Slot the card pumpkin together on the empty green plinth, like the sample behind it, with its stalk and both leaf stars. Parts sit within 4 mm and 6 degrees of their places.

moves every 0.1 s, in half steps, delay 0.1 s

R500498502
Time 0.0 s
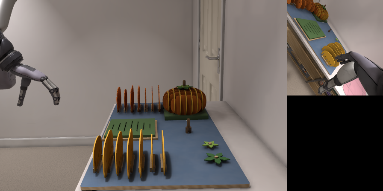C514 R424552450500600500599500513081t513490603i518589604m503590605r489590602e390467504

B505502495
B517507481
B532513465
B543518454
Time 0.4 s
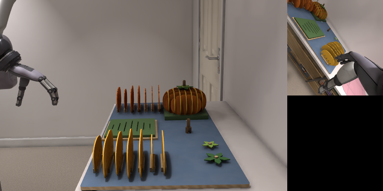C514 R423552448501600500600499508081t513490603i518589604m503590605r489590602e394467504

B545518453
B538516460
B523510474
hold
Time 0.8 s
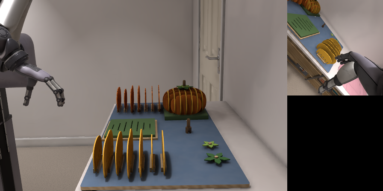C514 R429552447500600500600500496081t513490603i518589604m503590605r489590602e403467505

hold
hold
hold
R505500505
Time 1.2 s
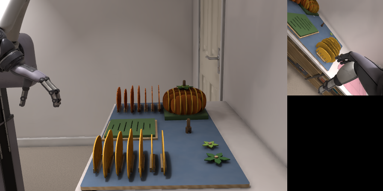C514 R426552446500600500600500496081t513490603i518589604m503590605r489590602e403467505

hold
hold
hold
hold
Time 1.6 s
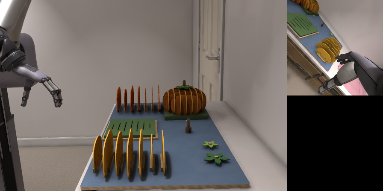C514 R427552446500600500600500496081t513490603i518589604m503590605r489590602e403467505

Rr500495501
Ri501500500m501500500r500472498
Ri502500500m502500500r501448478
Rr502452460
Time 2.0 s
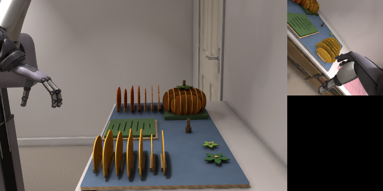C514 R427552446500600500600500496081t513490603i519589604m504590605r491561600e403467505

Rr501473458
Rr501492475
hold
Rr500500495
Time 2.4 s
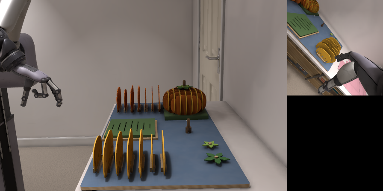C514 R427552446500600500600500496081t513489603i520589604m505590605r492533559e403467505

R512500507t500507501i500490501m500493500
R536500514499500496500t500512501i500485501m500488500
R570502524500500494500t500512501m500488500
R602504536500500490500t500512500i500489500m500488500e525510525
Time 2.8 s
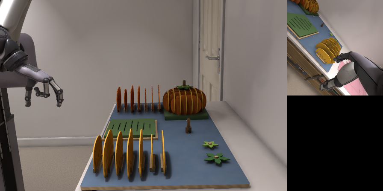C514 R431552448501600500600499496065t513500605i520576605m505579605r491534555e403467506

R625506545499500488500t500512500i500488500m500488500e533516531
R635508555499500486500t500513500i500488500m500488500e536518536
R637506562499500486500t500513500i500489500m500488500e534518539
R633508572499500488500t500511500i500488500m500488500e534520545
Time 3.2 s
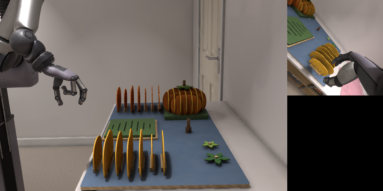C514 R451554455508600500600492496038t513514605i520562605m505565605r491534555e409470511

R628506583499500488500t500510500i500489500m500488500e532520552
R620508593500500490500t500510500i500494500m500495500e529520559
R615506603500500492500t500503500i500496500m500494500e527520565
R606506611500500492500t500504500e521518567
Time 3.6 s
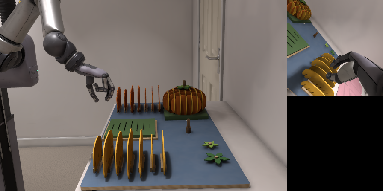C514 R471555468513599499599487496017t513524605i520553606m505555606r491534555e413473520

R598508620t500502499i500497499m500497499e505508552
R587508626500500494500t501512497i499494498m500494498r500500498e490496535
R579506633t500502500i500501500m500499500r501500500e484488525
R568504638e481484515
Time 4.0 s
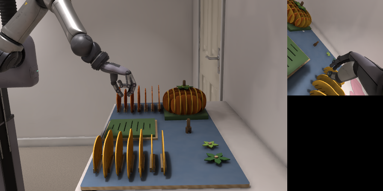C514 R485557486516599499599484496005t513531603i519548604m505550604r492534554e414473527

R559504644i501503501r500500501e483486515
R549504646e485490514
R540504651e489496530
R530504653e490502544
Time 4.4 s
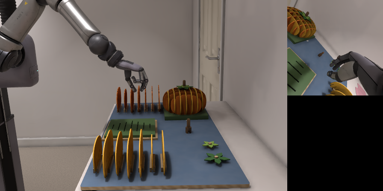C514 R494557508516599499599484496011t513527605i520551605m505551605r492534555e411471530

R518504654500500502500
R508504655
R496504656501500504500
R487504654500500506500
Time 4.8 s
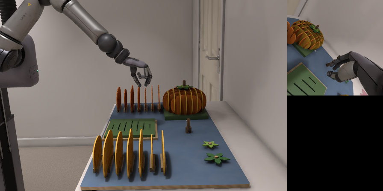C514 R497558532515599499599485496011t513527605i520551605m505551605r492534555e409472538

R477506654500500508500e497496497
R468504650e502498485
R457506647502500508500e510502483
R448506645502500508500e516508482
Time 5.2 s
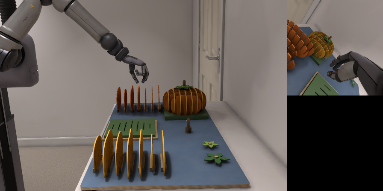C514 R492560555511599499599489496011t513527605i520551605m505551605r492534555e409472537

R439508641501500512500e518512489
R431510635501498512500e519516501
R425516630501498514500e520522514
R424528624501498512500e529532517
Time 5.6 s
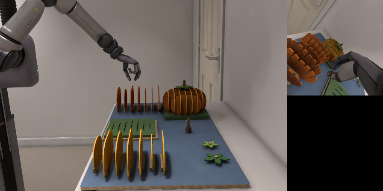C514 R482562577505600499600495496011t513527605i520551605m505551605r492534555e412474537

R434540605500500510500e537540517
R453548574e542544510
R473546542501500504500e534540506
R488532519e523526502
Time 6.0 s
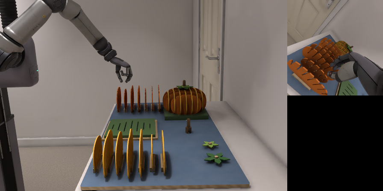C514 R474568590501600499600499496011t513527605i520551605m505551605r492534555e418480539

Re512514499
R497506503
hold
hold
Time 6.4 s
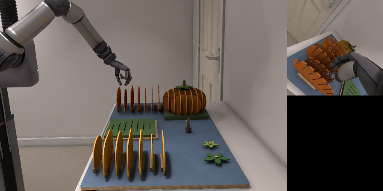C514 R473570591500600500600500496011t513527605i520551605m505551605r492534555e419482539

hold
R507508494
R512520489
R514530488e519522493
R508538492e524528490
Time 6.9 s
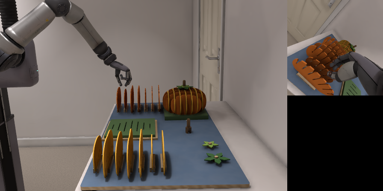C514 R474572590500600500600500496011t513527605i520551605m505551605r492534555e420483539

R503538495e523530494
R500536498
R498524500
R498514500
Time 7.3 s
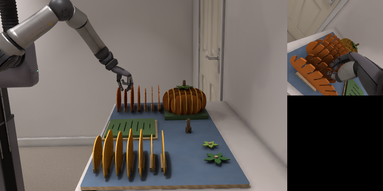C514 R475578589500600500600500496011t513527605i520551605m505551605r492534555e423487538

hold
Rt500505500i500495500m500496500
Rt500506500m500495500
Ri500494500m500495500
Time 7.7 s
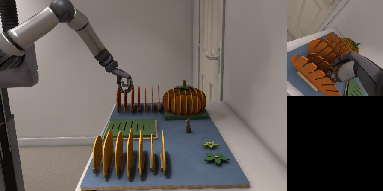C514 R475579589500600500600500496008t513529605i520549606m505549605r492534555e424488538

Rt500505500i500494500m500495500
Rt500504500
Rt501507497i499497498m500498498
Rt501513495i498495497m500496497r500500497
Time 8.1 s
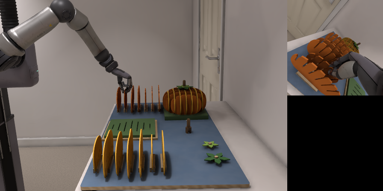C514 R475579589500600500600500496000t513532605i521545606m505545606r492534555e424487538

Rt502517492i498494496m499494496
R498496500t502515494
R498474500t502515494i498492497m499492497r500500498
R499448496r500500498
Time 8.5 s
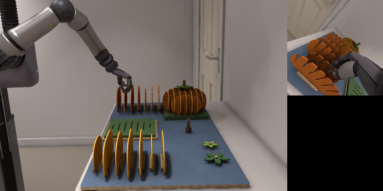C514 R475579589500600500600500496000t513535604i521545605m505546605r492534553e423487538

R498418476r500500498
R496400451
R496388427m500493496r500500498
R494386409
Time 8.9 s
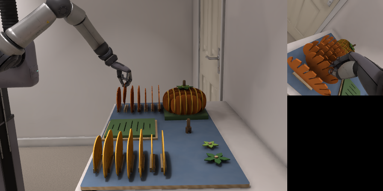C514 R475567585500600500600500496000t513534604i520545605m505545605r492534550e420480529

R492396393
R486412380498500500500r500501498
R479440367492500500500e440462391
R473468360487500497500
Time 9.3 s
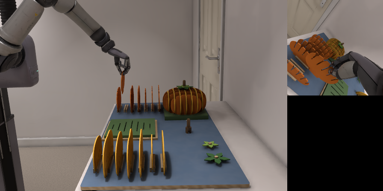C514 R474552569500600500600500496000t513534604i520545605m505545605r492534548e412472511

R468494357483500498500
R466514358481500497500r500501499
R467534360481500497500
R470554365481500497500
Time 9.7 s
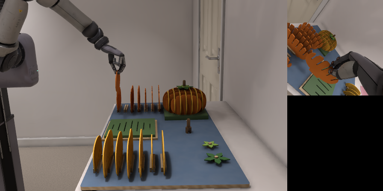C514 R470550546502600491600498496000t513534604i520545605m505545605r492535547e403469498

R478574378481500497500
R484588395483500498500
R490588426487498499500
R493578456
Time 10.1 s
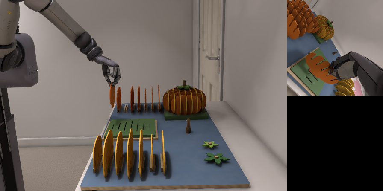C514 R466562527504598482600495497000t513534604i520545605m505545605r492536547e402473491

R495552481496500499500
R496528493
hold
hold
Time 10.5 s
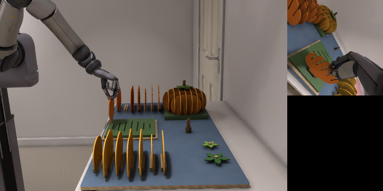C514 R466570522504598480600495497000t513534604i520545605m505545605r492536547e406475490

hold
hold
hold
hold
R499496504
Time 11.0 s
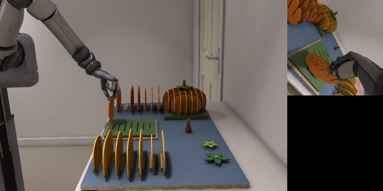C514 R466570522504598480600495497000t513534604i520545605m505545605r492536547e406476490

hold
hold
hold
hold
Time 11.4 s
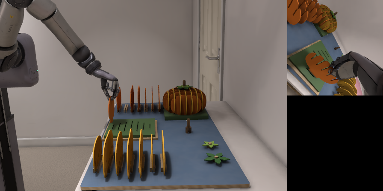C514 R466570523504598480600495497000t513534604i520545605m505545605r492536547e406475490

R500506502497498497500
R502514501495496495500
R500520502
R500520502
R499520504
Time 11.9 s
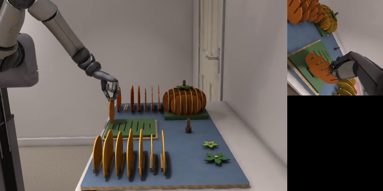C514 R466572522507597478600493499000t513534604i520545605m505545605r492536547e408477491

R500518508
R499512513
R500508515502500500500
R499506504510500500500
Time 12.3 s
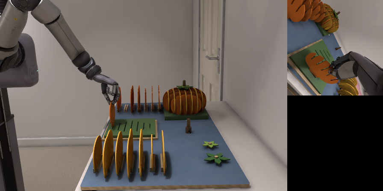C514 R466575523507597477600493499000t513534604i520545605m505545605r492536547e410478491

R499510488520500499500
R499518469531500499500
R498524459535500499500
R498520466529500499500
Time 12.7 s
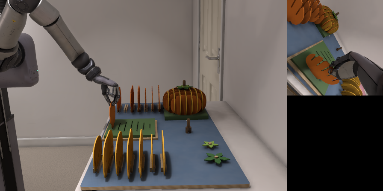C514 R466576522507599488600492498000t513534604i520545605m505545605r492536547e407482482

hold
R499506494
hold
hold
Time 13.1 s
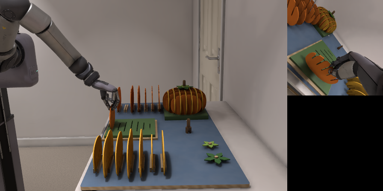C514 R466578518508600498600492497000t513534604i520545605m505545605r492536547e404485477

hold
Rt501511496i498493497m500495497
Rt500504499i499498499m500498499
Rt500499500i500501500m500501500
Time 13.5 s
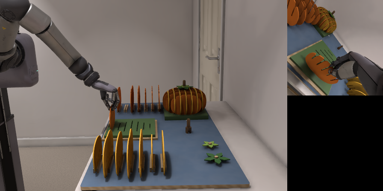C514 R466578518508600498600492497000t512534604i520545605m505545605r492536547e404485477

Rt500498500i500502500m500502500
Rt500497500i500503500m500503500
Rt500496500i500504500m500504500
Rt500495500i500505500m500504500r500499504
Ri500503500r500498505
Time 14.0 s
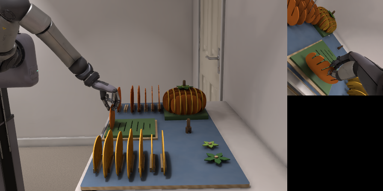C514 R466579518508600498600492497007t512530604i520549605m505549605r492536547e404485477

Rr500498506
Rm500501500r500499505
Rr500500504
hold
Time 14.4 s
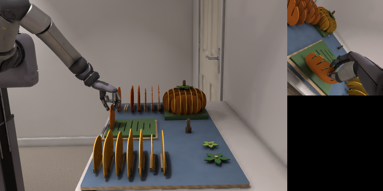C514 R466579518508600498600492497012t512527604i520551605m505551605r492534554e404485477

hold
hold
R499494502
R499474502e484484500
R500452506500500502500e473466509
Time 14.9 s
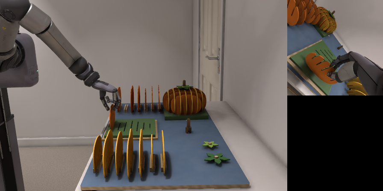C514 R466578518508600498600492497012t512527604i520551605m505552605r492534555e404485477

R501436527
R499434554501500504500
R501452593
R502476623501500504500
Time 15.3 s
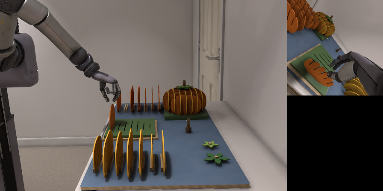C514 R466568525506600498600494497012t512527604i520551605m505552605r492534555e402477483

R501496644501500504500
R501504652501500504500
R500508657501500504500e562504616
R501508659501500504500e556512618
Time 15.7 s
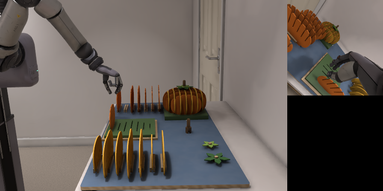C514 R467568547504600498600496497012t512527604i520551605m505552605r492534555e411475500

R499508659503500503500
R499508659503500505500
R498506657
R499506651501500504500
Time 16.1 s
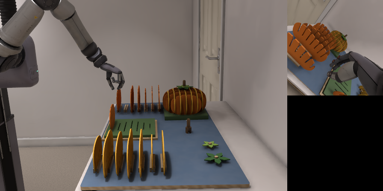C514 R467570571502600499600498497012t512527604i520551605m505552605r492534555e419478518

R498506630501500504500
R497504602
R498502565
hold
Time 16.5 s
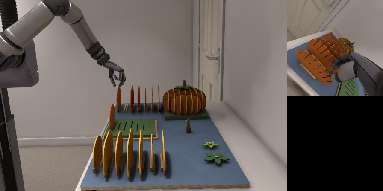C514 R467570588500600499600500497012t512527604i520551605m505552605r492534555e421482531

R499500513
hold
hold
hold
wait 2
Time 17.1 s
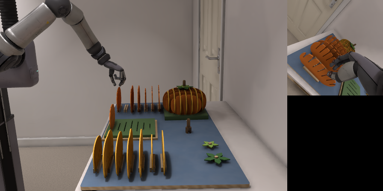C514 R467571590500600500600500497012t512527604i520551605m505552605r492534555e422483533

R500500498
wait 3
R498512500
R498526500502500500500
R498536500
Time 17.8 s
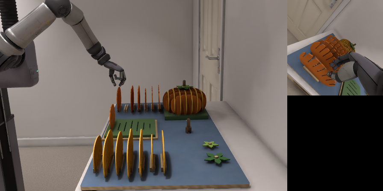C514 R467571590500600500600500497012t512527604i520551605m505552605r492534555e422483533

R500538500
R500526500
hold
hold
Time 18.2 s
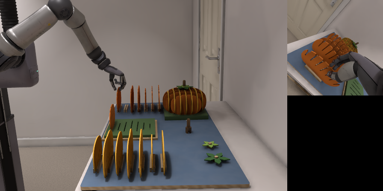C514 R467577590500600500600500497012t512527604i520551605m505552605r492534555e423486534

Rt500504500i500495500m500496500
R498500500t500505500m500495500
Ri500494500
Rt500505500i500494500m500495500
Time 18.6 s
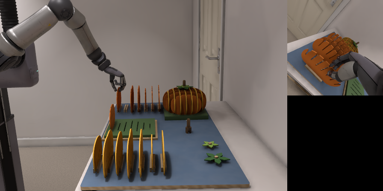C514 R467577590500600500600500497005t512530604i520547606m505548605r492534555e423486534

Rt500504500i500495500m500495500
Rt500501500i499498499m500495500
Rt501506498i498496498m500499499
Rt501513495i498494497m499497497r500500498
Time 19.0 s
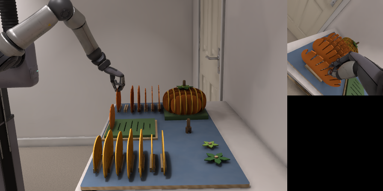C514 R467577590500600500600500497000t512531605i520543606m506544606r492534555e423486534

Rt502518492i498494497m499496496
Ri499494497r500500497
Rt502518493i498492497m500494498
Rr500500498
R498494500r500500498
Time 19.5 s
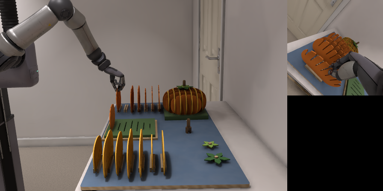C514 R467577590500600500600500497000t512532604i520542606m505543605r492534552e423486534

R498476500
R499452496m499495497r500500498
R499424480
R498406457r500501498
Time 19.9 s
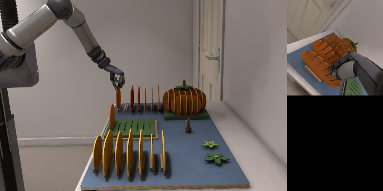C514 R467572589500600500600500497000t512532605i519542605m505544605r492534550e422483532

R496394435
R496392417
R496396402i499494498r500501498
R499406391
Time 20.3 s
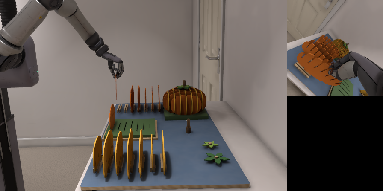C514 R467556578501600501600499497000t511532604i520542605m505544605r492535548e415475517

R502426378
R508448368
R513470363
R516486358
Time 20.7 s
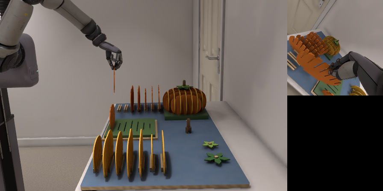C514 R468546558501600501600499497000t512533604i520542606m505545605r492536547e408473498

R516496358
R518500357
R516502358
R517502364
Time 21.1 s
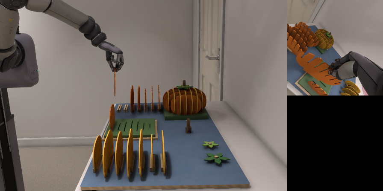C514 R471545535500600501600500497000t512533604i520542606m505545605r492536547e400478481

R514502385
R511500411
R507500447
hold
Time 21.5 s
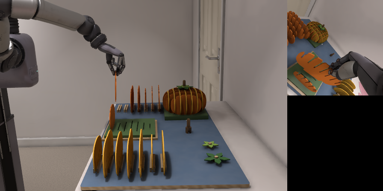C514 R473546519500600501600500497000t512533604i520542606m505545605r492536547e394484471

hold
hold
R498498500
hold
R499502502498502500500
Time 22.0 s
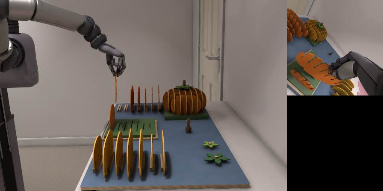C514 R473546518500600501600500497000t512533604i520542606m505545605r492536547e393485470

R496526507492514494500
R495556512487524489500
R494582518480526486500
R497594519479518489500
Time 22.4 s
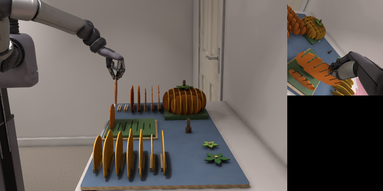C514 R472552519504600495599495488000t512533604i520542606m505545605r492536547e397482474

R498594517482510494500
R499586511
R497572505t504517493i498493497m500492496
R499558502
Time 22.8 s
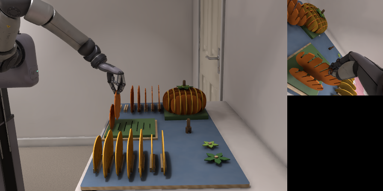C514 R472566520506599487598492484000t512533604i521542606m505544605r492536547e406483480

R500544506
R500530508
R500518515
R498508517502500500500
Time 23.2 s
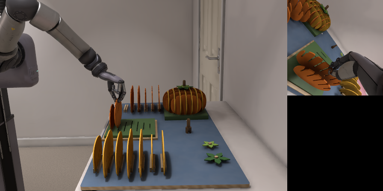C514 R472572521506599487598492484000t513533604i521543606m506544605r492536547e410486482

R498506509506500499500
R499510496512500499500
R499518482518500499500
R497524472522500499500
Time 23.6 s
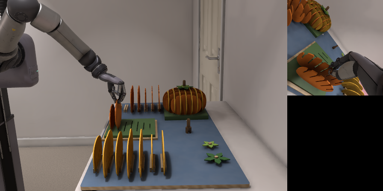C514 R472573521507599492598492483000t513533604i521543606m506544605r492536547e409487480

R498520476
R497514486510500500500
hold
hold
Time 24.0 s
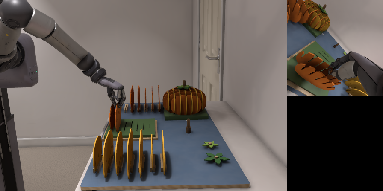C514 R472576518507600499598493483000t513533604i521543606m506545605r492536547e407491475

hold
Rt502513496i497494498m499494497
Rt501504499i499498499m500498499
Rt500499500i500501500m500501500
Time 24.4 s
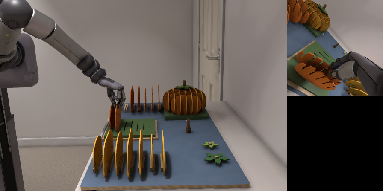C514 R472576518507600499598493483000t512533605i520543606m506545605r492536547e407491474

R500500502t500498500i501503500m500502500
Rt500498499i501504500m500504500
Rt501497499i501506500m500505500
Rt501495499i501511499m500505500r500499504
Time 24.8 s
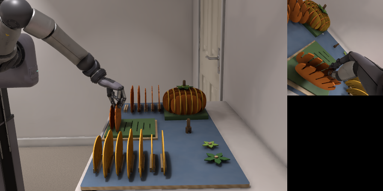C514 R472576518507600499598493483004t512529604i521544606m506548605r492536547e407491474

Rt501496500i500511500
Rt500499500i499506499r500500505
Rt500501501i499501500r500499505
Rr500499504
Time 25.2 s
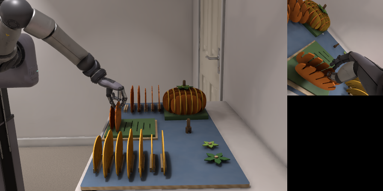C514 R472576518507600499598493483013t513527604i520553605m506551605r492535552e407491474

Rr500499503
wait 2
R499494502m499500500
R499474502500498500500
R500454508
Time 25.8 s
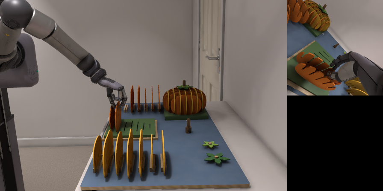C514 R472576518507600499598493483012t513527605i520552605m505552605r492534555e406490474

R509446537500496502500e497470521
R519452574501494504500e524470548
R529470608499494504500e554476577
R535488631499492504500
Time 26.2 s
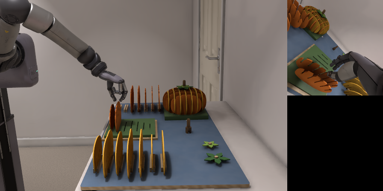C514 R474569524506600500599494485012t513527605i520552605m505552605r492534555e408486480

R536500644499492504500
R536504650501492504500
R534506652501492504500
R536506652503492503500
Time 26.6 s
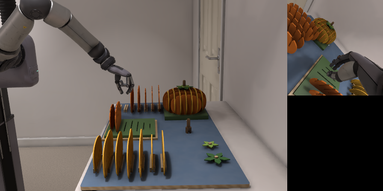C514 R480568545503600499599497489012t513527605i520552605m505552605r492534555e420485497

R536506652501492504500
R536506650501492504500
R535506648
R534506642502494501500
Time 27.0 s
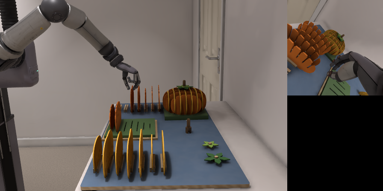C514 R485569568501600499600499493012t513527605i520552605m505552605r492534555e427490516

R527504623502494501500
R520504596
R513502559
R506500532500498500500
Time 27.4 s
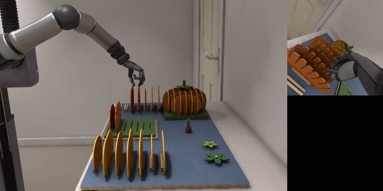C514 R490570587500600500600500496012t513527605i520552605m505552605r492534555e430496529

hold
hold
hold
hold
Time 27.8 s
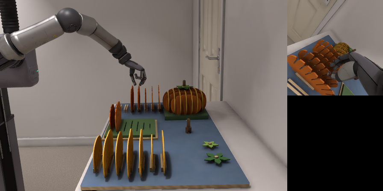C514 R490571589499600500600501496012t513527605i520552605m505552605r492534555e431497530

R500512500
R500524500
R500534500501498498500
R500536500
R498526500
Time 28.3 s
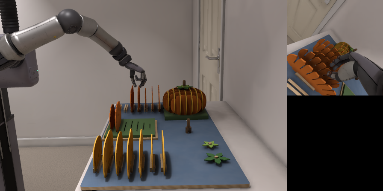C514 R491574589500600500600500496012t513527605i520552605m505552605r492534555e431499531

hold
R498506500500500500500
Rt500505500i500496500m500496500
Rt500506500m500495500
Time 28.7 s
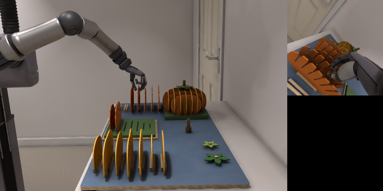C514 R491577589500600500600500497012t513527605i520552605m505552605r492534555e432500531

Rt500506500i500495500
Rt500506500i500495500m500495500
Ri500495500m500495500
Rt500501500i500495500m501500500
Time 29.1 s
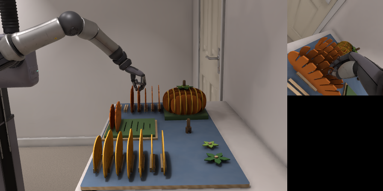C514 R491577589500600500600500497001t513533605i520547606m505546606r492534555e432500531

Rt501508497i499497499m500498498
Rt501515494i498496498m500495497r500500498
R498496500t502519492i498494496m499493496
R498474500i498493496r500500497
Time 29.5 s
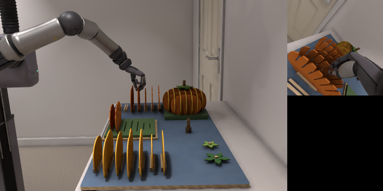C514 R491577589500600500600500497000t513535605i520546606m505546605r492534554e432500531

R499450496i498491496m499492496
R499422478i498491497r500500498
R498404457r500500498
R496394435
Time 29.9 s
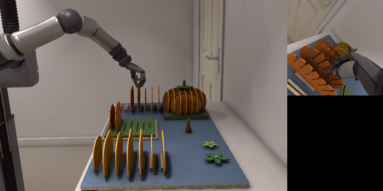C514 R491570588500600500600500497000t513535604i520546605m505546605r492534552e430495527

R494392417r500500498
R492396401
R489404389r500501498
R482424379
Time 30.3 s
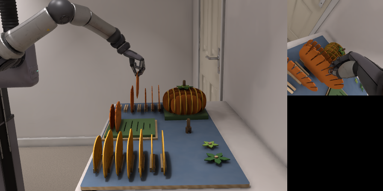C514 R490554575501600501600499497000t513535605i520546606m505546605r492534549e425486513

R478446370
R472470363r500501499
R469486359
R467494360
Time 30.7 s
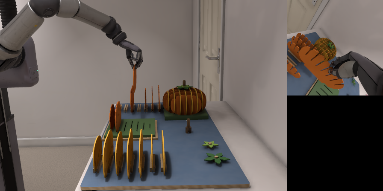C514 R487545554501600501600499497000t513535605i520546606m505546605r492535548e416483495

R464500358
R465500360
R466500366
R472500388
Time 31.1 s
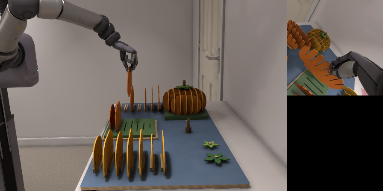C514 R482545532501600501600499497000t513535605i520546606m505546605r492536548e405486477

R477500415
R485500448
hold
hold
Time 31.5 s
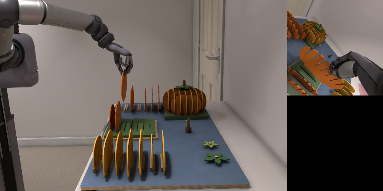C514 R479545519501600501600499497000t513535605i520546606m505546605r492536548e399490469

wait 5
R499498504
hold
hold
R495528505495500497500
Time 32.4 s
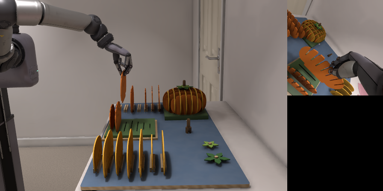C514 R479545518500600500600500497000t513535605i520546606m505546605r492536548e399490469

R492558508490498494500
R491586513486498493500
R493596514484498496500
R497594513
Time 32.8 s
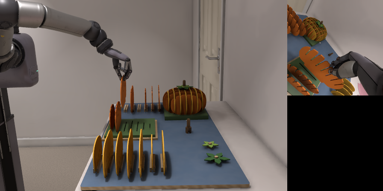C514 R478554519503600496600497497000t513535605i520546606m505546605r492536548e402490471

R498588509494500500500e537526509
R499572504
R499560502
R497544505
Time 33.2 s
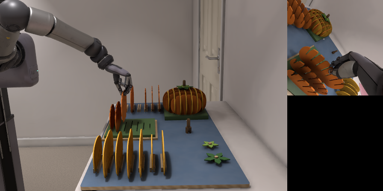C514 R478567520503600492600497498000t513535605i520546606m505546605r492536548e407494472

R498530509
R498516515
R500508516t502515494i498490496r500501499
R499506511504500499500
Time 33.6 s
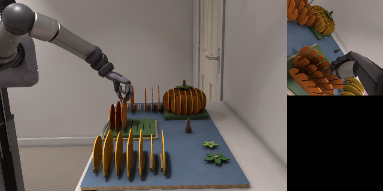C514 R478572521503600492600497498000t513535605i520546606m505546605r492536548e409495473

R500510498510500500500
R499518486514500499500
R498524476516500500500
R497520480
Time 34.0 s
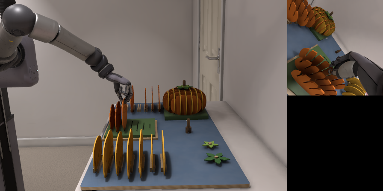C514 R478574520504600497600496497000t513535605i521545605m505545605r492537547e408498471

R500512490508500500500
R500504498
hold
hold
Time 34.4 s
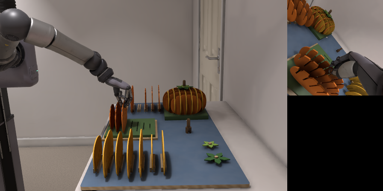C514 R478576518504600501600496497000t513535605i521545605m505545605r492537547e406499469

hold
Rt501508497i498495498m500496498
Rt499500500i500499500m500499500
Rt500499500i500502500m500502500
Rt500498500i500503500m500503500
Rt500497500i500504500m500504500
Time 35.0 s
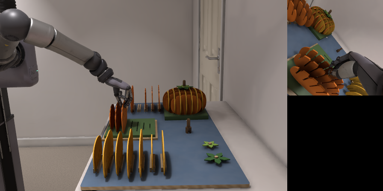C514 R478576518504600501600496497002t513532605i521547606m505547605r492537547e406499469

Rt500494500i500506500m500506500r500499502
Ri499504500m500503500r500499504
Rr500499504
Ri499500500r500499505
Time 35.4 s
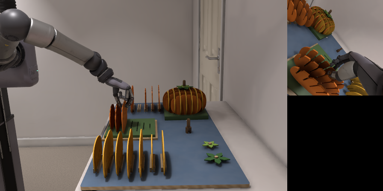C514 R478576518504600501600496497012t512527605i520552605m505551605r492535550e406499469

Rr500499504
Rr500499504
hold
hold
hold
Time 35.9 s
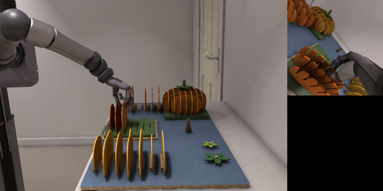C514 R478576518504600501600496497012t513527605i520551605m505551605r492534555e406499469

R499488502
R499464502
R501450522
R503446555498500500500
R504460592499500502500
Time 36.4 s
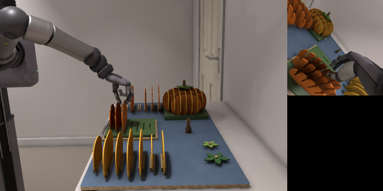C514 R478570521504600501600496497012t513527605i520551605m505551605r492534555e406496470

R508478622e563472579
R508494640
R508502646
R507506651500500502500
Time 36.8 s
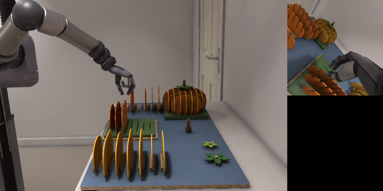C514 R479568540502600500600498497012t513527605i520551605m505551605r492534555e416492484

R507506651
R507506653500500502500
R507506653500500502500
R509506650
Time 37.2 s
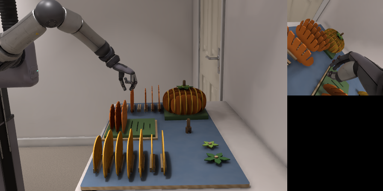C514 R481569563501600500600499497012t513527605i520551605m505551605r492534555e426492503

R508506648500500502500
R507506634
R503506611
R501502578500500500500
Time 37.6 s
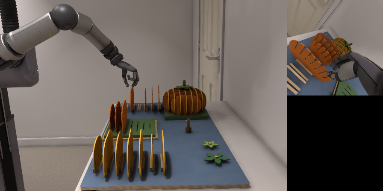C514 R482570584500600500600500497012t513527605i520551605m505551605r492534555e431495521

hold
hold
R500500506
hold
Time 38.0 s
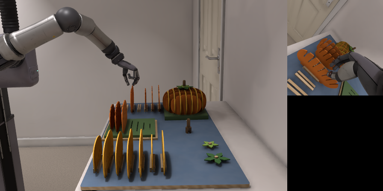C514 R483570589500600500600500497012t513527605i520551605m505551605r492534555e431497526

hold
hold
R498498500
hold
R498498499
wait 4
R498512500
R500528500e509520502
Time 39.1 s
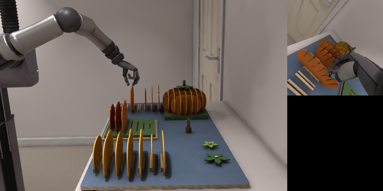C514 R483570589500600500600500497012t513527605i520551605m505551605r492534555e431497526

R500540500
R500540500
R500528500
R498516500
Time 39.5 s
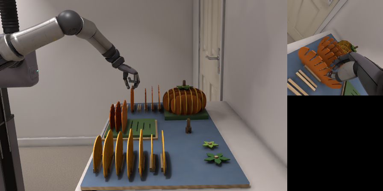C514 R483576589500600500600500497012t513527605i520551605m505551605r492534555e432500526

hold
Rt500506500i500495500m500497501
Rt500507500m500496501
Rt500507499i500494500m500495500
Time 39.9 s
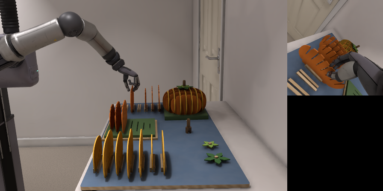C514 R483577589500600500600500497009t513529605i520549606m505550606r492534555e433501526

Rt500507499i500494499m500494499
Rm500494499
Rt501507498i499497499m500498499
Rt501513495i498495498m500496497r500500498
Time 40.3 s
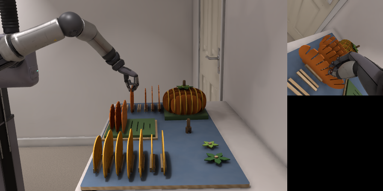C514 R483577589500600500600500497000t512533605i521545606m505545606r492534555e433501526

Rt502518492i498493497m500494496
R498496500t502516493r500500498
R498476500i498491496m499492496r500500498
R497450497r500500498
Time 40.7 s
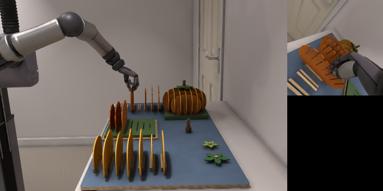C514 R483577589500600500600500497000t513535604i520545606m506546605r492534553e433500526

R497424480r500500498
R496404460
R496394435t502516494i498492497r500500498
R496392417
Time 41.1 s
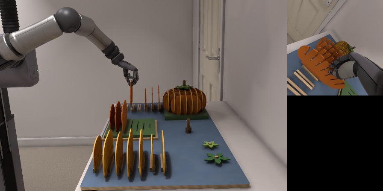C514 R483566586500600500600500497000t513534604i520545605m505545605r492534551e430493520

R496396402
R497406391r500501498
R499424381
R500446370
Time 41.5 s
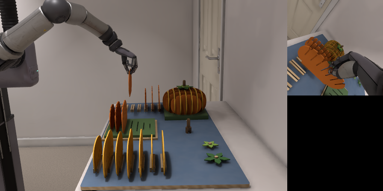C514 R482551571500600500600500497000t513535605i520545605m505545605r492535549e423486504

R503468363
R506486358r500501499
R507494356
R507498356
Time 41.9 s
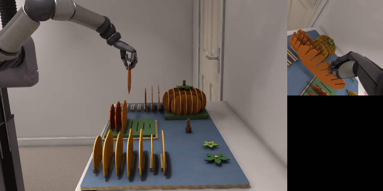C514 R483546549500600501600500497000t513535605i520545605m505545605r492536548e415487487

R506500358
R505502363
R504500384
R504500410e465532449
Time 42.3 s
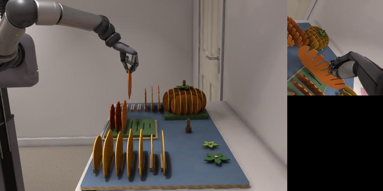C514 R484546527500600501600500497000t513535605i520545605m505545605r492536547e407492473

R501500446
hold
hold
hold
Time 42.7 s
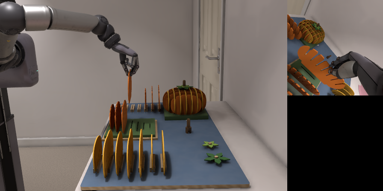C514 R485546518500600500600500497000t513535605i520545605m505545605r492536547e404495469

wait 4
R501498504
hold
hold
hold
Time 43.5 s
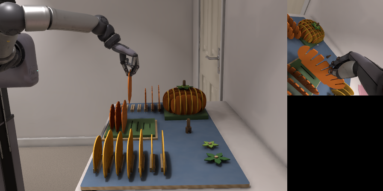C514 R485546518500600500600500497000t513535605i520545605m505545605r492536547e404495469

hold
R494528501497502497500m499493497
R490558502495504495500
R489586507493504496500
R492596510491502496500
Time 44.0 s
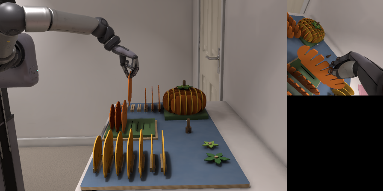C514 R484551518502600499600498496000t513535604i520545605m504546605r492536547e405496469

R496594509491500498500
R498586507
R497572505
R499558502
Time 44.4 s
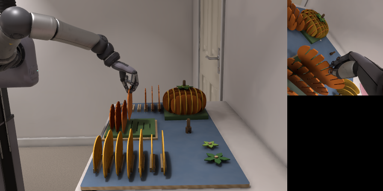C514 R484565519503600495600497495000t513535604i520545605m504546605r492536547e409499471

R499542504
R500530508
R500518515
R498508517
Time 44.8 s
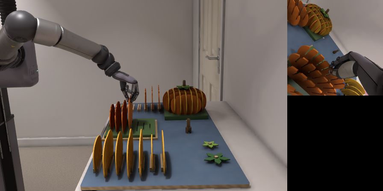C514 R484572519503600494600497495000t512535604i520545605m504546605r492536547e411501472

R499506511504500499500
R497512503508500500500
R498522492513500501500
R498528484513500501500
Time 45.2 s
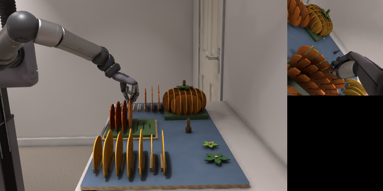C514 R484573520503600497600497495000t511535604i520545605m504546605r492536547e411502471

R499526488511500501500e489526480
hold
hold
R498510500
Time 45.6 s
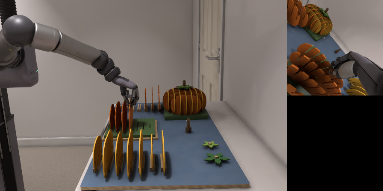C514 R484575518503600502600497495000t512535604i520545605m504546605r492536547e409504469

hold
hold
R498486500
R499460502
R499428502
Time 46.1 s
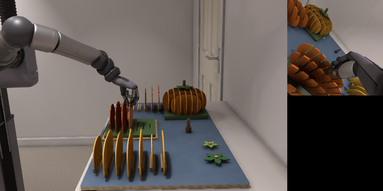C514 R484575518503600502600497494000t512535605i520545605m504546605r492536547e409504468

R499398502
R497384503t503516493i497491496
R497384503
R499400502
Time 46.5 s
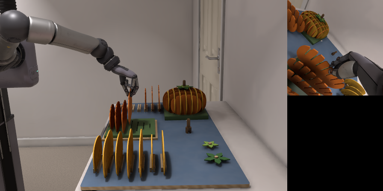C514 R484561518503600502600497495000t512535604i520545605m504546605r492536547e405498468

R499420502
R499448502
hold
hold
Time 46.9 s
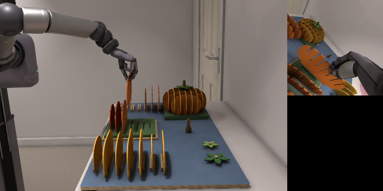C514 R484549518503600502600497495000t512535604i519545605m504545605r492536547e403495469

hold
hold
R499518502493498496500e506508499
R497542505486498493500e513512501
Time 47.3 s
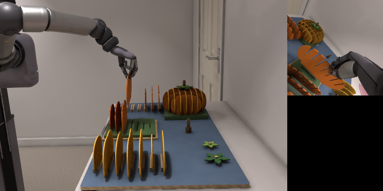C514 R484548518503600502600497495000t512535604i519545605m504545605r492536547e403495469

R498570507484498494500
R499588511484498496500
R499592511489500499500
R498586507
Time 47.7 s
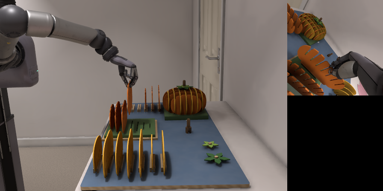C514 R484560519506600494600494496000t512535604i519545605m504545605r492536547e407497470

R499572504
R499558502
R499542504
R498530509
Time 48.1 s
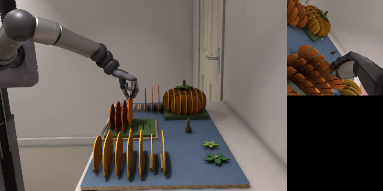C514 R484571519505600492600494496000t512535604i519545605m504545605r492536547e410500471

R500518515
R498510517
R499506511504500501500
R498510500506500500500
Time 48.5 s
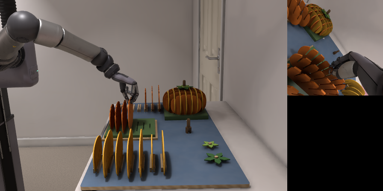C514 R484573521506600493600494496000t512535604i519545605m504545605r492536547e412501472

R499518488510500500500
R499524480512500499500
R498522484
R498514490506500500500
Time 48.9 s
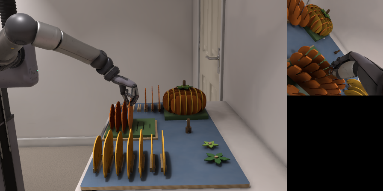C514 R484575519506600499600494496000t513535604i519545605m504545605r492536547e410503470

Rt501515494
hold
hold
hold
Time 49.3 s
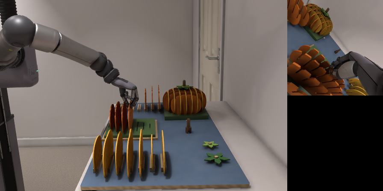C514 R484577518506600500600494495000t512535604i519545605m504545605r492536547e409504469

Rt502512496i499494498m500494497
Rt501504499i500498499m500498499
R500500502t500499500i500501500m500501500
Rt500498500i500502500m500502500
Rt500497500i500503500m500503500
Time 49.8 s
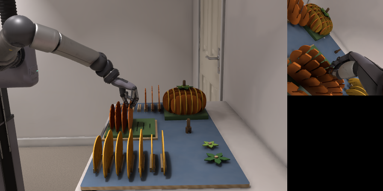C514 R484577518506600500600494495002t512533605i519546605m504547605r492536547e410504469

Rt500496500i500504500m500504500
Rt501495500i500504500m500504500r500499504
Rm501503500r500498505
Rr500498506
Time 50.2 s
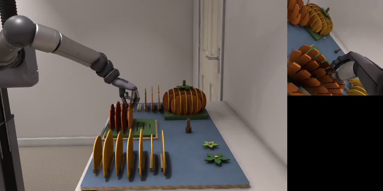C514 R484577518506600500600494495010t512528605i519550605m504551605r492535550e410504469

Rr500499504
Rr500500503
Rr500500502
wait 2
R499496502t501498500
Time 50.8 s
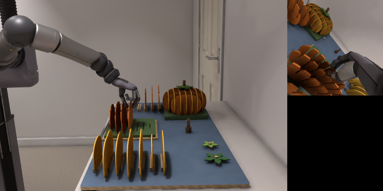C514 R484577518506600500600494495011t512528604i519551605m505551605r492534555e410504469

R499478502
R500456506
R509444527500500502500t500499500
R522446554e525474535
R536462586t499501500e552478561
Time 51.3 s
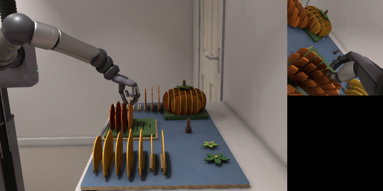C514 R484571520505600500600495495013t513526604i519551605m505551605r492534555e410501471

R548482610500498502500e570486583
R554496623e579492600
R555502630500498502500e579502610
R554504633500500502500
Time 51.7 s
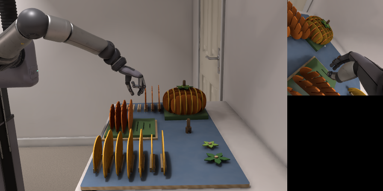C514 R492568535504600500600496496012t512527604i519551605m505551605r492534555e421499485

R554506633500500502500
R554506633500500502500
R554506633
R554504633500500502500
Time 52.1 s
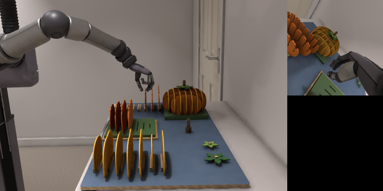C514 R501569555502600500600498496012t512527604i519551605m505551605r492534555e431502503

R554504633500498502500
R554504631
R552504623
R543504605500500500500
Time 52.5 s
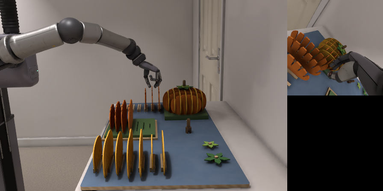C514 R509570575501600500600499497012t512527604i519551605m505551605r492534555e435510525

R532502579
R518500549
R508498525502500500500
hold
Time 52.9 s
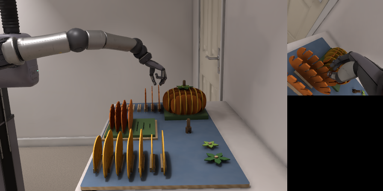C514 R515571588500600499600500497012t512527604i519551605m505551605r492534555e435517539

hold
hold
hold
hold
hold
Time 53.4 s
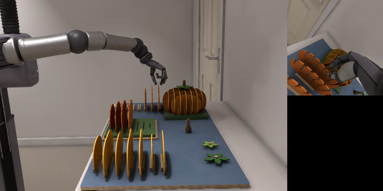C514 R515571588500600500600500497012t512527604i519551605m505551605r492534555e434517539

R498498499
R497498497
hold
hold
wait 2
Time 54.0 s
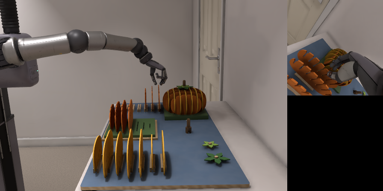C514 R515571588500600500600500497012t512527604i519551605m505551605r492534555e435517538

R499510502
R499524502
R499534502
R500536502
R498526500
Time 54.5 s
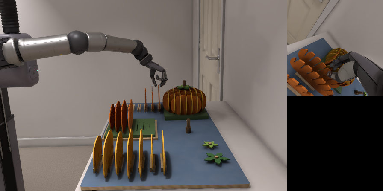C514 R515574588500600500600500497012t512527604i519551605m505551605r492534555e435519539

R498514500
R498504500498500500500
Rt500504500i501496500m500496500
Rt500505500i501495500m500495500
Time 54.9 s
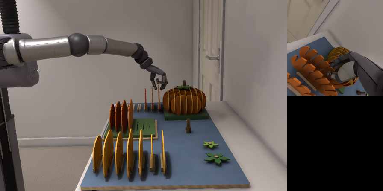C514 R515577588500600500600500497012t512527604i519551605m505551605r492534555e435520540

Ri500495500m500495500
Rt500505500i500494500m500495500
Rt500504500i500495500m500495500
Rt500501500i500497500m500499500
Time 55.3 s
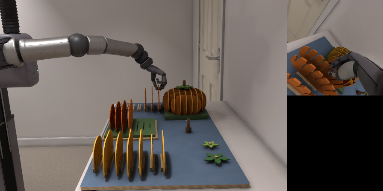C514 R515577588500600500600500497001t512532605i520545606m505546606r492534555e435520540

Rt501507497i499497498m500498498
R498500500t502513495i498495497m499496497r500500498
Rt502517493i498493496m499494496
Rt502515494r500500497
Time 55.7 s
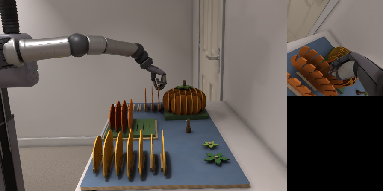C514 R515577588500600500600500497000t513533604i520545605m505545605r492534554e435521540

Ri498492497m500493497
Rr500500498
R498494500r500500498
R498474500
R497448497r500500498
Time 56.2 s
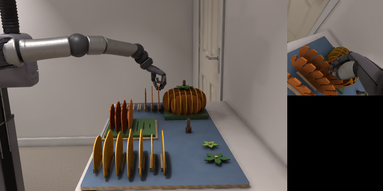C514 R515577588500600499600500497000t513534604i520544605m505544605r492534551e435520540

R497420478
R495400456r500500498
R495390429
R494386411
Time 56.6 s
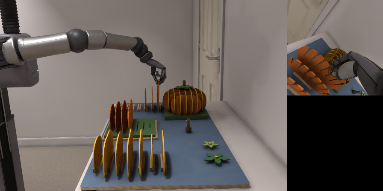C514 R515565585500600499600500497000t513534604i520544605m505545605r492534549e435512533

R488394396r500501499
R479404386
R465428377
R452450368
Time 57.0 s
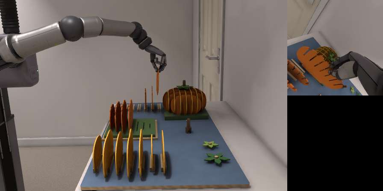C514 R513550569500600500600500497000t513534604i520544605m505545605r492535548e433500516

R443472364r500501499
R437486363
R433496364
R431500365
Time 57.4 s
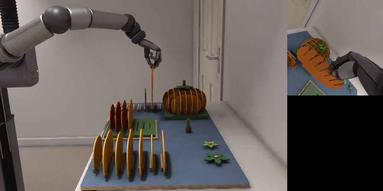C514 R505545547500600500600500497000t513534604i520544605m505545605r492536547e425495494

R433500366
R435500372
R444500390
R456500416
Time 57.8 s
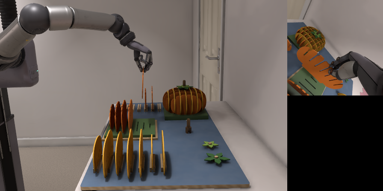C514 R495545526500600500600500497000t513534604i520544605m505545605r492536547e413496476

R473500449
hold
R494498493
hold
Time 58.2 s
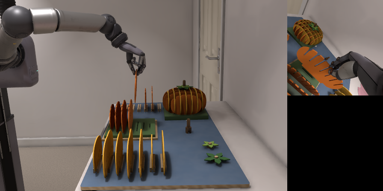C514 R491545518500600500600500497000t513534604i520544605m505545605r492536547e408497471

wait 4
R499498504
hold
hold
hold
R495528505494504491500
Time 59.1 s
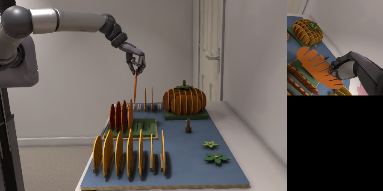C514 R491545518500600500600500497000t513534604i520544605m505545605r492536547e408497471

R491556506488506484500e505516495
R491584513484504485500
R493596514483502490500
R495594514
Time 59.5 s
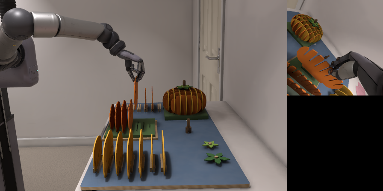C514 R490556518506600493600493494000t513534604i520544605m505545605r492536547e410500471

R496588509
R497572505
R499558502
R499544504
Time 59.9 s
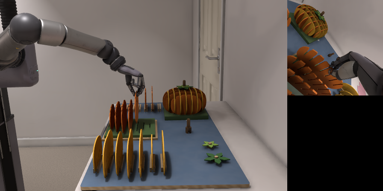C514 R490568519507599490600492495000t513534604i520544605m505545605r492536547e413503473

R498530509
R500518515
R498508517
R499506511504500499500
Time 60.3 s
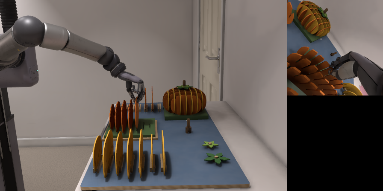C514 R490572521507599490600492495000t513534604i520544605m505545605r492536547e415504474

R498510499508500500500
R499518486515500500500
R499524478516500500500
R499522480
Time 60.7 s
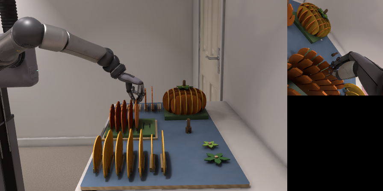C514 R490574520507600495600493494000t513534604i520544605m505545605r492536547e414506472

hold
hold
hold
hold
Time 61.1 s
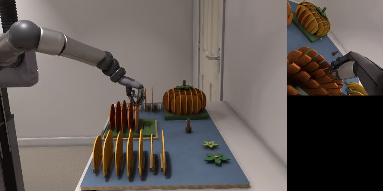C514 R490576518507600498600492494000t513534604i520544605m505545605r492536547e413507470

Rt501511496i498494497m499495497
Rt500504499i499498499m500498499
Rt500499500i500501500m500501500
Rt500498500i500502500m500502500
Rt500497500i500503500m500503500
Rt500496500i500504500m500504500
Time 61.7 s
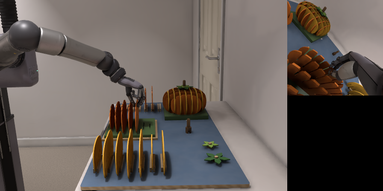C514 R490576518507600498600493494003t512531604i520546605m505547605r492536547e413508470

Rt501495500i500506500m500505500r500499504
Rt501497500i500504500r500498505
Rr500498506
Rr500499505
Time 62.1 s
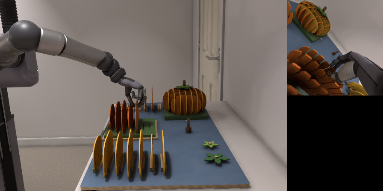C514 R490576518507600498600493494012t513527604i520551605m505551605r492534552e413508470

hold
Rr500500502
hold
Rr500500501
R499494502
R499474502
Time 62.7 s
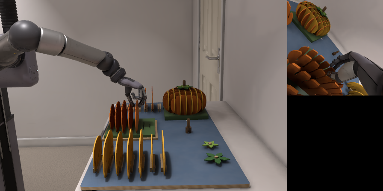C514 R490576518507600498600493494012t513527604i520551605m505552605r492534555e413507470

R500454510500500502500e494488500
R508446539
R517454574501498504500
R524472612
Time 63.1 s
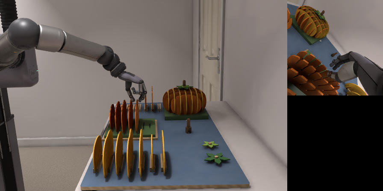C514 R491569522506600499600494494012t513527604i520551605m505552605r492534556e414505472

R529488633501498504500
R532500645
R533504646501500504500
R533504648e565512618
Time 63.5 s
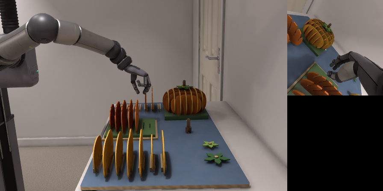C514 R496568542504600499600496495012t513527604i520551605m505552605r492534556e425502488

R531506649501498504500
R531506649
R531506649503498503500
R531504649
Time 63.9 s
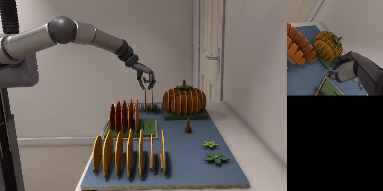C514 R501569565502600499600498495012t513527604i520551605m505552605r492534556e433506507

R530506643502498501500
R524504622500498502500
R518504595
R511500559
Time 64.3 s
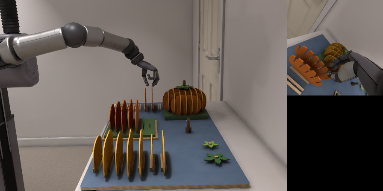C514 R506570585500600500600500496012t513527604i520551605m505552605r492534556e436511527

R503500530502500500500
hold
hold
hold
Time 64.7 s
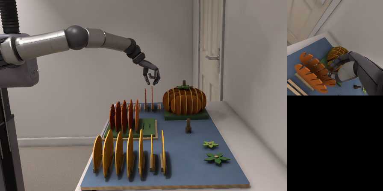C514 R507570589500600501600500496012t513527604i520551605m505552605r492534556e436513531

R500512500
R500526500
R500536500498500500500
R500536500
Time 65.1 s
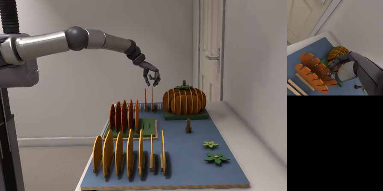C514 R507574589500600501600500496012t513527604i520551605m505552605r492534556e436514531

R500526500
hold
hold
Rt500503500i500496500m500496500
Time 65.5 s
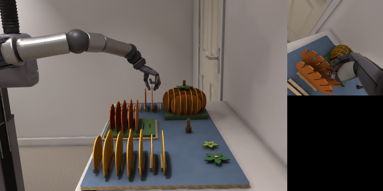C514 R507577589500600500600500496012t513527604i520551605m505552605r492534556e436516532

Rt500504500i500495500m500495500
Ri500495500m500495500
Rt500504500i500495500m500495500
Rt500504500i500495500m500495500
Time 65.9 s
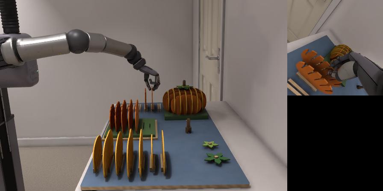C514 R507577589500600500600500496003t513531604i520546606m505546605r492534556e436516532

Rm500495500
Rt500503499i499498499m500499499
Rt501509496i498496498m500497497r500500498
Rt501515494i498494497m499495496
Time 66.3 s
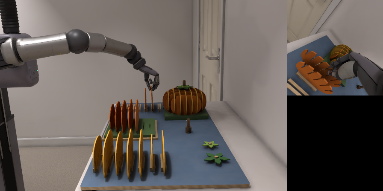C514 R507577589500600500600500496000t513532604i520544606m505544605r492534555e436516532

Rt501515494m499494496r500500497
Ri498493497m499493497
Rr500500498
Rr500500498
Rr500500498
R498494500
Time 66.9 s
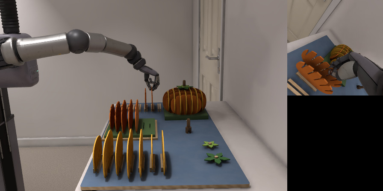C514 R507577589500600500600500496000t513533604i519544605m505544605r492534551e436516532

R498474500r500500498
R497450497
R497424480
R496406460r500501498
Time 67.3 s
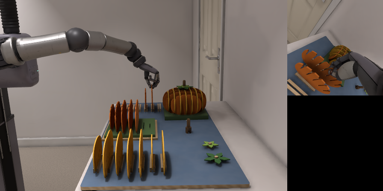C514 R507572588500600500600500496000t513533604i519544605m505544605r492534549e436513531

R496394435
R496390417
R492394401
R489404389r500501499
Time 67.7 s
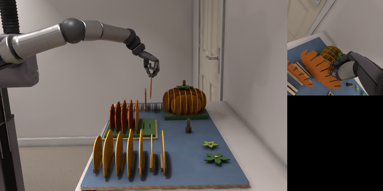C514 R507556577500600500600500496000t513533604i519544605m505544605r492535548e434504520

R484424378
R480446371
R476468364
R473484358
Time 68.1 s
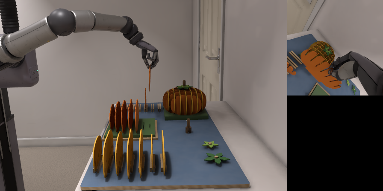C514 R504546557500600500600500496000t513533604i519544605m505544605r492536547e429498502

R472494356e449506381
R470498357
R471500359
R472500365
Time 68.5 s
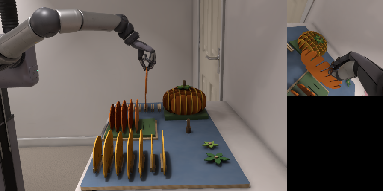C514 R500545535500600500600500496000t513533604i519544605m505544605r492536547e421499484

R476500387
R480500412
R487500448
hold
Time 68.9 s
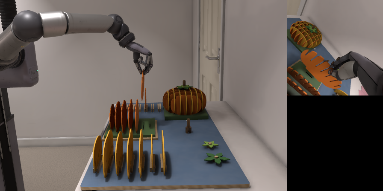C514 R497546519500600500600500496000t513533604i519544605m505544605r492536547e413501474

hold
hold
hold
R495526505494498493500
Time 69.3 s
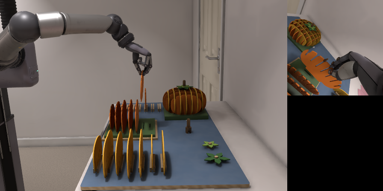C514 R497546517500600500600500496000t513533604i519544605m505544605r492536547e413501473

R493556512488496486500
R492586517483494488500
R495596520480496493500
R496596517e526528512
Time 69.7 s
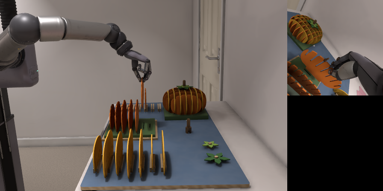C514 R496556519505600493600494499000t513533604i519544605m505544605r492536547e414503473

R497588513e523532509
R498574507496500499500
R499558502
R499542504
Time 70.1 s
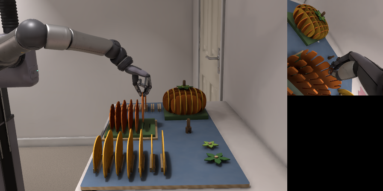C514 R496569520506599488600494499000t513533604i519544605m505544605r492536547e417508474

R498528509
R500516515
R498508517
R498506509506500499500
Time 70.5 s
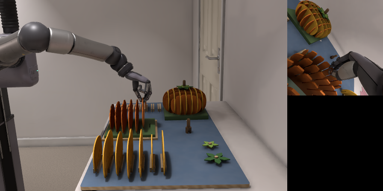C514 R496572521506599488600494499000t513533604i519544605m505544605r492536547e418509475

R499510496512500499500
R497518480518500499500
R497522472522500499500
R498520476516500500500
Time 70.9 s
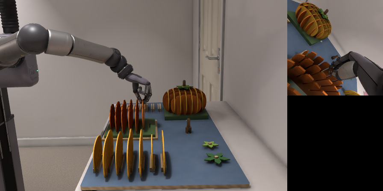C514 R496575520506600496600494499000t513533604i519544605m505544605r492536547e416511473

R499512486510500500500
hold
hold
hold
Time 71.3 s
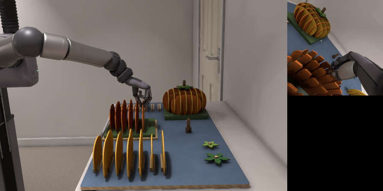C514 R496576518507600501600493498000t513533604i519544605m505544605r492536547e415512471

Rt500510496i499495498m500495497
Rt500504499i500498499m500498499
Rt500499500i500501500m500501500
Rt500498500i500502500m500502500
Rt500497500i500503500m500503500
Rt500496500i500504500m500504500
hold
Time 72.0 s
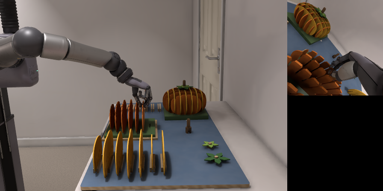C514 R496576518507600501600493498004t512530604i520547605m505546605r492536547e415512471

Ri500504500m500504500r500500501
hold
hold
hold
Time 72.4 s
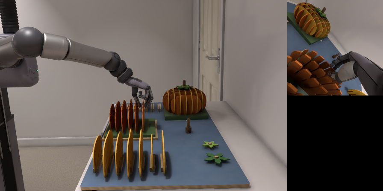C514 R496576518507600501600493498011t512528604i520551605m505551605r492536548e415512471

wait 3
R498494500
R499476502
R498454509500500502500r500499501
R499446537r500499504
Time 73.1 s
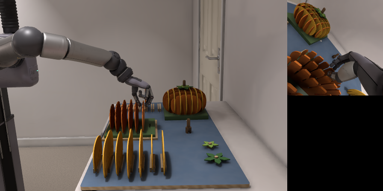C514 R496574518506600501600494498011t512528604i520551605m505551605r492535548e414511471

R502450572r500499505
R502468607499500502500r500499505e548484558
R504486631499502504500r500499504
R503498644
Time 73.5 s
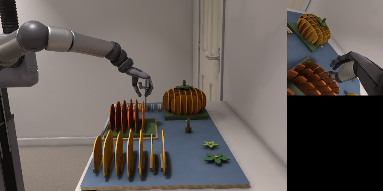C514 R497568531505600501600495498011t512528604i520551605m505551605r492534554e420508478

R505504649r500500502
R503504650499500502500
R503506652499500504500
R501506652
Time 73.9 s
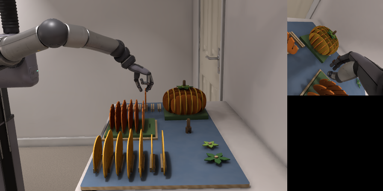C514 R498569553503600500600497497011t512528604i520551605m505551605r492534555e429507494

R503506652e539514622
R503506650500500502500e532520626
R501506644500502502500e523526626
R500504624
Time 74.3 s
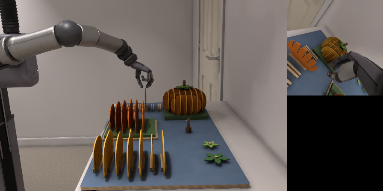C514 R499570576501600500600499497011t512528604i520551605m505551605r492534555e435509514

R499504595500500502500
R498502558
R499500529
R499498511
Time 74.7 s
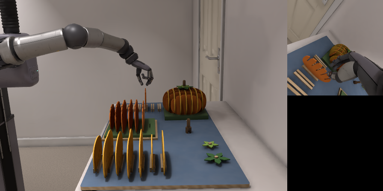C514 R499571588500600500600500497011t512528604i520551605m505551605r492534555e436512525

hold
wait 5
R498498499
hold
hold
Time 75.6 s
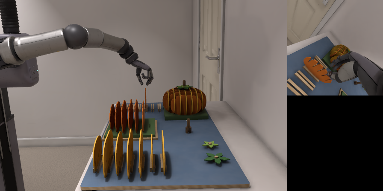C514 R499570589500600500600500497011t512528604i520551605m505551605r492534555e436512525

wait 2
R500510500
R500522500500502500500
R500534500
R500538502
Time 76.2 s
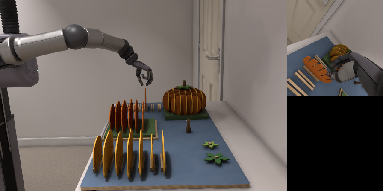C514 R499572588500600500600500497011t512528604i520551605m505551605r492534555e436513525

R500538502
R500532502
R498522500
hold
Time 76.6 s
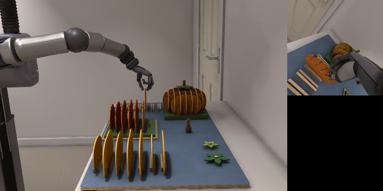C514 R499578589500600500600500496011t512528604i520551605m505551605r492534555e437516526

hold
Rt500503500i500496500m500496500
Rt500504500i500495500
Ri500495500m500495500
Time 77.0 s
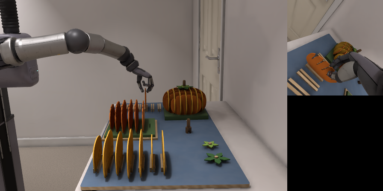C514 R499579589500600500600500496009t513529604i520550605m505549605r492534555e437516526

Rt500504500i500495500m500495500
Rt500503500i500495500m500495500
Rt500504500m500496500
Rt501504499i499498499m500498499
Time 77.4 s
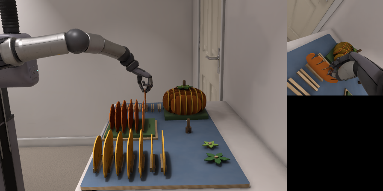C514 R499579589500600500600500496001t513531605i520545606m505545606r492534555e437516526

R498500500t501511496i499496498m500497497r500500498
Rt502516493i498494496m499494495
Rt502514494m499494496r500500497
Rt501514495i498492497m499492497
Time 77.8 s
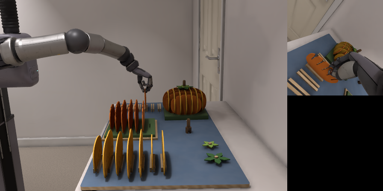C514 R499579589500600500600500496000t513533604i520544605m505544605r492534554e437516526

Rr500500498
R498494500r500500498
R498476500
R499452496t502515494r500500498
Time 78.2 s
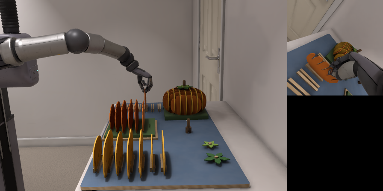C514 R499579588500600500600500496000t512533604i520544605m505544605r492534551e437515526

R499424480
R498406459r500500498
R496394435
R496390417
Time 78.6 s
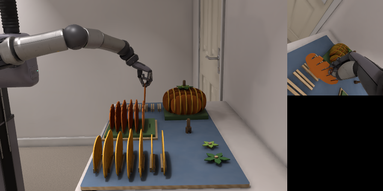C514 R499568585500600500600500496000t512533604i520544605m505544605r492534549e435508521

R496396402m500493496r500501499
R497404391
R499424381
R502446370r500501499e465486395
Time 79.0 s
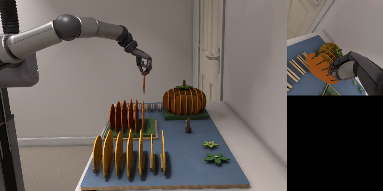C514 R499553570500600500600500496000t513533604i520544605m505544605r492535548e431501506

R507468362
R510484357
R511494357
R511498355
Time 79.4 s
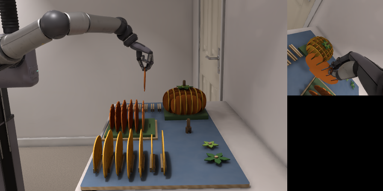C514 R500547549500600500600500496000t513533604i520544605m505544605r492536547e425501490

R511500357
R510500361
R508500385
R506500410
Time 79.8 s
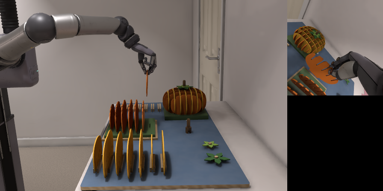C514 R502548526500600500600500496000t513533604i520544605m505544605r492536547e419503478

R503500446
hold
hold
hold
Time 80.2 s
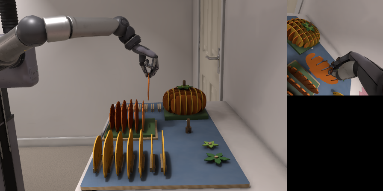C514 R503548517500600500600500496000t513533604i520544605m505544605r492536547e416504475

hold
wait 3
R497498505
hold
hold
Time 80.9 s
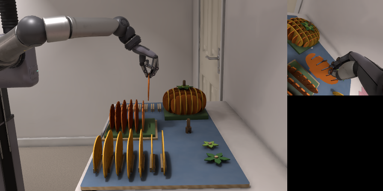C514 R503548517500600500600500496000t513533604i520544605m505544605r492536547e416504475

hold
hold
R497524511488498495500
R494554518475498490500e512512507
R493582529465496490500
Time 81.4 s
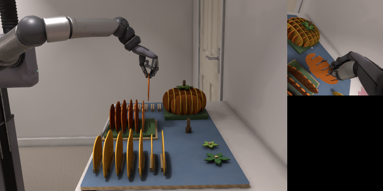C514 R503551518502600496600498497000t513533604i520544605m505544605r492536547e417505476

R496596532464498495500
R496596526473498499500
R498586517
R498568509
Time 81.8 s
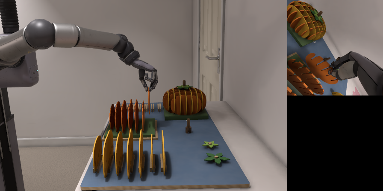C514 R502565521504598480600496499000t513533604i520544605m505544605r492536547e422508480

R497550503
R499532502
R499522502
R500518506
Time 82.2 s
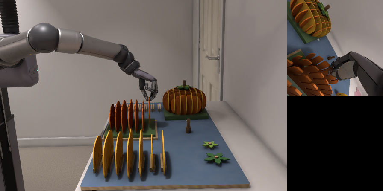C514 R502572521504598479600495499000t513533604i520544605m505544605r492536547e423510481

R498516509
R497512513
R498506515502500500500
R499504504510500500500
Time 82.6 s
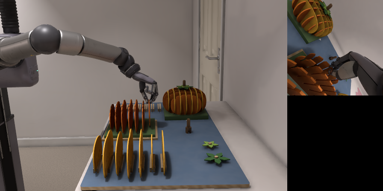C514 R502574523504598479600495499000t513533604i520544605m505544605r492536547e424511482

R499508488520500499500
R499516469531500499500
R496522458534500498500
R496520466529500499500
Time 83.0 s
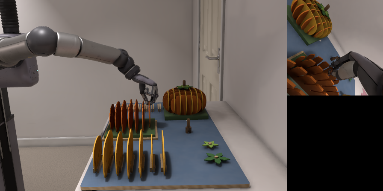C514 R502576520505600492600495498000t513533604i520544605m505544605r492536547e421513477

hold
R499504494
hold
hold
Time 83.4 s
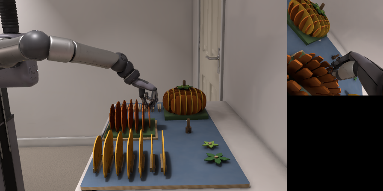C514 R502578517505600500600495498000t513533604i520544605m505544605r492536547e418515474

hold
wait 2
R500500502
R500502502
hold
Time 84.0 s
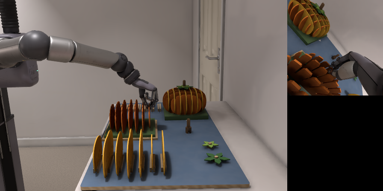C514 R502578517505600500600495498000t513533604i520544605m505544605r492536547e418515474

hold
R499500502
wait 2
Rt501508497i499497499m499496498
Rt501500500i500499500m500499500
Rt500498500i500502500m500501500
Rt500497500i500503500m500503500
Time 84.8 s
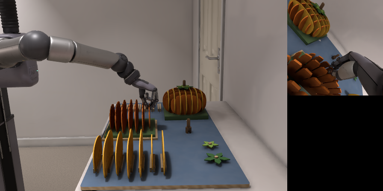C514 R502578517505600500600495498000t513532604i520545606m505544605r492536547e418515474

Rt500497500i500505500m500504500
Rt500495500i500506500m500507500r500499502
Rm500505500r500499504
Rr500498505
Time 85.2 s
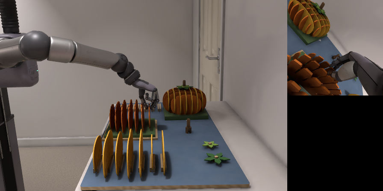C514 R502579517505600500600495498009t513528604i520550606m505550605r492535548e419515474

Rt500497500r500499505
Rr500499504
Rt500496501r500500503
R500498502t500496501
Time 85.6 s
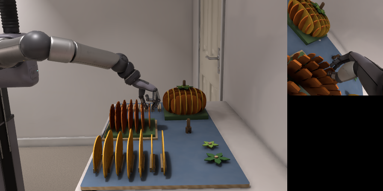C514 R503579517505600500600495498011t513528604i520551606m505551605r492533554e419515474

Rt500496501
R502498501
R500486502t500497500
R500468502e495492497
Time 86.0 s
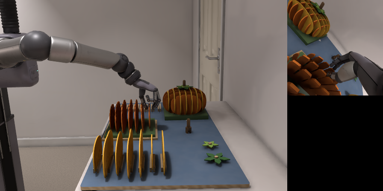C514 R503579517505600500600495498013t513526605i520551606m505551605r492534555e419515474

R500444502e493486496
R498428500t500501500
R495414497t500503500
R492404494
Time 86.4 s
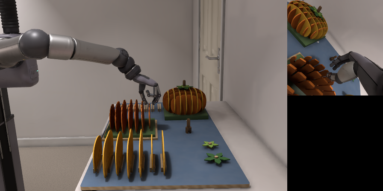C514 R503571517505600500600495498015t513524604i520551606m505551605r492534555e417512474

R492406492
R492420492t500501500
R492442494
R495464497
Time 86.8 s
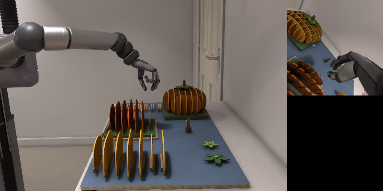C514 R502557516505600500600495498012t513527604i520551606m505551605r492534555e415508472

hold
hold
hold
hold
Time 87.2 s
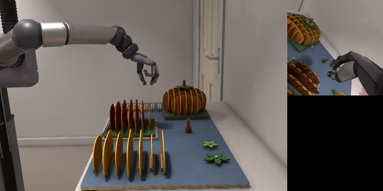C514 R502554515505600500600495498012t513527605i520551606m505551605r492534555e414507472

hold
R501496504501500498500
R507488504502502491500
R518476506504502483500
R529460507506502474500
R537442509509502463500
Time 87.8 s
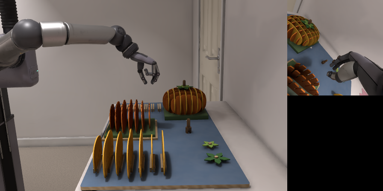C514 R504552516510600501599490497012t513527604i520551606m505551605r492534555e414507472

R545422514513500453500e491506490
R548400519517498444500
R547382521521492435500
R540372519524488430500
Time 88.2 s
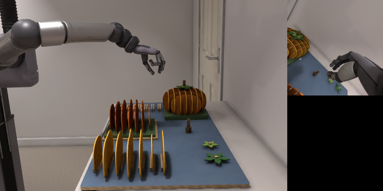C514 R512540518534594508594467495012t513527604i520551606m505551605r492534555e413507471

R528370505524486430500e473506476
R513378484524482432500e466506469
R499390469521478437500e455512462
R480406462516472442500e448518457
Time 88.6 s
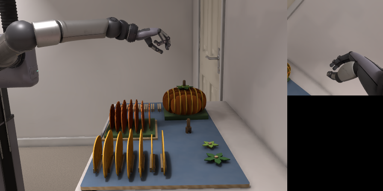C514 R517520518564574522576435495012t513527604i520552606m505551605r492534555e408508466

R462424462511464452500e444524456
R446448464503458462500e440526457
R433478465496456476500e436528458
R425510463487456491500e434530461
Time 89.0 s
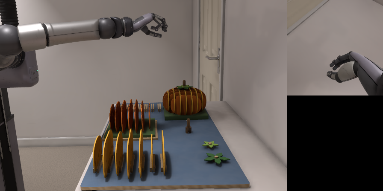C514 R512508512575553539557418503012t513527604i520552606m505551605r492534555e399512460

R419540458481460507500e435532465
R419570448475466523500e432532468
R418594436470476536500e433534471
R420612419467486548500e432530476
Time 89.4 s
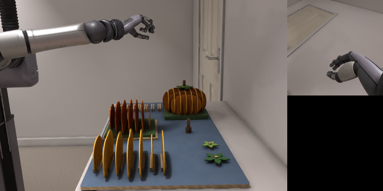C514 R500514506564559549556420523012t513527604i520552606m505551605r492534555e389516455

R420624405465498556500e433530480
R421626390464510561500
R422624377464522563500
R422618371466532562500
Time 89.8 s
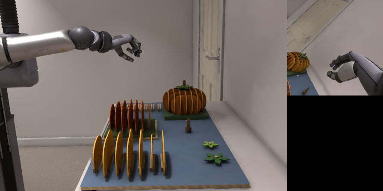C514 R487534491543582537575445536012t513527604i520551606m505551605r492534555e378521452

R424608369470542559500
R424594371472546554500
R428580378475548548500
R431564389477546541500
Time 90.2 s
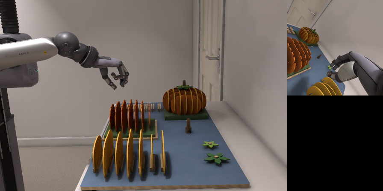C514 R475551470520597516594476524012t513527604i520552606m505551605r492534555e370525451

R439552406480542534500
R448538422482538527500
R459528442486530520500
R471518460491522513500
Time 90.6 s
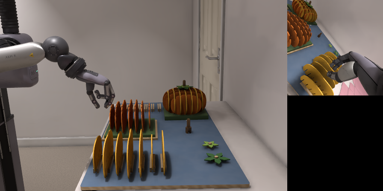C514 R465559454504600503600495504012t513527604i520552606m505551605r492534555e366528451

hold
hold
R498500499499502502500
hold
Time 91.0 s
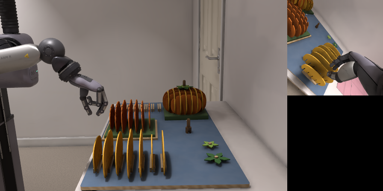C514 R462561450501600500600499497012t513527604i520552606m505551605r492534555e365529451

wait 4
R500498502
hold
hold
R500524502
R500550502
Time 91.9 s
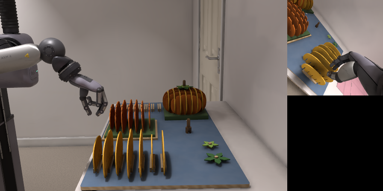C514 R462561450500600500600500497012t513527604i520552606m505551605r492534555e365529451

R500570502
R500570502
R500550502
hold
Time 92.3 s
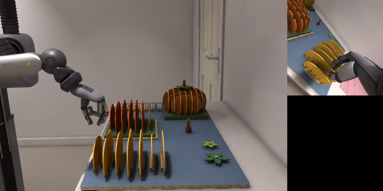C514 R462571450500600500600500497012t513527604i520552606m505551605r492534555e364529451

hold
hold
hold
hold
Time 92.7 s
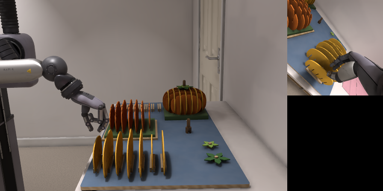C514 R462573450500600500600500497012t513527604i520552606m505551605r492534555e364530451

R500510502
R500522502
R500534502
R500538502
R499538502
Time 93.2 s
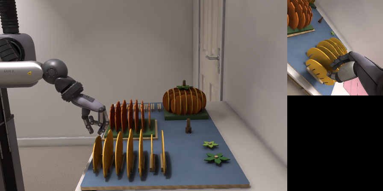C514 R462577450500600500600500497012t513527604i520552606m505551605r492534555e365530451

R499534502t500504500i500495500m500496500
R499524502t500505500i500494500m500495500
Rt500505500i500494500m500495500
Rt500505500i500494500m500495500
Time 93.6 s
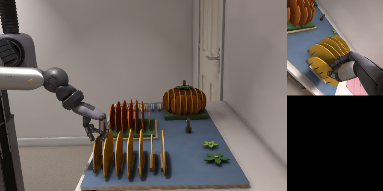C514 R462582450500600500600500497005t513530605i520547606m505548605r492534555e365530451

Rt500505500i500495500m500495500
Rt500501500i500498499m500499500
Rt500507497i499496498m500498498
Rt501513495i498494497m500496497r500500498
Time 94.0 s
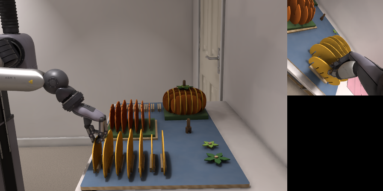C514 R462582450500600500600500497001t513531605i520544606m505545606r492534555e365530451

R500496502t502517493i498492497m499494496
R500476502t502515494r500500497
R499452504i498491497m499493497
R500422510r500500498
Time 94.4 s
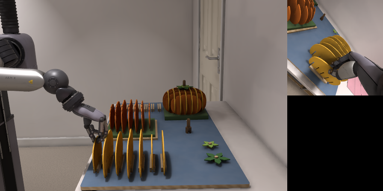C514 R462581450500600500600500497000t513534604i520544606m505545605r492534553e364530451

R501398520r500500498
R502384534
R506380548500496500500r500500498
R510396557500480500500
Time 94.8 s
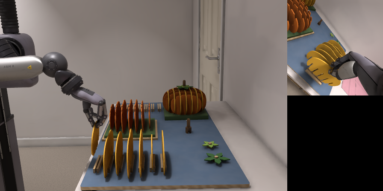C514 R462566453500600500600500497000t513533604i520544606m505545605r492534551e365529451

R516418564500460500500r500500498
R522442571500442500500
R527458576500432500500
R533470580500426498500r500501499
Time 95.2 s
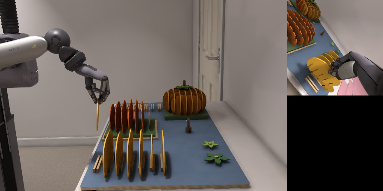C514 R465553463500600500599500517000t513533604i520544606m505545605r492534549e371524451

R535478582500422498500
R536486584500422500500
R537490583500422500500e579468517
R537494583500422500500i497491496r499501499
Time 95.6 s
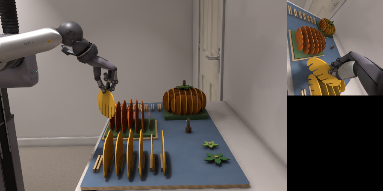C514 R470550475500600500584500555000t513533604i520544606m505545605r492535548e381518452

R538496585502422500500
R538498585502422500500
R538498585501422498500
R537498583500422498500
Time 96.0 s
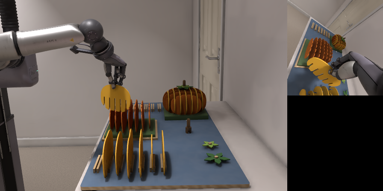C514 R476550488500600500554500584000t513533604i519544606m505544605r491536547e395514457

R537498581500422498500
R534498576500430500500
R529498565500440500500
R518500545500460500500
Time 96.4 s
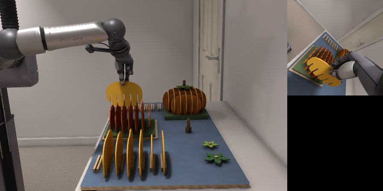C514 R482550500500600500517500599000t512533604i519544606m505544605r491536547e410512466

R508498525
hold
hold
hold
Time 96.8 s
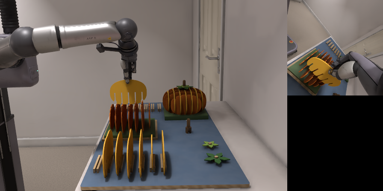C514 R484550504500600500504500600000t512533604i519544606m505544605r491536547e413512469

hold
R500512498511502501500
R498528492519504503500
R498544490520504505500
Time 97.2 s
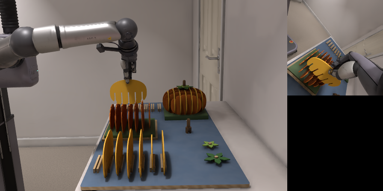C514 R484551504500600502504498600000t512533604i519544606m505544605r491536547e413513469

R499550494
R500554498e501530496
R499558502e499528496
R499564502e501528498
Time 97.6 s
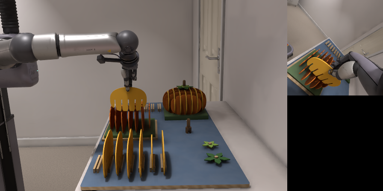C514 R484558503498599510506490599000t512533604i519544606m505544605r491536547e413518468

R499568502e501532498
R498570500e504532499
R498566500e502526500
R498548500
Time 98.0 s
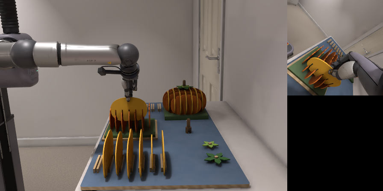C514 R484568503498599510505490599000t512534604i519544606m505544605r491536547e413522468

hold
hold
hold
hold
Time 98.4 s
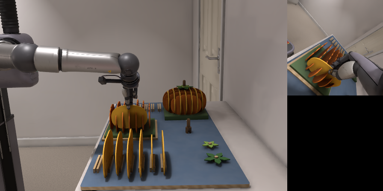C514 R483573503498599510506490599000t512534604i519544606m505544605r491536547e414523468

hold
R499498502
hold
Rt501507497i500496498m500497498
Rt500501500i500500501m500499500
Rt500499500i500502500m500502500
Rt500497500i500503500m500503500
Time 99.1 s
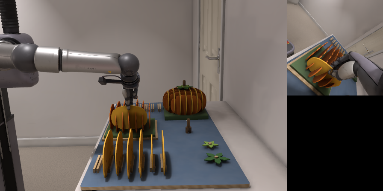C514 R484573503498599510506490599001t512532604i519545606m505545606r491536547e414523468

Rt500497500i500504500m500504500
Rt500495500i499506500m500505500r500499502
Rt500497500i500505500r500499504
Rr501498505
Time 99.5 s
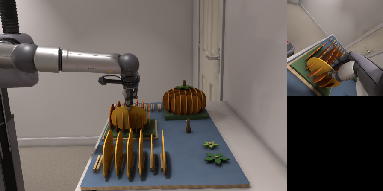C514 R484573503498599510506490599010t512528604i519551606m505550605r491535549e414523468

Rr501499505
Rr500499505
Rr500500503
Rr500500502
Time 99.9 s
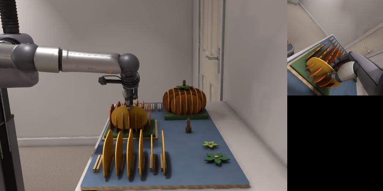C514 R484573503498599510506490599012t512528604i519552606m505551605r492534555e414523468

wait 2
R499494502496498499500
R499484502491498496500
R499476504486496495500
R497472505484496496500
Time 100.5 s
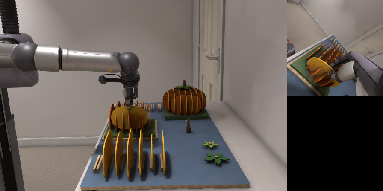C514 R484572503499600506505494600012t512528604i519552606m505551605r492534555e413522468

R497476505484496496500t500504500i500494500m500495500
hold
R499492502t500504500i500493499m500495500
Rt500504500i500493499m500495500
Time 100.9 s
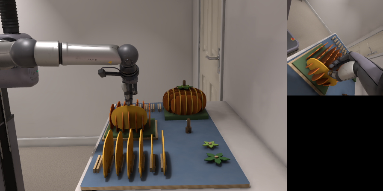C514 R483569503500600500503500600003t512531604i520546606m505547605r492534555e413519468

Rt500504500m500495500
Rt500504500
Rt500501500i500499500m500499499
Rt501506498i499497499m500497498r500500499
R499506502t501511496i498494498m500494497r500500498
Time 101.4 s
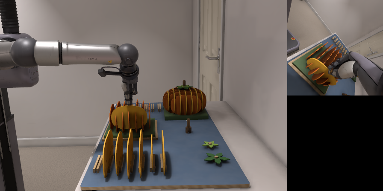C514 R484569503500600500503500600000t512534604i520542605m505543605r492534555e413519468

R499518502t502515493i498492496m499492496r500500497
R497530503t501507498i499496499m500496499
R497538503t500502499i500498499m500499499r500500498
R497534503m501500500r500500498
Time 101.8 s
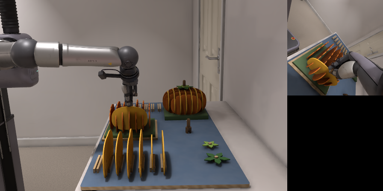C514 R483572503501600500503500600000t513535604i520541605m505540604r492534552e413521468

R498524500r500501498
R498500500t501506498i499497499m500498500
R498474500t501512496i498495498m499496498
R498454492500506502500t501510497i498496499m500497499
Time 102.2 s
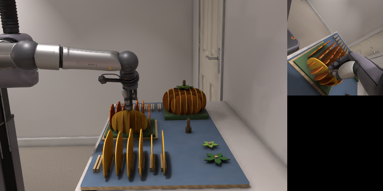C514 R483574503500600500503500600000t513535604i520541605m505541605r492535550e413521468

R497442478500518500500t501502499i500502500m500502500r500500502
R494448458500534500500t500493500i500507500m500509500r500499504
R491468438500552500500t500491500i501509500m500510500r500499505
R489486424500566500500t500492501i501508500
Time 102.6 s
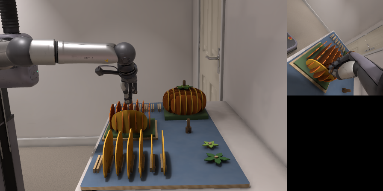C514 R483567498500600500517500599003t513532604i520546605m505547605r492534554e409518465

R490496418500574500500i500505500e426510453
R489500416500576500500e425510457
R489502416500578500500
R489502416500578498500
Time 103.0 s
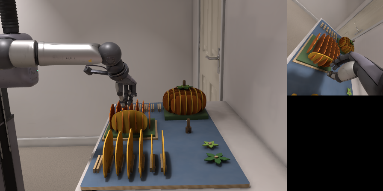C514 R481567484500600500554500584012t513527605i520551605m505551605r492534555e398519458

R489504416500578500500
R489502416501578498500
R491504416500578500500
R491504416500578500500
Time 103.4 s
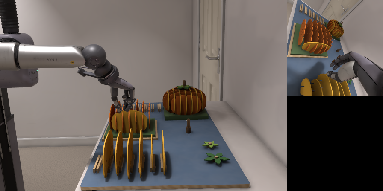C514 R480567471500600500584500555012t513527605i520551605m505551605r492534555e388520454

R491502416500576500500
R489504416500576500500
R489508416500578498500
R492520426500566500500
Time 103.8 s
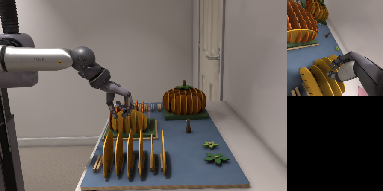C514 R479568458500600500599500517012t513527605i520551605m505551605r492534555e382521452

R494530444500546498500
R495532464
R498524482
hold
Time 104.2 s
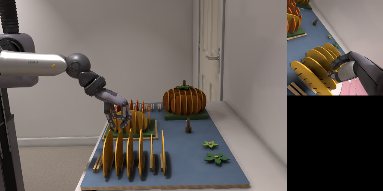C514 R478573450500600500600500497012t513527605i520551605m505551605r492534555e380522452

hold
hold
hold
R499512502
R499526502
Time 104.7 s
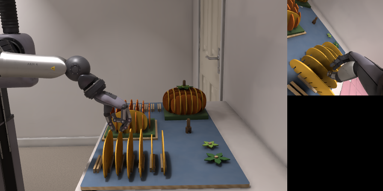C514 R478574450500600500600500497012t513527605i520551605m505551605r492534555e380522452

R500538502500500502500
R500538502t500505500i500496500m500496500
R500528502t500506500
Ri500495500m500496500
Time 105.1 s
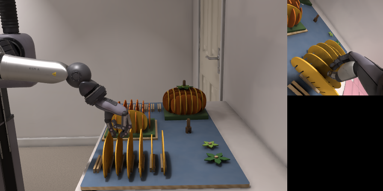C514 R478579450499600500600501497006t513530605i520549605m505549605r492534555e381523452

Rt500505500i500495500m500495500
Rt500505500i500495500
Rt500500499i500497500m500495500
Rt500505498i499498499m500499499
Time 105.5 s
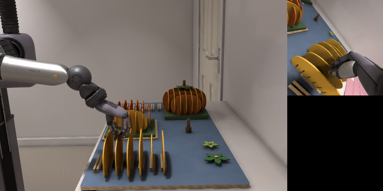C514 R478580450500600500600500497000t513532605i520545606m506545606r492534555e382523452

Rt501512496i499496498m499497498r500500498
Rt502518493i498494497m499495496
Ri498493497r500500497
Ri498492497m500493497
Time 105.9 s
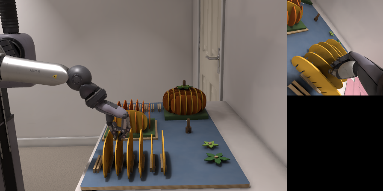C514 R478580450499600500600501497000t513535604i520545605m505546605r492534553e382523452

Rm500493497r500500498
Rr500500498
Rr500500498
R499496502
R499476502m499493496r500500498
R499452502
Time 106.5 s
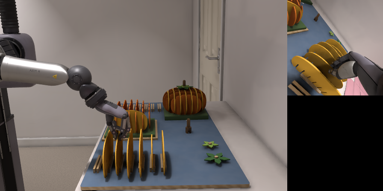C514 R478580450499600500600501497000t513535604i520545606m506545605r492534550e381523452

R500420510
R501398518r500501498
R501384535
R502380547500498500500
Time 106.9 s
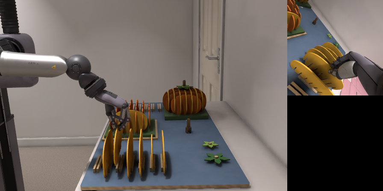C514 R478569451500600500600500497000t513535604i520545606m505545605r492534548e380521452

R503394561500480500500
R505414569500460500500r500501499
R505438579500442500500e524486506
R507458585500430500500
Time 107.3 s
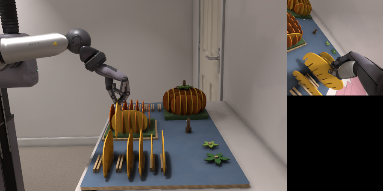C514 R479553460500600500600500508000t513535604i520545606m505545605r492535547e382518453

R508472591500424500500
R509480593500422500500
R509486595500422500500
R507490595500422500500
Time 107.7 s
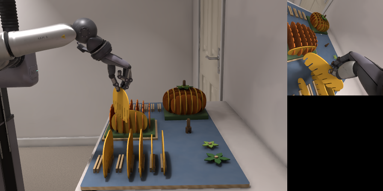C514 R480549473499600500589501546000t513535604i520545606m505545605r492536547e389515455

R507494595500422500500
R508496597502422500500
R510498597502422500500
R510498597502422500500
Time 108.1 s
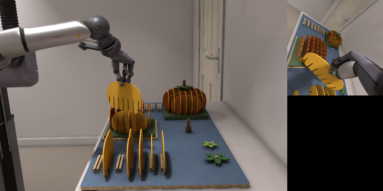C514 R481548488499600500562501578000t513535604i520545606m505545605r492536547e398513459

R510498597500422500500e576498547
R507498595500422500500
R505500587500430500500
R504500573502440500500
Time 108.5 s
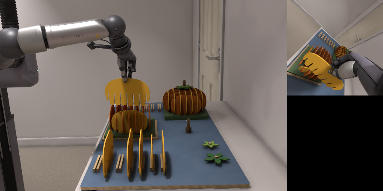C514 R483548502499600500525501597000t513535604i520545606m505545605r492536547e410512466

R502498549502460500500
R501498527
hold
hold
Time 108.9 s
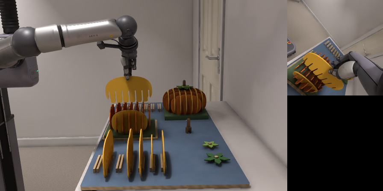C514 R484548510500600500503500600000t513535604i520545606m505545605r492536547e414512471

hold
hold
R500514498504500501500
R498530492509500502500
R498546492
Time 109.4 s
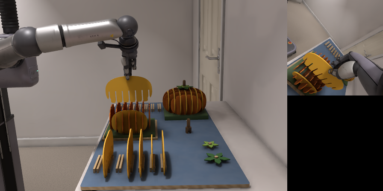C514 R484549510499600501503499600000t513535604i520545606m505545605r492536547e415513470

R499552494
R498554499
R499558502
R499564502t501514494i498491496m499493497r500501500
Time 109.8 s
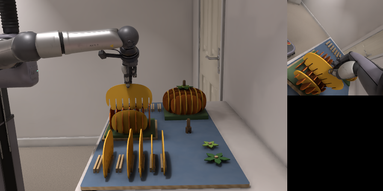C514 R484556509499600504503496600000t513535604i520545606m505545605r492536547e414516469

R499572502
R500572500
R498566500
R498546500
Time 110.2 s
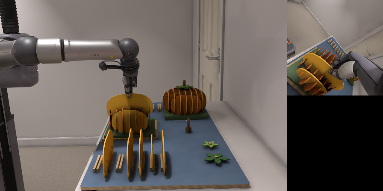C514 R484567509499600504503496600000t512534604i520545605m505545605r492536547e414520469

R499526502
R499512502500498500500
hold
hold
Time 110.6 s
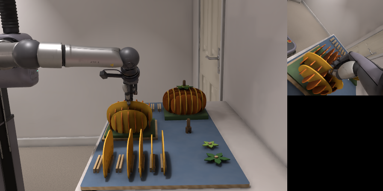C514 R483571509499600504503496600000t512534604i520545605m505545605r492536547e415521469

hold
Rt501512496i499494498m500495498
Rt500504499i500498499m500498499
Rt500499500i500501500m500501500
Rt500498500i500502500m500502500
Rt500497500i500503500m500503500
Rt500496500i500504500m500504500
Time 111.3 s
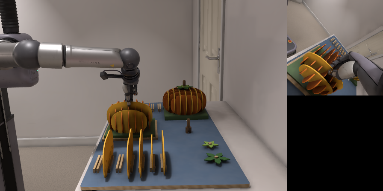C514 R484571509498600504502496600002t512532605i520547605m505547605r492536547e415521469

Rt500496500i500504500m500504500r500499504
Rm500503500r500497505
Rt500498500i500502500r500498506
Rr500499505
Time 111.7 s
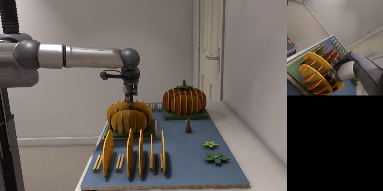C514 R484572509498600504502496600010t512528605i520551605m505551605r492534551e415521469

hold
Rr500500502
hold
Rr500500501
R499496502
R499488502496502499500
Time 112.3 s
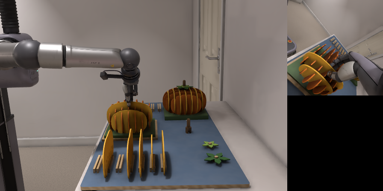C514 R484572509498600505502496600011t512527604i520551605m505551605r492534555e415521469

R499480502493502498500
R499474502491502496500
R497474503t500504500i500496500m500496500e497492497
R499480502495500497500t500505500i500495500e495496497
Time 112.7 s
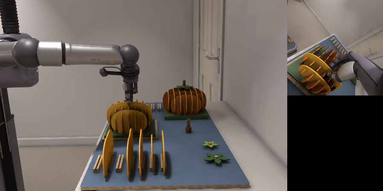C514 R484568509500600501503499600010t512528605i520551605m505551605r492534555e414519469

Rt500505500i500495500m500495500e498498499
Rt500505500i500495500m500495500
Rt500505500i500495500m500495500
Rt500502500i500498500m500499500
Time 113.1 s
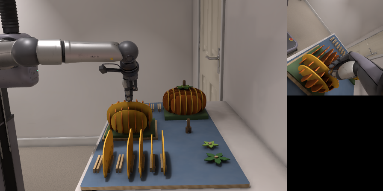C514 R484567509501600500503500600000t512534605i520545606m505544605r492534555e414519469

Rt501506498i499496499m500497499r500500499
Rt501512495i498494497m500495497r500500497
R499500502t502516493i498492497m500492496
R499512502t501507498i499496499m500497499
R497524503t500502500i500498500m500499500r500500498
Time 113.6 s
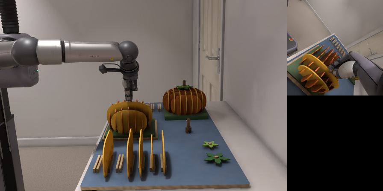C514 R484567509501600500503500600000t513538603i520542605m506542604r492534553e414519469

R497534503i499498499r500500498
R497538503t500503499
R498530500t501509496i498495498m499496498r500501499
R498514500t502515494i498492497m499494497r500501499
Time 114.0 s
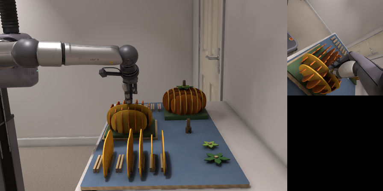C514 R483572509501600500503500600000t513536604i520543605m505542605r492534551e414521469

R500484500t502515494m499493497r500501498
R498460492498504500500m500494497
R492452469498524500500t501507496i498497498m500498498r500499500
R483458442500546500500t500496500i500504500m500505500r500499504e446490456
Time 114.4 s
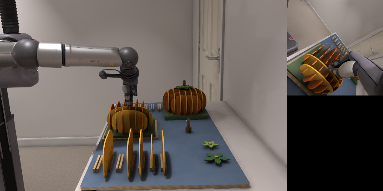C514 R484570508501600500504500600000t513539604i521542605m505541604r492535549e413519468

R478478419500564500500t499489501i500509501m500510501r500499505e419502442
R474490405500576500500t500489501i501509500r500500505
R475498399500580500500i500506500r500500503
R475502399500582500500
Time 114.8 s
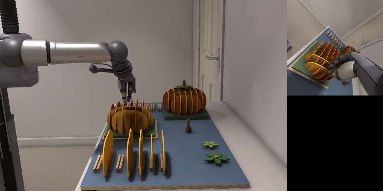C514 R481566496500600499536501593008t513530604i521550606m505550605r492534554e400519459

R475502399500584500500m500501500
R475504399500584500500
R474502397500584500500
R474504397500584500500
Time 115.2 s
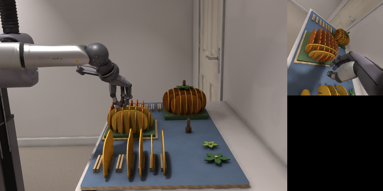C514 R477567480499600499573501568012t513527604i520552605m505551605r492534555e387521453

R475504399500582500500
R475504399500582500500
R475506399500584498500
R476512403500580498500
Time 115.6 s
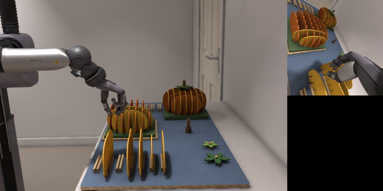C514 R473568464499600500595501531012t513527604i520552605m505552605r492534555e377523451

R480524420500562498500
R485534442500540500500
R492530467
R496520484
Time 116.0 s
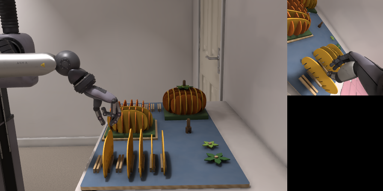C514 R470572451500600500600500499012t513527604i520552605m505552605r492534555e372525451

hold
hold
hold
hold
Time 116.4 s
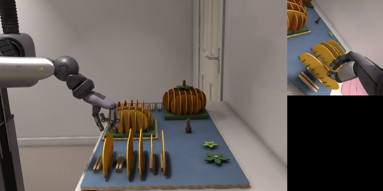C514 R470574450499600500600501497012t513527604i520552605m505552605r492534555e372526451

R500512502
R500526502
R500536502
R500536502t500503500i500495500m500496500
R500526502t500504500m500495500
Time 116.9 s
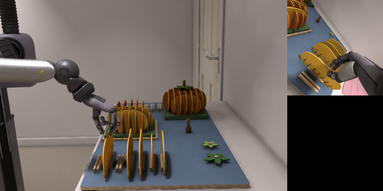C514 R470577450499600500600501497012t513527604i520552605m505552605r492534555e373526451

Ri500494500m500495500
R499506502500500498500t500504500i499494500m500495500
Rt499504500i499494500m500495500
hold
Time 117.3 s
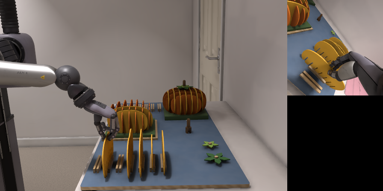C514 R470580450500600500600500497002t513531604i520545606m505546605r492534555e373526451

Rt500503499m500499499
Rt501510496i499496498m500497497r500500498
Rt502516493i498493497m499495496
Rr500500497
Rt502517494i498492497m499494498
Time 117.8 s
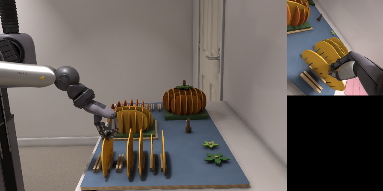C514 R470580450500600500600500497000t513532604i519542606m505543604r492534553e373526451

Rr500500498
R500498500r500500498
Rt502516494r500500498
R500494500
R500476502r500500498
R501452504
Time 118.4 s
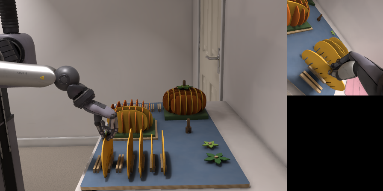C514 R470580450500600500600500497000t513532605i520542605m504543605r492534550e373526451

R501420512
R499398521r500501498
R501382537
R504380549500496502500
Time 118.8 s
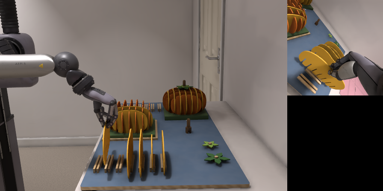C514 R470566452500600500600500497000t512532604i520542605m504543605r492535548e372525451

R510392564500480500500
R513412577500458500500i499493497r499501499
R518438588500440500500
R520456594500430500500
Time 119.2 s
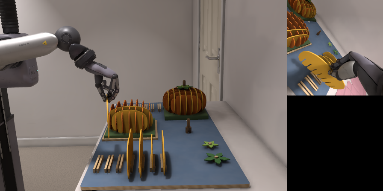C514 R472551463500600500599500513000t512532605i521541605m504544605r491536547e376521451

R523472599500424500500i498495498m500493496
R524480603500422500500e559480514
R524488605500422500500
R522494606500422500500
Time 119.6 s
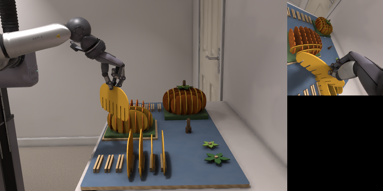C514 R475548478500600499586500551000t512532605i520541605m505543605r491536546e385517453

R522496606502422500500
R522498606502422500500
R522498606502420500500
R523498608500420500500
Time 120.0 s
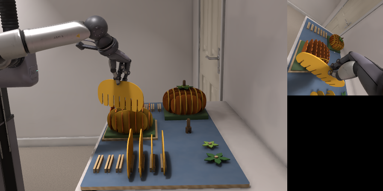C514 R479548494500600500557500582000t512532605i520541605m505543605r491536546e397514458

R521498608500422500500t503517493
R521498606500424500500
R517500593502432500500
R515498577502444500500
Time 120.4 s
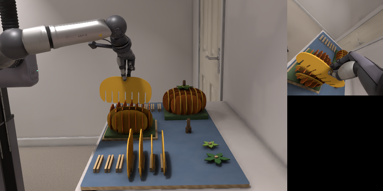C514 R482548510500600500520500598000t512532604i520541605m505543605r491536546e410512467

R509498551501462498500
R503498528500480498500
hold
hold
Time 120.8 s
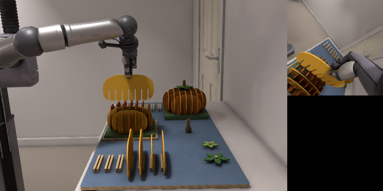C514 R484548516500600500504500600000t512532604i520541605m505543605r491536546e415512472

hold
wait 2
Rt504518493
hold
hold
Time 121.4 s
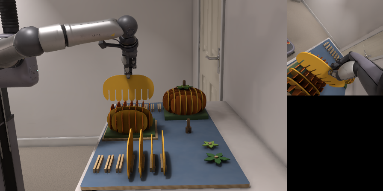C514 R484548516500600500504500600000t512532604i520541605m505543605r491536546e416512472

R496506501503514497500e485512483
R496516499504526493500
R496528499506528492500
R496534499504520493500
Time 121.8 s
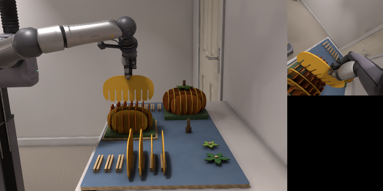C514 R484549516502600501511498599000t513532604i520541605m505543605r491536546e412514468

R496540501
R499546502
R499550502500502500500
R498556500
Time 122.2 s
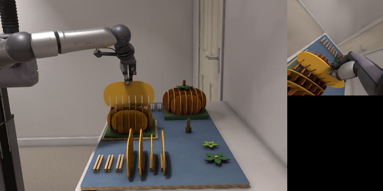C514 R483555515505600503517496598000t513532604i520541605m505544605r491536546e411516466

R498562500
R498566500
R500564502
R499558502
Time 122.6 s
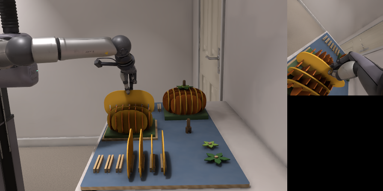C514 R483565515504600503518496598000t512532604i520541605m505544605r491536546e411519466

R500540502
hold
hold
hold
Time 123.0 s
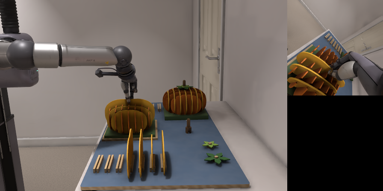C514 R483571515504600503518496598000t512532604i521541605m505544605r491536546e411521466

hold
Rt504514495i498496498m500495497
Rt501505499i499499500m500498499
Rt500499500i500501500m500501500
Rt500498500i500502501m500502500
Rt500497500i500503501m500503500
Rt500496500i501505501m500504500
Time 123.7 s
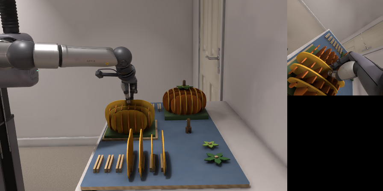C514 R483571515504600503518496598003t512529605i520543606m505546605r491536546e411521466

Rt500495500i500512501m500506500r500499504
Rt500498500i500507499r500499505
Rt501500500r500500506
Ri500503498r501499505
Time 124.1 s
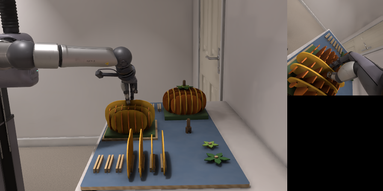C514 R483571515504600503518496598012t512526605i520549606m505551605r491535551e411521466

Rt500501500
Ri500501500r501499503
hold
Rr500500501
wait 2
R499498502500498500500
R499490502499492502500
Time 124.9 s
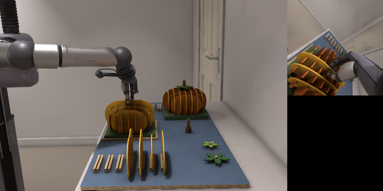C514 R483571515504600503517496598013t512527605i520551605m505552605r492534555e411521466

R499482502495482505500
R500474502494478508500
R501474504494476508500t500505500i500496500m500496500
R500480502497482505500t500506500i500495500m500495500e517498516
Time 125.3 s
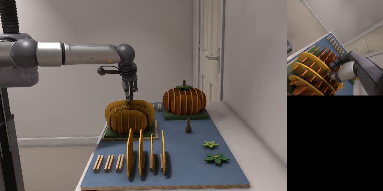C514 R484568515501600501508499600011t512527605i520551605m505551605r492534555e414520469

R499486502t500506500i500495500m500495500e508504508
Rt500506500i500495500m500495500
Rt500505500i500495500m500495500
Rt500503499i500499499m500499499
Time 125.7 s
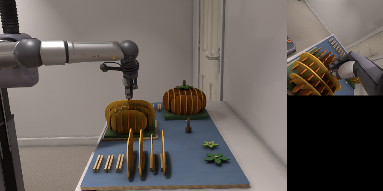C514 R483567515500600500503500600000t512534605i520545606m505545606r492534555e415520470

R499502502t501508497i499496498m500496498r500500499
R499512502t501514495i498493498m500494497r500500497
R500526500t502517493i498492497m499492496
R500534498t501507498i499496499m499496499
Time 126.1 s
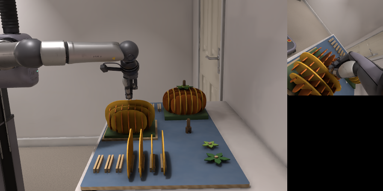C514 R484568515500600500503500600000t513538604i520543606m505543605r492534553e416521470

R500536498t500503499i500498499m500498500r500500498
R498528499r500500498
R498512500t501506498i499496499m500497499
R498484499r500501499
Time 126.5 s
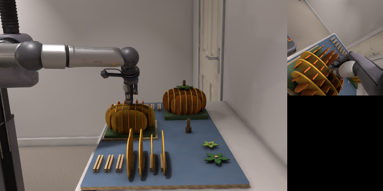C514 R484573515500600501503499600000t513538604i521543606m505543606r492534551e416522470

R500460492498504500500
R499452465498522500500t500502499i499499499m500499499r500500501
R500458436500544500500t500495500i501507501m500505500r500499503
R500476409500564500500t500490500i501507500m500508500r500499504
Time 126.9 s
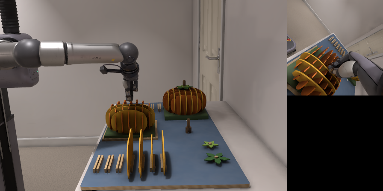C514 R484567511500600500512500599000t513537604i520544606m505544605r492534552e413519468

R502490392500576500500i501509501m500508500r500499504
R503498388500582500500i499504499e426502451
R502502386500582500500e429510456
R502502386500584500500
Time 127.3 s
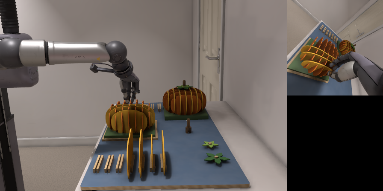C514 R484566494499600500551500586011t512528604i520551605m505552605r492533555e402519460

R502504386500584500500t500499500
R502504386500584498500
R502504386500582498500
R502502386500582498500
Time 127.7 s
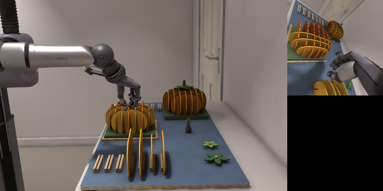C514 R485567476500600500583500555012t513527604i520551605m505552605r492533555e393520456

R502504386500582500500
R502506386500584500500
R501512390500580500500
R500524411500562500500
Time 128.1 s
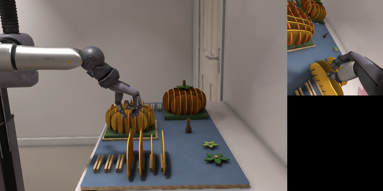C514 R485569458500600501599500515012t513527604i520551605m505552605r492533555e389520454

R500534436498540500500
R499530465
hold
hold
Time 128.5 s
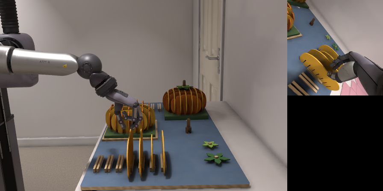C514 R486573449499600500600501497012t513527604i520551605m505552605r492533555e389521454

hold
hold
R500514502500500498500
R500530502
R500542502
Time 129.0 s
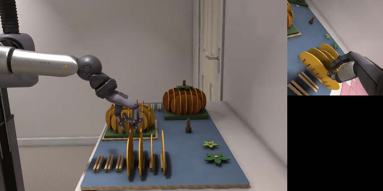C514 R486574449500600500600500497012t513527604i520551605m505552605r492533555e389521454

R500544502500502498500t500503500i500497500m500496500
R500532502t500504500i500496500m500495500
Ri500496500m500495500
R499504502500500500500t500504500i500496500m500495500
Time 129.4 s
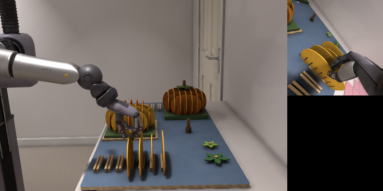C514 R486581449500600500600500496006t513530604i520549605m505548605r492533555e389522454

Rt500504500i500496500m500495500
Ri500495500m500495500
Rt500501500i500498500m500499499
Rt501507498i499498499m500497498r500501499
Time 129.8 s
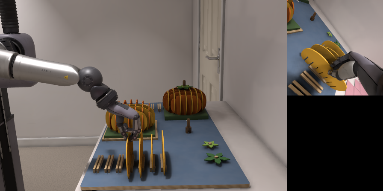C514 R486581449500600500600500496000t513531605i520545606m505544606r492533555e390522454

Rt501513495i499496498m500495497r500500498
Rt502516493i498495497m499493496r500500497
Ri499494497m499493496
Ri498492497m499491496r500500498
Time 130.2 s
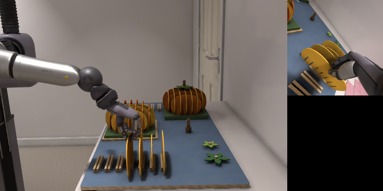C514 R486581449500600500600500496000t513534604i519545605m505545605r492534553e390522454

Rr500500498
Ri498493497m500492496r500500498
R499494502r500500498
R499476502
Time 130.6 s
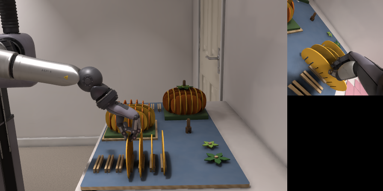C514 R486581449500600500600500497000t513533604i519544605m505544605r492534551e390522454

R499450504t502515495i499494498r500500498
R500420510
R499398521e493486498
R499382535t501515494r500501499
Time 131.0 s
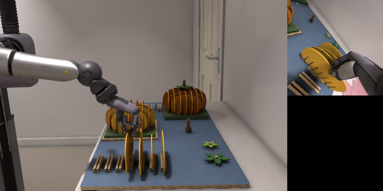C514 R486574450501600500600499496000t513534604i519545605m506544605r492534549e388520454

R498378550500496500500
R499390568500478500500
R498410583500458500500
R496438598500438500500r499501499
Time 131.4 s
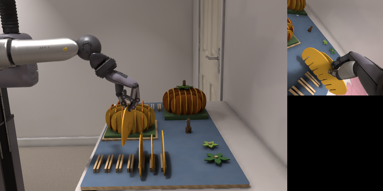C514 R486556457501600500600499502000t513534604i519545605m506544605r492534548e388517454

R496456606500428500500
R495472613500424500500
R496480616500422500500
R494490617500422500500
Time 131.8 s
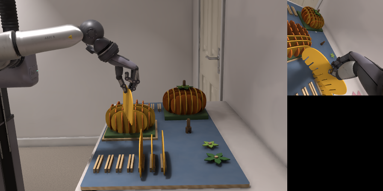C514 R485549473500600500593500538000t513534604i519545605m506544605r491535547e392515456

R494494617500422500500e549498521
R494498617502422500500
R497498618502420500500
R497500618502420500500
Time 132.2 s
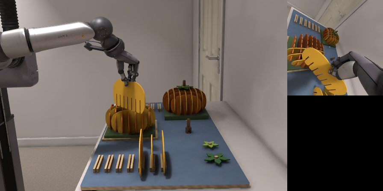C514 R485549491500600500569500572000t513534604i519545605m506544605r491535547e399514459

R497498618500422500500
R495498619500422500500
R496498614500424500500
R494498600500432500500
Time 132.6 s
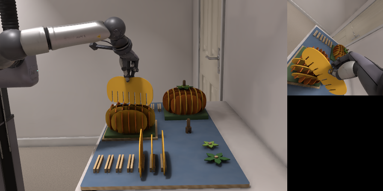C514 R484548509500600500534500594000t513534604i519545605m506544605r491535547e410513467

R496498581500444500500
R497498554500464500500e535508532
Re519508518
hold
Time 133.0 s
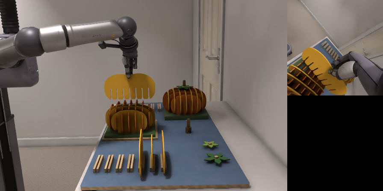C514 R484549521500600500505500600000t513534604i519545605m506544605r491535547e417513473

R497498505
hold
hold
R498510499508490500500
R499522494513482503500
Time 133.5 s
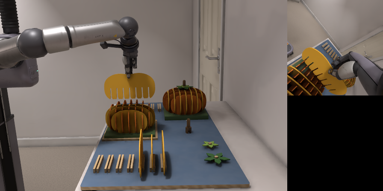C514 R484549522500600500503500600000t513534604i519545605m506544605r491535547e417513473

R499536494513482503500
R499542496t500514494i499492497m499493497r500501500
R498544500
R499544502
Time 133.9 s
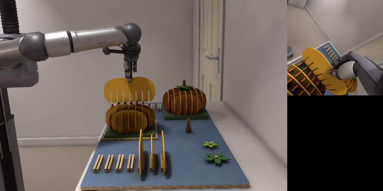C514 R484554521498600507495493600000t513534604i520545605m505544605r491536547e419517474

R499548502
R498556500
R498562500
R498564500
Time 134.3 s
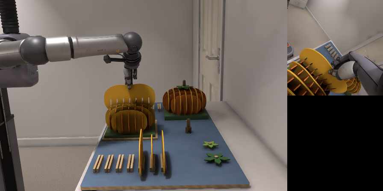C514 R484561521498600507495493600000t512534604i520544605m505544606r491536547e419520473

R499562502
R498560500
R498554500
hold
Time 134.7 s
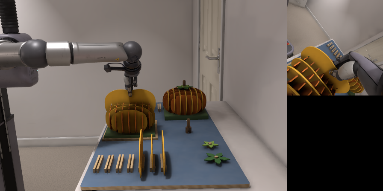C514 R484568521499600507495493600000t511534604i520544605m505544605r491536547e419522473

hold
hold
R499500502
R499478502
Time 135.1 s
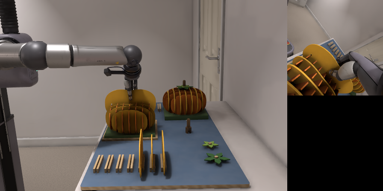C514 R484569521499600507495493600000t510534604i520544605m505544605r491537547e419522473

R499454502e500488500
R499432502
R497414503t503515495m499492495
R497410503
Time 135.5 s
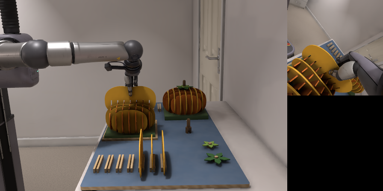C514 R484563521498600507495493600000t511534604i520544605m505544606r491536547e419520473

R497414503
R497426503
R497444503
hold
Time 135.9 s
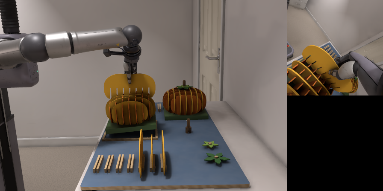C514 R484551521498600507495493600000t511534604i520544605m504544606r491536547e418516474

hold
hold
hold
hold
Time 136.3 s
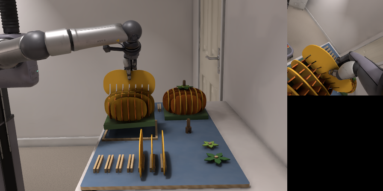C514 R484550521498600507495493600000t511534604i520544605m504544606r491536547e419515474

hold
hold
hold
hold
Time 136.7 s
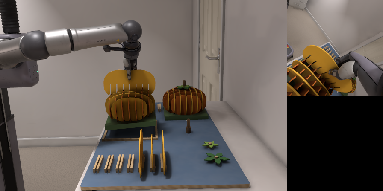C514 R484550521498600507495493600000t511534604i520544605m504544606r491536547e419515474

hold
Rt502515494
hold
hold
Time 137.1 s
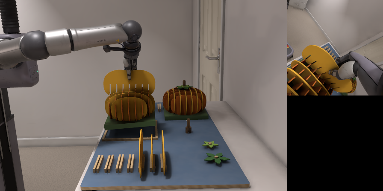C514 R484550521498600507495493600000t511534604i520544605m504544606r491536547e419515474

hold
hold
hold
hold
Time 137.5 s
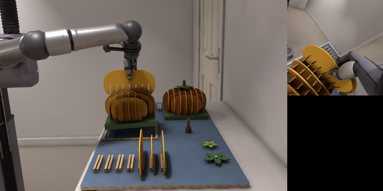C514 R484550521498600507495493600000t511534604i520544605m504545606r491536547e419515474

hold
hold
hold
hold
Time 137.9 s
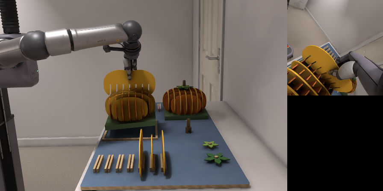C514 R484550521498600507495493600000t511534604i520544605m504545606r491536547e419515474

hold
hold
hold
hold
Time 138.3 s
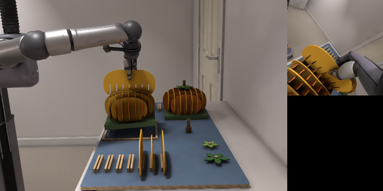C514 R484550521498600507495493600000t511534604i520544605m504545606r491536547e419515474

Rt501515494
hold
hold
hold
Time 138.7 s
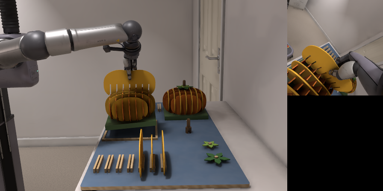C514 R484550521498600507495493600000t510534604i520544605m504545606r491536547e419515474

R494512501500508494500
R492530502500516490500
R492544500500518490500
R492548502500516492500
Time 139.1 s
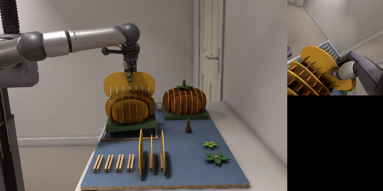C514 R484554521502600507501493600000t510534604i520544605m504545606r491536547e416516471

R494548501
R495550503
R497552503
R497556503500500498500e499528496
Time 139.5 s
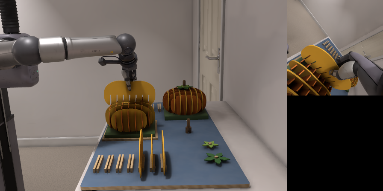C514 R483562521504600507505493600000t510534604i520544605m504545606r491536547e414519469

R496564501
R498562500
R498546500
hold
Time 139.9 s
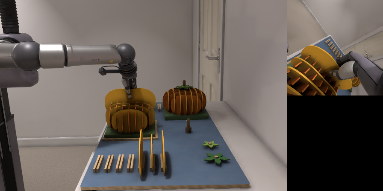C514 R484569521506600507505493600000t509534604i520543605m504544605r491536547e414522469

R496526501t506514494
hold
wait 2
R496500501
R496476501
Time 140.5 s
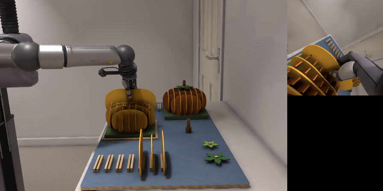C514 R484569521507600507505493600000t509533603i520543605m504544604r491537547e414522469

R496448501
R496424501
R497412503
R497420503
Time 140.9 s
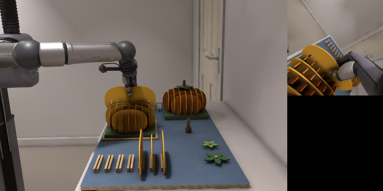C514 R484563521505600507504493600000t510533604i520544605m504544605r491536547e414519469

R497444503
Rt503515495
hold
hold
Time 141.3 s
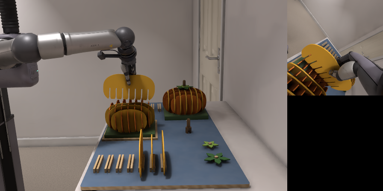C514 R483554521505600507504493600000t510533604i520543605m504544605r491536547e414516469

hold
hold
R497512503502506491500
R495526503502510485500
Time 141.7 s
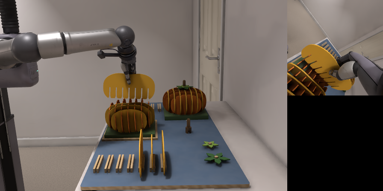C514 R483554521506600507505493600000t510533604i520544605m504544605r491536547e414516469

R495538503502510485500e475524475
R495542503
R497544503
R499546502
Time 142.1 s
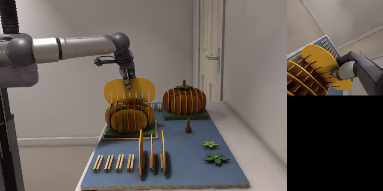C514 R483560521512599507508491599000t510533604i520543605m504544605r491536547e411519466

R499552502
R500556502
R498556500
R500552502
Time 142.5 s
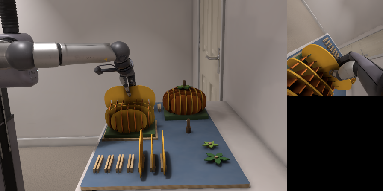C514 R483568521513599508509491599000t509533604i520543605m504544605r491536547e411522466

R499538502
hold
hold
hold
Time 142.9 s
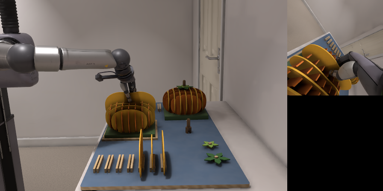C514 R483572521513599508509491599000t509533604i520544605m504544605r491536547e411523466

hold
Rt502511496i499496498m500493497
Rt501504499i499499499m500498499
Rt500499500i500501500m500501500
Rt500498500i500502500m500502500
Rt500496500i500503500m500503500
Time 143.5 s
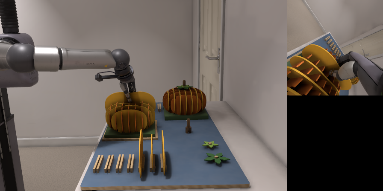C514 R483572521513599507509491599000t508533604i520545605m504546606r491536547e411523466

Rt501495500i500504500m500504500
R500506500t503493501i500505500m501505500r500499503
Rt504492502m501503500r501498505
Rt505491502r501498506
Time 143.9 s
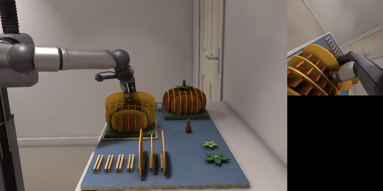C514 R483572521513599508509491599006t509532603i520550605m504551605r491535550e411523466

Rt505490502r500499505
Rt506490502r500499504
Rt505490502
R498504499499500502500t505490503r500500502
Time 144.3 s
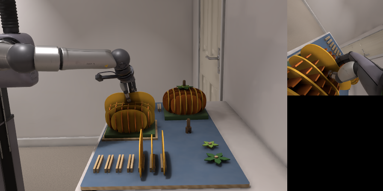C514 R483572521513599508508491599010t513529603i520551605m505551606r492534555e411523466

R500494500495498505500t504490503
R500480500492496510500
R502466501491494515500t501491502
R501454504492492517500t499497500
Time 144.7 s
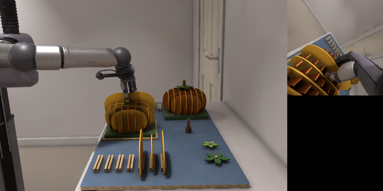C514 R483570521509599505507494600019t517520606i520551605m505551606r492534556e413522467

R501452504491492515500t497504499
R501456504491494515500t497512499i500496500m501495500
R500468502494496510500t497510499
Rt499508499i500495500m500494500
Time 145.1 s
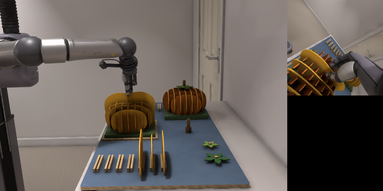C514 R483563521501600501504499600008t513528605i520549605m505548606r492534556e416518471

Rt499507499i500495500m500494499
Ri500495500
Rt500505500i500495500m500497500
Rt500502500i499498500m500499500
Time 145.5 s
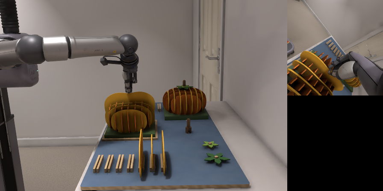C514 R483562521500600501503499600000t513534605i521543606m505543605r492534556e416518471

Rt501505498i499497499m500497499r500500499
R499500502t501511496i498494497m499494497r500500497
R499512502
R499524502t501505499i500499500m500498499
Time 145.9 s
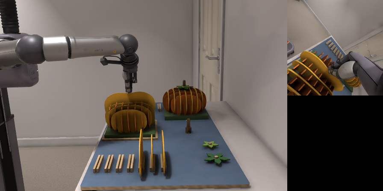C514 R483563521500600501503499600000t512535604i519539604m505541605r492534554e417518471

R500534502m500497499r500500498
R500540500t501507498i500499500m500498499r500500498e500522498
R502544500t501508497i499498499m500496499
R502544500
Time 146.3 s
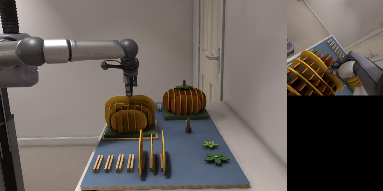C514 R484568521500600501503499600000t512535604i520541605m505541605r492534552e417520471

R502542500
R500540498
R498532499
R498518499m499497498
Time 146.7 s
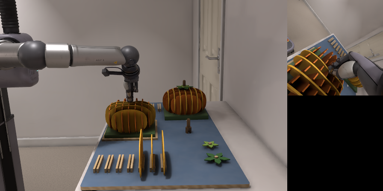C514 R484572521501600501503499600000t513536604i520541605m506541606r492534551e417522472

R498496499t501508497i499496498r500501499
R500474492499502502500m499496497
R506462466499520502500t501504498i499499499m500499498r500500501
R508456432500540500500t500496500i501505500m500505499r500499503
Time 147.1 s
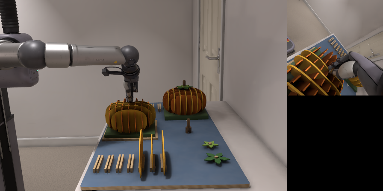C514 R484570520500600500505500600000t512536604i520542605m505542605r492535551e417521471

R511470402500560500500t500491501i500509501m500509501r500499504
R512486386500574500500i501509501m500508501r500499504e438496450
R514496377500582500500i500506501r500500502e434500451
R516502374500584500500i500503500e437504456
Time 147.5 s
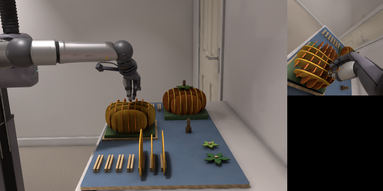C514 R486567504500600500540500592010t512528605i520551606m506551605r492533555e408519464

R515502372500584500500e443504463
R515504372500584500500
R517504372498584499500
R517504372498584499500
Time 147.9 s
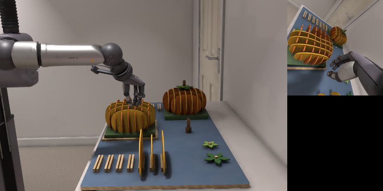C514 R489568484499600501576500565012t512527605i520552606m506551605r492534555e400520459

R517502372498584499500
R515502372500586500500
R515506372500586500500
R517510378500582498500
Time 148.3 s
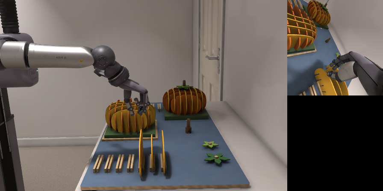C514 R492568463500600500597500525012t512527605i520552606m506551605r492534555e396519457

R512524402500562498500
R509534430500540498500
R505532462e509516502
hold
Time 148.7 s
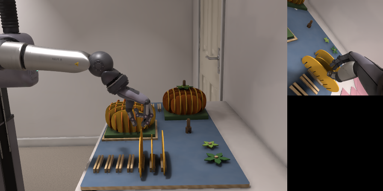C514 R494573450500600501600500498012t512527605i520552606m506551605r492534555e397519457

hold
hold
hold
hold
R498512500
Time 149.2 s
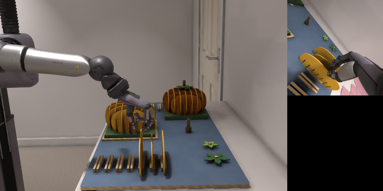C514 R494574449501600500600499497012t512527605i520552606m506551605r492534555e397520457

R498524500499500502500
R498536500
R500536502t500505500i500495500m500495500
R499526502t500506500i500494500m500494500
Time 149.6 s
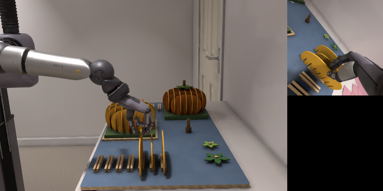C514 R494578449500600500600500497010t512528605i520551606m506551606r492534555e398521458

R499514502t500506500i500494500m500494500
Rt500506500i500493500m500494500
Rt500504499i499497499m500498499
Rt501509496i498496498m499496497r500500499
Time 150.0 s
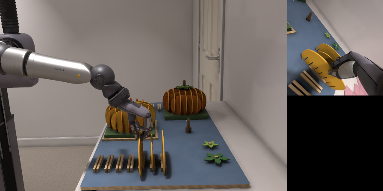C514 R494580449500600500600500497000t512532605i521545606m506545606r492534555e398522458

Rt502516493i498494497m499494496r500500497
Rt502516493i498493497m499493496
R499494502
R499474502i498492497m499492496r500500498
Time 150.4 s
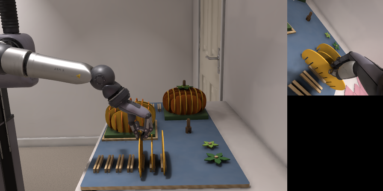C514 R494580449499600500600501497000t512534604i520545605m505545605r492534552e398522458

R499450504r500500498
R499420511r500500498
R499398521
R499380535r500500498
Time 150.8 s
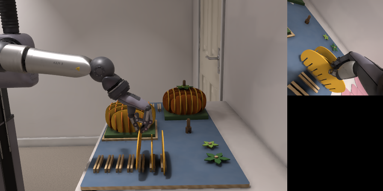C514 R494571450500600500600500497000t512534604i520545606m505545605r492534550e397519458

R497376552500496500500
R492390574500478500500e490474500
R486410590500456500500r500501498e492484500
R481436606500438500500e498492500
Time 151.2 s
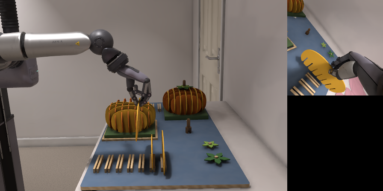C514 R493554460500600500600500505000t512534604i520545606m505545605r492534549e396514458

R480456616500428500500e503492503
R479472623500422500500e514496507
R480484627500420500500m500493497r500501499e523500511
R483490628500420500500
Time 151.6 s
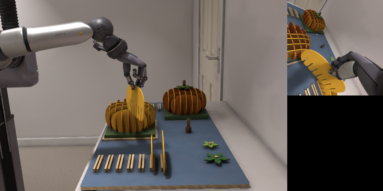C514 R490548477500600499590500544000t512534604i520545606m505545605r492535547e397513458

R483496630500422500500
R483498630500422500500
R483498630502422500500
R483498630500420500500
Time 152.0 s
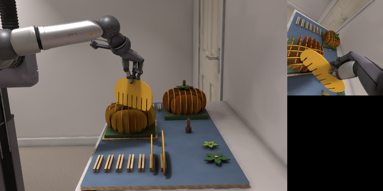C514 R488548497500600499564501577000t512534604i520545606m505545605r492536546e403513462

R483498628502420500500
R483498628500422500500t501514495
R482498624500424502500e566504556
R484498609500434500500
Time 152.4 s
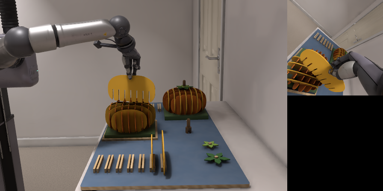C514 R486548517500600499527501596000t512534604i520545605m505545605r492536546e413512469

R487500588500448500500
R491498556502466500500
hold
hold
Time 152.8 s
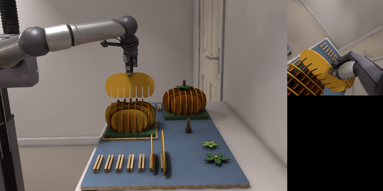C514 R484548527500600500504500600000t512534604i520545605m505545605r492536546e419512475

hold
hold
R498516499508500500500
R499532494516500498500
R498548492
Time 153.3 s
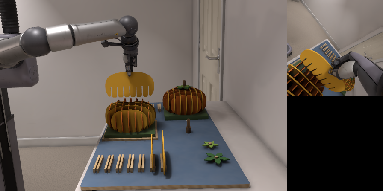C514 R484549528500600502503498600000t512534604i520545605m505545605r492536546e418514474

R499552496
R498554500504500499500
R499558502
R499566502
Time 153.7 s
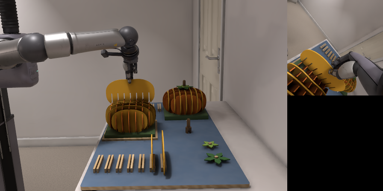C514 R484556527501600508503492600000t512534604i520545605m505545605r492536546e418518473

R500572500
R498574500
R499568502
R499548502
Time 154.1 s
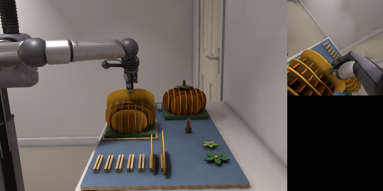C514 R484567527501600508503492600000t512534604i520545605m505545605r492536546e418521472

hold
hold
hold
Rt501511496i499495498m500494497
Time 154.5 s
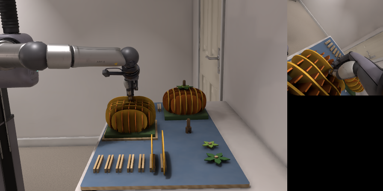C514 R484571527501600508503492600000t512534604i520545605m505545605r492536546e418522472

Rt500504499i500498499m500498499
Rt500499500i500501500m500501500
Rt500498500i500502500m500502500
Rt500496500i500503500m500503500
Rt500495500i500504500m500504500
Rt500493501i500505500m500505500r500499504
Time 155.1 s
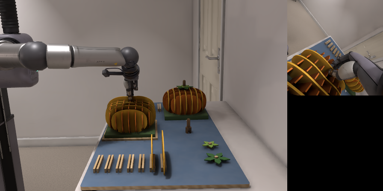C514 R484571527501600508503492600003t512533604i520548606m506548606r492536546e418522472

Rt500492501i500503500r500498506
Rt501492501m500502500r500498507
Rt501492501
Rr500500503
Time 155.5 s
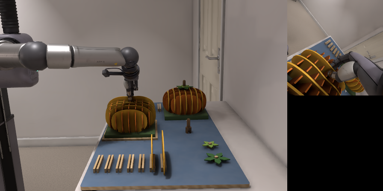C514 R484571527501600508503492600012t513527604i520551606m506552606r492533553e418522472

Rt500494501
hold
Rt500496501r500500501
Rt500498501
R500492502494500501500
R500482502490500502500t500499500
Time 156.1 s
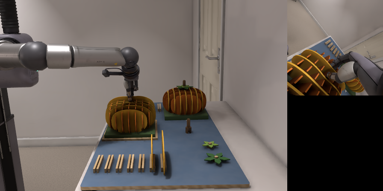C514 R484571527501600507503493600015t513524605i520551606m506552606r492534555e418522472

R501474504486500501500e504484507
R499472504486500501500t500506500i500495500m500495500e504484507
R497478505t500507500i500494500m500494500e503488505
Ri500494500m500494500e503492503
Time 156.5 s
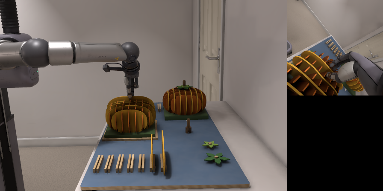C514 R484568527500600500503500600009t513527605i520548606m506549606r492534555e419520474

R499494502t500507499i500494499m500494499
Rt500506499m500495499
Rt500506500i500497500
R499500502t500503500i500499500m499500500
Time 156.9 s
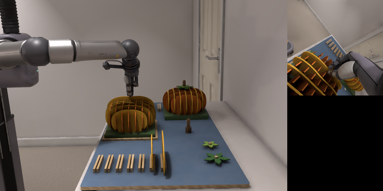C514 R484567527500600500503500600000t513534605i520543605m506543605r492534555e419519474

R499512502t500505498i499497499m499497499r500500499
R498524500t501509497i498494498m499495498r500500498
R498534500t501511496i499495498m500492497r500500497
R498538500t501508498i499497499m500495499
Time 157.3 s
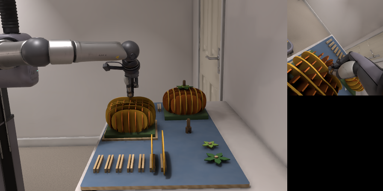C514 R484569527500600500503500600000t512535604i519540605m505541605r492534554e419520474

R498532499t502513495i498494498m499493497r500500498
R498518499t502516493i498493497m498492496r500500498
R499494496r500500498
R503472489499504502500t503515494r500500498
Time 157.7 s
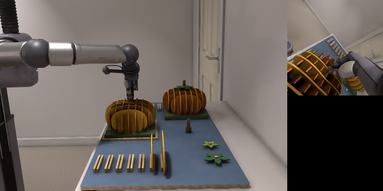C514 R484571527501600500503500600000t512537604i520539605m503541605r492534551e419521474

R516462457500524502500t502508497i499498499m501496498r500501500
R527462419500546500500t501496500i500506501m502503499r500500503e469492469
R534476388500566500500t501489501i500510500m501511500r500500505
R540490372500576500500t500489501i500510501m501510500
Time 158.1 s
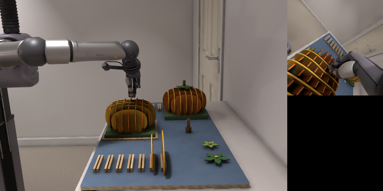C514 R487567518500600500521500598000t513536603i520544605m504544605r492534553e416519470

R542498364500582500500i499507500
R543502361500582500500
R543502361500584500500
R545504361498584499500
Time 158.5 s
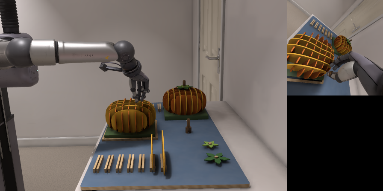C514 R494567496499600500561500580011t512527604i520551605m505551605r492534555e410519465

R545504361498584499500
R545504361498584499500e493502496
R545502361500584498500
R543504361500584500500
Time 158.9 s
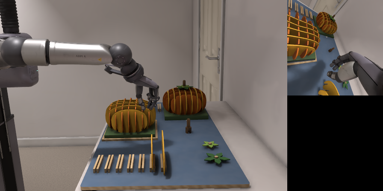C514 R501568475499600500589501545012t513527604i519551605m505551605r492534555e408519464

R544506363500584500500
R541510368498578500500
R534522397498560499500
R523534428498538499500
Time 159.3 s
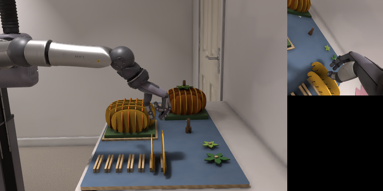C514 R508570454499600501600501505012t513527604i519551605m505551605r492534555e413519468

R513530462
R504520483
hold
hold
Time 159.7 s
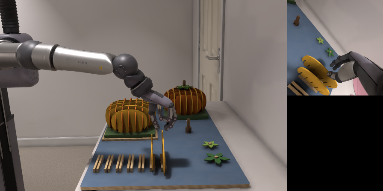C514 R510574449499600500600501497012t513527604i519551605m505551605r492534555e416522471

R499498502
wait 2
R499510502
R499524502
R499536502
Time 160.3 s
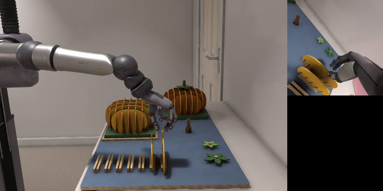C514 R510575449500600500600500497012t513527604i519551605m505551605r492534555e417523471

R500536502t500504500i500496500m500496500
R499526502t500505500i500495500
Ri500495500m500495500
Rt500504500i500494500m500495500
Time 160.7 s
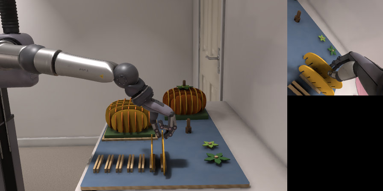C514 R510580449500600500600500497004t513531604i520547606m505548605r492534555e417525472

Rt500504500i500495500m500495500
Rt500502500m500497500
Rt501506497i499497498m500499498
Rt501512495i499495497m500497497r500500498
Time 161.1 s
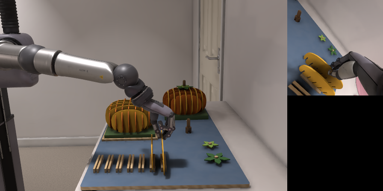C514 R510580449500600500600500497000t513532605i520544606m505545605r492534555e417525472

Rt502516493i498494496m500495496
R499498502r500500497
Ri498493497m499494497
Rt501513495r500500498
R499494502r500500498
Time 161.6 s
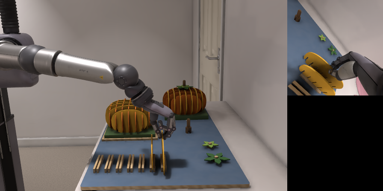C514 R510580449500600500600500497000t513534604i519545605m505545604r492534552e417525472

R499474502
R499448504t502513495r500500498
R499418511
R497394521r500500498e485454489
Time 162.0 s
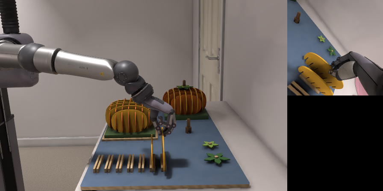C514 R510575449500600500600500497000t512534604i519545605m505545604r492534550e417522471

R495380536
R489374554500496498500
R476388576500478498500r500501499
R463408598500456500500
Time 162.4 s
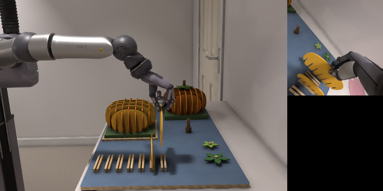C514 R509557456500600500600500499000t512534604i519545605m505545604r492534548e413513469

R453436615500436500500
R447456627500426500500
R449474634500422500500i499492497r500501499e479502483
R453484640500420500500
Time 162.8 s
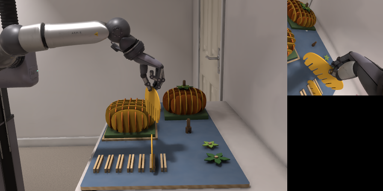C514 R502548474500600500594500534000t512534604i520545605m505545604r492535548e407510465

R456492643500418500500
R456496643500418500500
R458496643500420500500
R458498643500420502500
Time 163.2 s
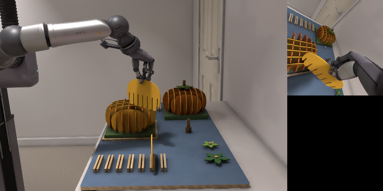C514 R495548495500600499571500570000t513534604i521544605m505545604r492536547e408511465

R458498643500420502500
R458500643502420501500e544506536
R459498640502422500500e548506542
R460500636502424500500e551510547
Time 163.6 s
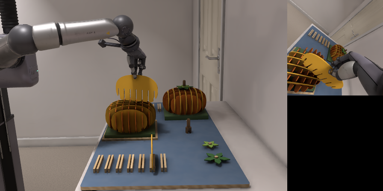C514 R489548517500600500536500593000t513534604i521544605m505545604r492536547e414511471

R465498616500436500500
R473498591500450500500
R481498556500470500500
R489498530
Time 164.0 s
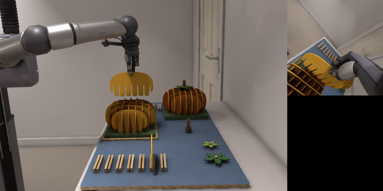C514 R485548533500600500506500600000t513534604i521544605m505545604r492536547e420511477

R495498512
hold
hold
R498514499506504500500
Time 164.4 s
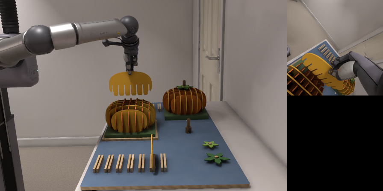C514 R484548534500600500504500600000t513534604i521544605m505545604r492536547e421511478

R497532495512506499500
R498546492512506499500
R499552494
R498554500
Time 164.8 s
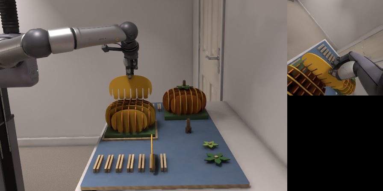C514 R484553533500600505506495600000t513534604i521544605m505545604r492536547e419514475

R499558502
R499568502
R498574500
R498574500
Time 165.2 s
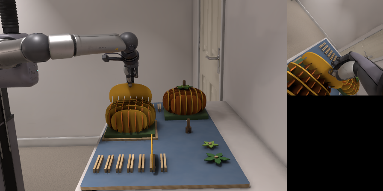C514 R484562533501600506507494600000t513534604i521544605m505545604r492536547e419518474

R499568502
R499548502i497492497m500494498
hold
hold
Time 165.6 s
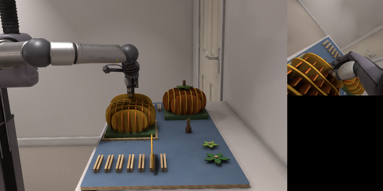C514 R484571533501600506507494600000t512534604i520544605m505545605r492536547e420521474

R499506502
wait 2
Rt501507498i499496499m500497499
Rt499500500i500499500m500499500
Rt500498500i500501500m500501500
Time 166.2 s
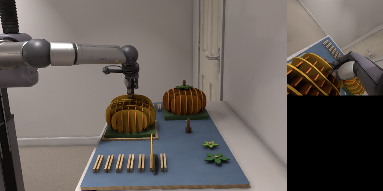C514 R484571533501600506507494600000t512534604i519545606m505545605r492536547e420521474

Rt500497500i500503500m500503500
Rt500496500i500505500m500504500
Rm500504500
Rt500494501
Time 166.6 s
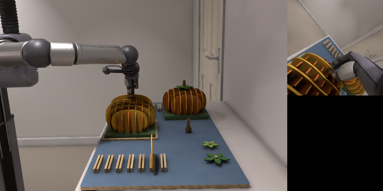C514 R484571533501600506507494600003t512533603i519548606m505548605r492536547e420521474

hold
Rt500493502
Rt500493502
Rt500492502
Rt500492502
R500500500498500500500t500492502
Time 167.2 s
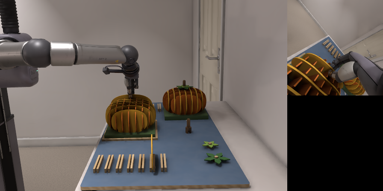C514 R484571533501600506507494600007t512530603i519550606m505550605r492536547e420521474

R500490500494496501500t500492502
R500480500490494502500e506494509
R500472502490494500500e509490510
R499472504492494500500t500505500i501494499m500495500r500498509
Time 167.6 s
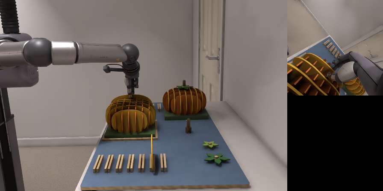C514 R484569533500600502505498600014t512523605i519550606m505550605r492536547e420520475

Rt500507500
Rt500508500i500494500m500495500
Rt500507500i500496500m500495500
Rt500506500
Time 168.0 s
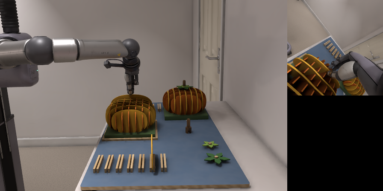C514 R484567533500600500503500600001t512531605i520544606m505545606r492534556e421519476

Rt500504499m500499499
Rt501507498i499496499m500497499r500500499
Rt501512495i498494498m500494497r500500497
R499506502t502516493i497492496m499492496
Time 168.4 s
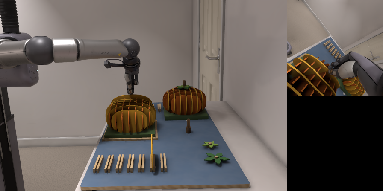C514 R484567533500600500503500600000t513536604i520541605m505542605r492534555e421519476

R499518502t501507497i499496498m499496498
R498532500t501502499i500499499m500498499r500500498
R498540500r500500498
R500538500r500500498
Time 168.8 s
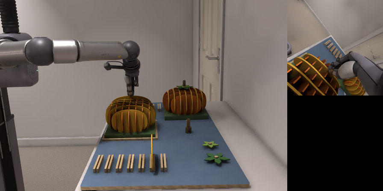C514 R484570533500600500503500600000t513535604i520541605m505541604r492534552e421520476

Rt501509497i498496499m500497499r500501498
R500508498t501515494i497493497m499494497
R500484498r500501498
R504468476499512502500t502512495i498494497m499495497r500500499
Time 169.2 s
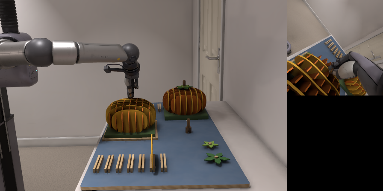C514 R484571533500600500503500600000t512537603i519541605m505541604r492535550e421520476

R513462439500534502500t501503498i500501499m500502499r500499502
R518468399500556500500t500493501i501507501m500508501r500499505
R523484370500570500500t500490501i501509500m500510501r500499505e440496443
R528494357500578500500r500500504
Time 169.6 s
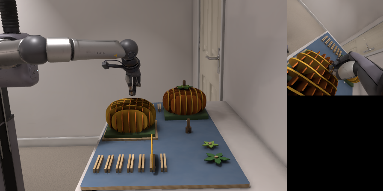C514 R487566520500600500525500597002t513533604i520547605m505547605r492534553e415518470

R531502352500582500500
R531502352500584500500
R528504351500584500500
R528502351500584498500
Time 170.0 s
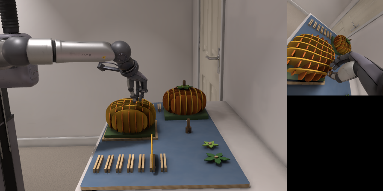C514 R492567497499600501564500577011t513527604i520551605m505551605r492534555e407518463

R530504348500584498500e470502479
R530504350498584499500e476502485
R530504350498584500500e486502493
R528504351498584500500
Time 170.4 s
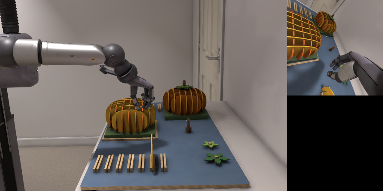C514 R497568474500600500591500541012t513527604i520551605m505551605r492534555e403518461

R529506352500584500500
R526516372500572498500
R519530404500550498500
R512534441498528499500
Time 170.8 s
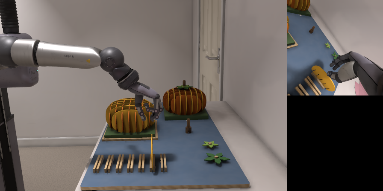C514 R501570453500600501600500502012t513527604i520551605m505551605r492534555e405518462

hold
R501512489
hold
hold
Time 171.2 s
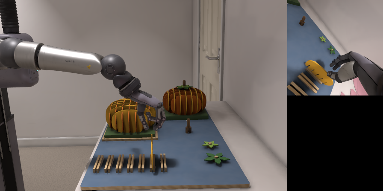C514 R502573449500600500600500497012t513527604i520551605m505551605r492534555e406519463

hold
R499510502
R499522502
R499532502
R499536502
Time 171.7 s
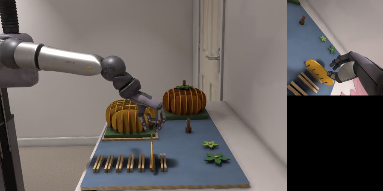C514 R502575449500600500600500497012t513527604i520551605m505551605r492534555e407520463

R499536502
R499532502t500504500i500497500m500496500
R499522502i500496500m500495500
Rt500504500m500495500
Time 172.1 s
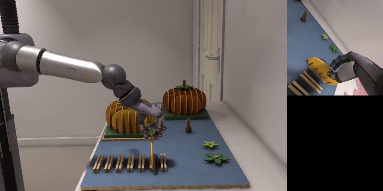C514 R502581449500600500600500497009t513529604i520550605m505550605r492534555e407522463

Rt500504500i500496500m500495500
Rt500504500i500496500m500495500
Rt500504500i500496500
Rt500501500m500499499
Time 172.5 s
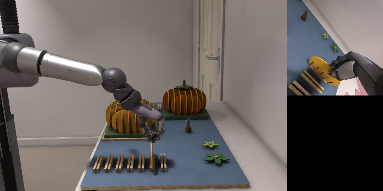C514 R502582449500600500600500497001t513532605i521546605m505545606r492534555e407522463

Rt501507498i499498499m500497498r500500499
Rt501513495i498496498m499494496r500500497
Rt502517493i498495497m499492496
Rt502515493i498494497
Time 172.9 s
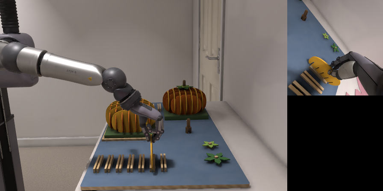C514 R502582449500600500600500497000t513533604i520545605m505544605r492534554e408522463

Rt502515494i498493497m500491496r500500498
Rr500500498
Rr500500498
R499494502r500500498
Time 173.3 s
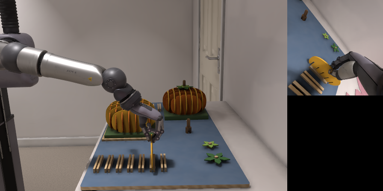C514 R502582449500600500600500497000t513533604i519544605m507544605r492534551e408522463

R499474502
R497448505i499494498r500500498
R497416511
R498392523e484464494
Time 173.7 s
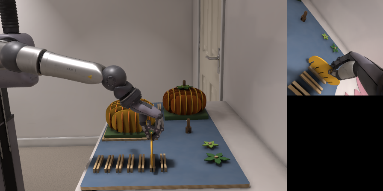C514 R502578449500600500600500497000t513533604i519545605m507544605r492534549e407520463

R496378540500498502500t501515494r500501499
R492374558500494502500
R482388583500474500500
R473410606500452500500
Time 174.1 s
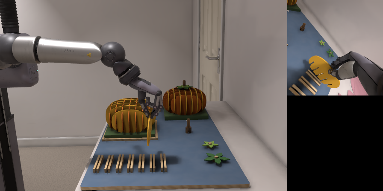C514 R502560455500600500600500499000t513534604i519545605m507544605r492535548e404513462

R465436624500434500500r500501499
R462458635500426500500
R464476645500422500500e502502500
R467488648500422500500
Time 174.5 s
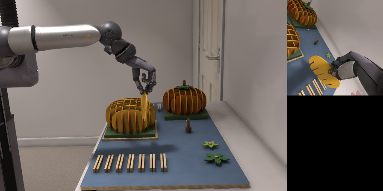C514 R497551473500600500595500531000t513534604i519545605m507544605r492536547e401511461

R470494650500422500500
R472498651500422500500
R472498651500420500500
R472498651500420500500
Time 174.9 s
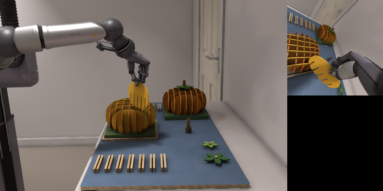C514 R492550496500600499574500567000t513534604i519545605m507544605r492536547e405511464

R472498649502422501500e556502542
R472498649502422501500e560504549
R473500647500422502500e564506558
R474498643500426500500e566504566
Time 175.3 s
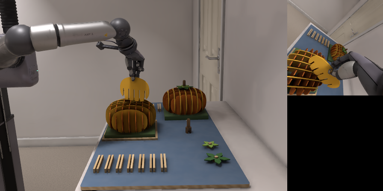C514 R488550519500600500540500592000t513534604i519545605m507544605r492536547e414511471

R477498623500436500500
R481498598502450500500
R487498561502468500500
hold
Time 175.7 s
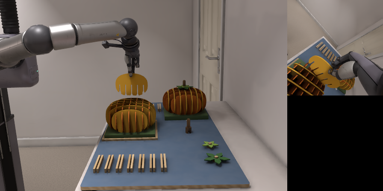C514 R485550538500600500507500600000t513534604i519545605m507544605r492536547e422511479

hold
hold
hold
R500514498506492500500
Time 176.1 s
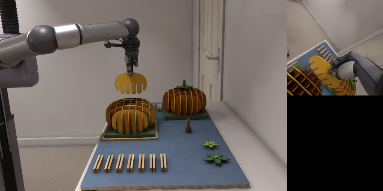C514 R485550540500600500503500600000t513534604i519545605m507544605r492536547e423511480

R499528494514484499500t500515494i499494498m498491495
R500542492514484499500
R499548494
R500552498
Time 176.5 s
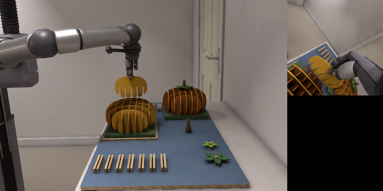C514 R485555539500600507496493600000t513534604i520545605m507543605r492536547e423515479

R497556503
R497562503
R499570502
R498570500
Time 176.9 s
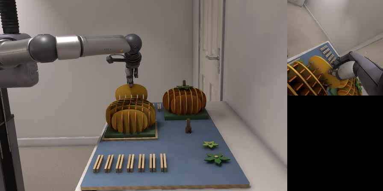C514 R485564539500600507495493600000t513534604i520545605m507543605r492536547e423519479

R500564502
R499548502
hold
hold
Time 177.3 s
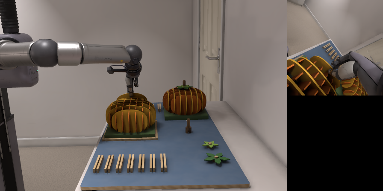C514 R485572539500600507495493600000t513534604i520545605m507543605r492536547e424522479

hold
hold
hold
Rt500508498i499497499m498495498
Rt500499500i500499500m500499500
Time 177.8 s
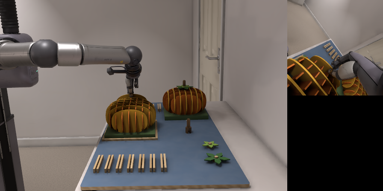C514 R484572539501600507495493600000t513534604i520545605m507544605r492536547e424522479

Rt500498500i500502500m500501500
Rt500497500i500503500m501503499
Rt500496500i500504499m501504499
Rt499493500i500505499m500508499r500499502
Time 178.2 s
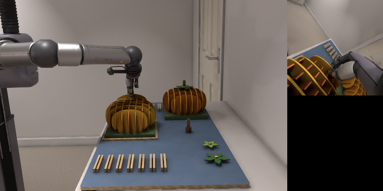C514 R485572539501600507495493600002t514533604i520548605m508547605r492536547e424522479

Rt499491501i500504500m499506500r500499504
Rt499490501m498503500r500499505
Rt499489502r500499505
Rt499488502r500499504
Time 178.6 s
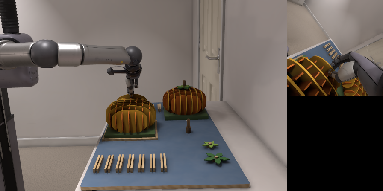C514 R485572539500600507495493600009t513531602i520552605m506552605r492535552e424522479

Rt499488503r500499503
Rt499487503r500500502
R500498498496502501500t499487503
R501488498492508502500t499486503e498492499
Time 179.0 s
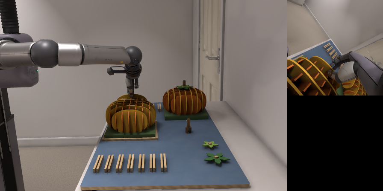C514 R484572540500600507495493600010t513529603i520552605m506552605r492534555e424522479

R501478498490512500500t499486503e497488497
R500472500488516501500t499487503e495482495
R498474500490514500500e495482495
R499480502t500504500e498480500
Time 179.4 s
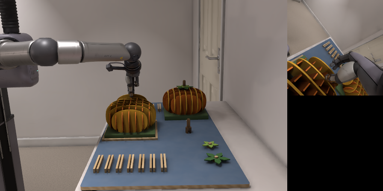C514 R485569539500600501502499600024t512515606i520552605m506552605r492534555e423520479

Rt501510499e498488500
Rt501511498
Rt500513499i500495500m499496501
Rt500509499
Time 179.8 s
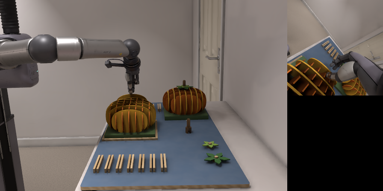C514 R485567539500600500504500600012t513526605i520551606m506551605r492534555e423518479

Rt500507499i500494500m500495500
Rt500507500i500494500m500494500
Rt500505500i500494500m500494500
Rt500501499i500498499m500499499
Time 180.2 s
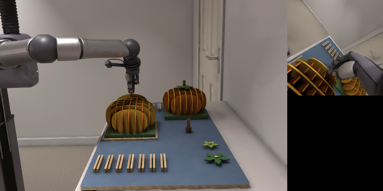C514 R485567539500600500504500600000t513535605i520544606m505544606r492534555e423518479

R505502503t501506497i499495498m500496498
R515510500t501509497i498495498m500495498r500500499
R519520501t501513496i499495498m499493498r500500497
R515530500t501506499i500499500m500497500
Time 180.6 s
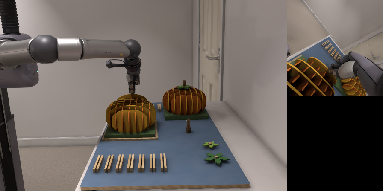C514 R486569539500600500504500600000t512535605i519540605m505542605r492534554e424519480

R509536502t501504499i501500500m500499500
R502540501t501506498i499500500m500498499r500500499
R500536502t501508498
Rt501509497i499498499
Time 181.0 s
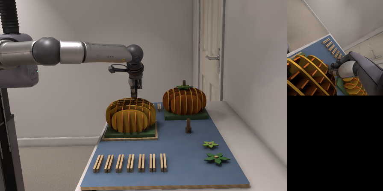C514 R487573539500600501504499600000t512535605i519541605m505541604r492534552e425521481

R500520500t501511496i499497498m500497499
Rt501509497i500498499m500498500
R502508500t501510497i500498499
R501486498t501511496r500501499
R501466498t501510497
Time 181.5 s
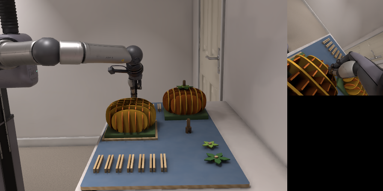C514 R487573539500600500504500600000t512535605i520539604m505540604r492534552e425521481

R500450500t501507498i499500500m500499500
R499446502t501505498i500501500r500499501e498484499
Rr500499502
Rt501506498
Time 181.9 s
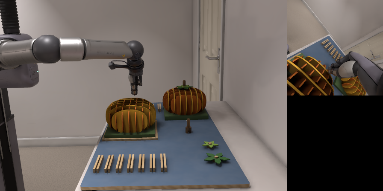C514 R488567539500600500504500600000t512535605i520540605m506542605r492534552e424518481

R499494502t501510497i499498499m499497498
Rt501511497m499496498r500500499
Rt501510497m499497498
Rt501504499i500501500m500499500r500501498
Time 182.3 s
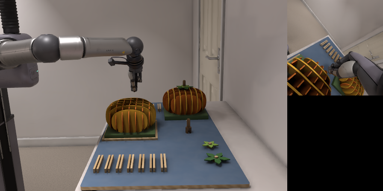C514 R488566539500600500504500600000t512536605i519540605m505542605r492534552e424518481

Rt501502499r499500500
Rt501503499m500499500r500500502 B506495500
Rt501503499i501502501m500499500 B517487500
Rr500500502 B530477500
B540470501
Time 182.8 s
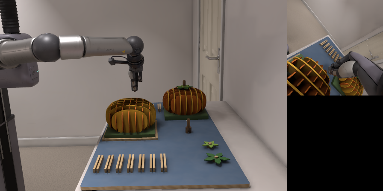C514 R490565536500600500504500600000t512535605i520541605m505542606r492534553e430518476

Rt500503499m500499499r500500501 B546466501
Ri500499499 B545466501
Rt500503499 B539470500
Rt500504499i499498499 B529478500
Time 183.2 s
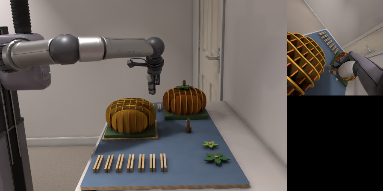C514 R510566521500600500504500600000t512535605i520542605m505542605r492534554e448518462

Rt500505498m500498499r500500499 B517488500
hold
Rr500500498
Rt500505499i499497499
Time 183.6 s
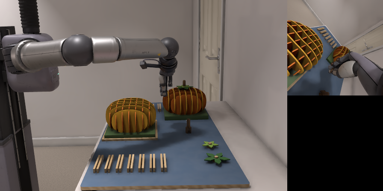C514 R516566516500600500503500600000t512536604i520542605m505542605r492534554e452518458

Rr500500498
hold
Rt500504498i500498499
Rt500503499r500500501
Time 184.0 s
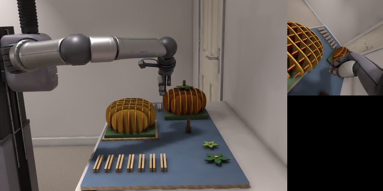C514 R515566516500600500504500600000t512536605i520542605m505542605r492534552e452518459

hold
Rt500504498
hold
hold
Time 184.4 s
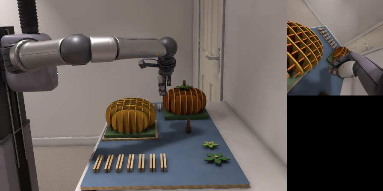C514 R515566516500600500504500600000t512536604i521541605m505542605r492534553e452518459

Rt500505499i499498500m499498499r500500499
Rt500505499
hold
R504502501500512500500t500503499i499499500m500500499
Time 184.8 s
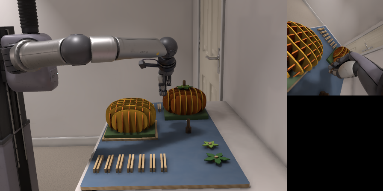C514 R515566516500600500504500600000t512536605i520542605m505542605r492534552e452518458

R516512498500534500500t500495500i501506501m500506500r500500501
R526520496500556500500t500487500i501512501m501513501r500500503
R533526494500572500500t500485500i500513500m500513500r500500504
R535528493500578500500i500512499m500511500
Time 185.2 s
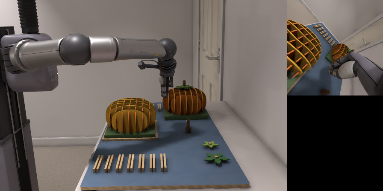C514 R518568516500600500521500598007t512529605i521548607m505550606r492534553e451517457

R538526495500580498500i499508499
R538528495500580498500e499478502
R540526494500580498500t501499500
R538528495502580500500
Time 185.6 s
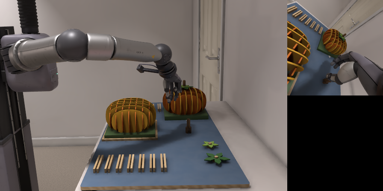C514 R524572514500600499560501580025t512521604i520557605m505558605r492534556e450513457

R538528495502580500500
R537528493502580500500
R537526493500580498500e523456560
R537526493500578498500
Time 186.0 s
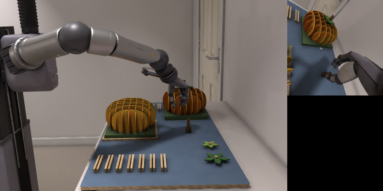C514 R530577513499600500588501548025t513521604i520558605m505558605r492534556e453507463

R537524493500576498500
R532518496501562498500
R520512499501540498500
hold
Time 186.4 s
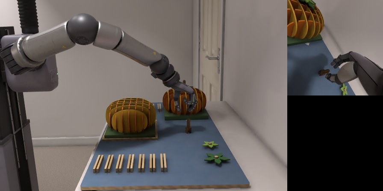C514 R536581512500600500599500513025t513521605i520558605m505558605r492534556e456504472

R500500500500508500500
R498498500
hold
hold
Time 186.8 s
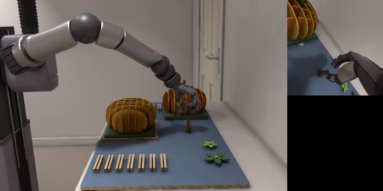C514 R536582512500600500600500507025t513521605i520558605m505558605r492534556e457504473

R503516497
R508534490
R508552490
R504560493
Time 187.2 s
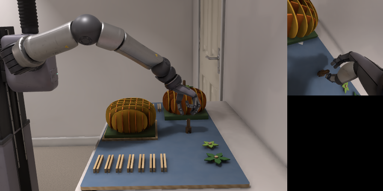C514 R537586511500600500600500507025t513521605i520558605m505558605r492534556e458506474

R501558498
R499552502e513532509
R497536503e507524502
hold
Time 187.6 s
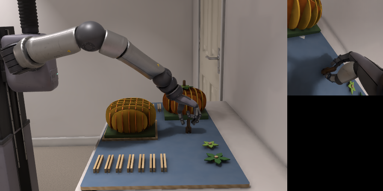C514 R538594510500600500600500507025t513521605i520558605m505558605r492534556e460511475

hold
Rt500505500i500495500m501496500
Rm501495500
Rt500505500i500494500m500495500
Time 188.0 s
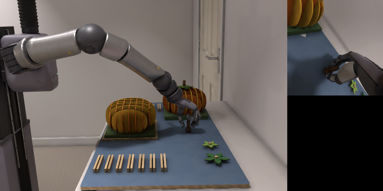C514 R538595510500600500600500507019t513524605i520554606m506556605r492534556e460512475

Rt500505500i500494500m500495500
Rt500504500i500494500m500495500
Rt500504500i500494500m500495500
Rt499500500i500494500m500499500
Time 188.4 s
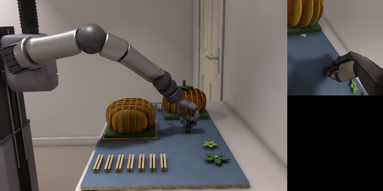C514 R538595510500600500600500507010t513527605i520548606m506551606r492534556e460511475

Rt500501499m500498499
Rt500508498i499497498m500496498r500500499
Rt502514495i499496497m499494497r500500497
Rt502514496
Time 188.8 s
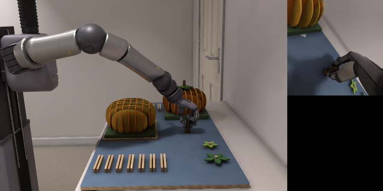C514 R538595510500600500600500507007t512529604i520546606m505549605r492534555e460511475

Rt502510497
Ri498494498r500500498
Rt501509497r500500498
Rr500500498
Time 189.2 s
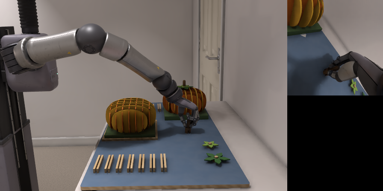C514 R538595510500600500600500507006t513530604i520547606m505549605r492534552e460511475

Ri499493497r500500498
hold
R498486500t500509497r500500498
R499470502500498498500t500510497m500495498r500501498
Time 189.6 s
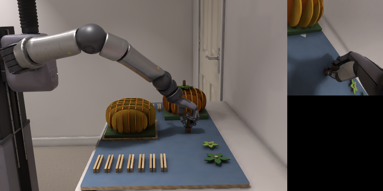C514 R538595510500600500600500507005t513530604i520545605m505549605r492534550e460511475

R499448502500486494500t500509497i499496499
R499430502501472487500r500501498
R496416501502462483500
R496408499501456479500
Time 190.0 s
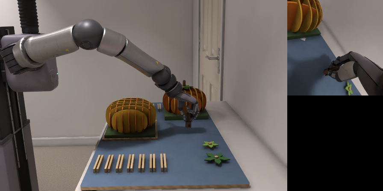C514 R538586510505600501598495518005t513530604i520545605m505549605r492535547e457507471

R494404501501452479500
R492404502501452479500
R480408503501452479500
R466416504502452477500e453508425
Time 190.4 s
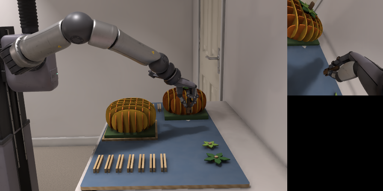C514 R537572510515599504590485541005t513530604i520545605m505549605r492536547e451503463

R446432507502450477500
R428452508502450477500t500510497r500501500
R414472511501450479500t501511496i498495498m500494497
R408486513501452479500t501513496i498494498m500493497
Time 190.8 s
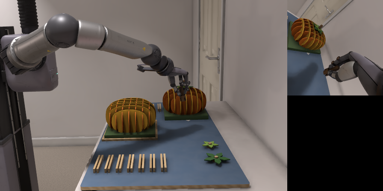C514 R528563511525596510574474563005t513530604i520545605m505549605r492536547e442505451

R404494513501452479500t501514495
R404498512501452479500i499493497
R404500512501450479500m500492496
R404500512501450479500
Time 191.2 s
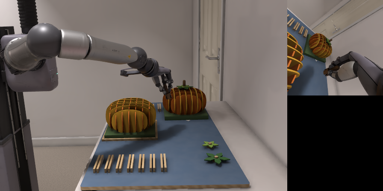C514 R514563513532593518552467579004t513530604i520544605m505549605r492536547e433513441

R404502512501450479500
R404500512502450477500
R406500511502450477500
R406500511502452477500
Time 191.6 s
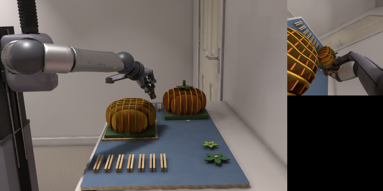C514 R499563515536589528526461589003t513531604i520544604m505549605r492536547e424521434

R406502513501452479500
R408504513501452479500
R420512512500460484500t500511496i498496499m500492497
R436520510501470487500t500510497i498497499m500493497
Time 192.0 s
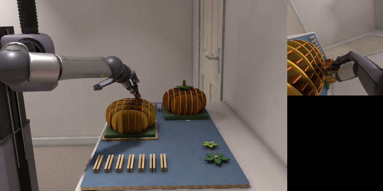C514 R485563517538585538499460591003t513531604i520544604m505549605r492536547e416525431

R458520506t500509497
hold
hold
hold
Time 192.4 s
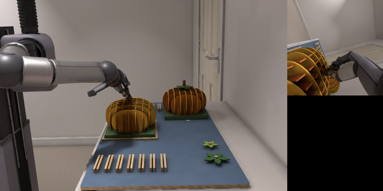C514 R480566517537583541491459591004t512530604i519544605m505549605r492536547e414526431

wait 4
R501500504
hold
hold
R500500502
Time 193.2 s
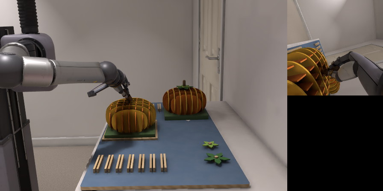C514 R480566518537583541491459591004t512530604i519544605m505549605r492536547e414526431

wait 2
R497502497506492499500
R497504495510486498500
R497506495510486498500
R500504498
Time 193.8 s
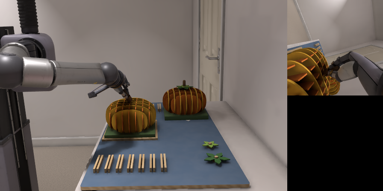C514 R480566517536582545487457589004t512530604i519544605m505549605r492536547e414527431

R500504500
R501502504
R503502505
R506500509
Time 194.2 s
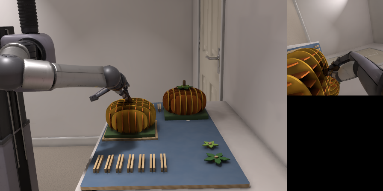C514 R480567517535581547484455588004t512530604i519544605m505549605r492536547e414528431

hold
R503502505
R498502500
R496502499
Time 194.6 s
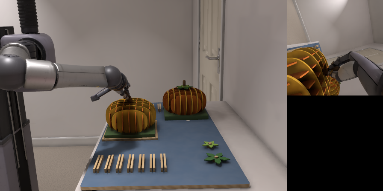C514 R481567517535581547484455588004t512530604i519544605m505549605r492536547e415528431

R498500500
R503500505
R506500507497498505500i500497499
R506500509492498510500
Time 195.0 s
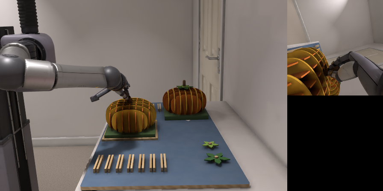C514 R481567517535581547484455588004t512530604i519544605m505549605r492536547e415528431

R506500509485498516500m500492496
R506500509482500519500t501511496i499496498
R506502509480500519500t501513495i498495498m500491495
R506502509480500519500t501514495e532492511
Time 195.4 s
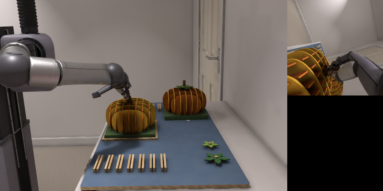C514 R481567518528586542487460591004t513530604i520544605m505549605r492536547e419526432

R506504509481498521500
R509504510479498524500
R509506510476498527500
R511506512474500527500
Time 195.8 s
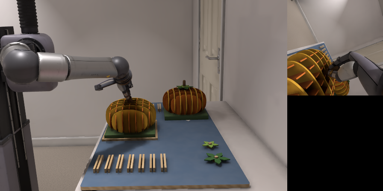C514 R482568518518593533490469594004t512531604i519544605m505549604r492536547e425524435

R509506510479500522500
hold
hold
hold
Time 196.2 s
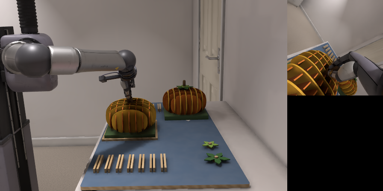C514 R483567519508597523493477597004t512530604i519544605m505548604r492536547e430521438

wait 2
R500500502500500500500
R498490500503500495500
R495488497513500486500
R490488492521500476500
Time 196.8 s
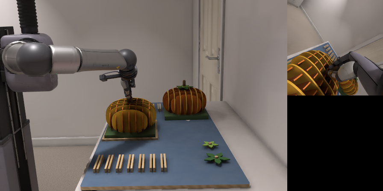C514 R483567519508597523493477597004t512530604i519544605m505549604r492536547e429521437

R485492489530500470500t500509497i500498499m500493498
R483496488533502465500
R483498488533502465500
R484500487531502466500
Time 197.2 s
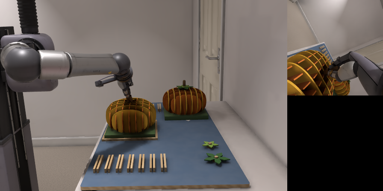C514 R481566518523590537489464593004t513530604i520544605m505549605r492536547e419525432

R489500490523502476500
hold
hold
R499500502501500498500
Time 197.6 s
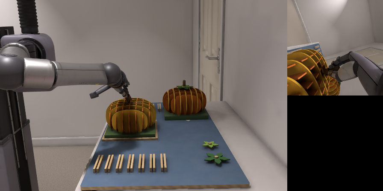C514 R480565516534581547484455588004t513530604i520544605m505549605r492536547e414527431

hold
hold
R498502500500502498500
R498506500499504496500
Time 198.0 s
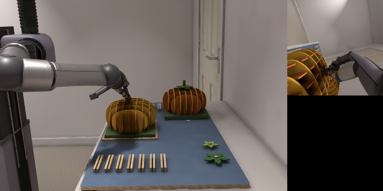C514 R480565517535581548484455588004t513530604i520544605m505549605r492536547e414528431

R499508502
R500508502
R501506504
R503504503500502500500
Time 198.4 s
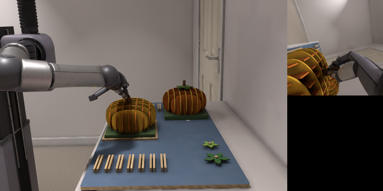C514 R480567516537580547485455588004t513530604i520544605m505549605r492536547e413528430

R504502507
R506500509
R506500507
hold
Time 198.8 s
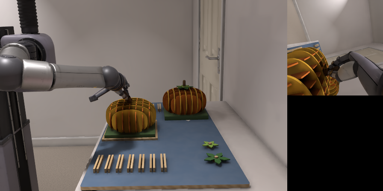C514 R480567517537580547485455588004t513530604i520544605m505549605r492536547e414528431

R498500500
R495500497
R496500501
R501500504
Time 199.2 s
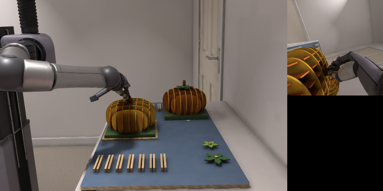C514 R480567517537580547486455588004t513530604i520545605m505549605r492536547e414528431

R504500507497500503500
R506500509492498508500
R506498509485498514500
R506498509482498519500
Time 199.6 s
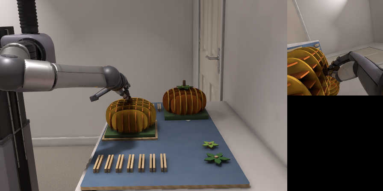C514 R481567517535582545486457589004t513530604i520545605m505549605r492536547e416527431

R506500507481500521500
R506502507481500521500
R506502507481500521500
R506504509479500522500
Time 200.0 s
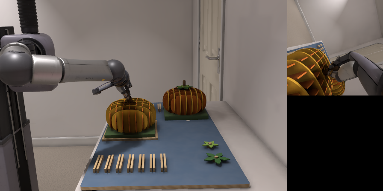C514 R482567518526589537490465593004t513530604i520544605m505549605r492536547e421525433

R509504510475498525500t500510497i499497499m500491496
R511504512474498527500t500512496i499496499m500491495
R509504510479500522500t500513495i499495498m500490494
R506504507487500514500m500490495
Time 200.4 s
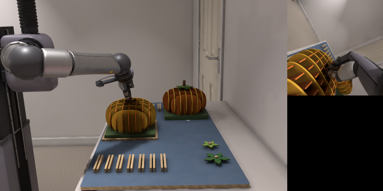C514 R482568519513596525493475597004t513530604i520544605m505549605r492536547e428521437

hold
hold
hold
R501502504494500508500
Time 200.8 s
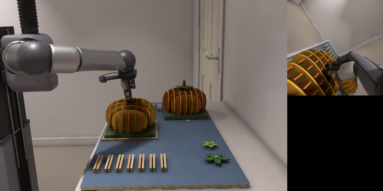C514 R483568519509597522494479598004t513530604i520544605m506549605r492536547e430520437

R504504507489498513500
R506504509485498516500
R504504509487498514500
R503506505490500509500
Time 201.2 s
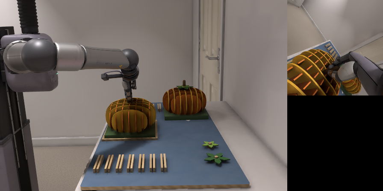C514 R484569520502599516495484599004t513530604i520544604m506549605r492536547e434519440

R501506504
Re505506503
Rt500510497i499497499m499493497
Rt500503499i500499500m500497499
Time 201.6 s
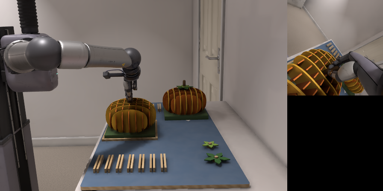C514 R484570520501599513495487599004t513530604i520544604m506549605r492536547e435519441

Rt500499500i500501500m500501500
Rt500498500i500502500m500502500
Rt500497500i500504500m500503500
Rt500496500i500505500m500504500
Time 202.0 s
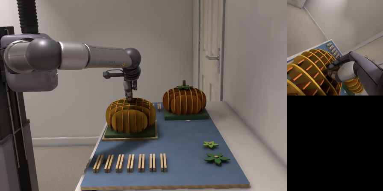C514 R484570520500599513495487599008t513528604i520545604m506551605r492536547e435519441

Rt500489500i500514500m500510500r500499504
Rt500488500i500517500m500511500
Rt500493500i499515500m499510500r500499504
Rt500499500i500505500m499502500r500499504
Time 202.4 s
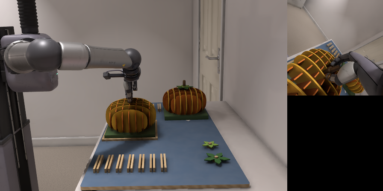C514 R484570520500599513495487599032t513518604i520561604m506562605r492535551e435519441

Ri500499501m500498500r500499504
Ri500497501
Rr500499502
hold
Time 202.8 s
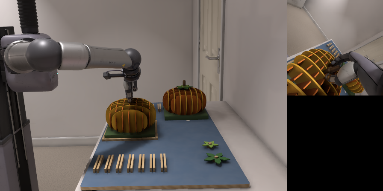C514 R484570520500599513495487599029t513519604i520560605m506560605r492534555e435519441

R499496502i500499500
R499482502
R499466502
R499450502
R499442502
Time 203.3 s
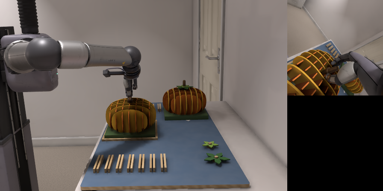C514 R484566520500599513495487599029t513519604i520560605m506560605r492534555e434518441

R499442502
R499450502
R499466502
hold
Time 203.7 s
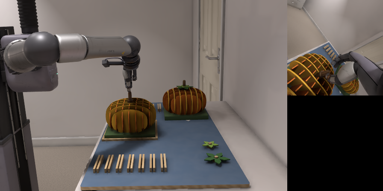C514 R484558520500599513495487599029t513519604i520560605m506560605r492534555e434515441

hold
hold
hold
R494498524493522498500t500503500i500496500m500496500
R487498547486544493500i500495500
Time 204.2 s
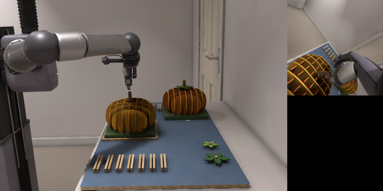C514 R484558520500599513496487599028t513519604i520560605m506560605r492534555e434514441

R481496571481564490500t500503500i500495500m500496500e505444519
R477496582478572487500t500503500i500495500m500496500e515422535
R477498588480576486500t500503500i500495500m500496500e528402561
R477502588480578484500t500503500i500495500m500496500e539390589
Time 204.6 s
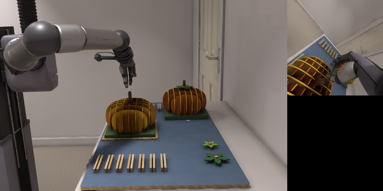C514 R481558529508600501527497596019t513523604i520553605m506555605r492534555e436504445

R479512588480580484500t500503500i500495500m500496500e551394615
R480520585480582484500t500503500i500495500m500496500e560410642
R483530582479582483500t499503500i500494500m500495500e565430663
R484538578479582483500t499504500i500494500m500495500e563450680
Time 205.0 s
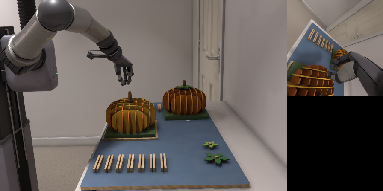C514 R478560542512598484563505577010t513526604i520547606m506550605r492534555e444488465

R485546574479582483500m500495500e557472694
R484554570479582483500t500504500i500497499m500495500e547494698
R486558567479582483500t500504500m500496500
R487562563478580485500t500504500
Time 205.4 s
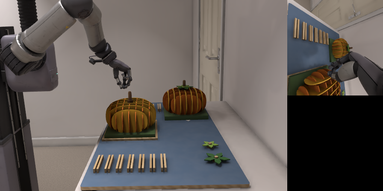C514 R476567552509594467591506542000t512530604i520542605m506544605r492534555e452486495

R486568553480574486500t500504500
R485576539481564488500t500504500
R487582516487544491500t500504500e509564595
R492588492t500503499i499498500m499497499e520570547
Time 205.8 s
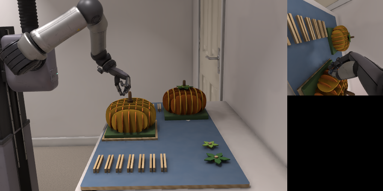C514 R474578559500589455600502504000t513534605i520542605m506543605r492534555e454494518

R493588473t501509497i498495499m499495498r500500498e531572507
R497586464e529564493
R497578462t500503499i499498499m500498499r500500497e524556490
R496568468t501503499i500498499e518548491
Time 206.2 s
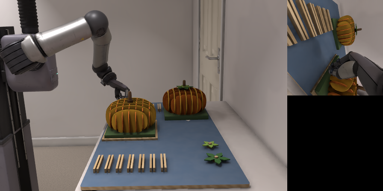C514 R473591556498588453600500497000t512535604i519541605m505541605r492534554e458504519

R497546478r500500498e514536490
Rr500501498
hold
hold
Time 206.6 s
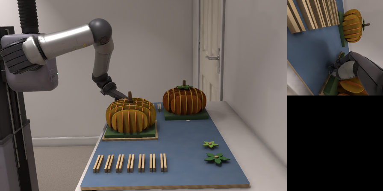C514 R473598552499588453600500497000t512534605i519539605m505541605r492534551e460508518

hold
R498500490
R498500482t500505498i500501500
R499500478
R500498482
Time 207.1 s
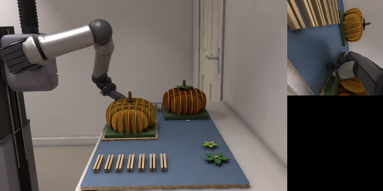C514 R473599551498589453600500497000t512534604i519539605m505541605r492535551e460508517

R499498486t501504499
R500498490
R498500490
R500500490
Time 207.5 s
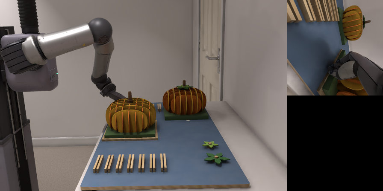C514 R473599549499589454600500497000t512533604i519539605m505541605r492535551e460507515

hold
hold
R499498496
hold
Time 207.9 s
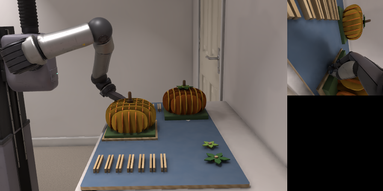C514 R473599548499589454600500497000t512533604i519539605m505541605r492535551e461507515

hold
R499500494
hold
hold
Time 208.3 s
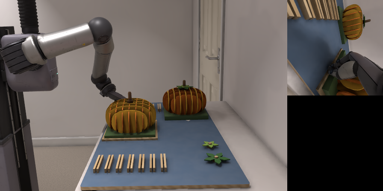C514 R473599548499589454600500497000t512533604i519539605m505541605r492535551e461506515

R499500494
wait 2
R500500498
R499500504t500504498
R500500508
R499498511
R499498511
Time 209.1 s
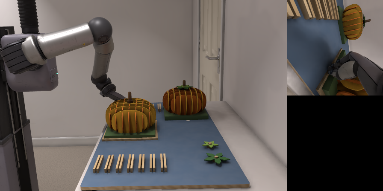C514 R473599548499589453600500497000t512533604i519539605m505541605r492535551e460507515

hold
hold
hold
hold
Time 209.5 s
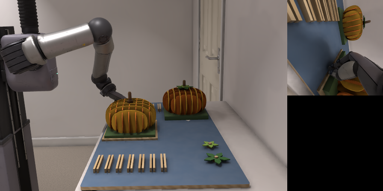C514 R473598549498589453600500497000t512533604i519539605m505541605r492535551e460507516

R516498508498500500500
R535496516494500500500e501512506
R554496519
R566496519494500500500
R575496512
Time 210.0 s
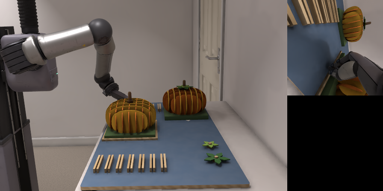C514 R478598551498587451600500497000t512533604i519539605m505541605r492535551e460509517

R580498507
R583498502
R581500496e506518492
R566500486t501505499
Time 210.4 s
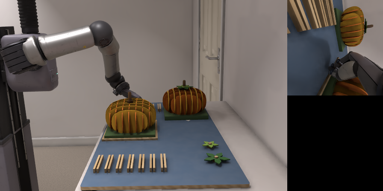C514 R491598552498587450600500497000t512533604i519540605m505541605r492535551e461510517

R548500476
R526500473
R511500477
R504500483
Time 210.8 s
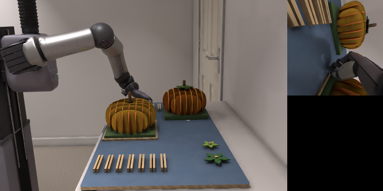C514 R498598549498587450600500497000t512534604i519540605m505541605r492535551e462511514

R499500488
R500498490
R498498490
hold
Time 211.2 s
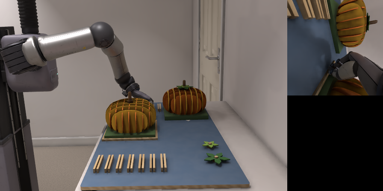C514 R499598547499587450600500497000t512534604i519540605m505541605r492535551e462510513

R499498496
R498498500
R500498506
R499500513
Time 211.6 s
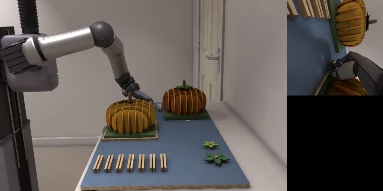C514 R499598547499587450600500497000t512534604i519540605m505541605r492535551e462510513

R500500516
hold
hold
hold
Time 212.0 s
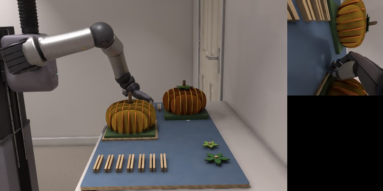C514 R499598549498587450600500497000t512534604i519540605m505541605r492535551e462511514

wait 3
R498498500
hold
Ri500499500
R498498500
hold
hold
R497480511
R495462522e497486503
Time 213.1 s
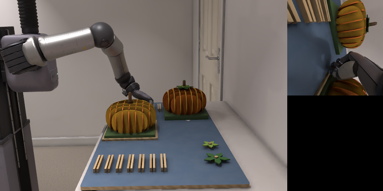C514 R499598549498587450600500497000t512534604i520541605m505541605r492535551e462510515

R495440530502502500500
R493424531506504499500
R493406520520506497500
R492390508534508496500e488430435
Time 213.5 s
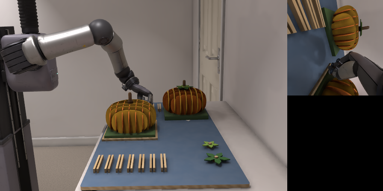C514 R498589553498588452600500496000t512534604i520541605m505541605r492535551e460505514

R490382494547512497500e486426402
R493378481552514495500e479430384
R496380466554514495500e472440373
R500386457552514495500e465450369
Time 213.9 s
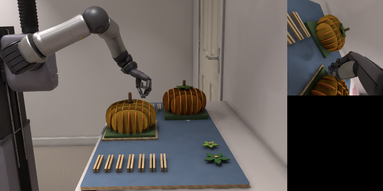C514 R497572553498596474599499490000t512534604i520541605m505541605r492535550e458494498

R500404457544512495500e467466385
R501426465534508496500
R501454477522506497500
hold
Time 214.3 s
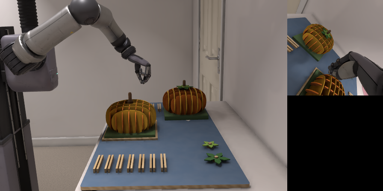C514 R497558547500600497599500484000t512534604i520541605m505541605r492535550e453489482

hold
hold
hold
Ri499499499
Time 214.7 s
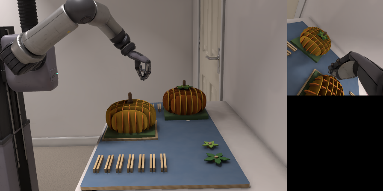C514 R497556546500600500598500482000t512534604i520541605m505541605r492535550e452489481

Rt500499501i500506502m500498499
Rt500486503i501521504m499491487r500500501
Rt500473503i498535502m498490472r500500503
Rt498461499i493538498m500496463r500499504
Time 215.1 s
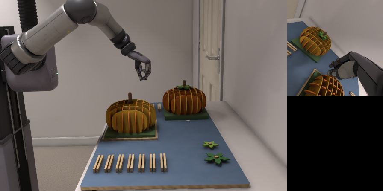C514 R497556546500600500598500482011t512523607i521559609m504533592r492535551e452489481

Rt500468497i493528496m501504471r500499504
Rt501479496i496517496
Ri497507497
Ri499503499
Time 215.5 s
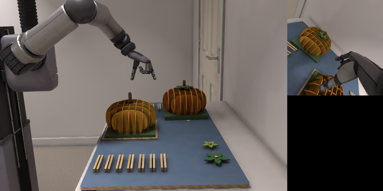C514 R497556546500600500598500482058t513491604i514587605m505536563r492534555e452489481

R500500498t500505501i499496501
R511506479500502500500t500509499i499490496
R525514452500506500500t500512494i500488493
R542524420500510500500t500512488i500488487
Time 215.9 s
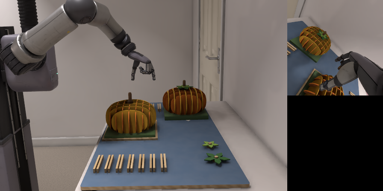C514 R499557544500600500598500482044t513499603i513576602m505536563r492534555e452490479

R554532394500514500500t500511488i501491489e490528436
R560536378500516500500t500506496i500500499m500500499e489536431
R565538372500518500500t500505499i500496499m500500498r500500499e487538431
R567538370498518500500t500502498i500501499m500500499r499500500e485536438
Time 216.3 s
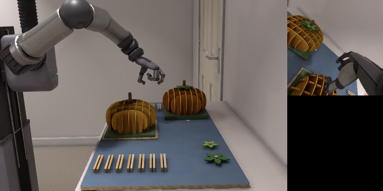C514 R508562527500600500597500474031t513510594i513570595m505537562r492534555e450494469

R567540370498518500500t500502499i500495497r500500499e486536444
R567538370498518500500t500505499i501494498m500500498r500500498e486536450
R566538368500518500500t500498500i500501500m500500501r500500501
R566540368500518500500t500504497i500497498m501500500r500501500
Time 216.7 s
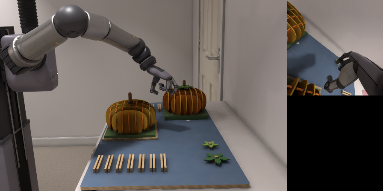C514 R518568506499600500594501465025t513513593i514565592m505537561r492534554e448500461

R566538368500518498500t500498498i500503499m500500502r500500502
R567538370500518498500i500501499
R567538370500520498500e504542483
R567538370498520499500
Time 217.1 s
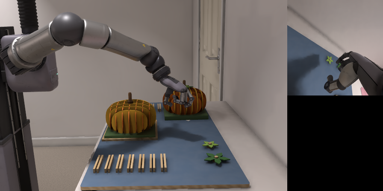C514 R529575486500600501590501456028t513512591i513567591m505536563r492534556e448505457

R567538370498518499500
R567538370498518500500
R567538372500518500500
R564546377500518498500
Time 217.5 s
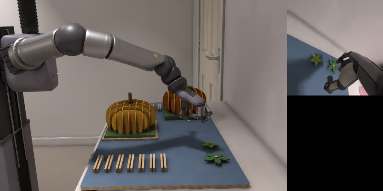C514 R540581466499600500585501447028t513511591i513567591m505536563r492534556e451512458

R558554387500516498500
R542562413
R526560446
R512544474
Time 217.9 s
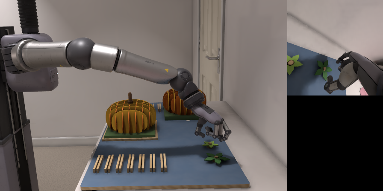C514 R547590450499600501581501441028t513511591i513567591m505537563r492534556e456524463

hold
hold
hold
hold
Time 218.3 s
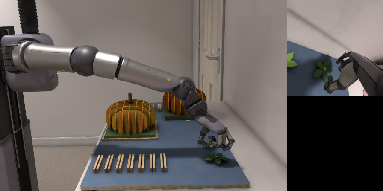C514 R548593449500600500581500441028t513511591i513567591m505537563r492534556e457527465

hold
hold
hold
R499496504
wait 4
R499508502500502500500
R499520502
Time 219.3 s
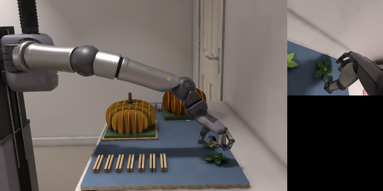C514 R548593449500600500581500441028t513511591i513567591m505537563r492534556e457527465

R499532502500504498500
R499538502500504498500
R498538500
R500532500500504500500
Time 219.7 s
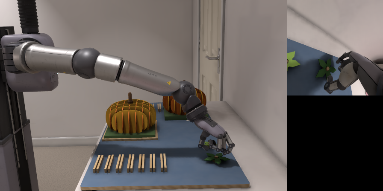C514 R548598449500600500580500440028t513511591i513567591m505536563r492534556e458530467

R499522502
hold
hold
Rt500504500i500496500
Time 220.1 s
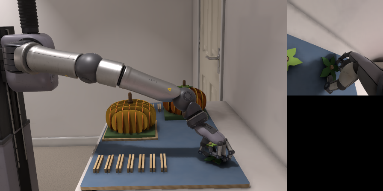C514 R549602449500600500579500439028t513511591i513567591m505536563r492534556e458533469

Rt500505500
Ri500495501
Rt501503500i501495501
Ri501495500
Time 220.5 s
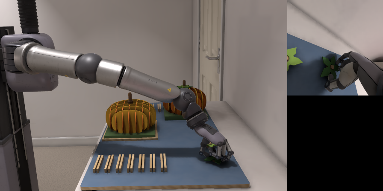C514 R548602449500600500579500439021t513516591i514563592m505536563r492534556e458533469

Ri501495500
Rt500498500i500498499
Rt499502499i500497498m500500498r500500498
Rm500500497
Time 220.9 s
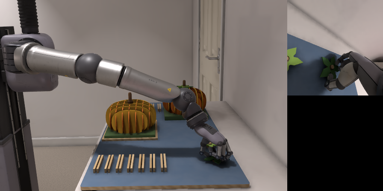C514 R548602449500600500579500439021t514515591i514559592m505537563r492534556e458533469

Rt500505499i501495499r500500497
Rm500500497
Rm500500497r500500498
Rr500500498
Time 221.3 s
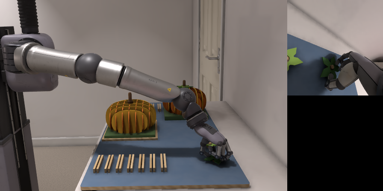C514 R548602449500600500579500439020t514516591i514560592m505537559r492534553e458533469

R499488502m500500497r500500498
R499472502e495484487
R495444505m500500498r500500498e489462472
R490420511
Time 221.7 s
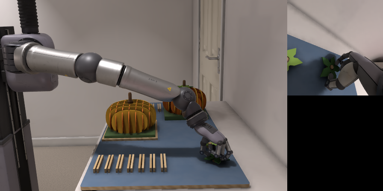C514 R549600449500600500579500439019t514517591i514559592m505537556r492534551e458531467

R471406532
R450404556
R427410580m500501499r500501499
R412418594e446410448
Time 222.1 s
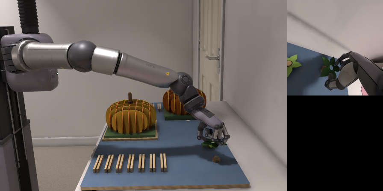C514 R544587454500600500579500439019t514517591i514560592m505537555r492534549e453517459

R404424602e448424457
R401428607e453434468
R401428609e460440479
R401430609498500500500e466446488
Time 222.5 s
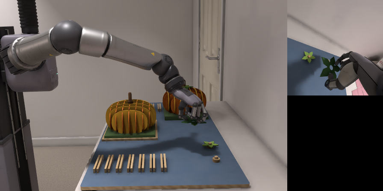C514 R530575469501600500579500439019t514517591i514560592m505538554r492535549e445505454

R399434610
R399438610
R396448612
R393460615
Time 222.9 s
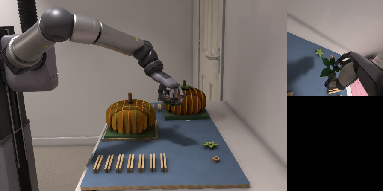C514 R515565486501600499579499439019t514517591i514560592m505538554r492535549e441497453

R391476616e502466526
R388488614
R388498612
R391504608
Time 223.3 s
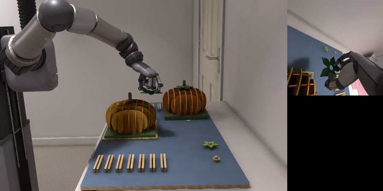C514 R499561503501600499579499439019t514517591i514560592m505538554r492535549e442492458

R406506594
R426506574e522484548
R454504547
R475502525
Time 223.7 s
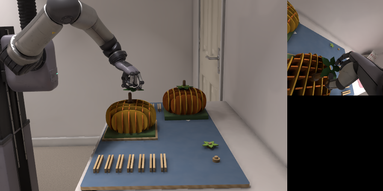C514 R485562517501600499579499439019t514517591i514560592m505538554r492535549e445488466

hold
hold
hold
hold
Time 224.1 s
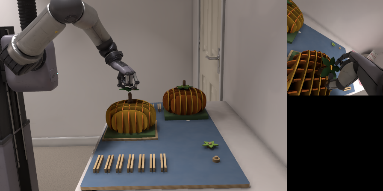C514 R483562519500600499579499439019t514517591i514560592m505538554r492535549e445488467

hold
hold
R500500502
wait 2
R500510500500498494500
R500520500501496487500
R500530500
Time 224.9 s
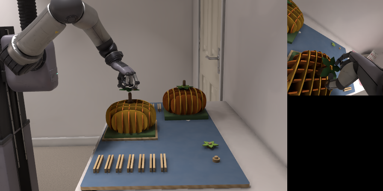C514 R483563519503600500579498439019t514517591i514560592m505538554r492535549e446489467

R500534502500496492500
R499536502
R499538502
R499538502
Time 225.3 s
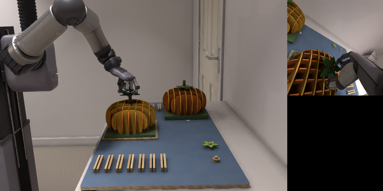C514 R483569519506600500580495440019t514517591i514560592m505538554r492535549e448490468

R500536502
R500526502
hold
hold
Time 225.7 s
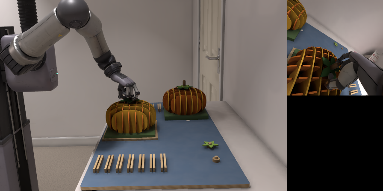C514 R483573519506600500580495441019t514517591i514560592m505538554r492535549e450492469

hold
hold
Rt500502499i500496499r500501500
Rt500501500i500499500
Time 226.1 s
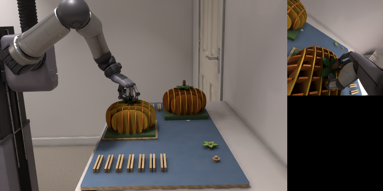C514 R483574519506600500580495441019t514517591i514560592m505538554r492535549e450492469

Rt500499500i500501500r500499500
Rt500497500i500502500r500499500
Rt500496500i500504500
Rt499495500i499505500
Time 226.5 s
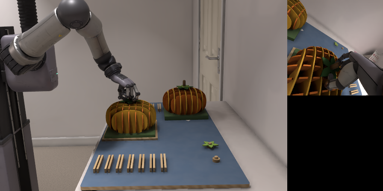C514 R483574519506600500580495441023t514515591i514561592m505538554r492534549e450492469

Rt498494500i499508499m500499504r500500503
Rt499497500i499506499m500500505r500499505
Rm500500505
Ri500501500m500500505r500500504
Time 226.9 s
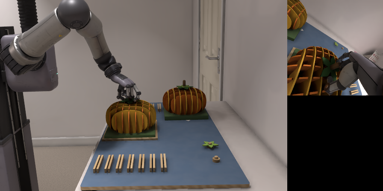C514 R483574519506600500580495441031t512510591i513569591m505537559r492533553e450492469

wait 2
Rr500500501
hold
R498494500e498504492
R498472500
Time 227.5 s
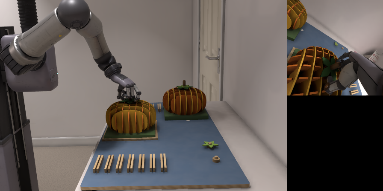C514 R483574519506600500580495441030t512510591i513569592m505537562r492534555e450492469

R498446500
R502420500
R509408496t501502500i500499500
R542430477500500502500t501501500i500498500e469486468
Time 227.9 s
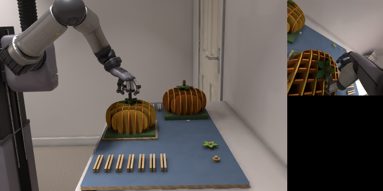C514 R484564519506600500580495441030t513510591i513569592m505537562r492534555e445488467

R578464456500502502500e483510465
R608500438501504504500e500530467
R624522426e511540477
R627534423500504502500e517542484
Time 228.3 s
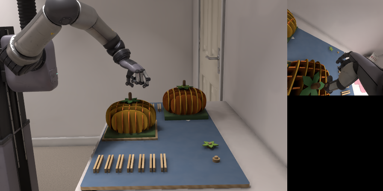C514 R497561511504600500579497439028t513511591i513567592m505537562r492534555e444491462

R626542419e520544489
R624550418499504502500e526548498
R621556416
R619562415499504502500
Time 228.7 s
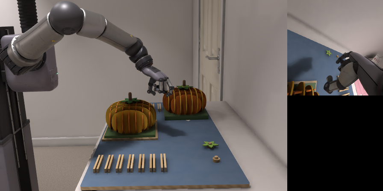C514 R517568498502600500578498438028t513511591i513567592m505537562r492534555e448498461

R617564415
R615564416
R614566418500502500500
R610572421500502502500e548588546
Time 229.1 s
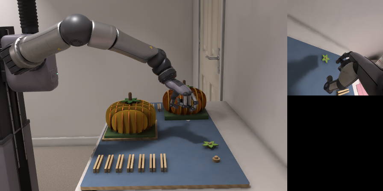C514 R535578485501600500577500437028t513511591i513567592m505537562r492534555e454507465

R602578429500504502500e547602556
R575580446
R546574468
R521552486
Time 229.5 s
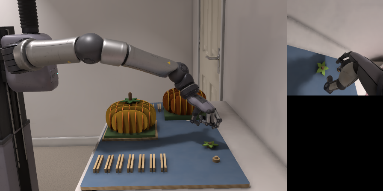C514 R548590475499600501576501435028t513511591i513567592m505537562r492534555e460521473

hold
hold
hold
hold
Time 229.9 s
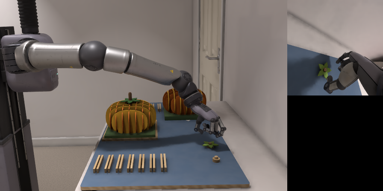C514 R550593474500600501576501435028t513511591i513567592m505537562r492534555e461524474

hold
hold
hold
R496496501
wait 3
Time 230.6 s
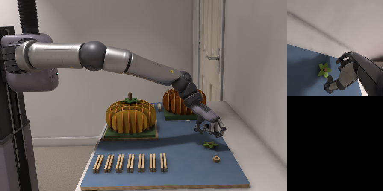C514 R549593474500600501576500435028t513511591i513567592m505537562r492534555e461524474

R499496502
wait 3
R499510502498498500500
R499522502498496499500
R499534502
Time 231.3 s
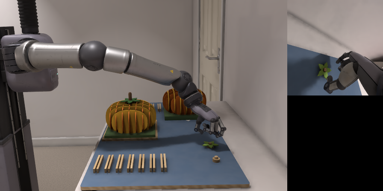C514 R549594474500600500577500436028t513511591i513567592m505537562r492534555e461525474

R499536502500494498500
R499536502
R497532503500494500500
R499522502
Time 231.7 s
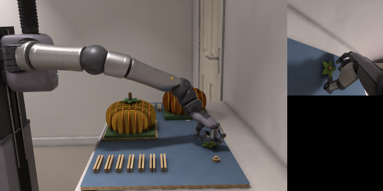C514 R550600474500600500579500438028t513511591i513567592m505537562r492534555e461528475

hold
hold
Rt500504500i500496500
Rt500506500i500495500
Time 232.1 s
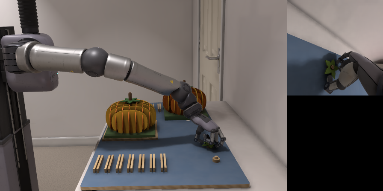C514 R550602474500600500579500439028t513512591i513566592m505537562r492534555e461529476

Ri500495500
Ri500495500
Ri500495500
Ri501495500
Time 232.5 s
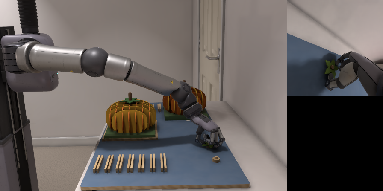C514 R550602474500600500579500439019t513517591i514560592m505537562r492534555e461529476

Rt500496500i501495500
Ri501495500
Rt500496499i501495500
Rt500503499i500499499
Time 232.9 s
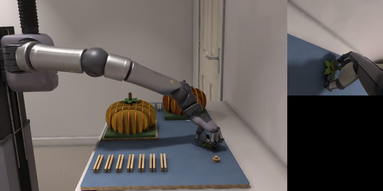C514 R550602474500600500579500439020t513514591i515555592m505537562r492534555e461529476

Rt500506499i500497498m500500498r500500498
Rt500506499i500497498m500500497
Rr500500497
Ri501495498m500500497
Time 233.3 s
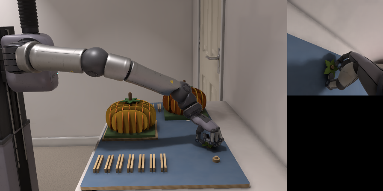C514 R549602474500600500579500439017t513518591i514557592m505537560r492534553e461529476

Rr500500498
Rm500500497r500500498
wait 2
R499496502m500500499r500501499
R499486502
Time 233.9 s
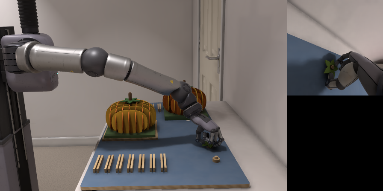C514 R550602474500600500579500439016t514518591i514557592m505537556r492534551e461529476

R497472503
R495446503
R488422509e488450470
R468404522
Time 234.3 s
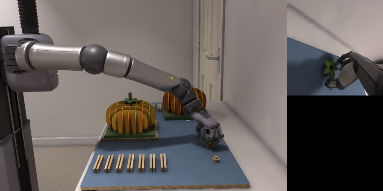C514 R549596475500600500579500439016t514518591i514557592m505537556r492535550e461525474

R448396538
R423398554
R407402564t500503499r500501499
R395408574m500500499
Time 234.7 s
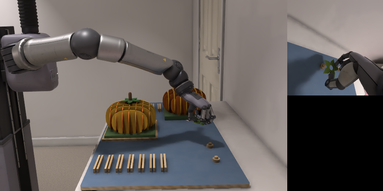C514 R540581481501600500579499439016t514518591i514557592m505537556r492535550e455511466

R391410577r500501498e455424468
R388416579e456434474
R384422580e460442481
R380436581e464446488
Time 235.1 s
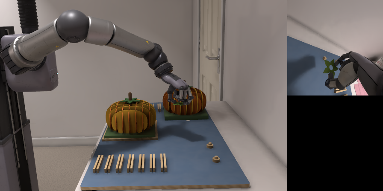C514 R523568493501600500579499439016t514518591i514557592m505537555r492536548e448499461

R375450585e470452497
R371468586e479458505
R369484586e487464516
R367496587e496470524
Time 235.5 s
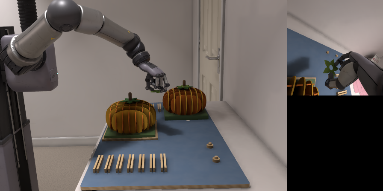C514 R504561506501600500579499439016t514518591i514557592m505537555r492536548e444492461

R370504584e504474534
R388506571e507478535
R413506555e508484533
R445504534498500500500e508490525
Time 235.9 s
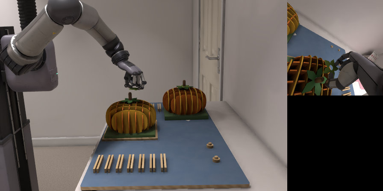C514 R486562517501600500579499439016t514518591i514557592m505537555r492536548e445488466

hold
hold
Rt499503498
R499500502500500502500
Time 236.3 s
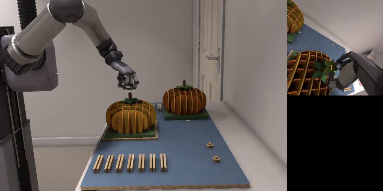C514 R483562519501600499579499439016t514518591i514557592m505537555r492536548e445488467

hold
hold
R500512502506496500500
R502524500512492499500
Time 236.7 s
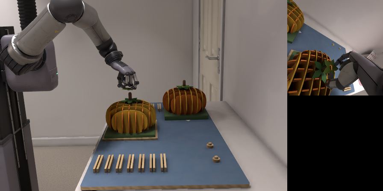C514 R483563519500600500579500439016t514519591i514557592m505537555r492536548e445488467

R502538500512492499500
R502544500
R500546500
R499544502
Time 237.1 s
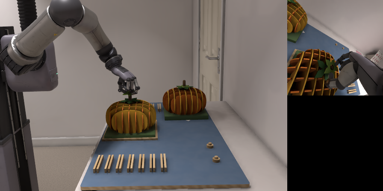C514 R483569519501600505581502442016t514519591i514557592m505537555r492536548e446491465

R499532502
hold
Rt501503500i500497500
Ri500497500
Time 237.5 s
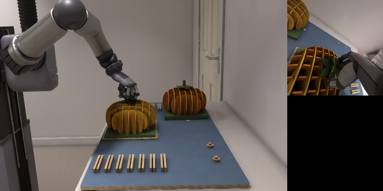C514 R483573519500600505581503442010t513522590i515551590m505537555r492536548e448493466

R498500500
Rt500503500i500497500
Rt500504501i500497502m500500508r500498508
Rt500504501
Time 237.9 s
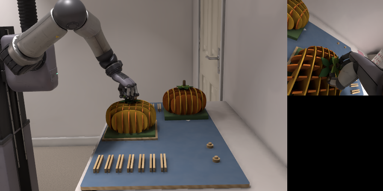C514 R483573519501600505581502442005t514525590i515548591m505537556r492535549e448493466

Rt500504500i500496501
Rt500504500i500500499r500500502
Rt500504500i500500499
Rt500504500
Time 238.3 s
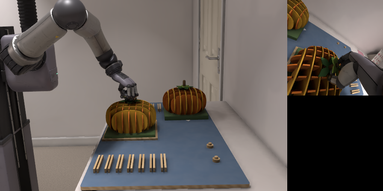C514 R483573519501600505581502442000t514529591i515548592m505537562r492534556e448493466

Rt501501499i501496499
R500498502t501501498i501495498m500500499r500500498
Rt500500499i500498499r500500499
Rt500500501i500501500m500500501r500500501
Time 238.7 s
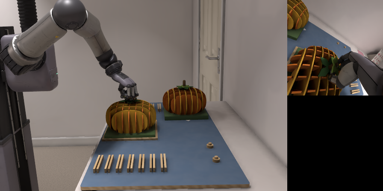C514 R483573519500600505581503442000t514530590i516546591m505537561r492534554e448493465

Rt499498501i499504501m500500501r500500501
Rt500496501i499505501
Rt500495500i499506500
Rt500490500i499511500
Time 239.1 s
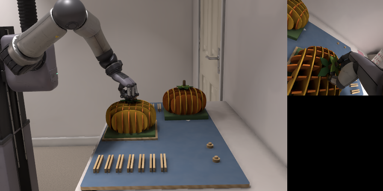C514 R483573519501600505581502442005t514527591i515551592m505537562r492534555e448493465

Rt499484500i498518499
Rt499484502i498518502
hold
Rt499493502m500500501
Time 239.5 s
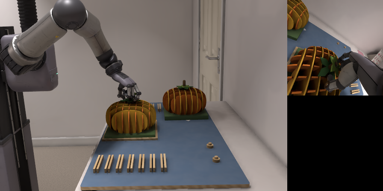C514 R483573519501600505581502442031t513510592i513570593m505537562r492534555e448493466

Ri500502501
hold
Rt500499500
hold
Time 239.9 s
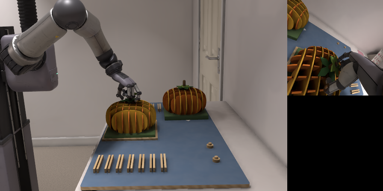C514 R483573519501600505581502442035t512507594i513572594m505537563r492534555e448493466

hold
hold
hold
Rm500499500
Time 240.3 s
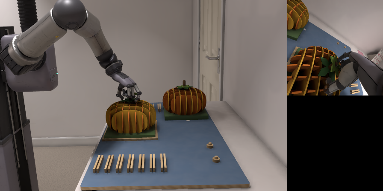C514 R483573519501600505581502442035t513507593i513572594m505537563r492534555e448493466

hold
hold
hold
hold
Rm499500500
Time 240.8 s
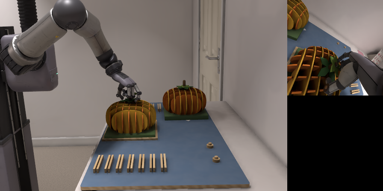C514 R483573519501600505581502442035t513507593i513572594m505536562r492534555e448493465

R499502502
Rm500501500
Rm500501500
hold
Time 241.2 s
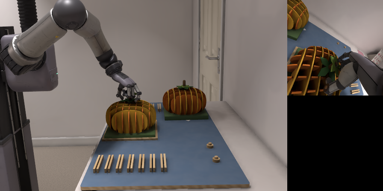C514 R483573519501600505581502442035t513507593i513572594m505537562r492534555e448493466

hold
hold
R501482504
R501464504m501500501
R500446502
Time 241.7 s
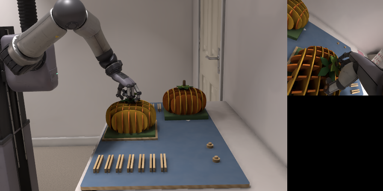C514 R483571519500600505581503442035t513507593i513572594m505537562r492534555e447492465

R499440502
R499440504498508500500
R502446510496516501500
R505452513492528502500e507478535
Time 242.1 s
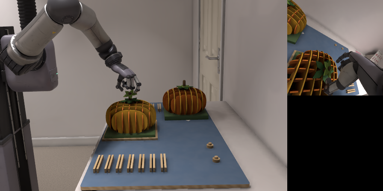C514 R483562519500600504580502440035t513507593i513572594m506537563r492534555e444488465

R506460517490532502500e513482544
R503474514492526502500
R500486510
hold
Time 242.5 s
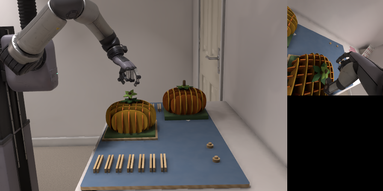C514 R484557521500600500570500429035t513507593i513572594m506537563r492534555e446485471

hold
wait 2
Rt500500501i500501501
Rt501497505i501505506m499500509
Rt502491509i503511510m498511528
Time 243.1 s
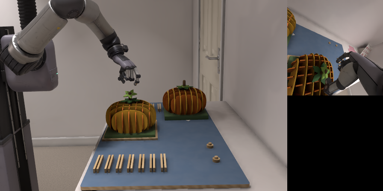C514 R484557521500600500570500428037t513506595i513574596m505536565r492534555e446485471

Rt501486509i504514508m499535539
Rt502486505i506511504m500546533
Rt500492502i505505501m501542516
Rt499497500m501525502
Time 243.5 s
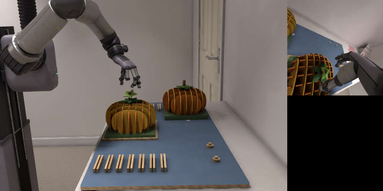C514 R484557521500600500570500428081t515491604i519589604m504578606r492534555e446485471

Rt498499500i501500500m501511499
hold
Rt499509501i500492501m500491500
Rt500511501i500488501m500488500
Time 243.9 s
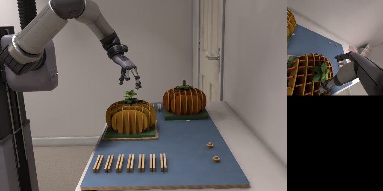C514 R484557521500600500570500428081t513492604i520586605m505587605r492534555e446485471

Rt500514501i500489500m500488500
Rt500511500m500488500
Rt500511500i500494499m500488500
Rt500512500i500490500m500488500
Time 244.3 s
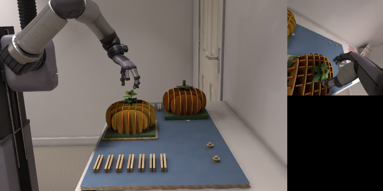C514 R484557521500600500570500428053t513507605i520574605m505571605r492534555e446485471

Rt500512500i500488500m500488500
Rt500510500i500489500m500488500
Rt500510500i500488500m500495500
Rt500503500i500494500m500495500
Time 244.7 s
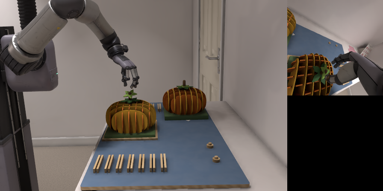C514 R484557521500600500570500428027t513520605i520560606m505558605r492534555e446485471

Rt500504500i500495500
Rt500503499i500498499m500497499
Rt500509498i500495499m500495499r500500498
Rt500501500i500499500m500499500r500499500
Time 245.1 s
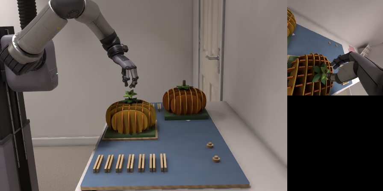C514 R484557521500600500570500428017t513525604i520555605m505554605r492534555e446485471

Rr500500501
Rr500500501
Rm500501500
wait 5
R500502502
R500510500
R500518500500502500500
R498524500
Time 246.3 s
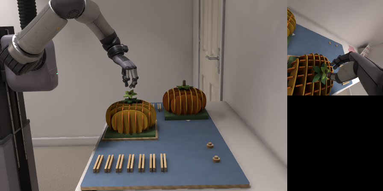C514 R484558521500600500570500428018t513524605i520555605m505555605r492534556e446486471

R498524500
R498520500
R499516502
R499512502
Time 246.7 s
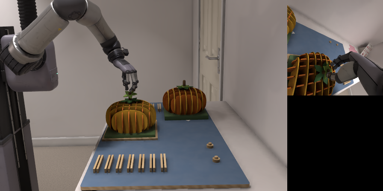C514 R484562521500600500569500428018t513524605i520555605m505555605r492534556e447487472

R499512502
R499512502
R499514502
R499514502
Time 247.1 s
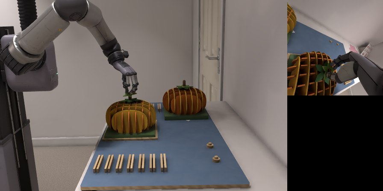C514 R484563521500600500569500428018t513524605i520555605m505555605r492534556e448487473

R500512500
Ri501500500
hold
R499502502
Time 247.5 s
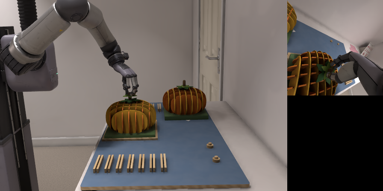C514 R484565521500600500569500428018t513524605i520555605m505555605r492534556e448488473

hold
Rt500499500
hold
R499502502500502500500m500501501
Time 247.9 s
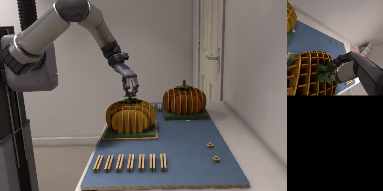C514 R484565521500600500569500428018t513524605i520555605m505555605r492534556e448488473

R499504502500508500500
R498506500500512500500i499500500
R498508500500514500500m501500500e510510508
R498510500500516500500
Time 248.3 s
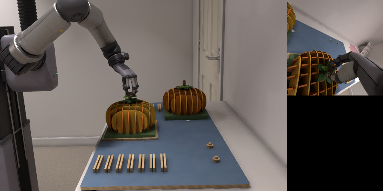C514 R484565521500600500566500425019t513524604i520555605m505555606r492534556e449488474

R499510502500516500500
R499510502500516500500
R499510502500516500500
R500508502500514500500
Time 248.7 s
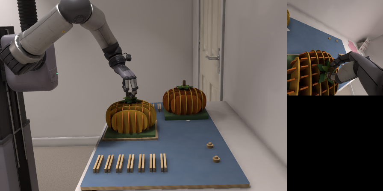C514 R484567521500600500560500420019t513524604i520555605m506555606r492534556e450489476

Rm499500500
Rt499499500
R498502500
hold
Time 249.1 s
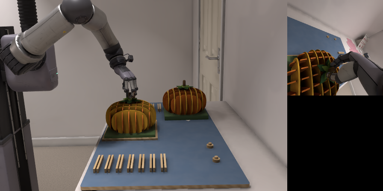C514 R484567521500600500556500417019t512524604i519555605m505555605r492534556e451489476

Rt500499500i501500500
hold
R498502500i501500499
R499506502500502500500m500500499
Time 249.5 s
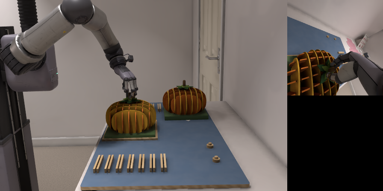C514 R484568521500600501556500417019t512523604i520555605m505555605r492534556e451489476

R499508502
R499512502498504500500i500501500
Rt500504499i499500500m500499500
Rt501510498i499497500m500496499r500500498
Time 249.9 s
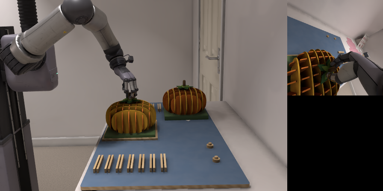C514 R484569521500600500555500416019t512523604i520555604m505555604r492534556e452490477

R500504500t502515496i499494499m500493498
Rr500500497
Rt501508497
Rt500499501i500501501m500501501r500500498
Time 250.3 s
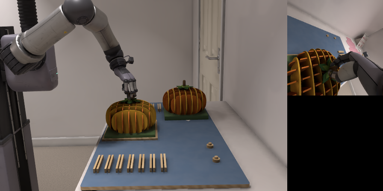C514 R484569521500600500554500416007t513531603i520551604m505550603r492534553e452490477

Rt499494502i500504501m500503502r500500498
Rr500501499
Rr500500501
hold
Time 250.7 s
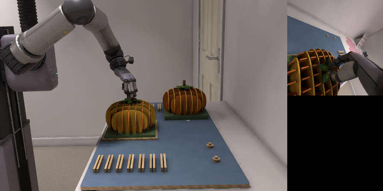C514 R484569521500600500554500416012t513528604i520553605m505552605r492534551e452490477

hold
R500486502t500497500m500503500r500500502
R499468502t500492502i501505502m500507502
R492444502t500478502i501518503m500521503r500500502e480480486
R482426502t500468500i500530500m500530501r500500502e473472482
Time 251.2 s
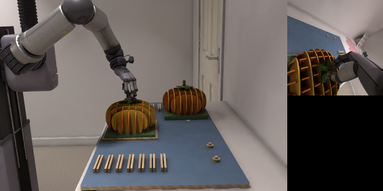C514 R484567521500600500554500416022t513523605i520557606m505557606r492534554e450488477

R464418503t500470497i499526498m500527499e466466480
R451416504t500481497i499518497m500519498e462462481
R448428505m500509498
R454442505
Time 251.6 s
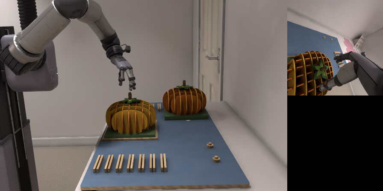C514 R479555521500600500554500416081t513491604i520587605m505587606r492534555e445483474

R468464504
hold
hold
hold
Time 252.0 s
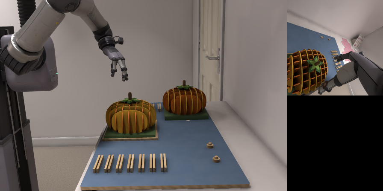C514 R474549521500600500554500416081t513490603i520587605m505590605r492534556e442480473

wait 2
Ri499502499m500494500
Ri497502499m499472496
Ri495502499m499453478
Ri494503499m500456464
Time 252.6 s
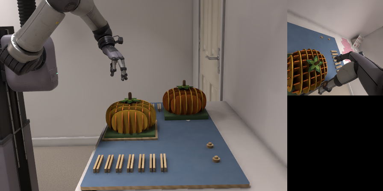C514 R474549521500600500554500416077t512490603i518586605m505572604r492534556e442480473

Rm501474465
Rm501492479
Rm500498492
Rm500500495
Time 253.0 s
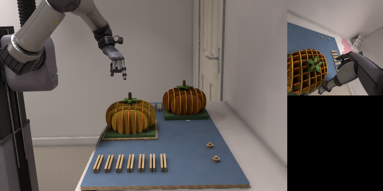C514 R474549521500600500554500416061t513490603i513589604m505537566r492534556e442480473

R502502501500498500500t500503501i500493501
R510512500500486500500t500509500i500486495
R521526495500472500500t500511496i500484489
R535542491500456500500t500512492i500487487
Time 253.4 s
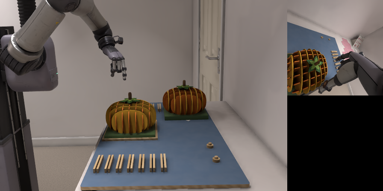C514 R475550521500600500557500418049t512495604i513577603m505537562r492534556e443481472

R542550487500448500500t500511487i500491491e506536459
R541548490500450500500t500510490i500497497
R535540491502458500500t500504493i500498499
R522526497502472500500t500503497i500499500
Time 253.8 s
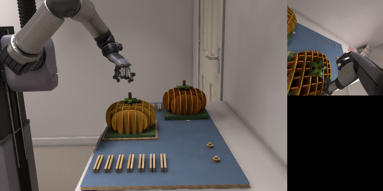C514 R481557519500600500576500435030t513510592i513567592m505537562r492534556e444486466

Rt500499500
Rt500503500i500496500m500500498r500500498
R500502502t500502500i500499500m500499500r499500500
R500512500r500500501
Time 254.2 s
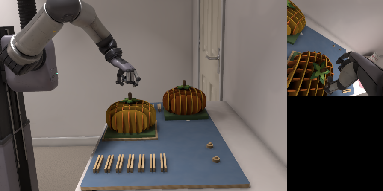C514 R483560519500600501582501442027t513511591i513565592m505537561r492534555e444488465

R500526500i500502500m500500501r500500501
R499536502
R499542502
R499544502
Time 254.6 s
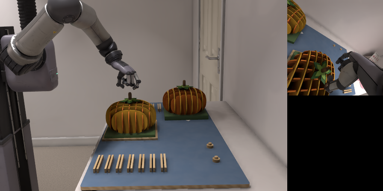C514 R483563519500600501581501442026t513513591i513566592m505537562r492534556e445489466

R499546502e520522507
R499544502e520524507
R499540502t501504500i500496500
R499528502t502509500i501492500
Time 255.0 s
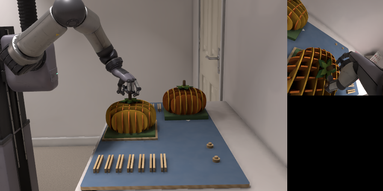C514 R483570519500600501581501442026t513513591i513566592m505537562r492534556e448492467

Rt500503499i500497499m500500499r500500499
Rt500500499i500498500m500499500r500500499
Rt500505500i500495500m500500501r500499500
Rt500498500i501497500m500500499r500500499
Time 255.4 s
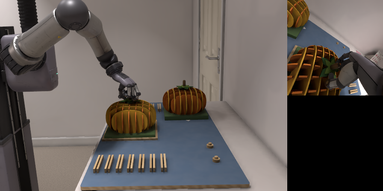C514 R483573519500600501581501442019t513517590i514561591m505536562r492534555e449493467

Rt500500501i500498500m500501500r500500501
Rt500499500i500499500
Rt500502499i500498499m500500499r500500499
Rm500500497r500500498
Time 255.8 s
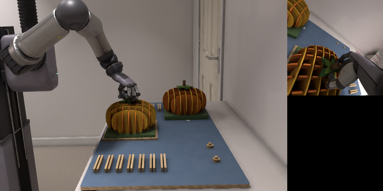C514 R483573519500600501581501442017t513518591i514558592m505537562r492534556e449493467

Rt500502499i500497499
Rm500500497r500500498
Rr500500498
hold
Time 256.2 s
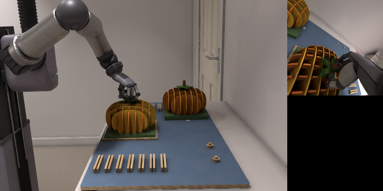C514 R483573519500600501581501442016t514519590i514558591m505537558r492534552e449493467

Rm500500499r500501498
hold
R500500500500498500500
R500500500500492500500
R500498500500484500500
R500498500498478500500
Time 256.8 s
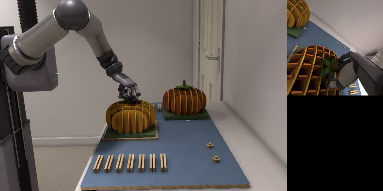C514 R483573519500600501583501445016t514519590i514558591m505537557r492535551e449493467

R500498500498476500500
R500498502500474498500
R500498502500474498500
R500498502500474500500
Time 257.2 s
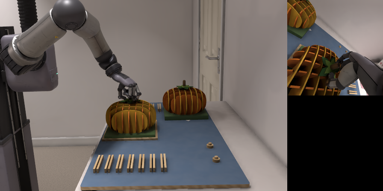C514 R484573519500600500590500456016t514519590i514558591m505537557r492535551e447493464

R500498502500476500500
R500498502500482500500
hold
hold
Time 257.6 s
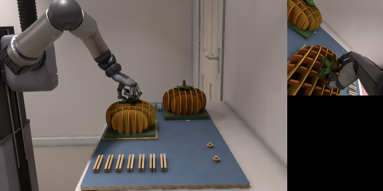C514 R484573519500600500594500466016t514519590i514558591m505537557r492535551e445493462

hold
hold
R499500502500502500500
R499500502500504500500
R499502502500512500500
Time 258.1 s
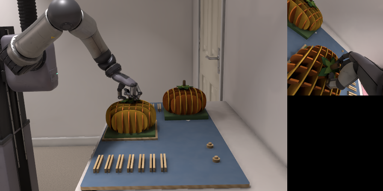C514 R484573519500600500594500467016t514519590i514558591m505537557r492535551e445493462

R499502502500518500500
R499500502500522500500e512502516
R497500503500524500500
R497500503500526500500
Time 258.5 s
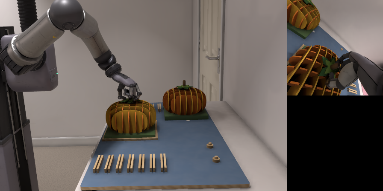C514 R484573519500600501591500458016t513519590i514558591m505537557r492535551e447493464

R497500503500526500500
R497500503500528500500
R499500502500526500500
R499500502498520500500
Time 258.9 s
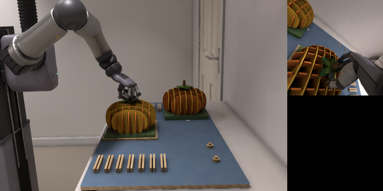C514 R483573519500600501584500446016t513519590i514558591m505537557r492535551e449493467

hold
hold
R499500502500502500500
hold
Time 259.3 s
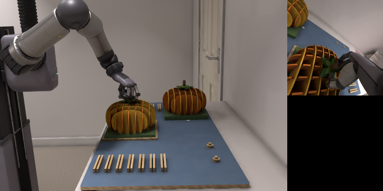C514 R483573519500600500580500440016t513519590i514558591m505537557r492535551e449493469

hold
R499498502
R499496502500498500500
R500496502500496500500
R500494502500492500500
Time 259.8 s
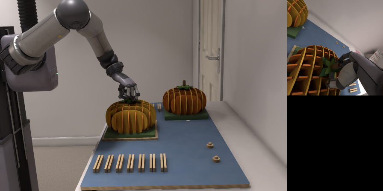C514 R483573519500600500581500441016t514519590i514558591m505537557r492535551e449493468

R500494500500490500500e495504487
R500496500500488500500
R500496500500484500500
R500498502500482500500
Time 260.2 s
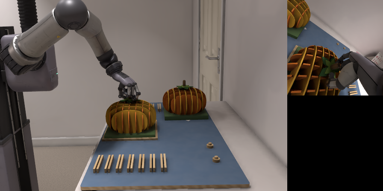C514 R483573519500600500584501446016t514519590i514558591m505537557r492535551e448493466

hold
hold
R499498502500496498500
hold
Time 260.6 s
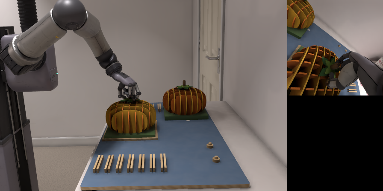C514 R483573519500600500587501451016t514519590i514558591m505537557r492535551e448493465

hold
hold
R498500500500506500500
R499500502500512500500
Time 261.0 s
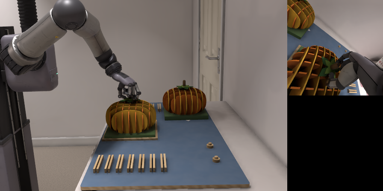C514 R483572519500600500587500451016t514519590i514558591m505537557r492535551e448493465

R499500502500518500500
R499498502500518500500
R499498502500514500500
Rt500501500
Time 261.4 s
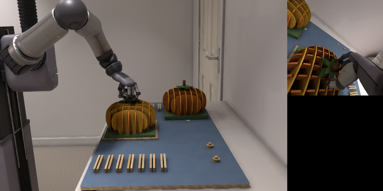C514 R483572519500600500582500443016t514519590i514558591m505537557r492535551e449493467

Rt500501500i500499500
Rt500499500i500501500
Rt500497500i500503500
hold
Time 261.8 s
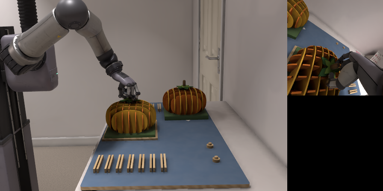C514 R483572519500600501581500442017t514518590i514559592m505537557r492535551e449493467

Ri500503500m500500502r500500502
Rm500500503r500499503
Rm500500504r500499504
hold
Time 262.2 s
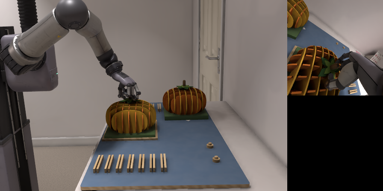C514 R483572519500600501581500442021t514516591i514562592m505537560r492534553e449493467

Rm500500502
Rr500500501
R500498502
R500496502
hold
R499496502
hold
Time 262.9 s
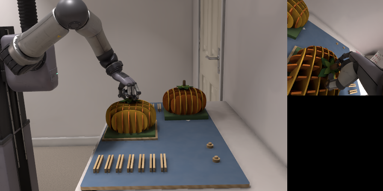C514 R483572519500600501582500442021t514516591i514562592m505537562r492534555e449492467

Rt500502500i500499500
Rt500503499i500497499m500500499r500500499
Rt500503500i500497500m500500501r500500501
Rt500501500m500499500r500501500
Rt500502500i500498500m500500498r500500498
Rt500501500i500499500m500500501r500500499
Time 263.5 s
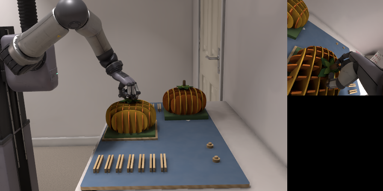C514 R483572519500600501582500442015t514520590i514558591m505536562r492534554e449492467

Ri500497499m500500499
Rt500502500i500499500m500500501r500500501
Ri500498500
Ri500500501m500500501r500500501
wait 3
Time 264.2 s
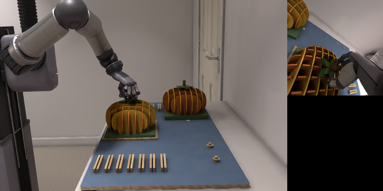C514 R483572519500600501582500442012t514522590i514557592m505536562r492534555e449492467

hold
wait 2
R500498502500498500500
R500498502500492500500
R500498500500484500500
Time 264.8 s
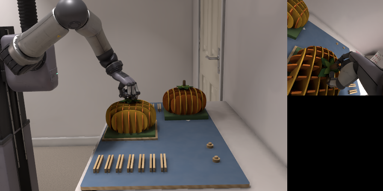C514 R483572519500600501582500443012t514522590i514557592m505536562r492534555e448492467

R500500500500480500500
R500500500500478500500
R500500500500478500500
R500498502498480500500e492506483
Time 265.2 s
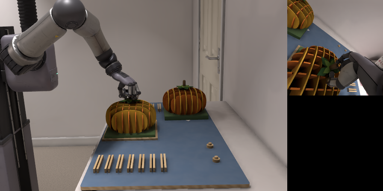C514 R484572519500600501588500452012t514522590i514557592m505536562r492534555e447492465

hold
hold
R499500502500498500500
hold
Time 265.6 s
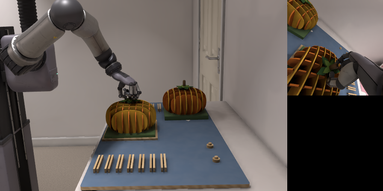C514 R484572519500600500591500457012t514522590i514557592m505536562r492534555e446493463

hold
hold
R500498500500494500500
R500500500500488500500
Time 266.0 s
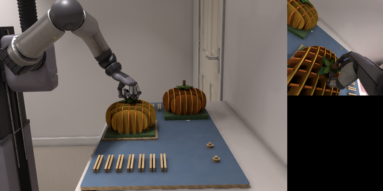C514 R484572519500600500591500458012t514522590i514557592m505536562r492534555e446493463

R500500500500482500500
R500500502500478500500
R500498502500476498500
R500498502500474500500
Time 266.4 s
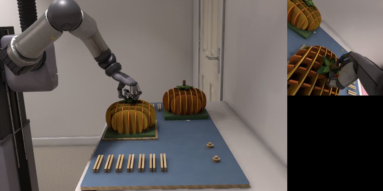C514 R484572519500600500595500468012t514522590i514557592m505536562r492534555e445493461

R500498502500474500500
R500500502500474500500
hold
hold
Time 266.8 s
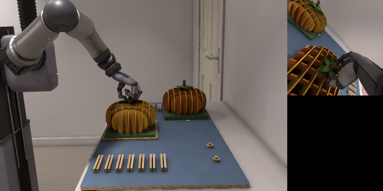C514 R484572518500600500598500480012t514522590i514557592m505536562r492534555e443494458

Ri500500499
Rt501499500
hold
hold
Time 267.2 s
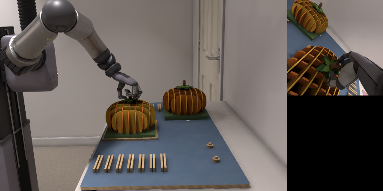C514 R484572519500600500598500482013t514522590i514557591m505536562r492534555e442494457

R500500502500496500500
R500500502500490500500
R500500502500484500500
R500500502500480500500
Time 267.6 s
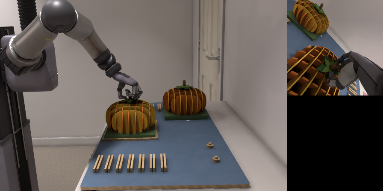C514 R484572519500600500599500486013t515521590i514557591m505536562r492534555e442494456

R500500502500476500500
R500500502500476500500
R500500502500482500500i500500501
Rt499500500
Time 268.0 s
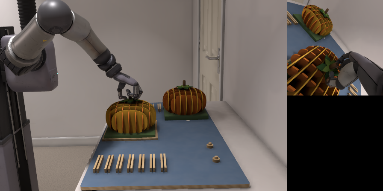C514 R484572518500600500600500498013t515521590i514557591m505536562r492534555e440495454

hold
hold
hold
hold
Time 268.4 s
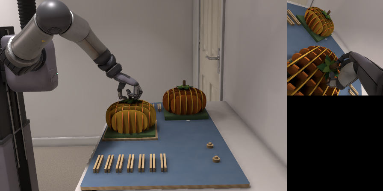C514 R484573518500600501600500499013t514521590i514557592m505536562r492534555e439495453

R499498502500496500500
R499498502500494500500
R499498502500488500500
R500498502500484500500
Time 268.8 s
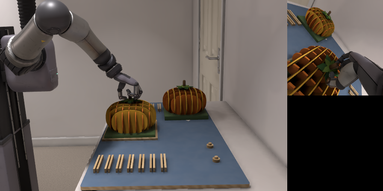C514 R484572518500600501600500502013t514521590i514557592m505536562r492534555e439495453

R500498502500478498500
R500498502500476498500
R501498504500476498500
R501498504500476500500e490510484
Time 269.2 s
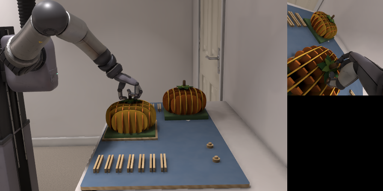C514 R485572518500600500599500514013t514521590i514557592m505536562r492534555e437496451

hold
hold
hold
hold
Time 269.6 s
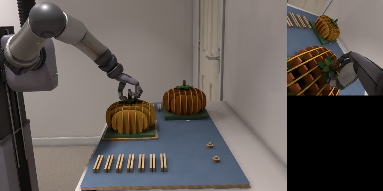C514 R485572519500600501598500521013t514521590i514557592m505536562r492534555e436497449

hold
R500496502
R500490502498502500500t500496500i500504499
R499472502t499488501i498512499
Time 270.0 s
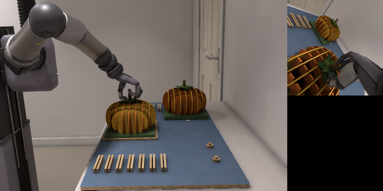C514 R485572519500600500598500521014t514521590i514558592m505536562r492534555e436497449

R499454502500506500500t500494501i500504499
R496432501500524500500t499492500i499508500
R491416498500544500500t499490506i499513510
R476410494500564500500t500486511i499520514
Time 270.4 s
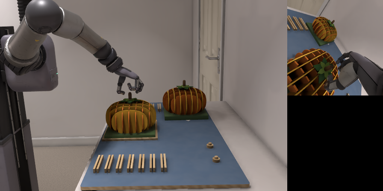C514 R485563518500600500599500511030t513510592i513569594m505536562r492534555e434492450

R458414490500572500500t499481512i500519510
R449426486500570500500t500485507e475450525
R451440483498560500500e478460520
R464462488498540500500t500496499i500501500
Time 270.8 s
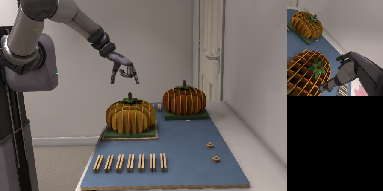C514 R478551516500600501597500475059t513491604i513588604m505536562r492534555e430484454

R480480495498522500500
hold
R499496502
hold
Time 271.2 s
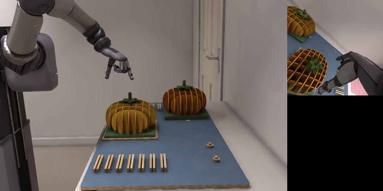C514 R476549515500600500594500466061t513489603i513588604m505536562r492534555e429482455

hold
hold
hold
hold
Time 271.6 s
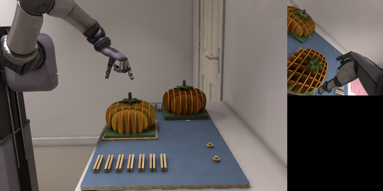C514 R476549515500600500594500466061t513489603i513588604m505536562r492534555e429482455

hold
hold
hold
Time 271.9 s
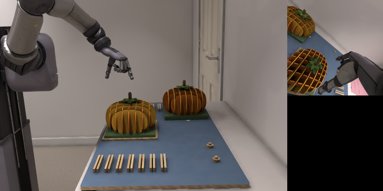C514 R476549515500600500594500466061t513489603i513588604m505536562r492534555e429482455

hold
hold
hold
hold
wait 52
done
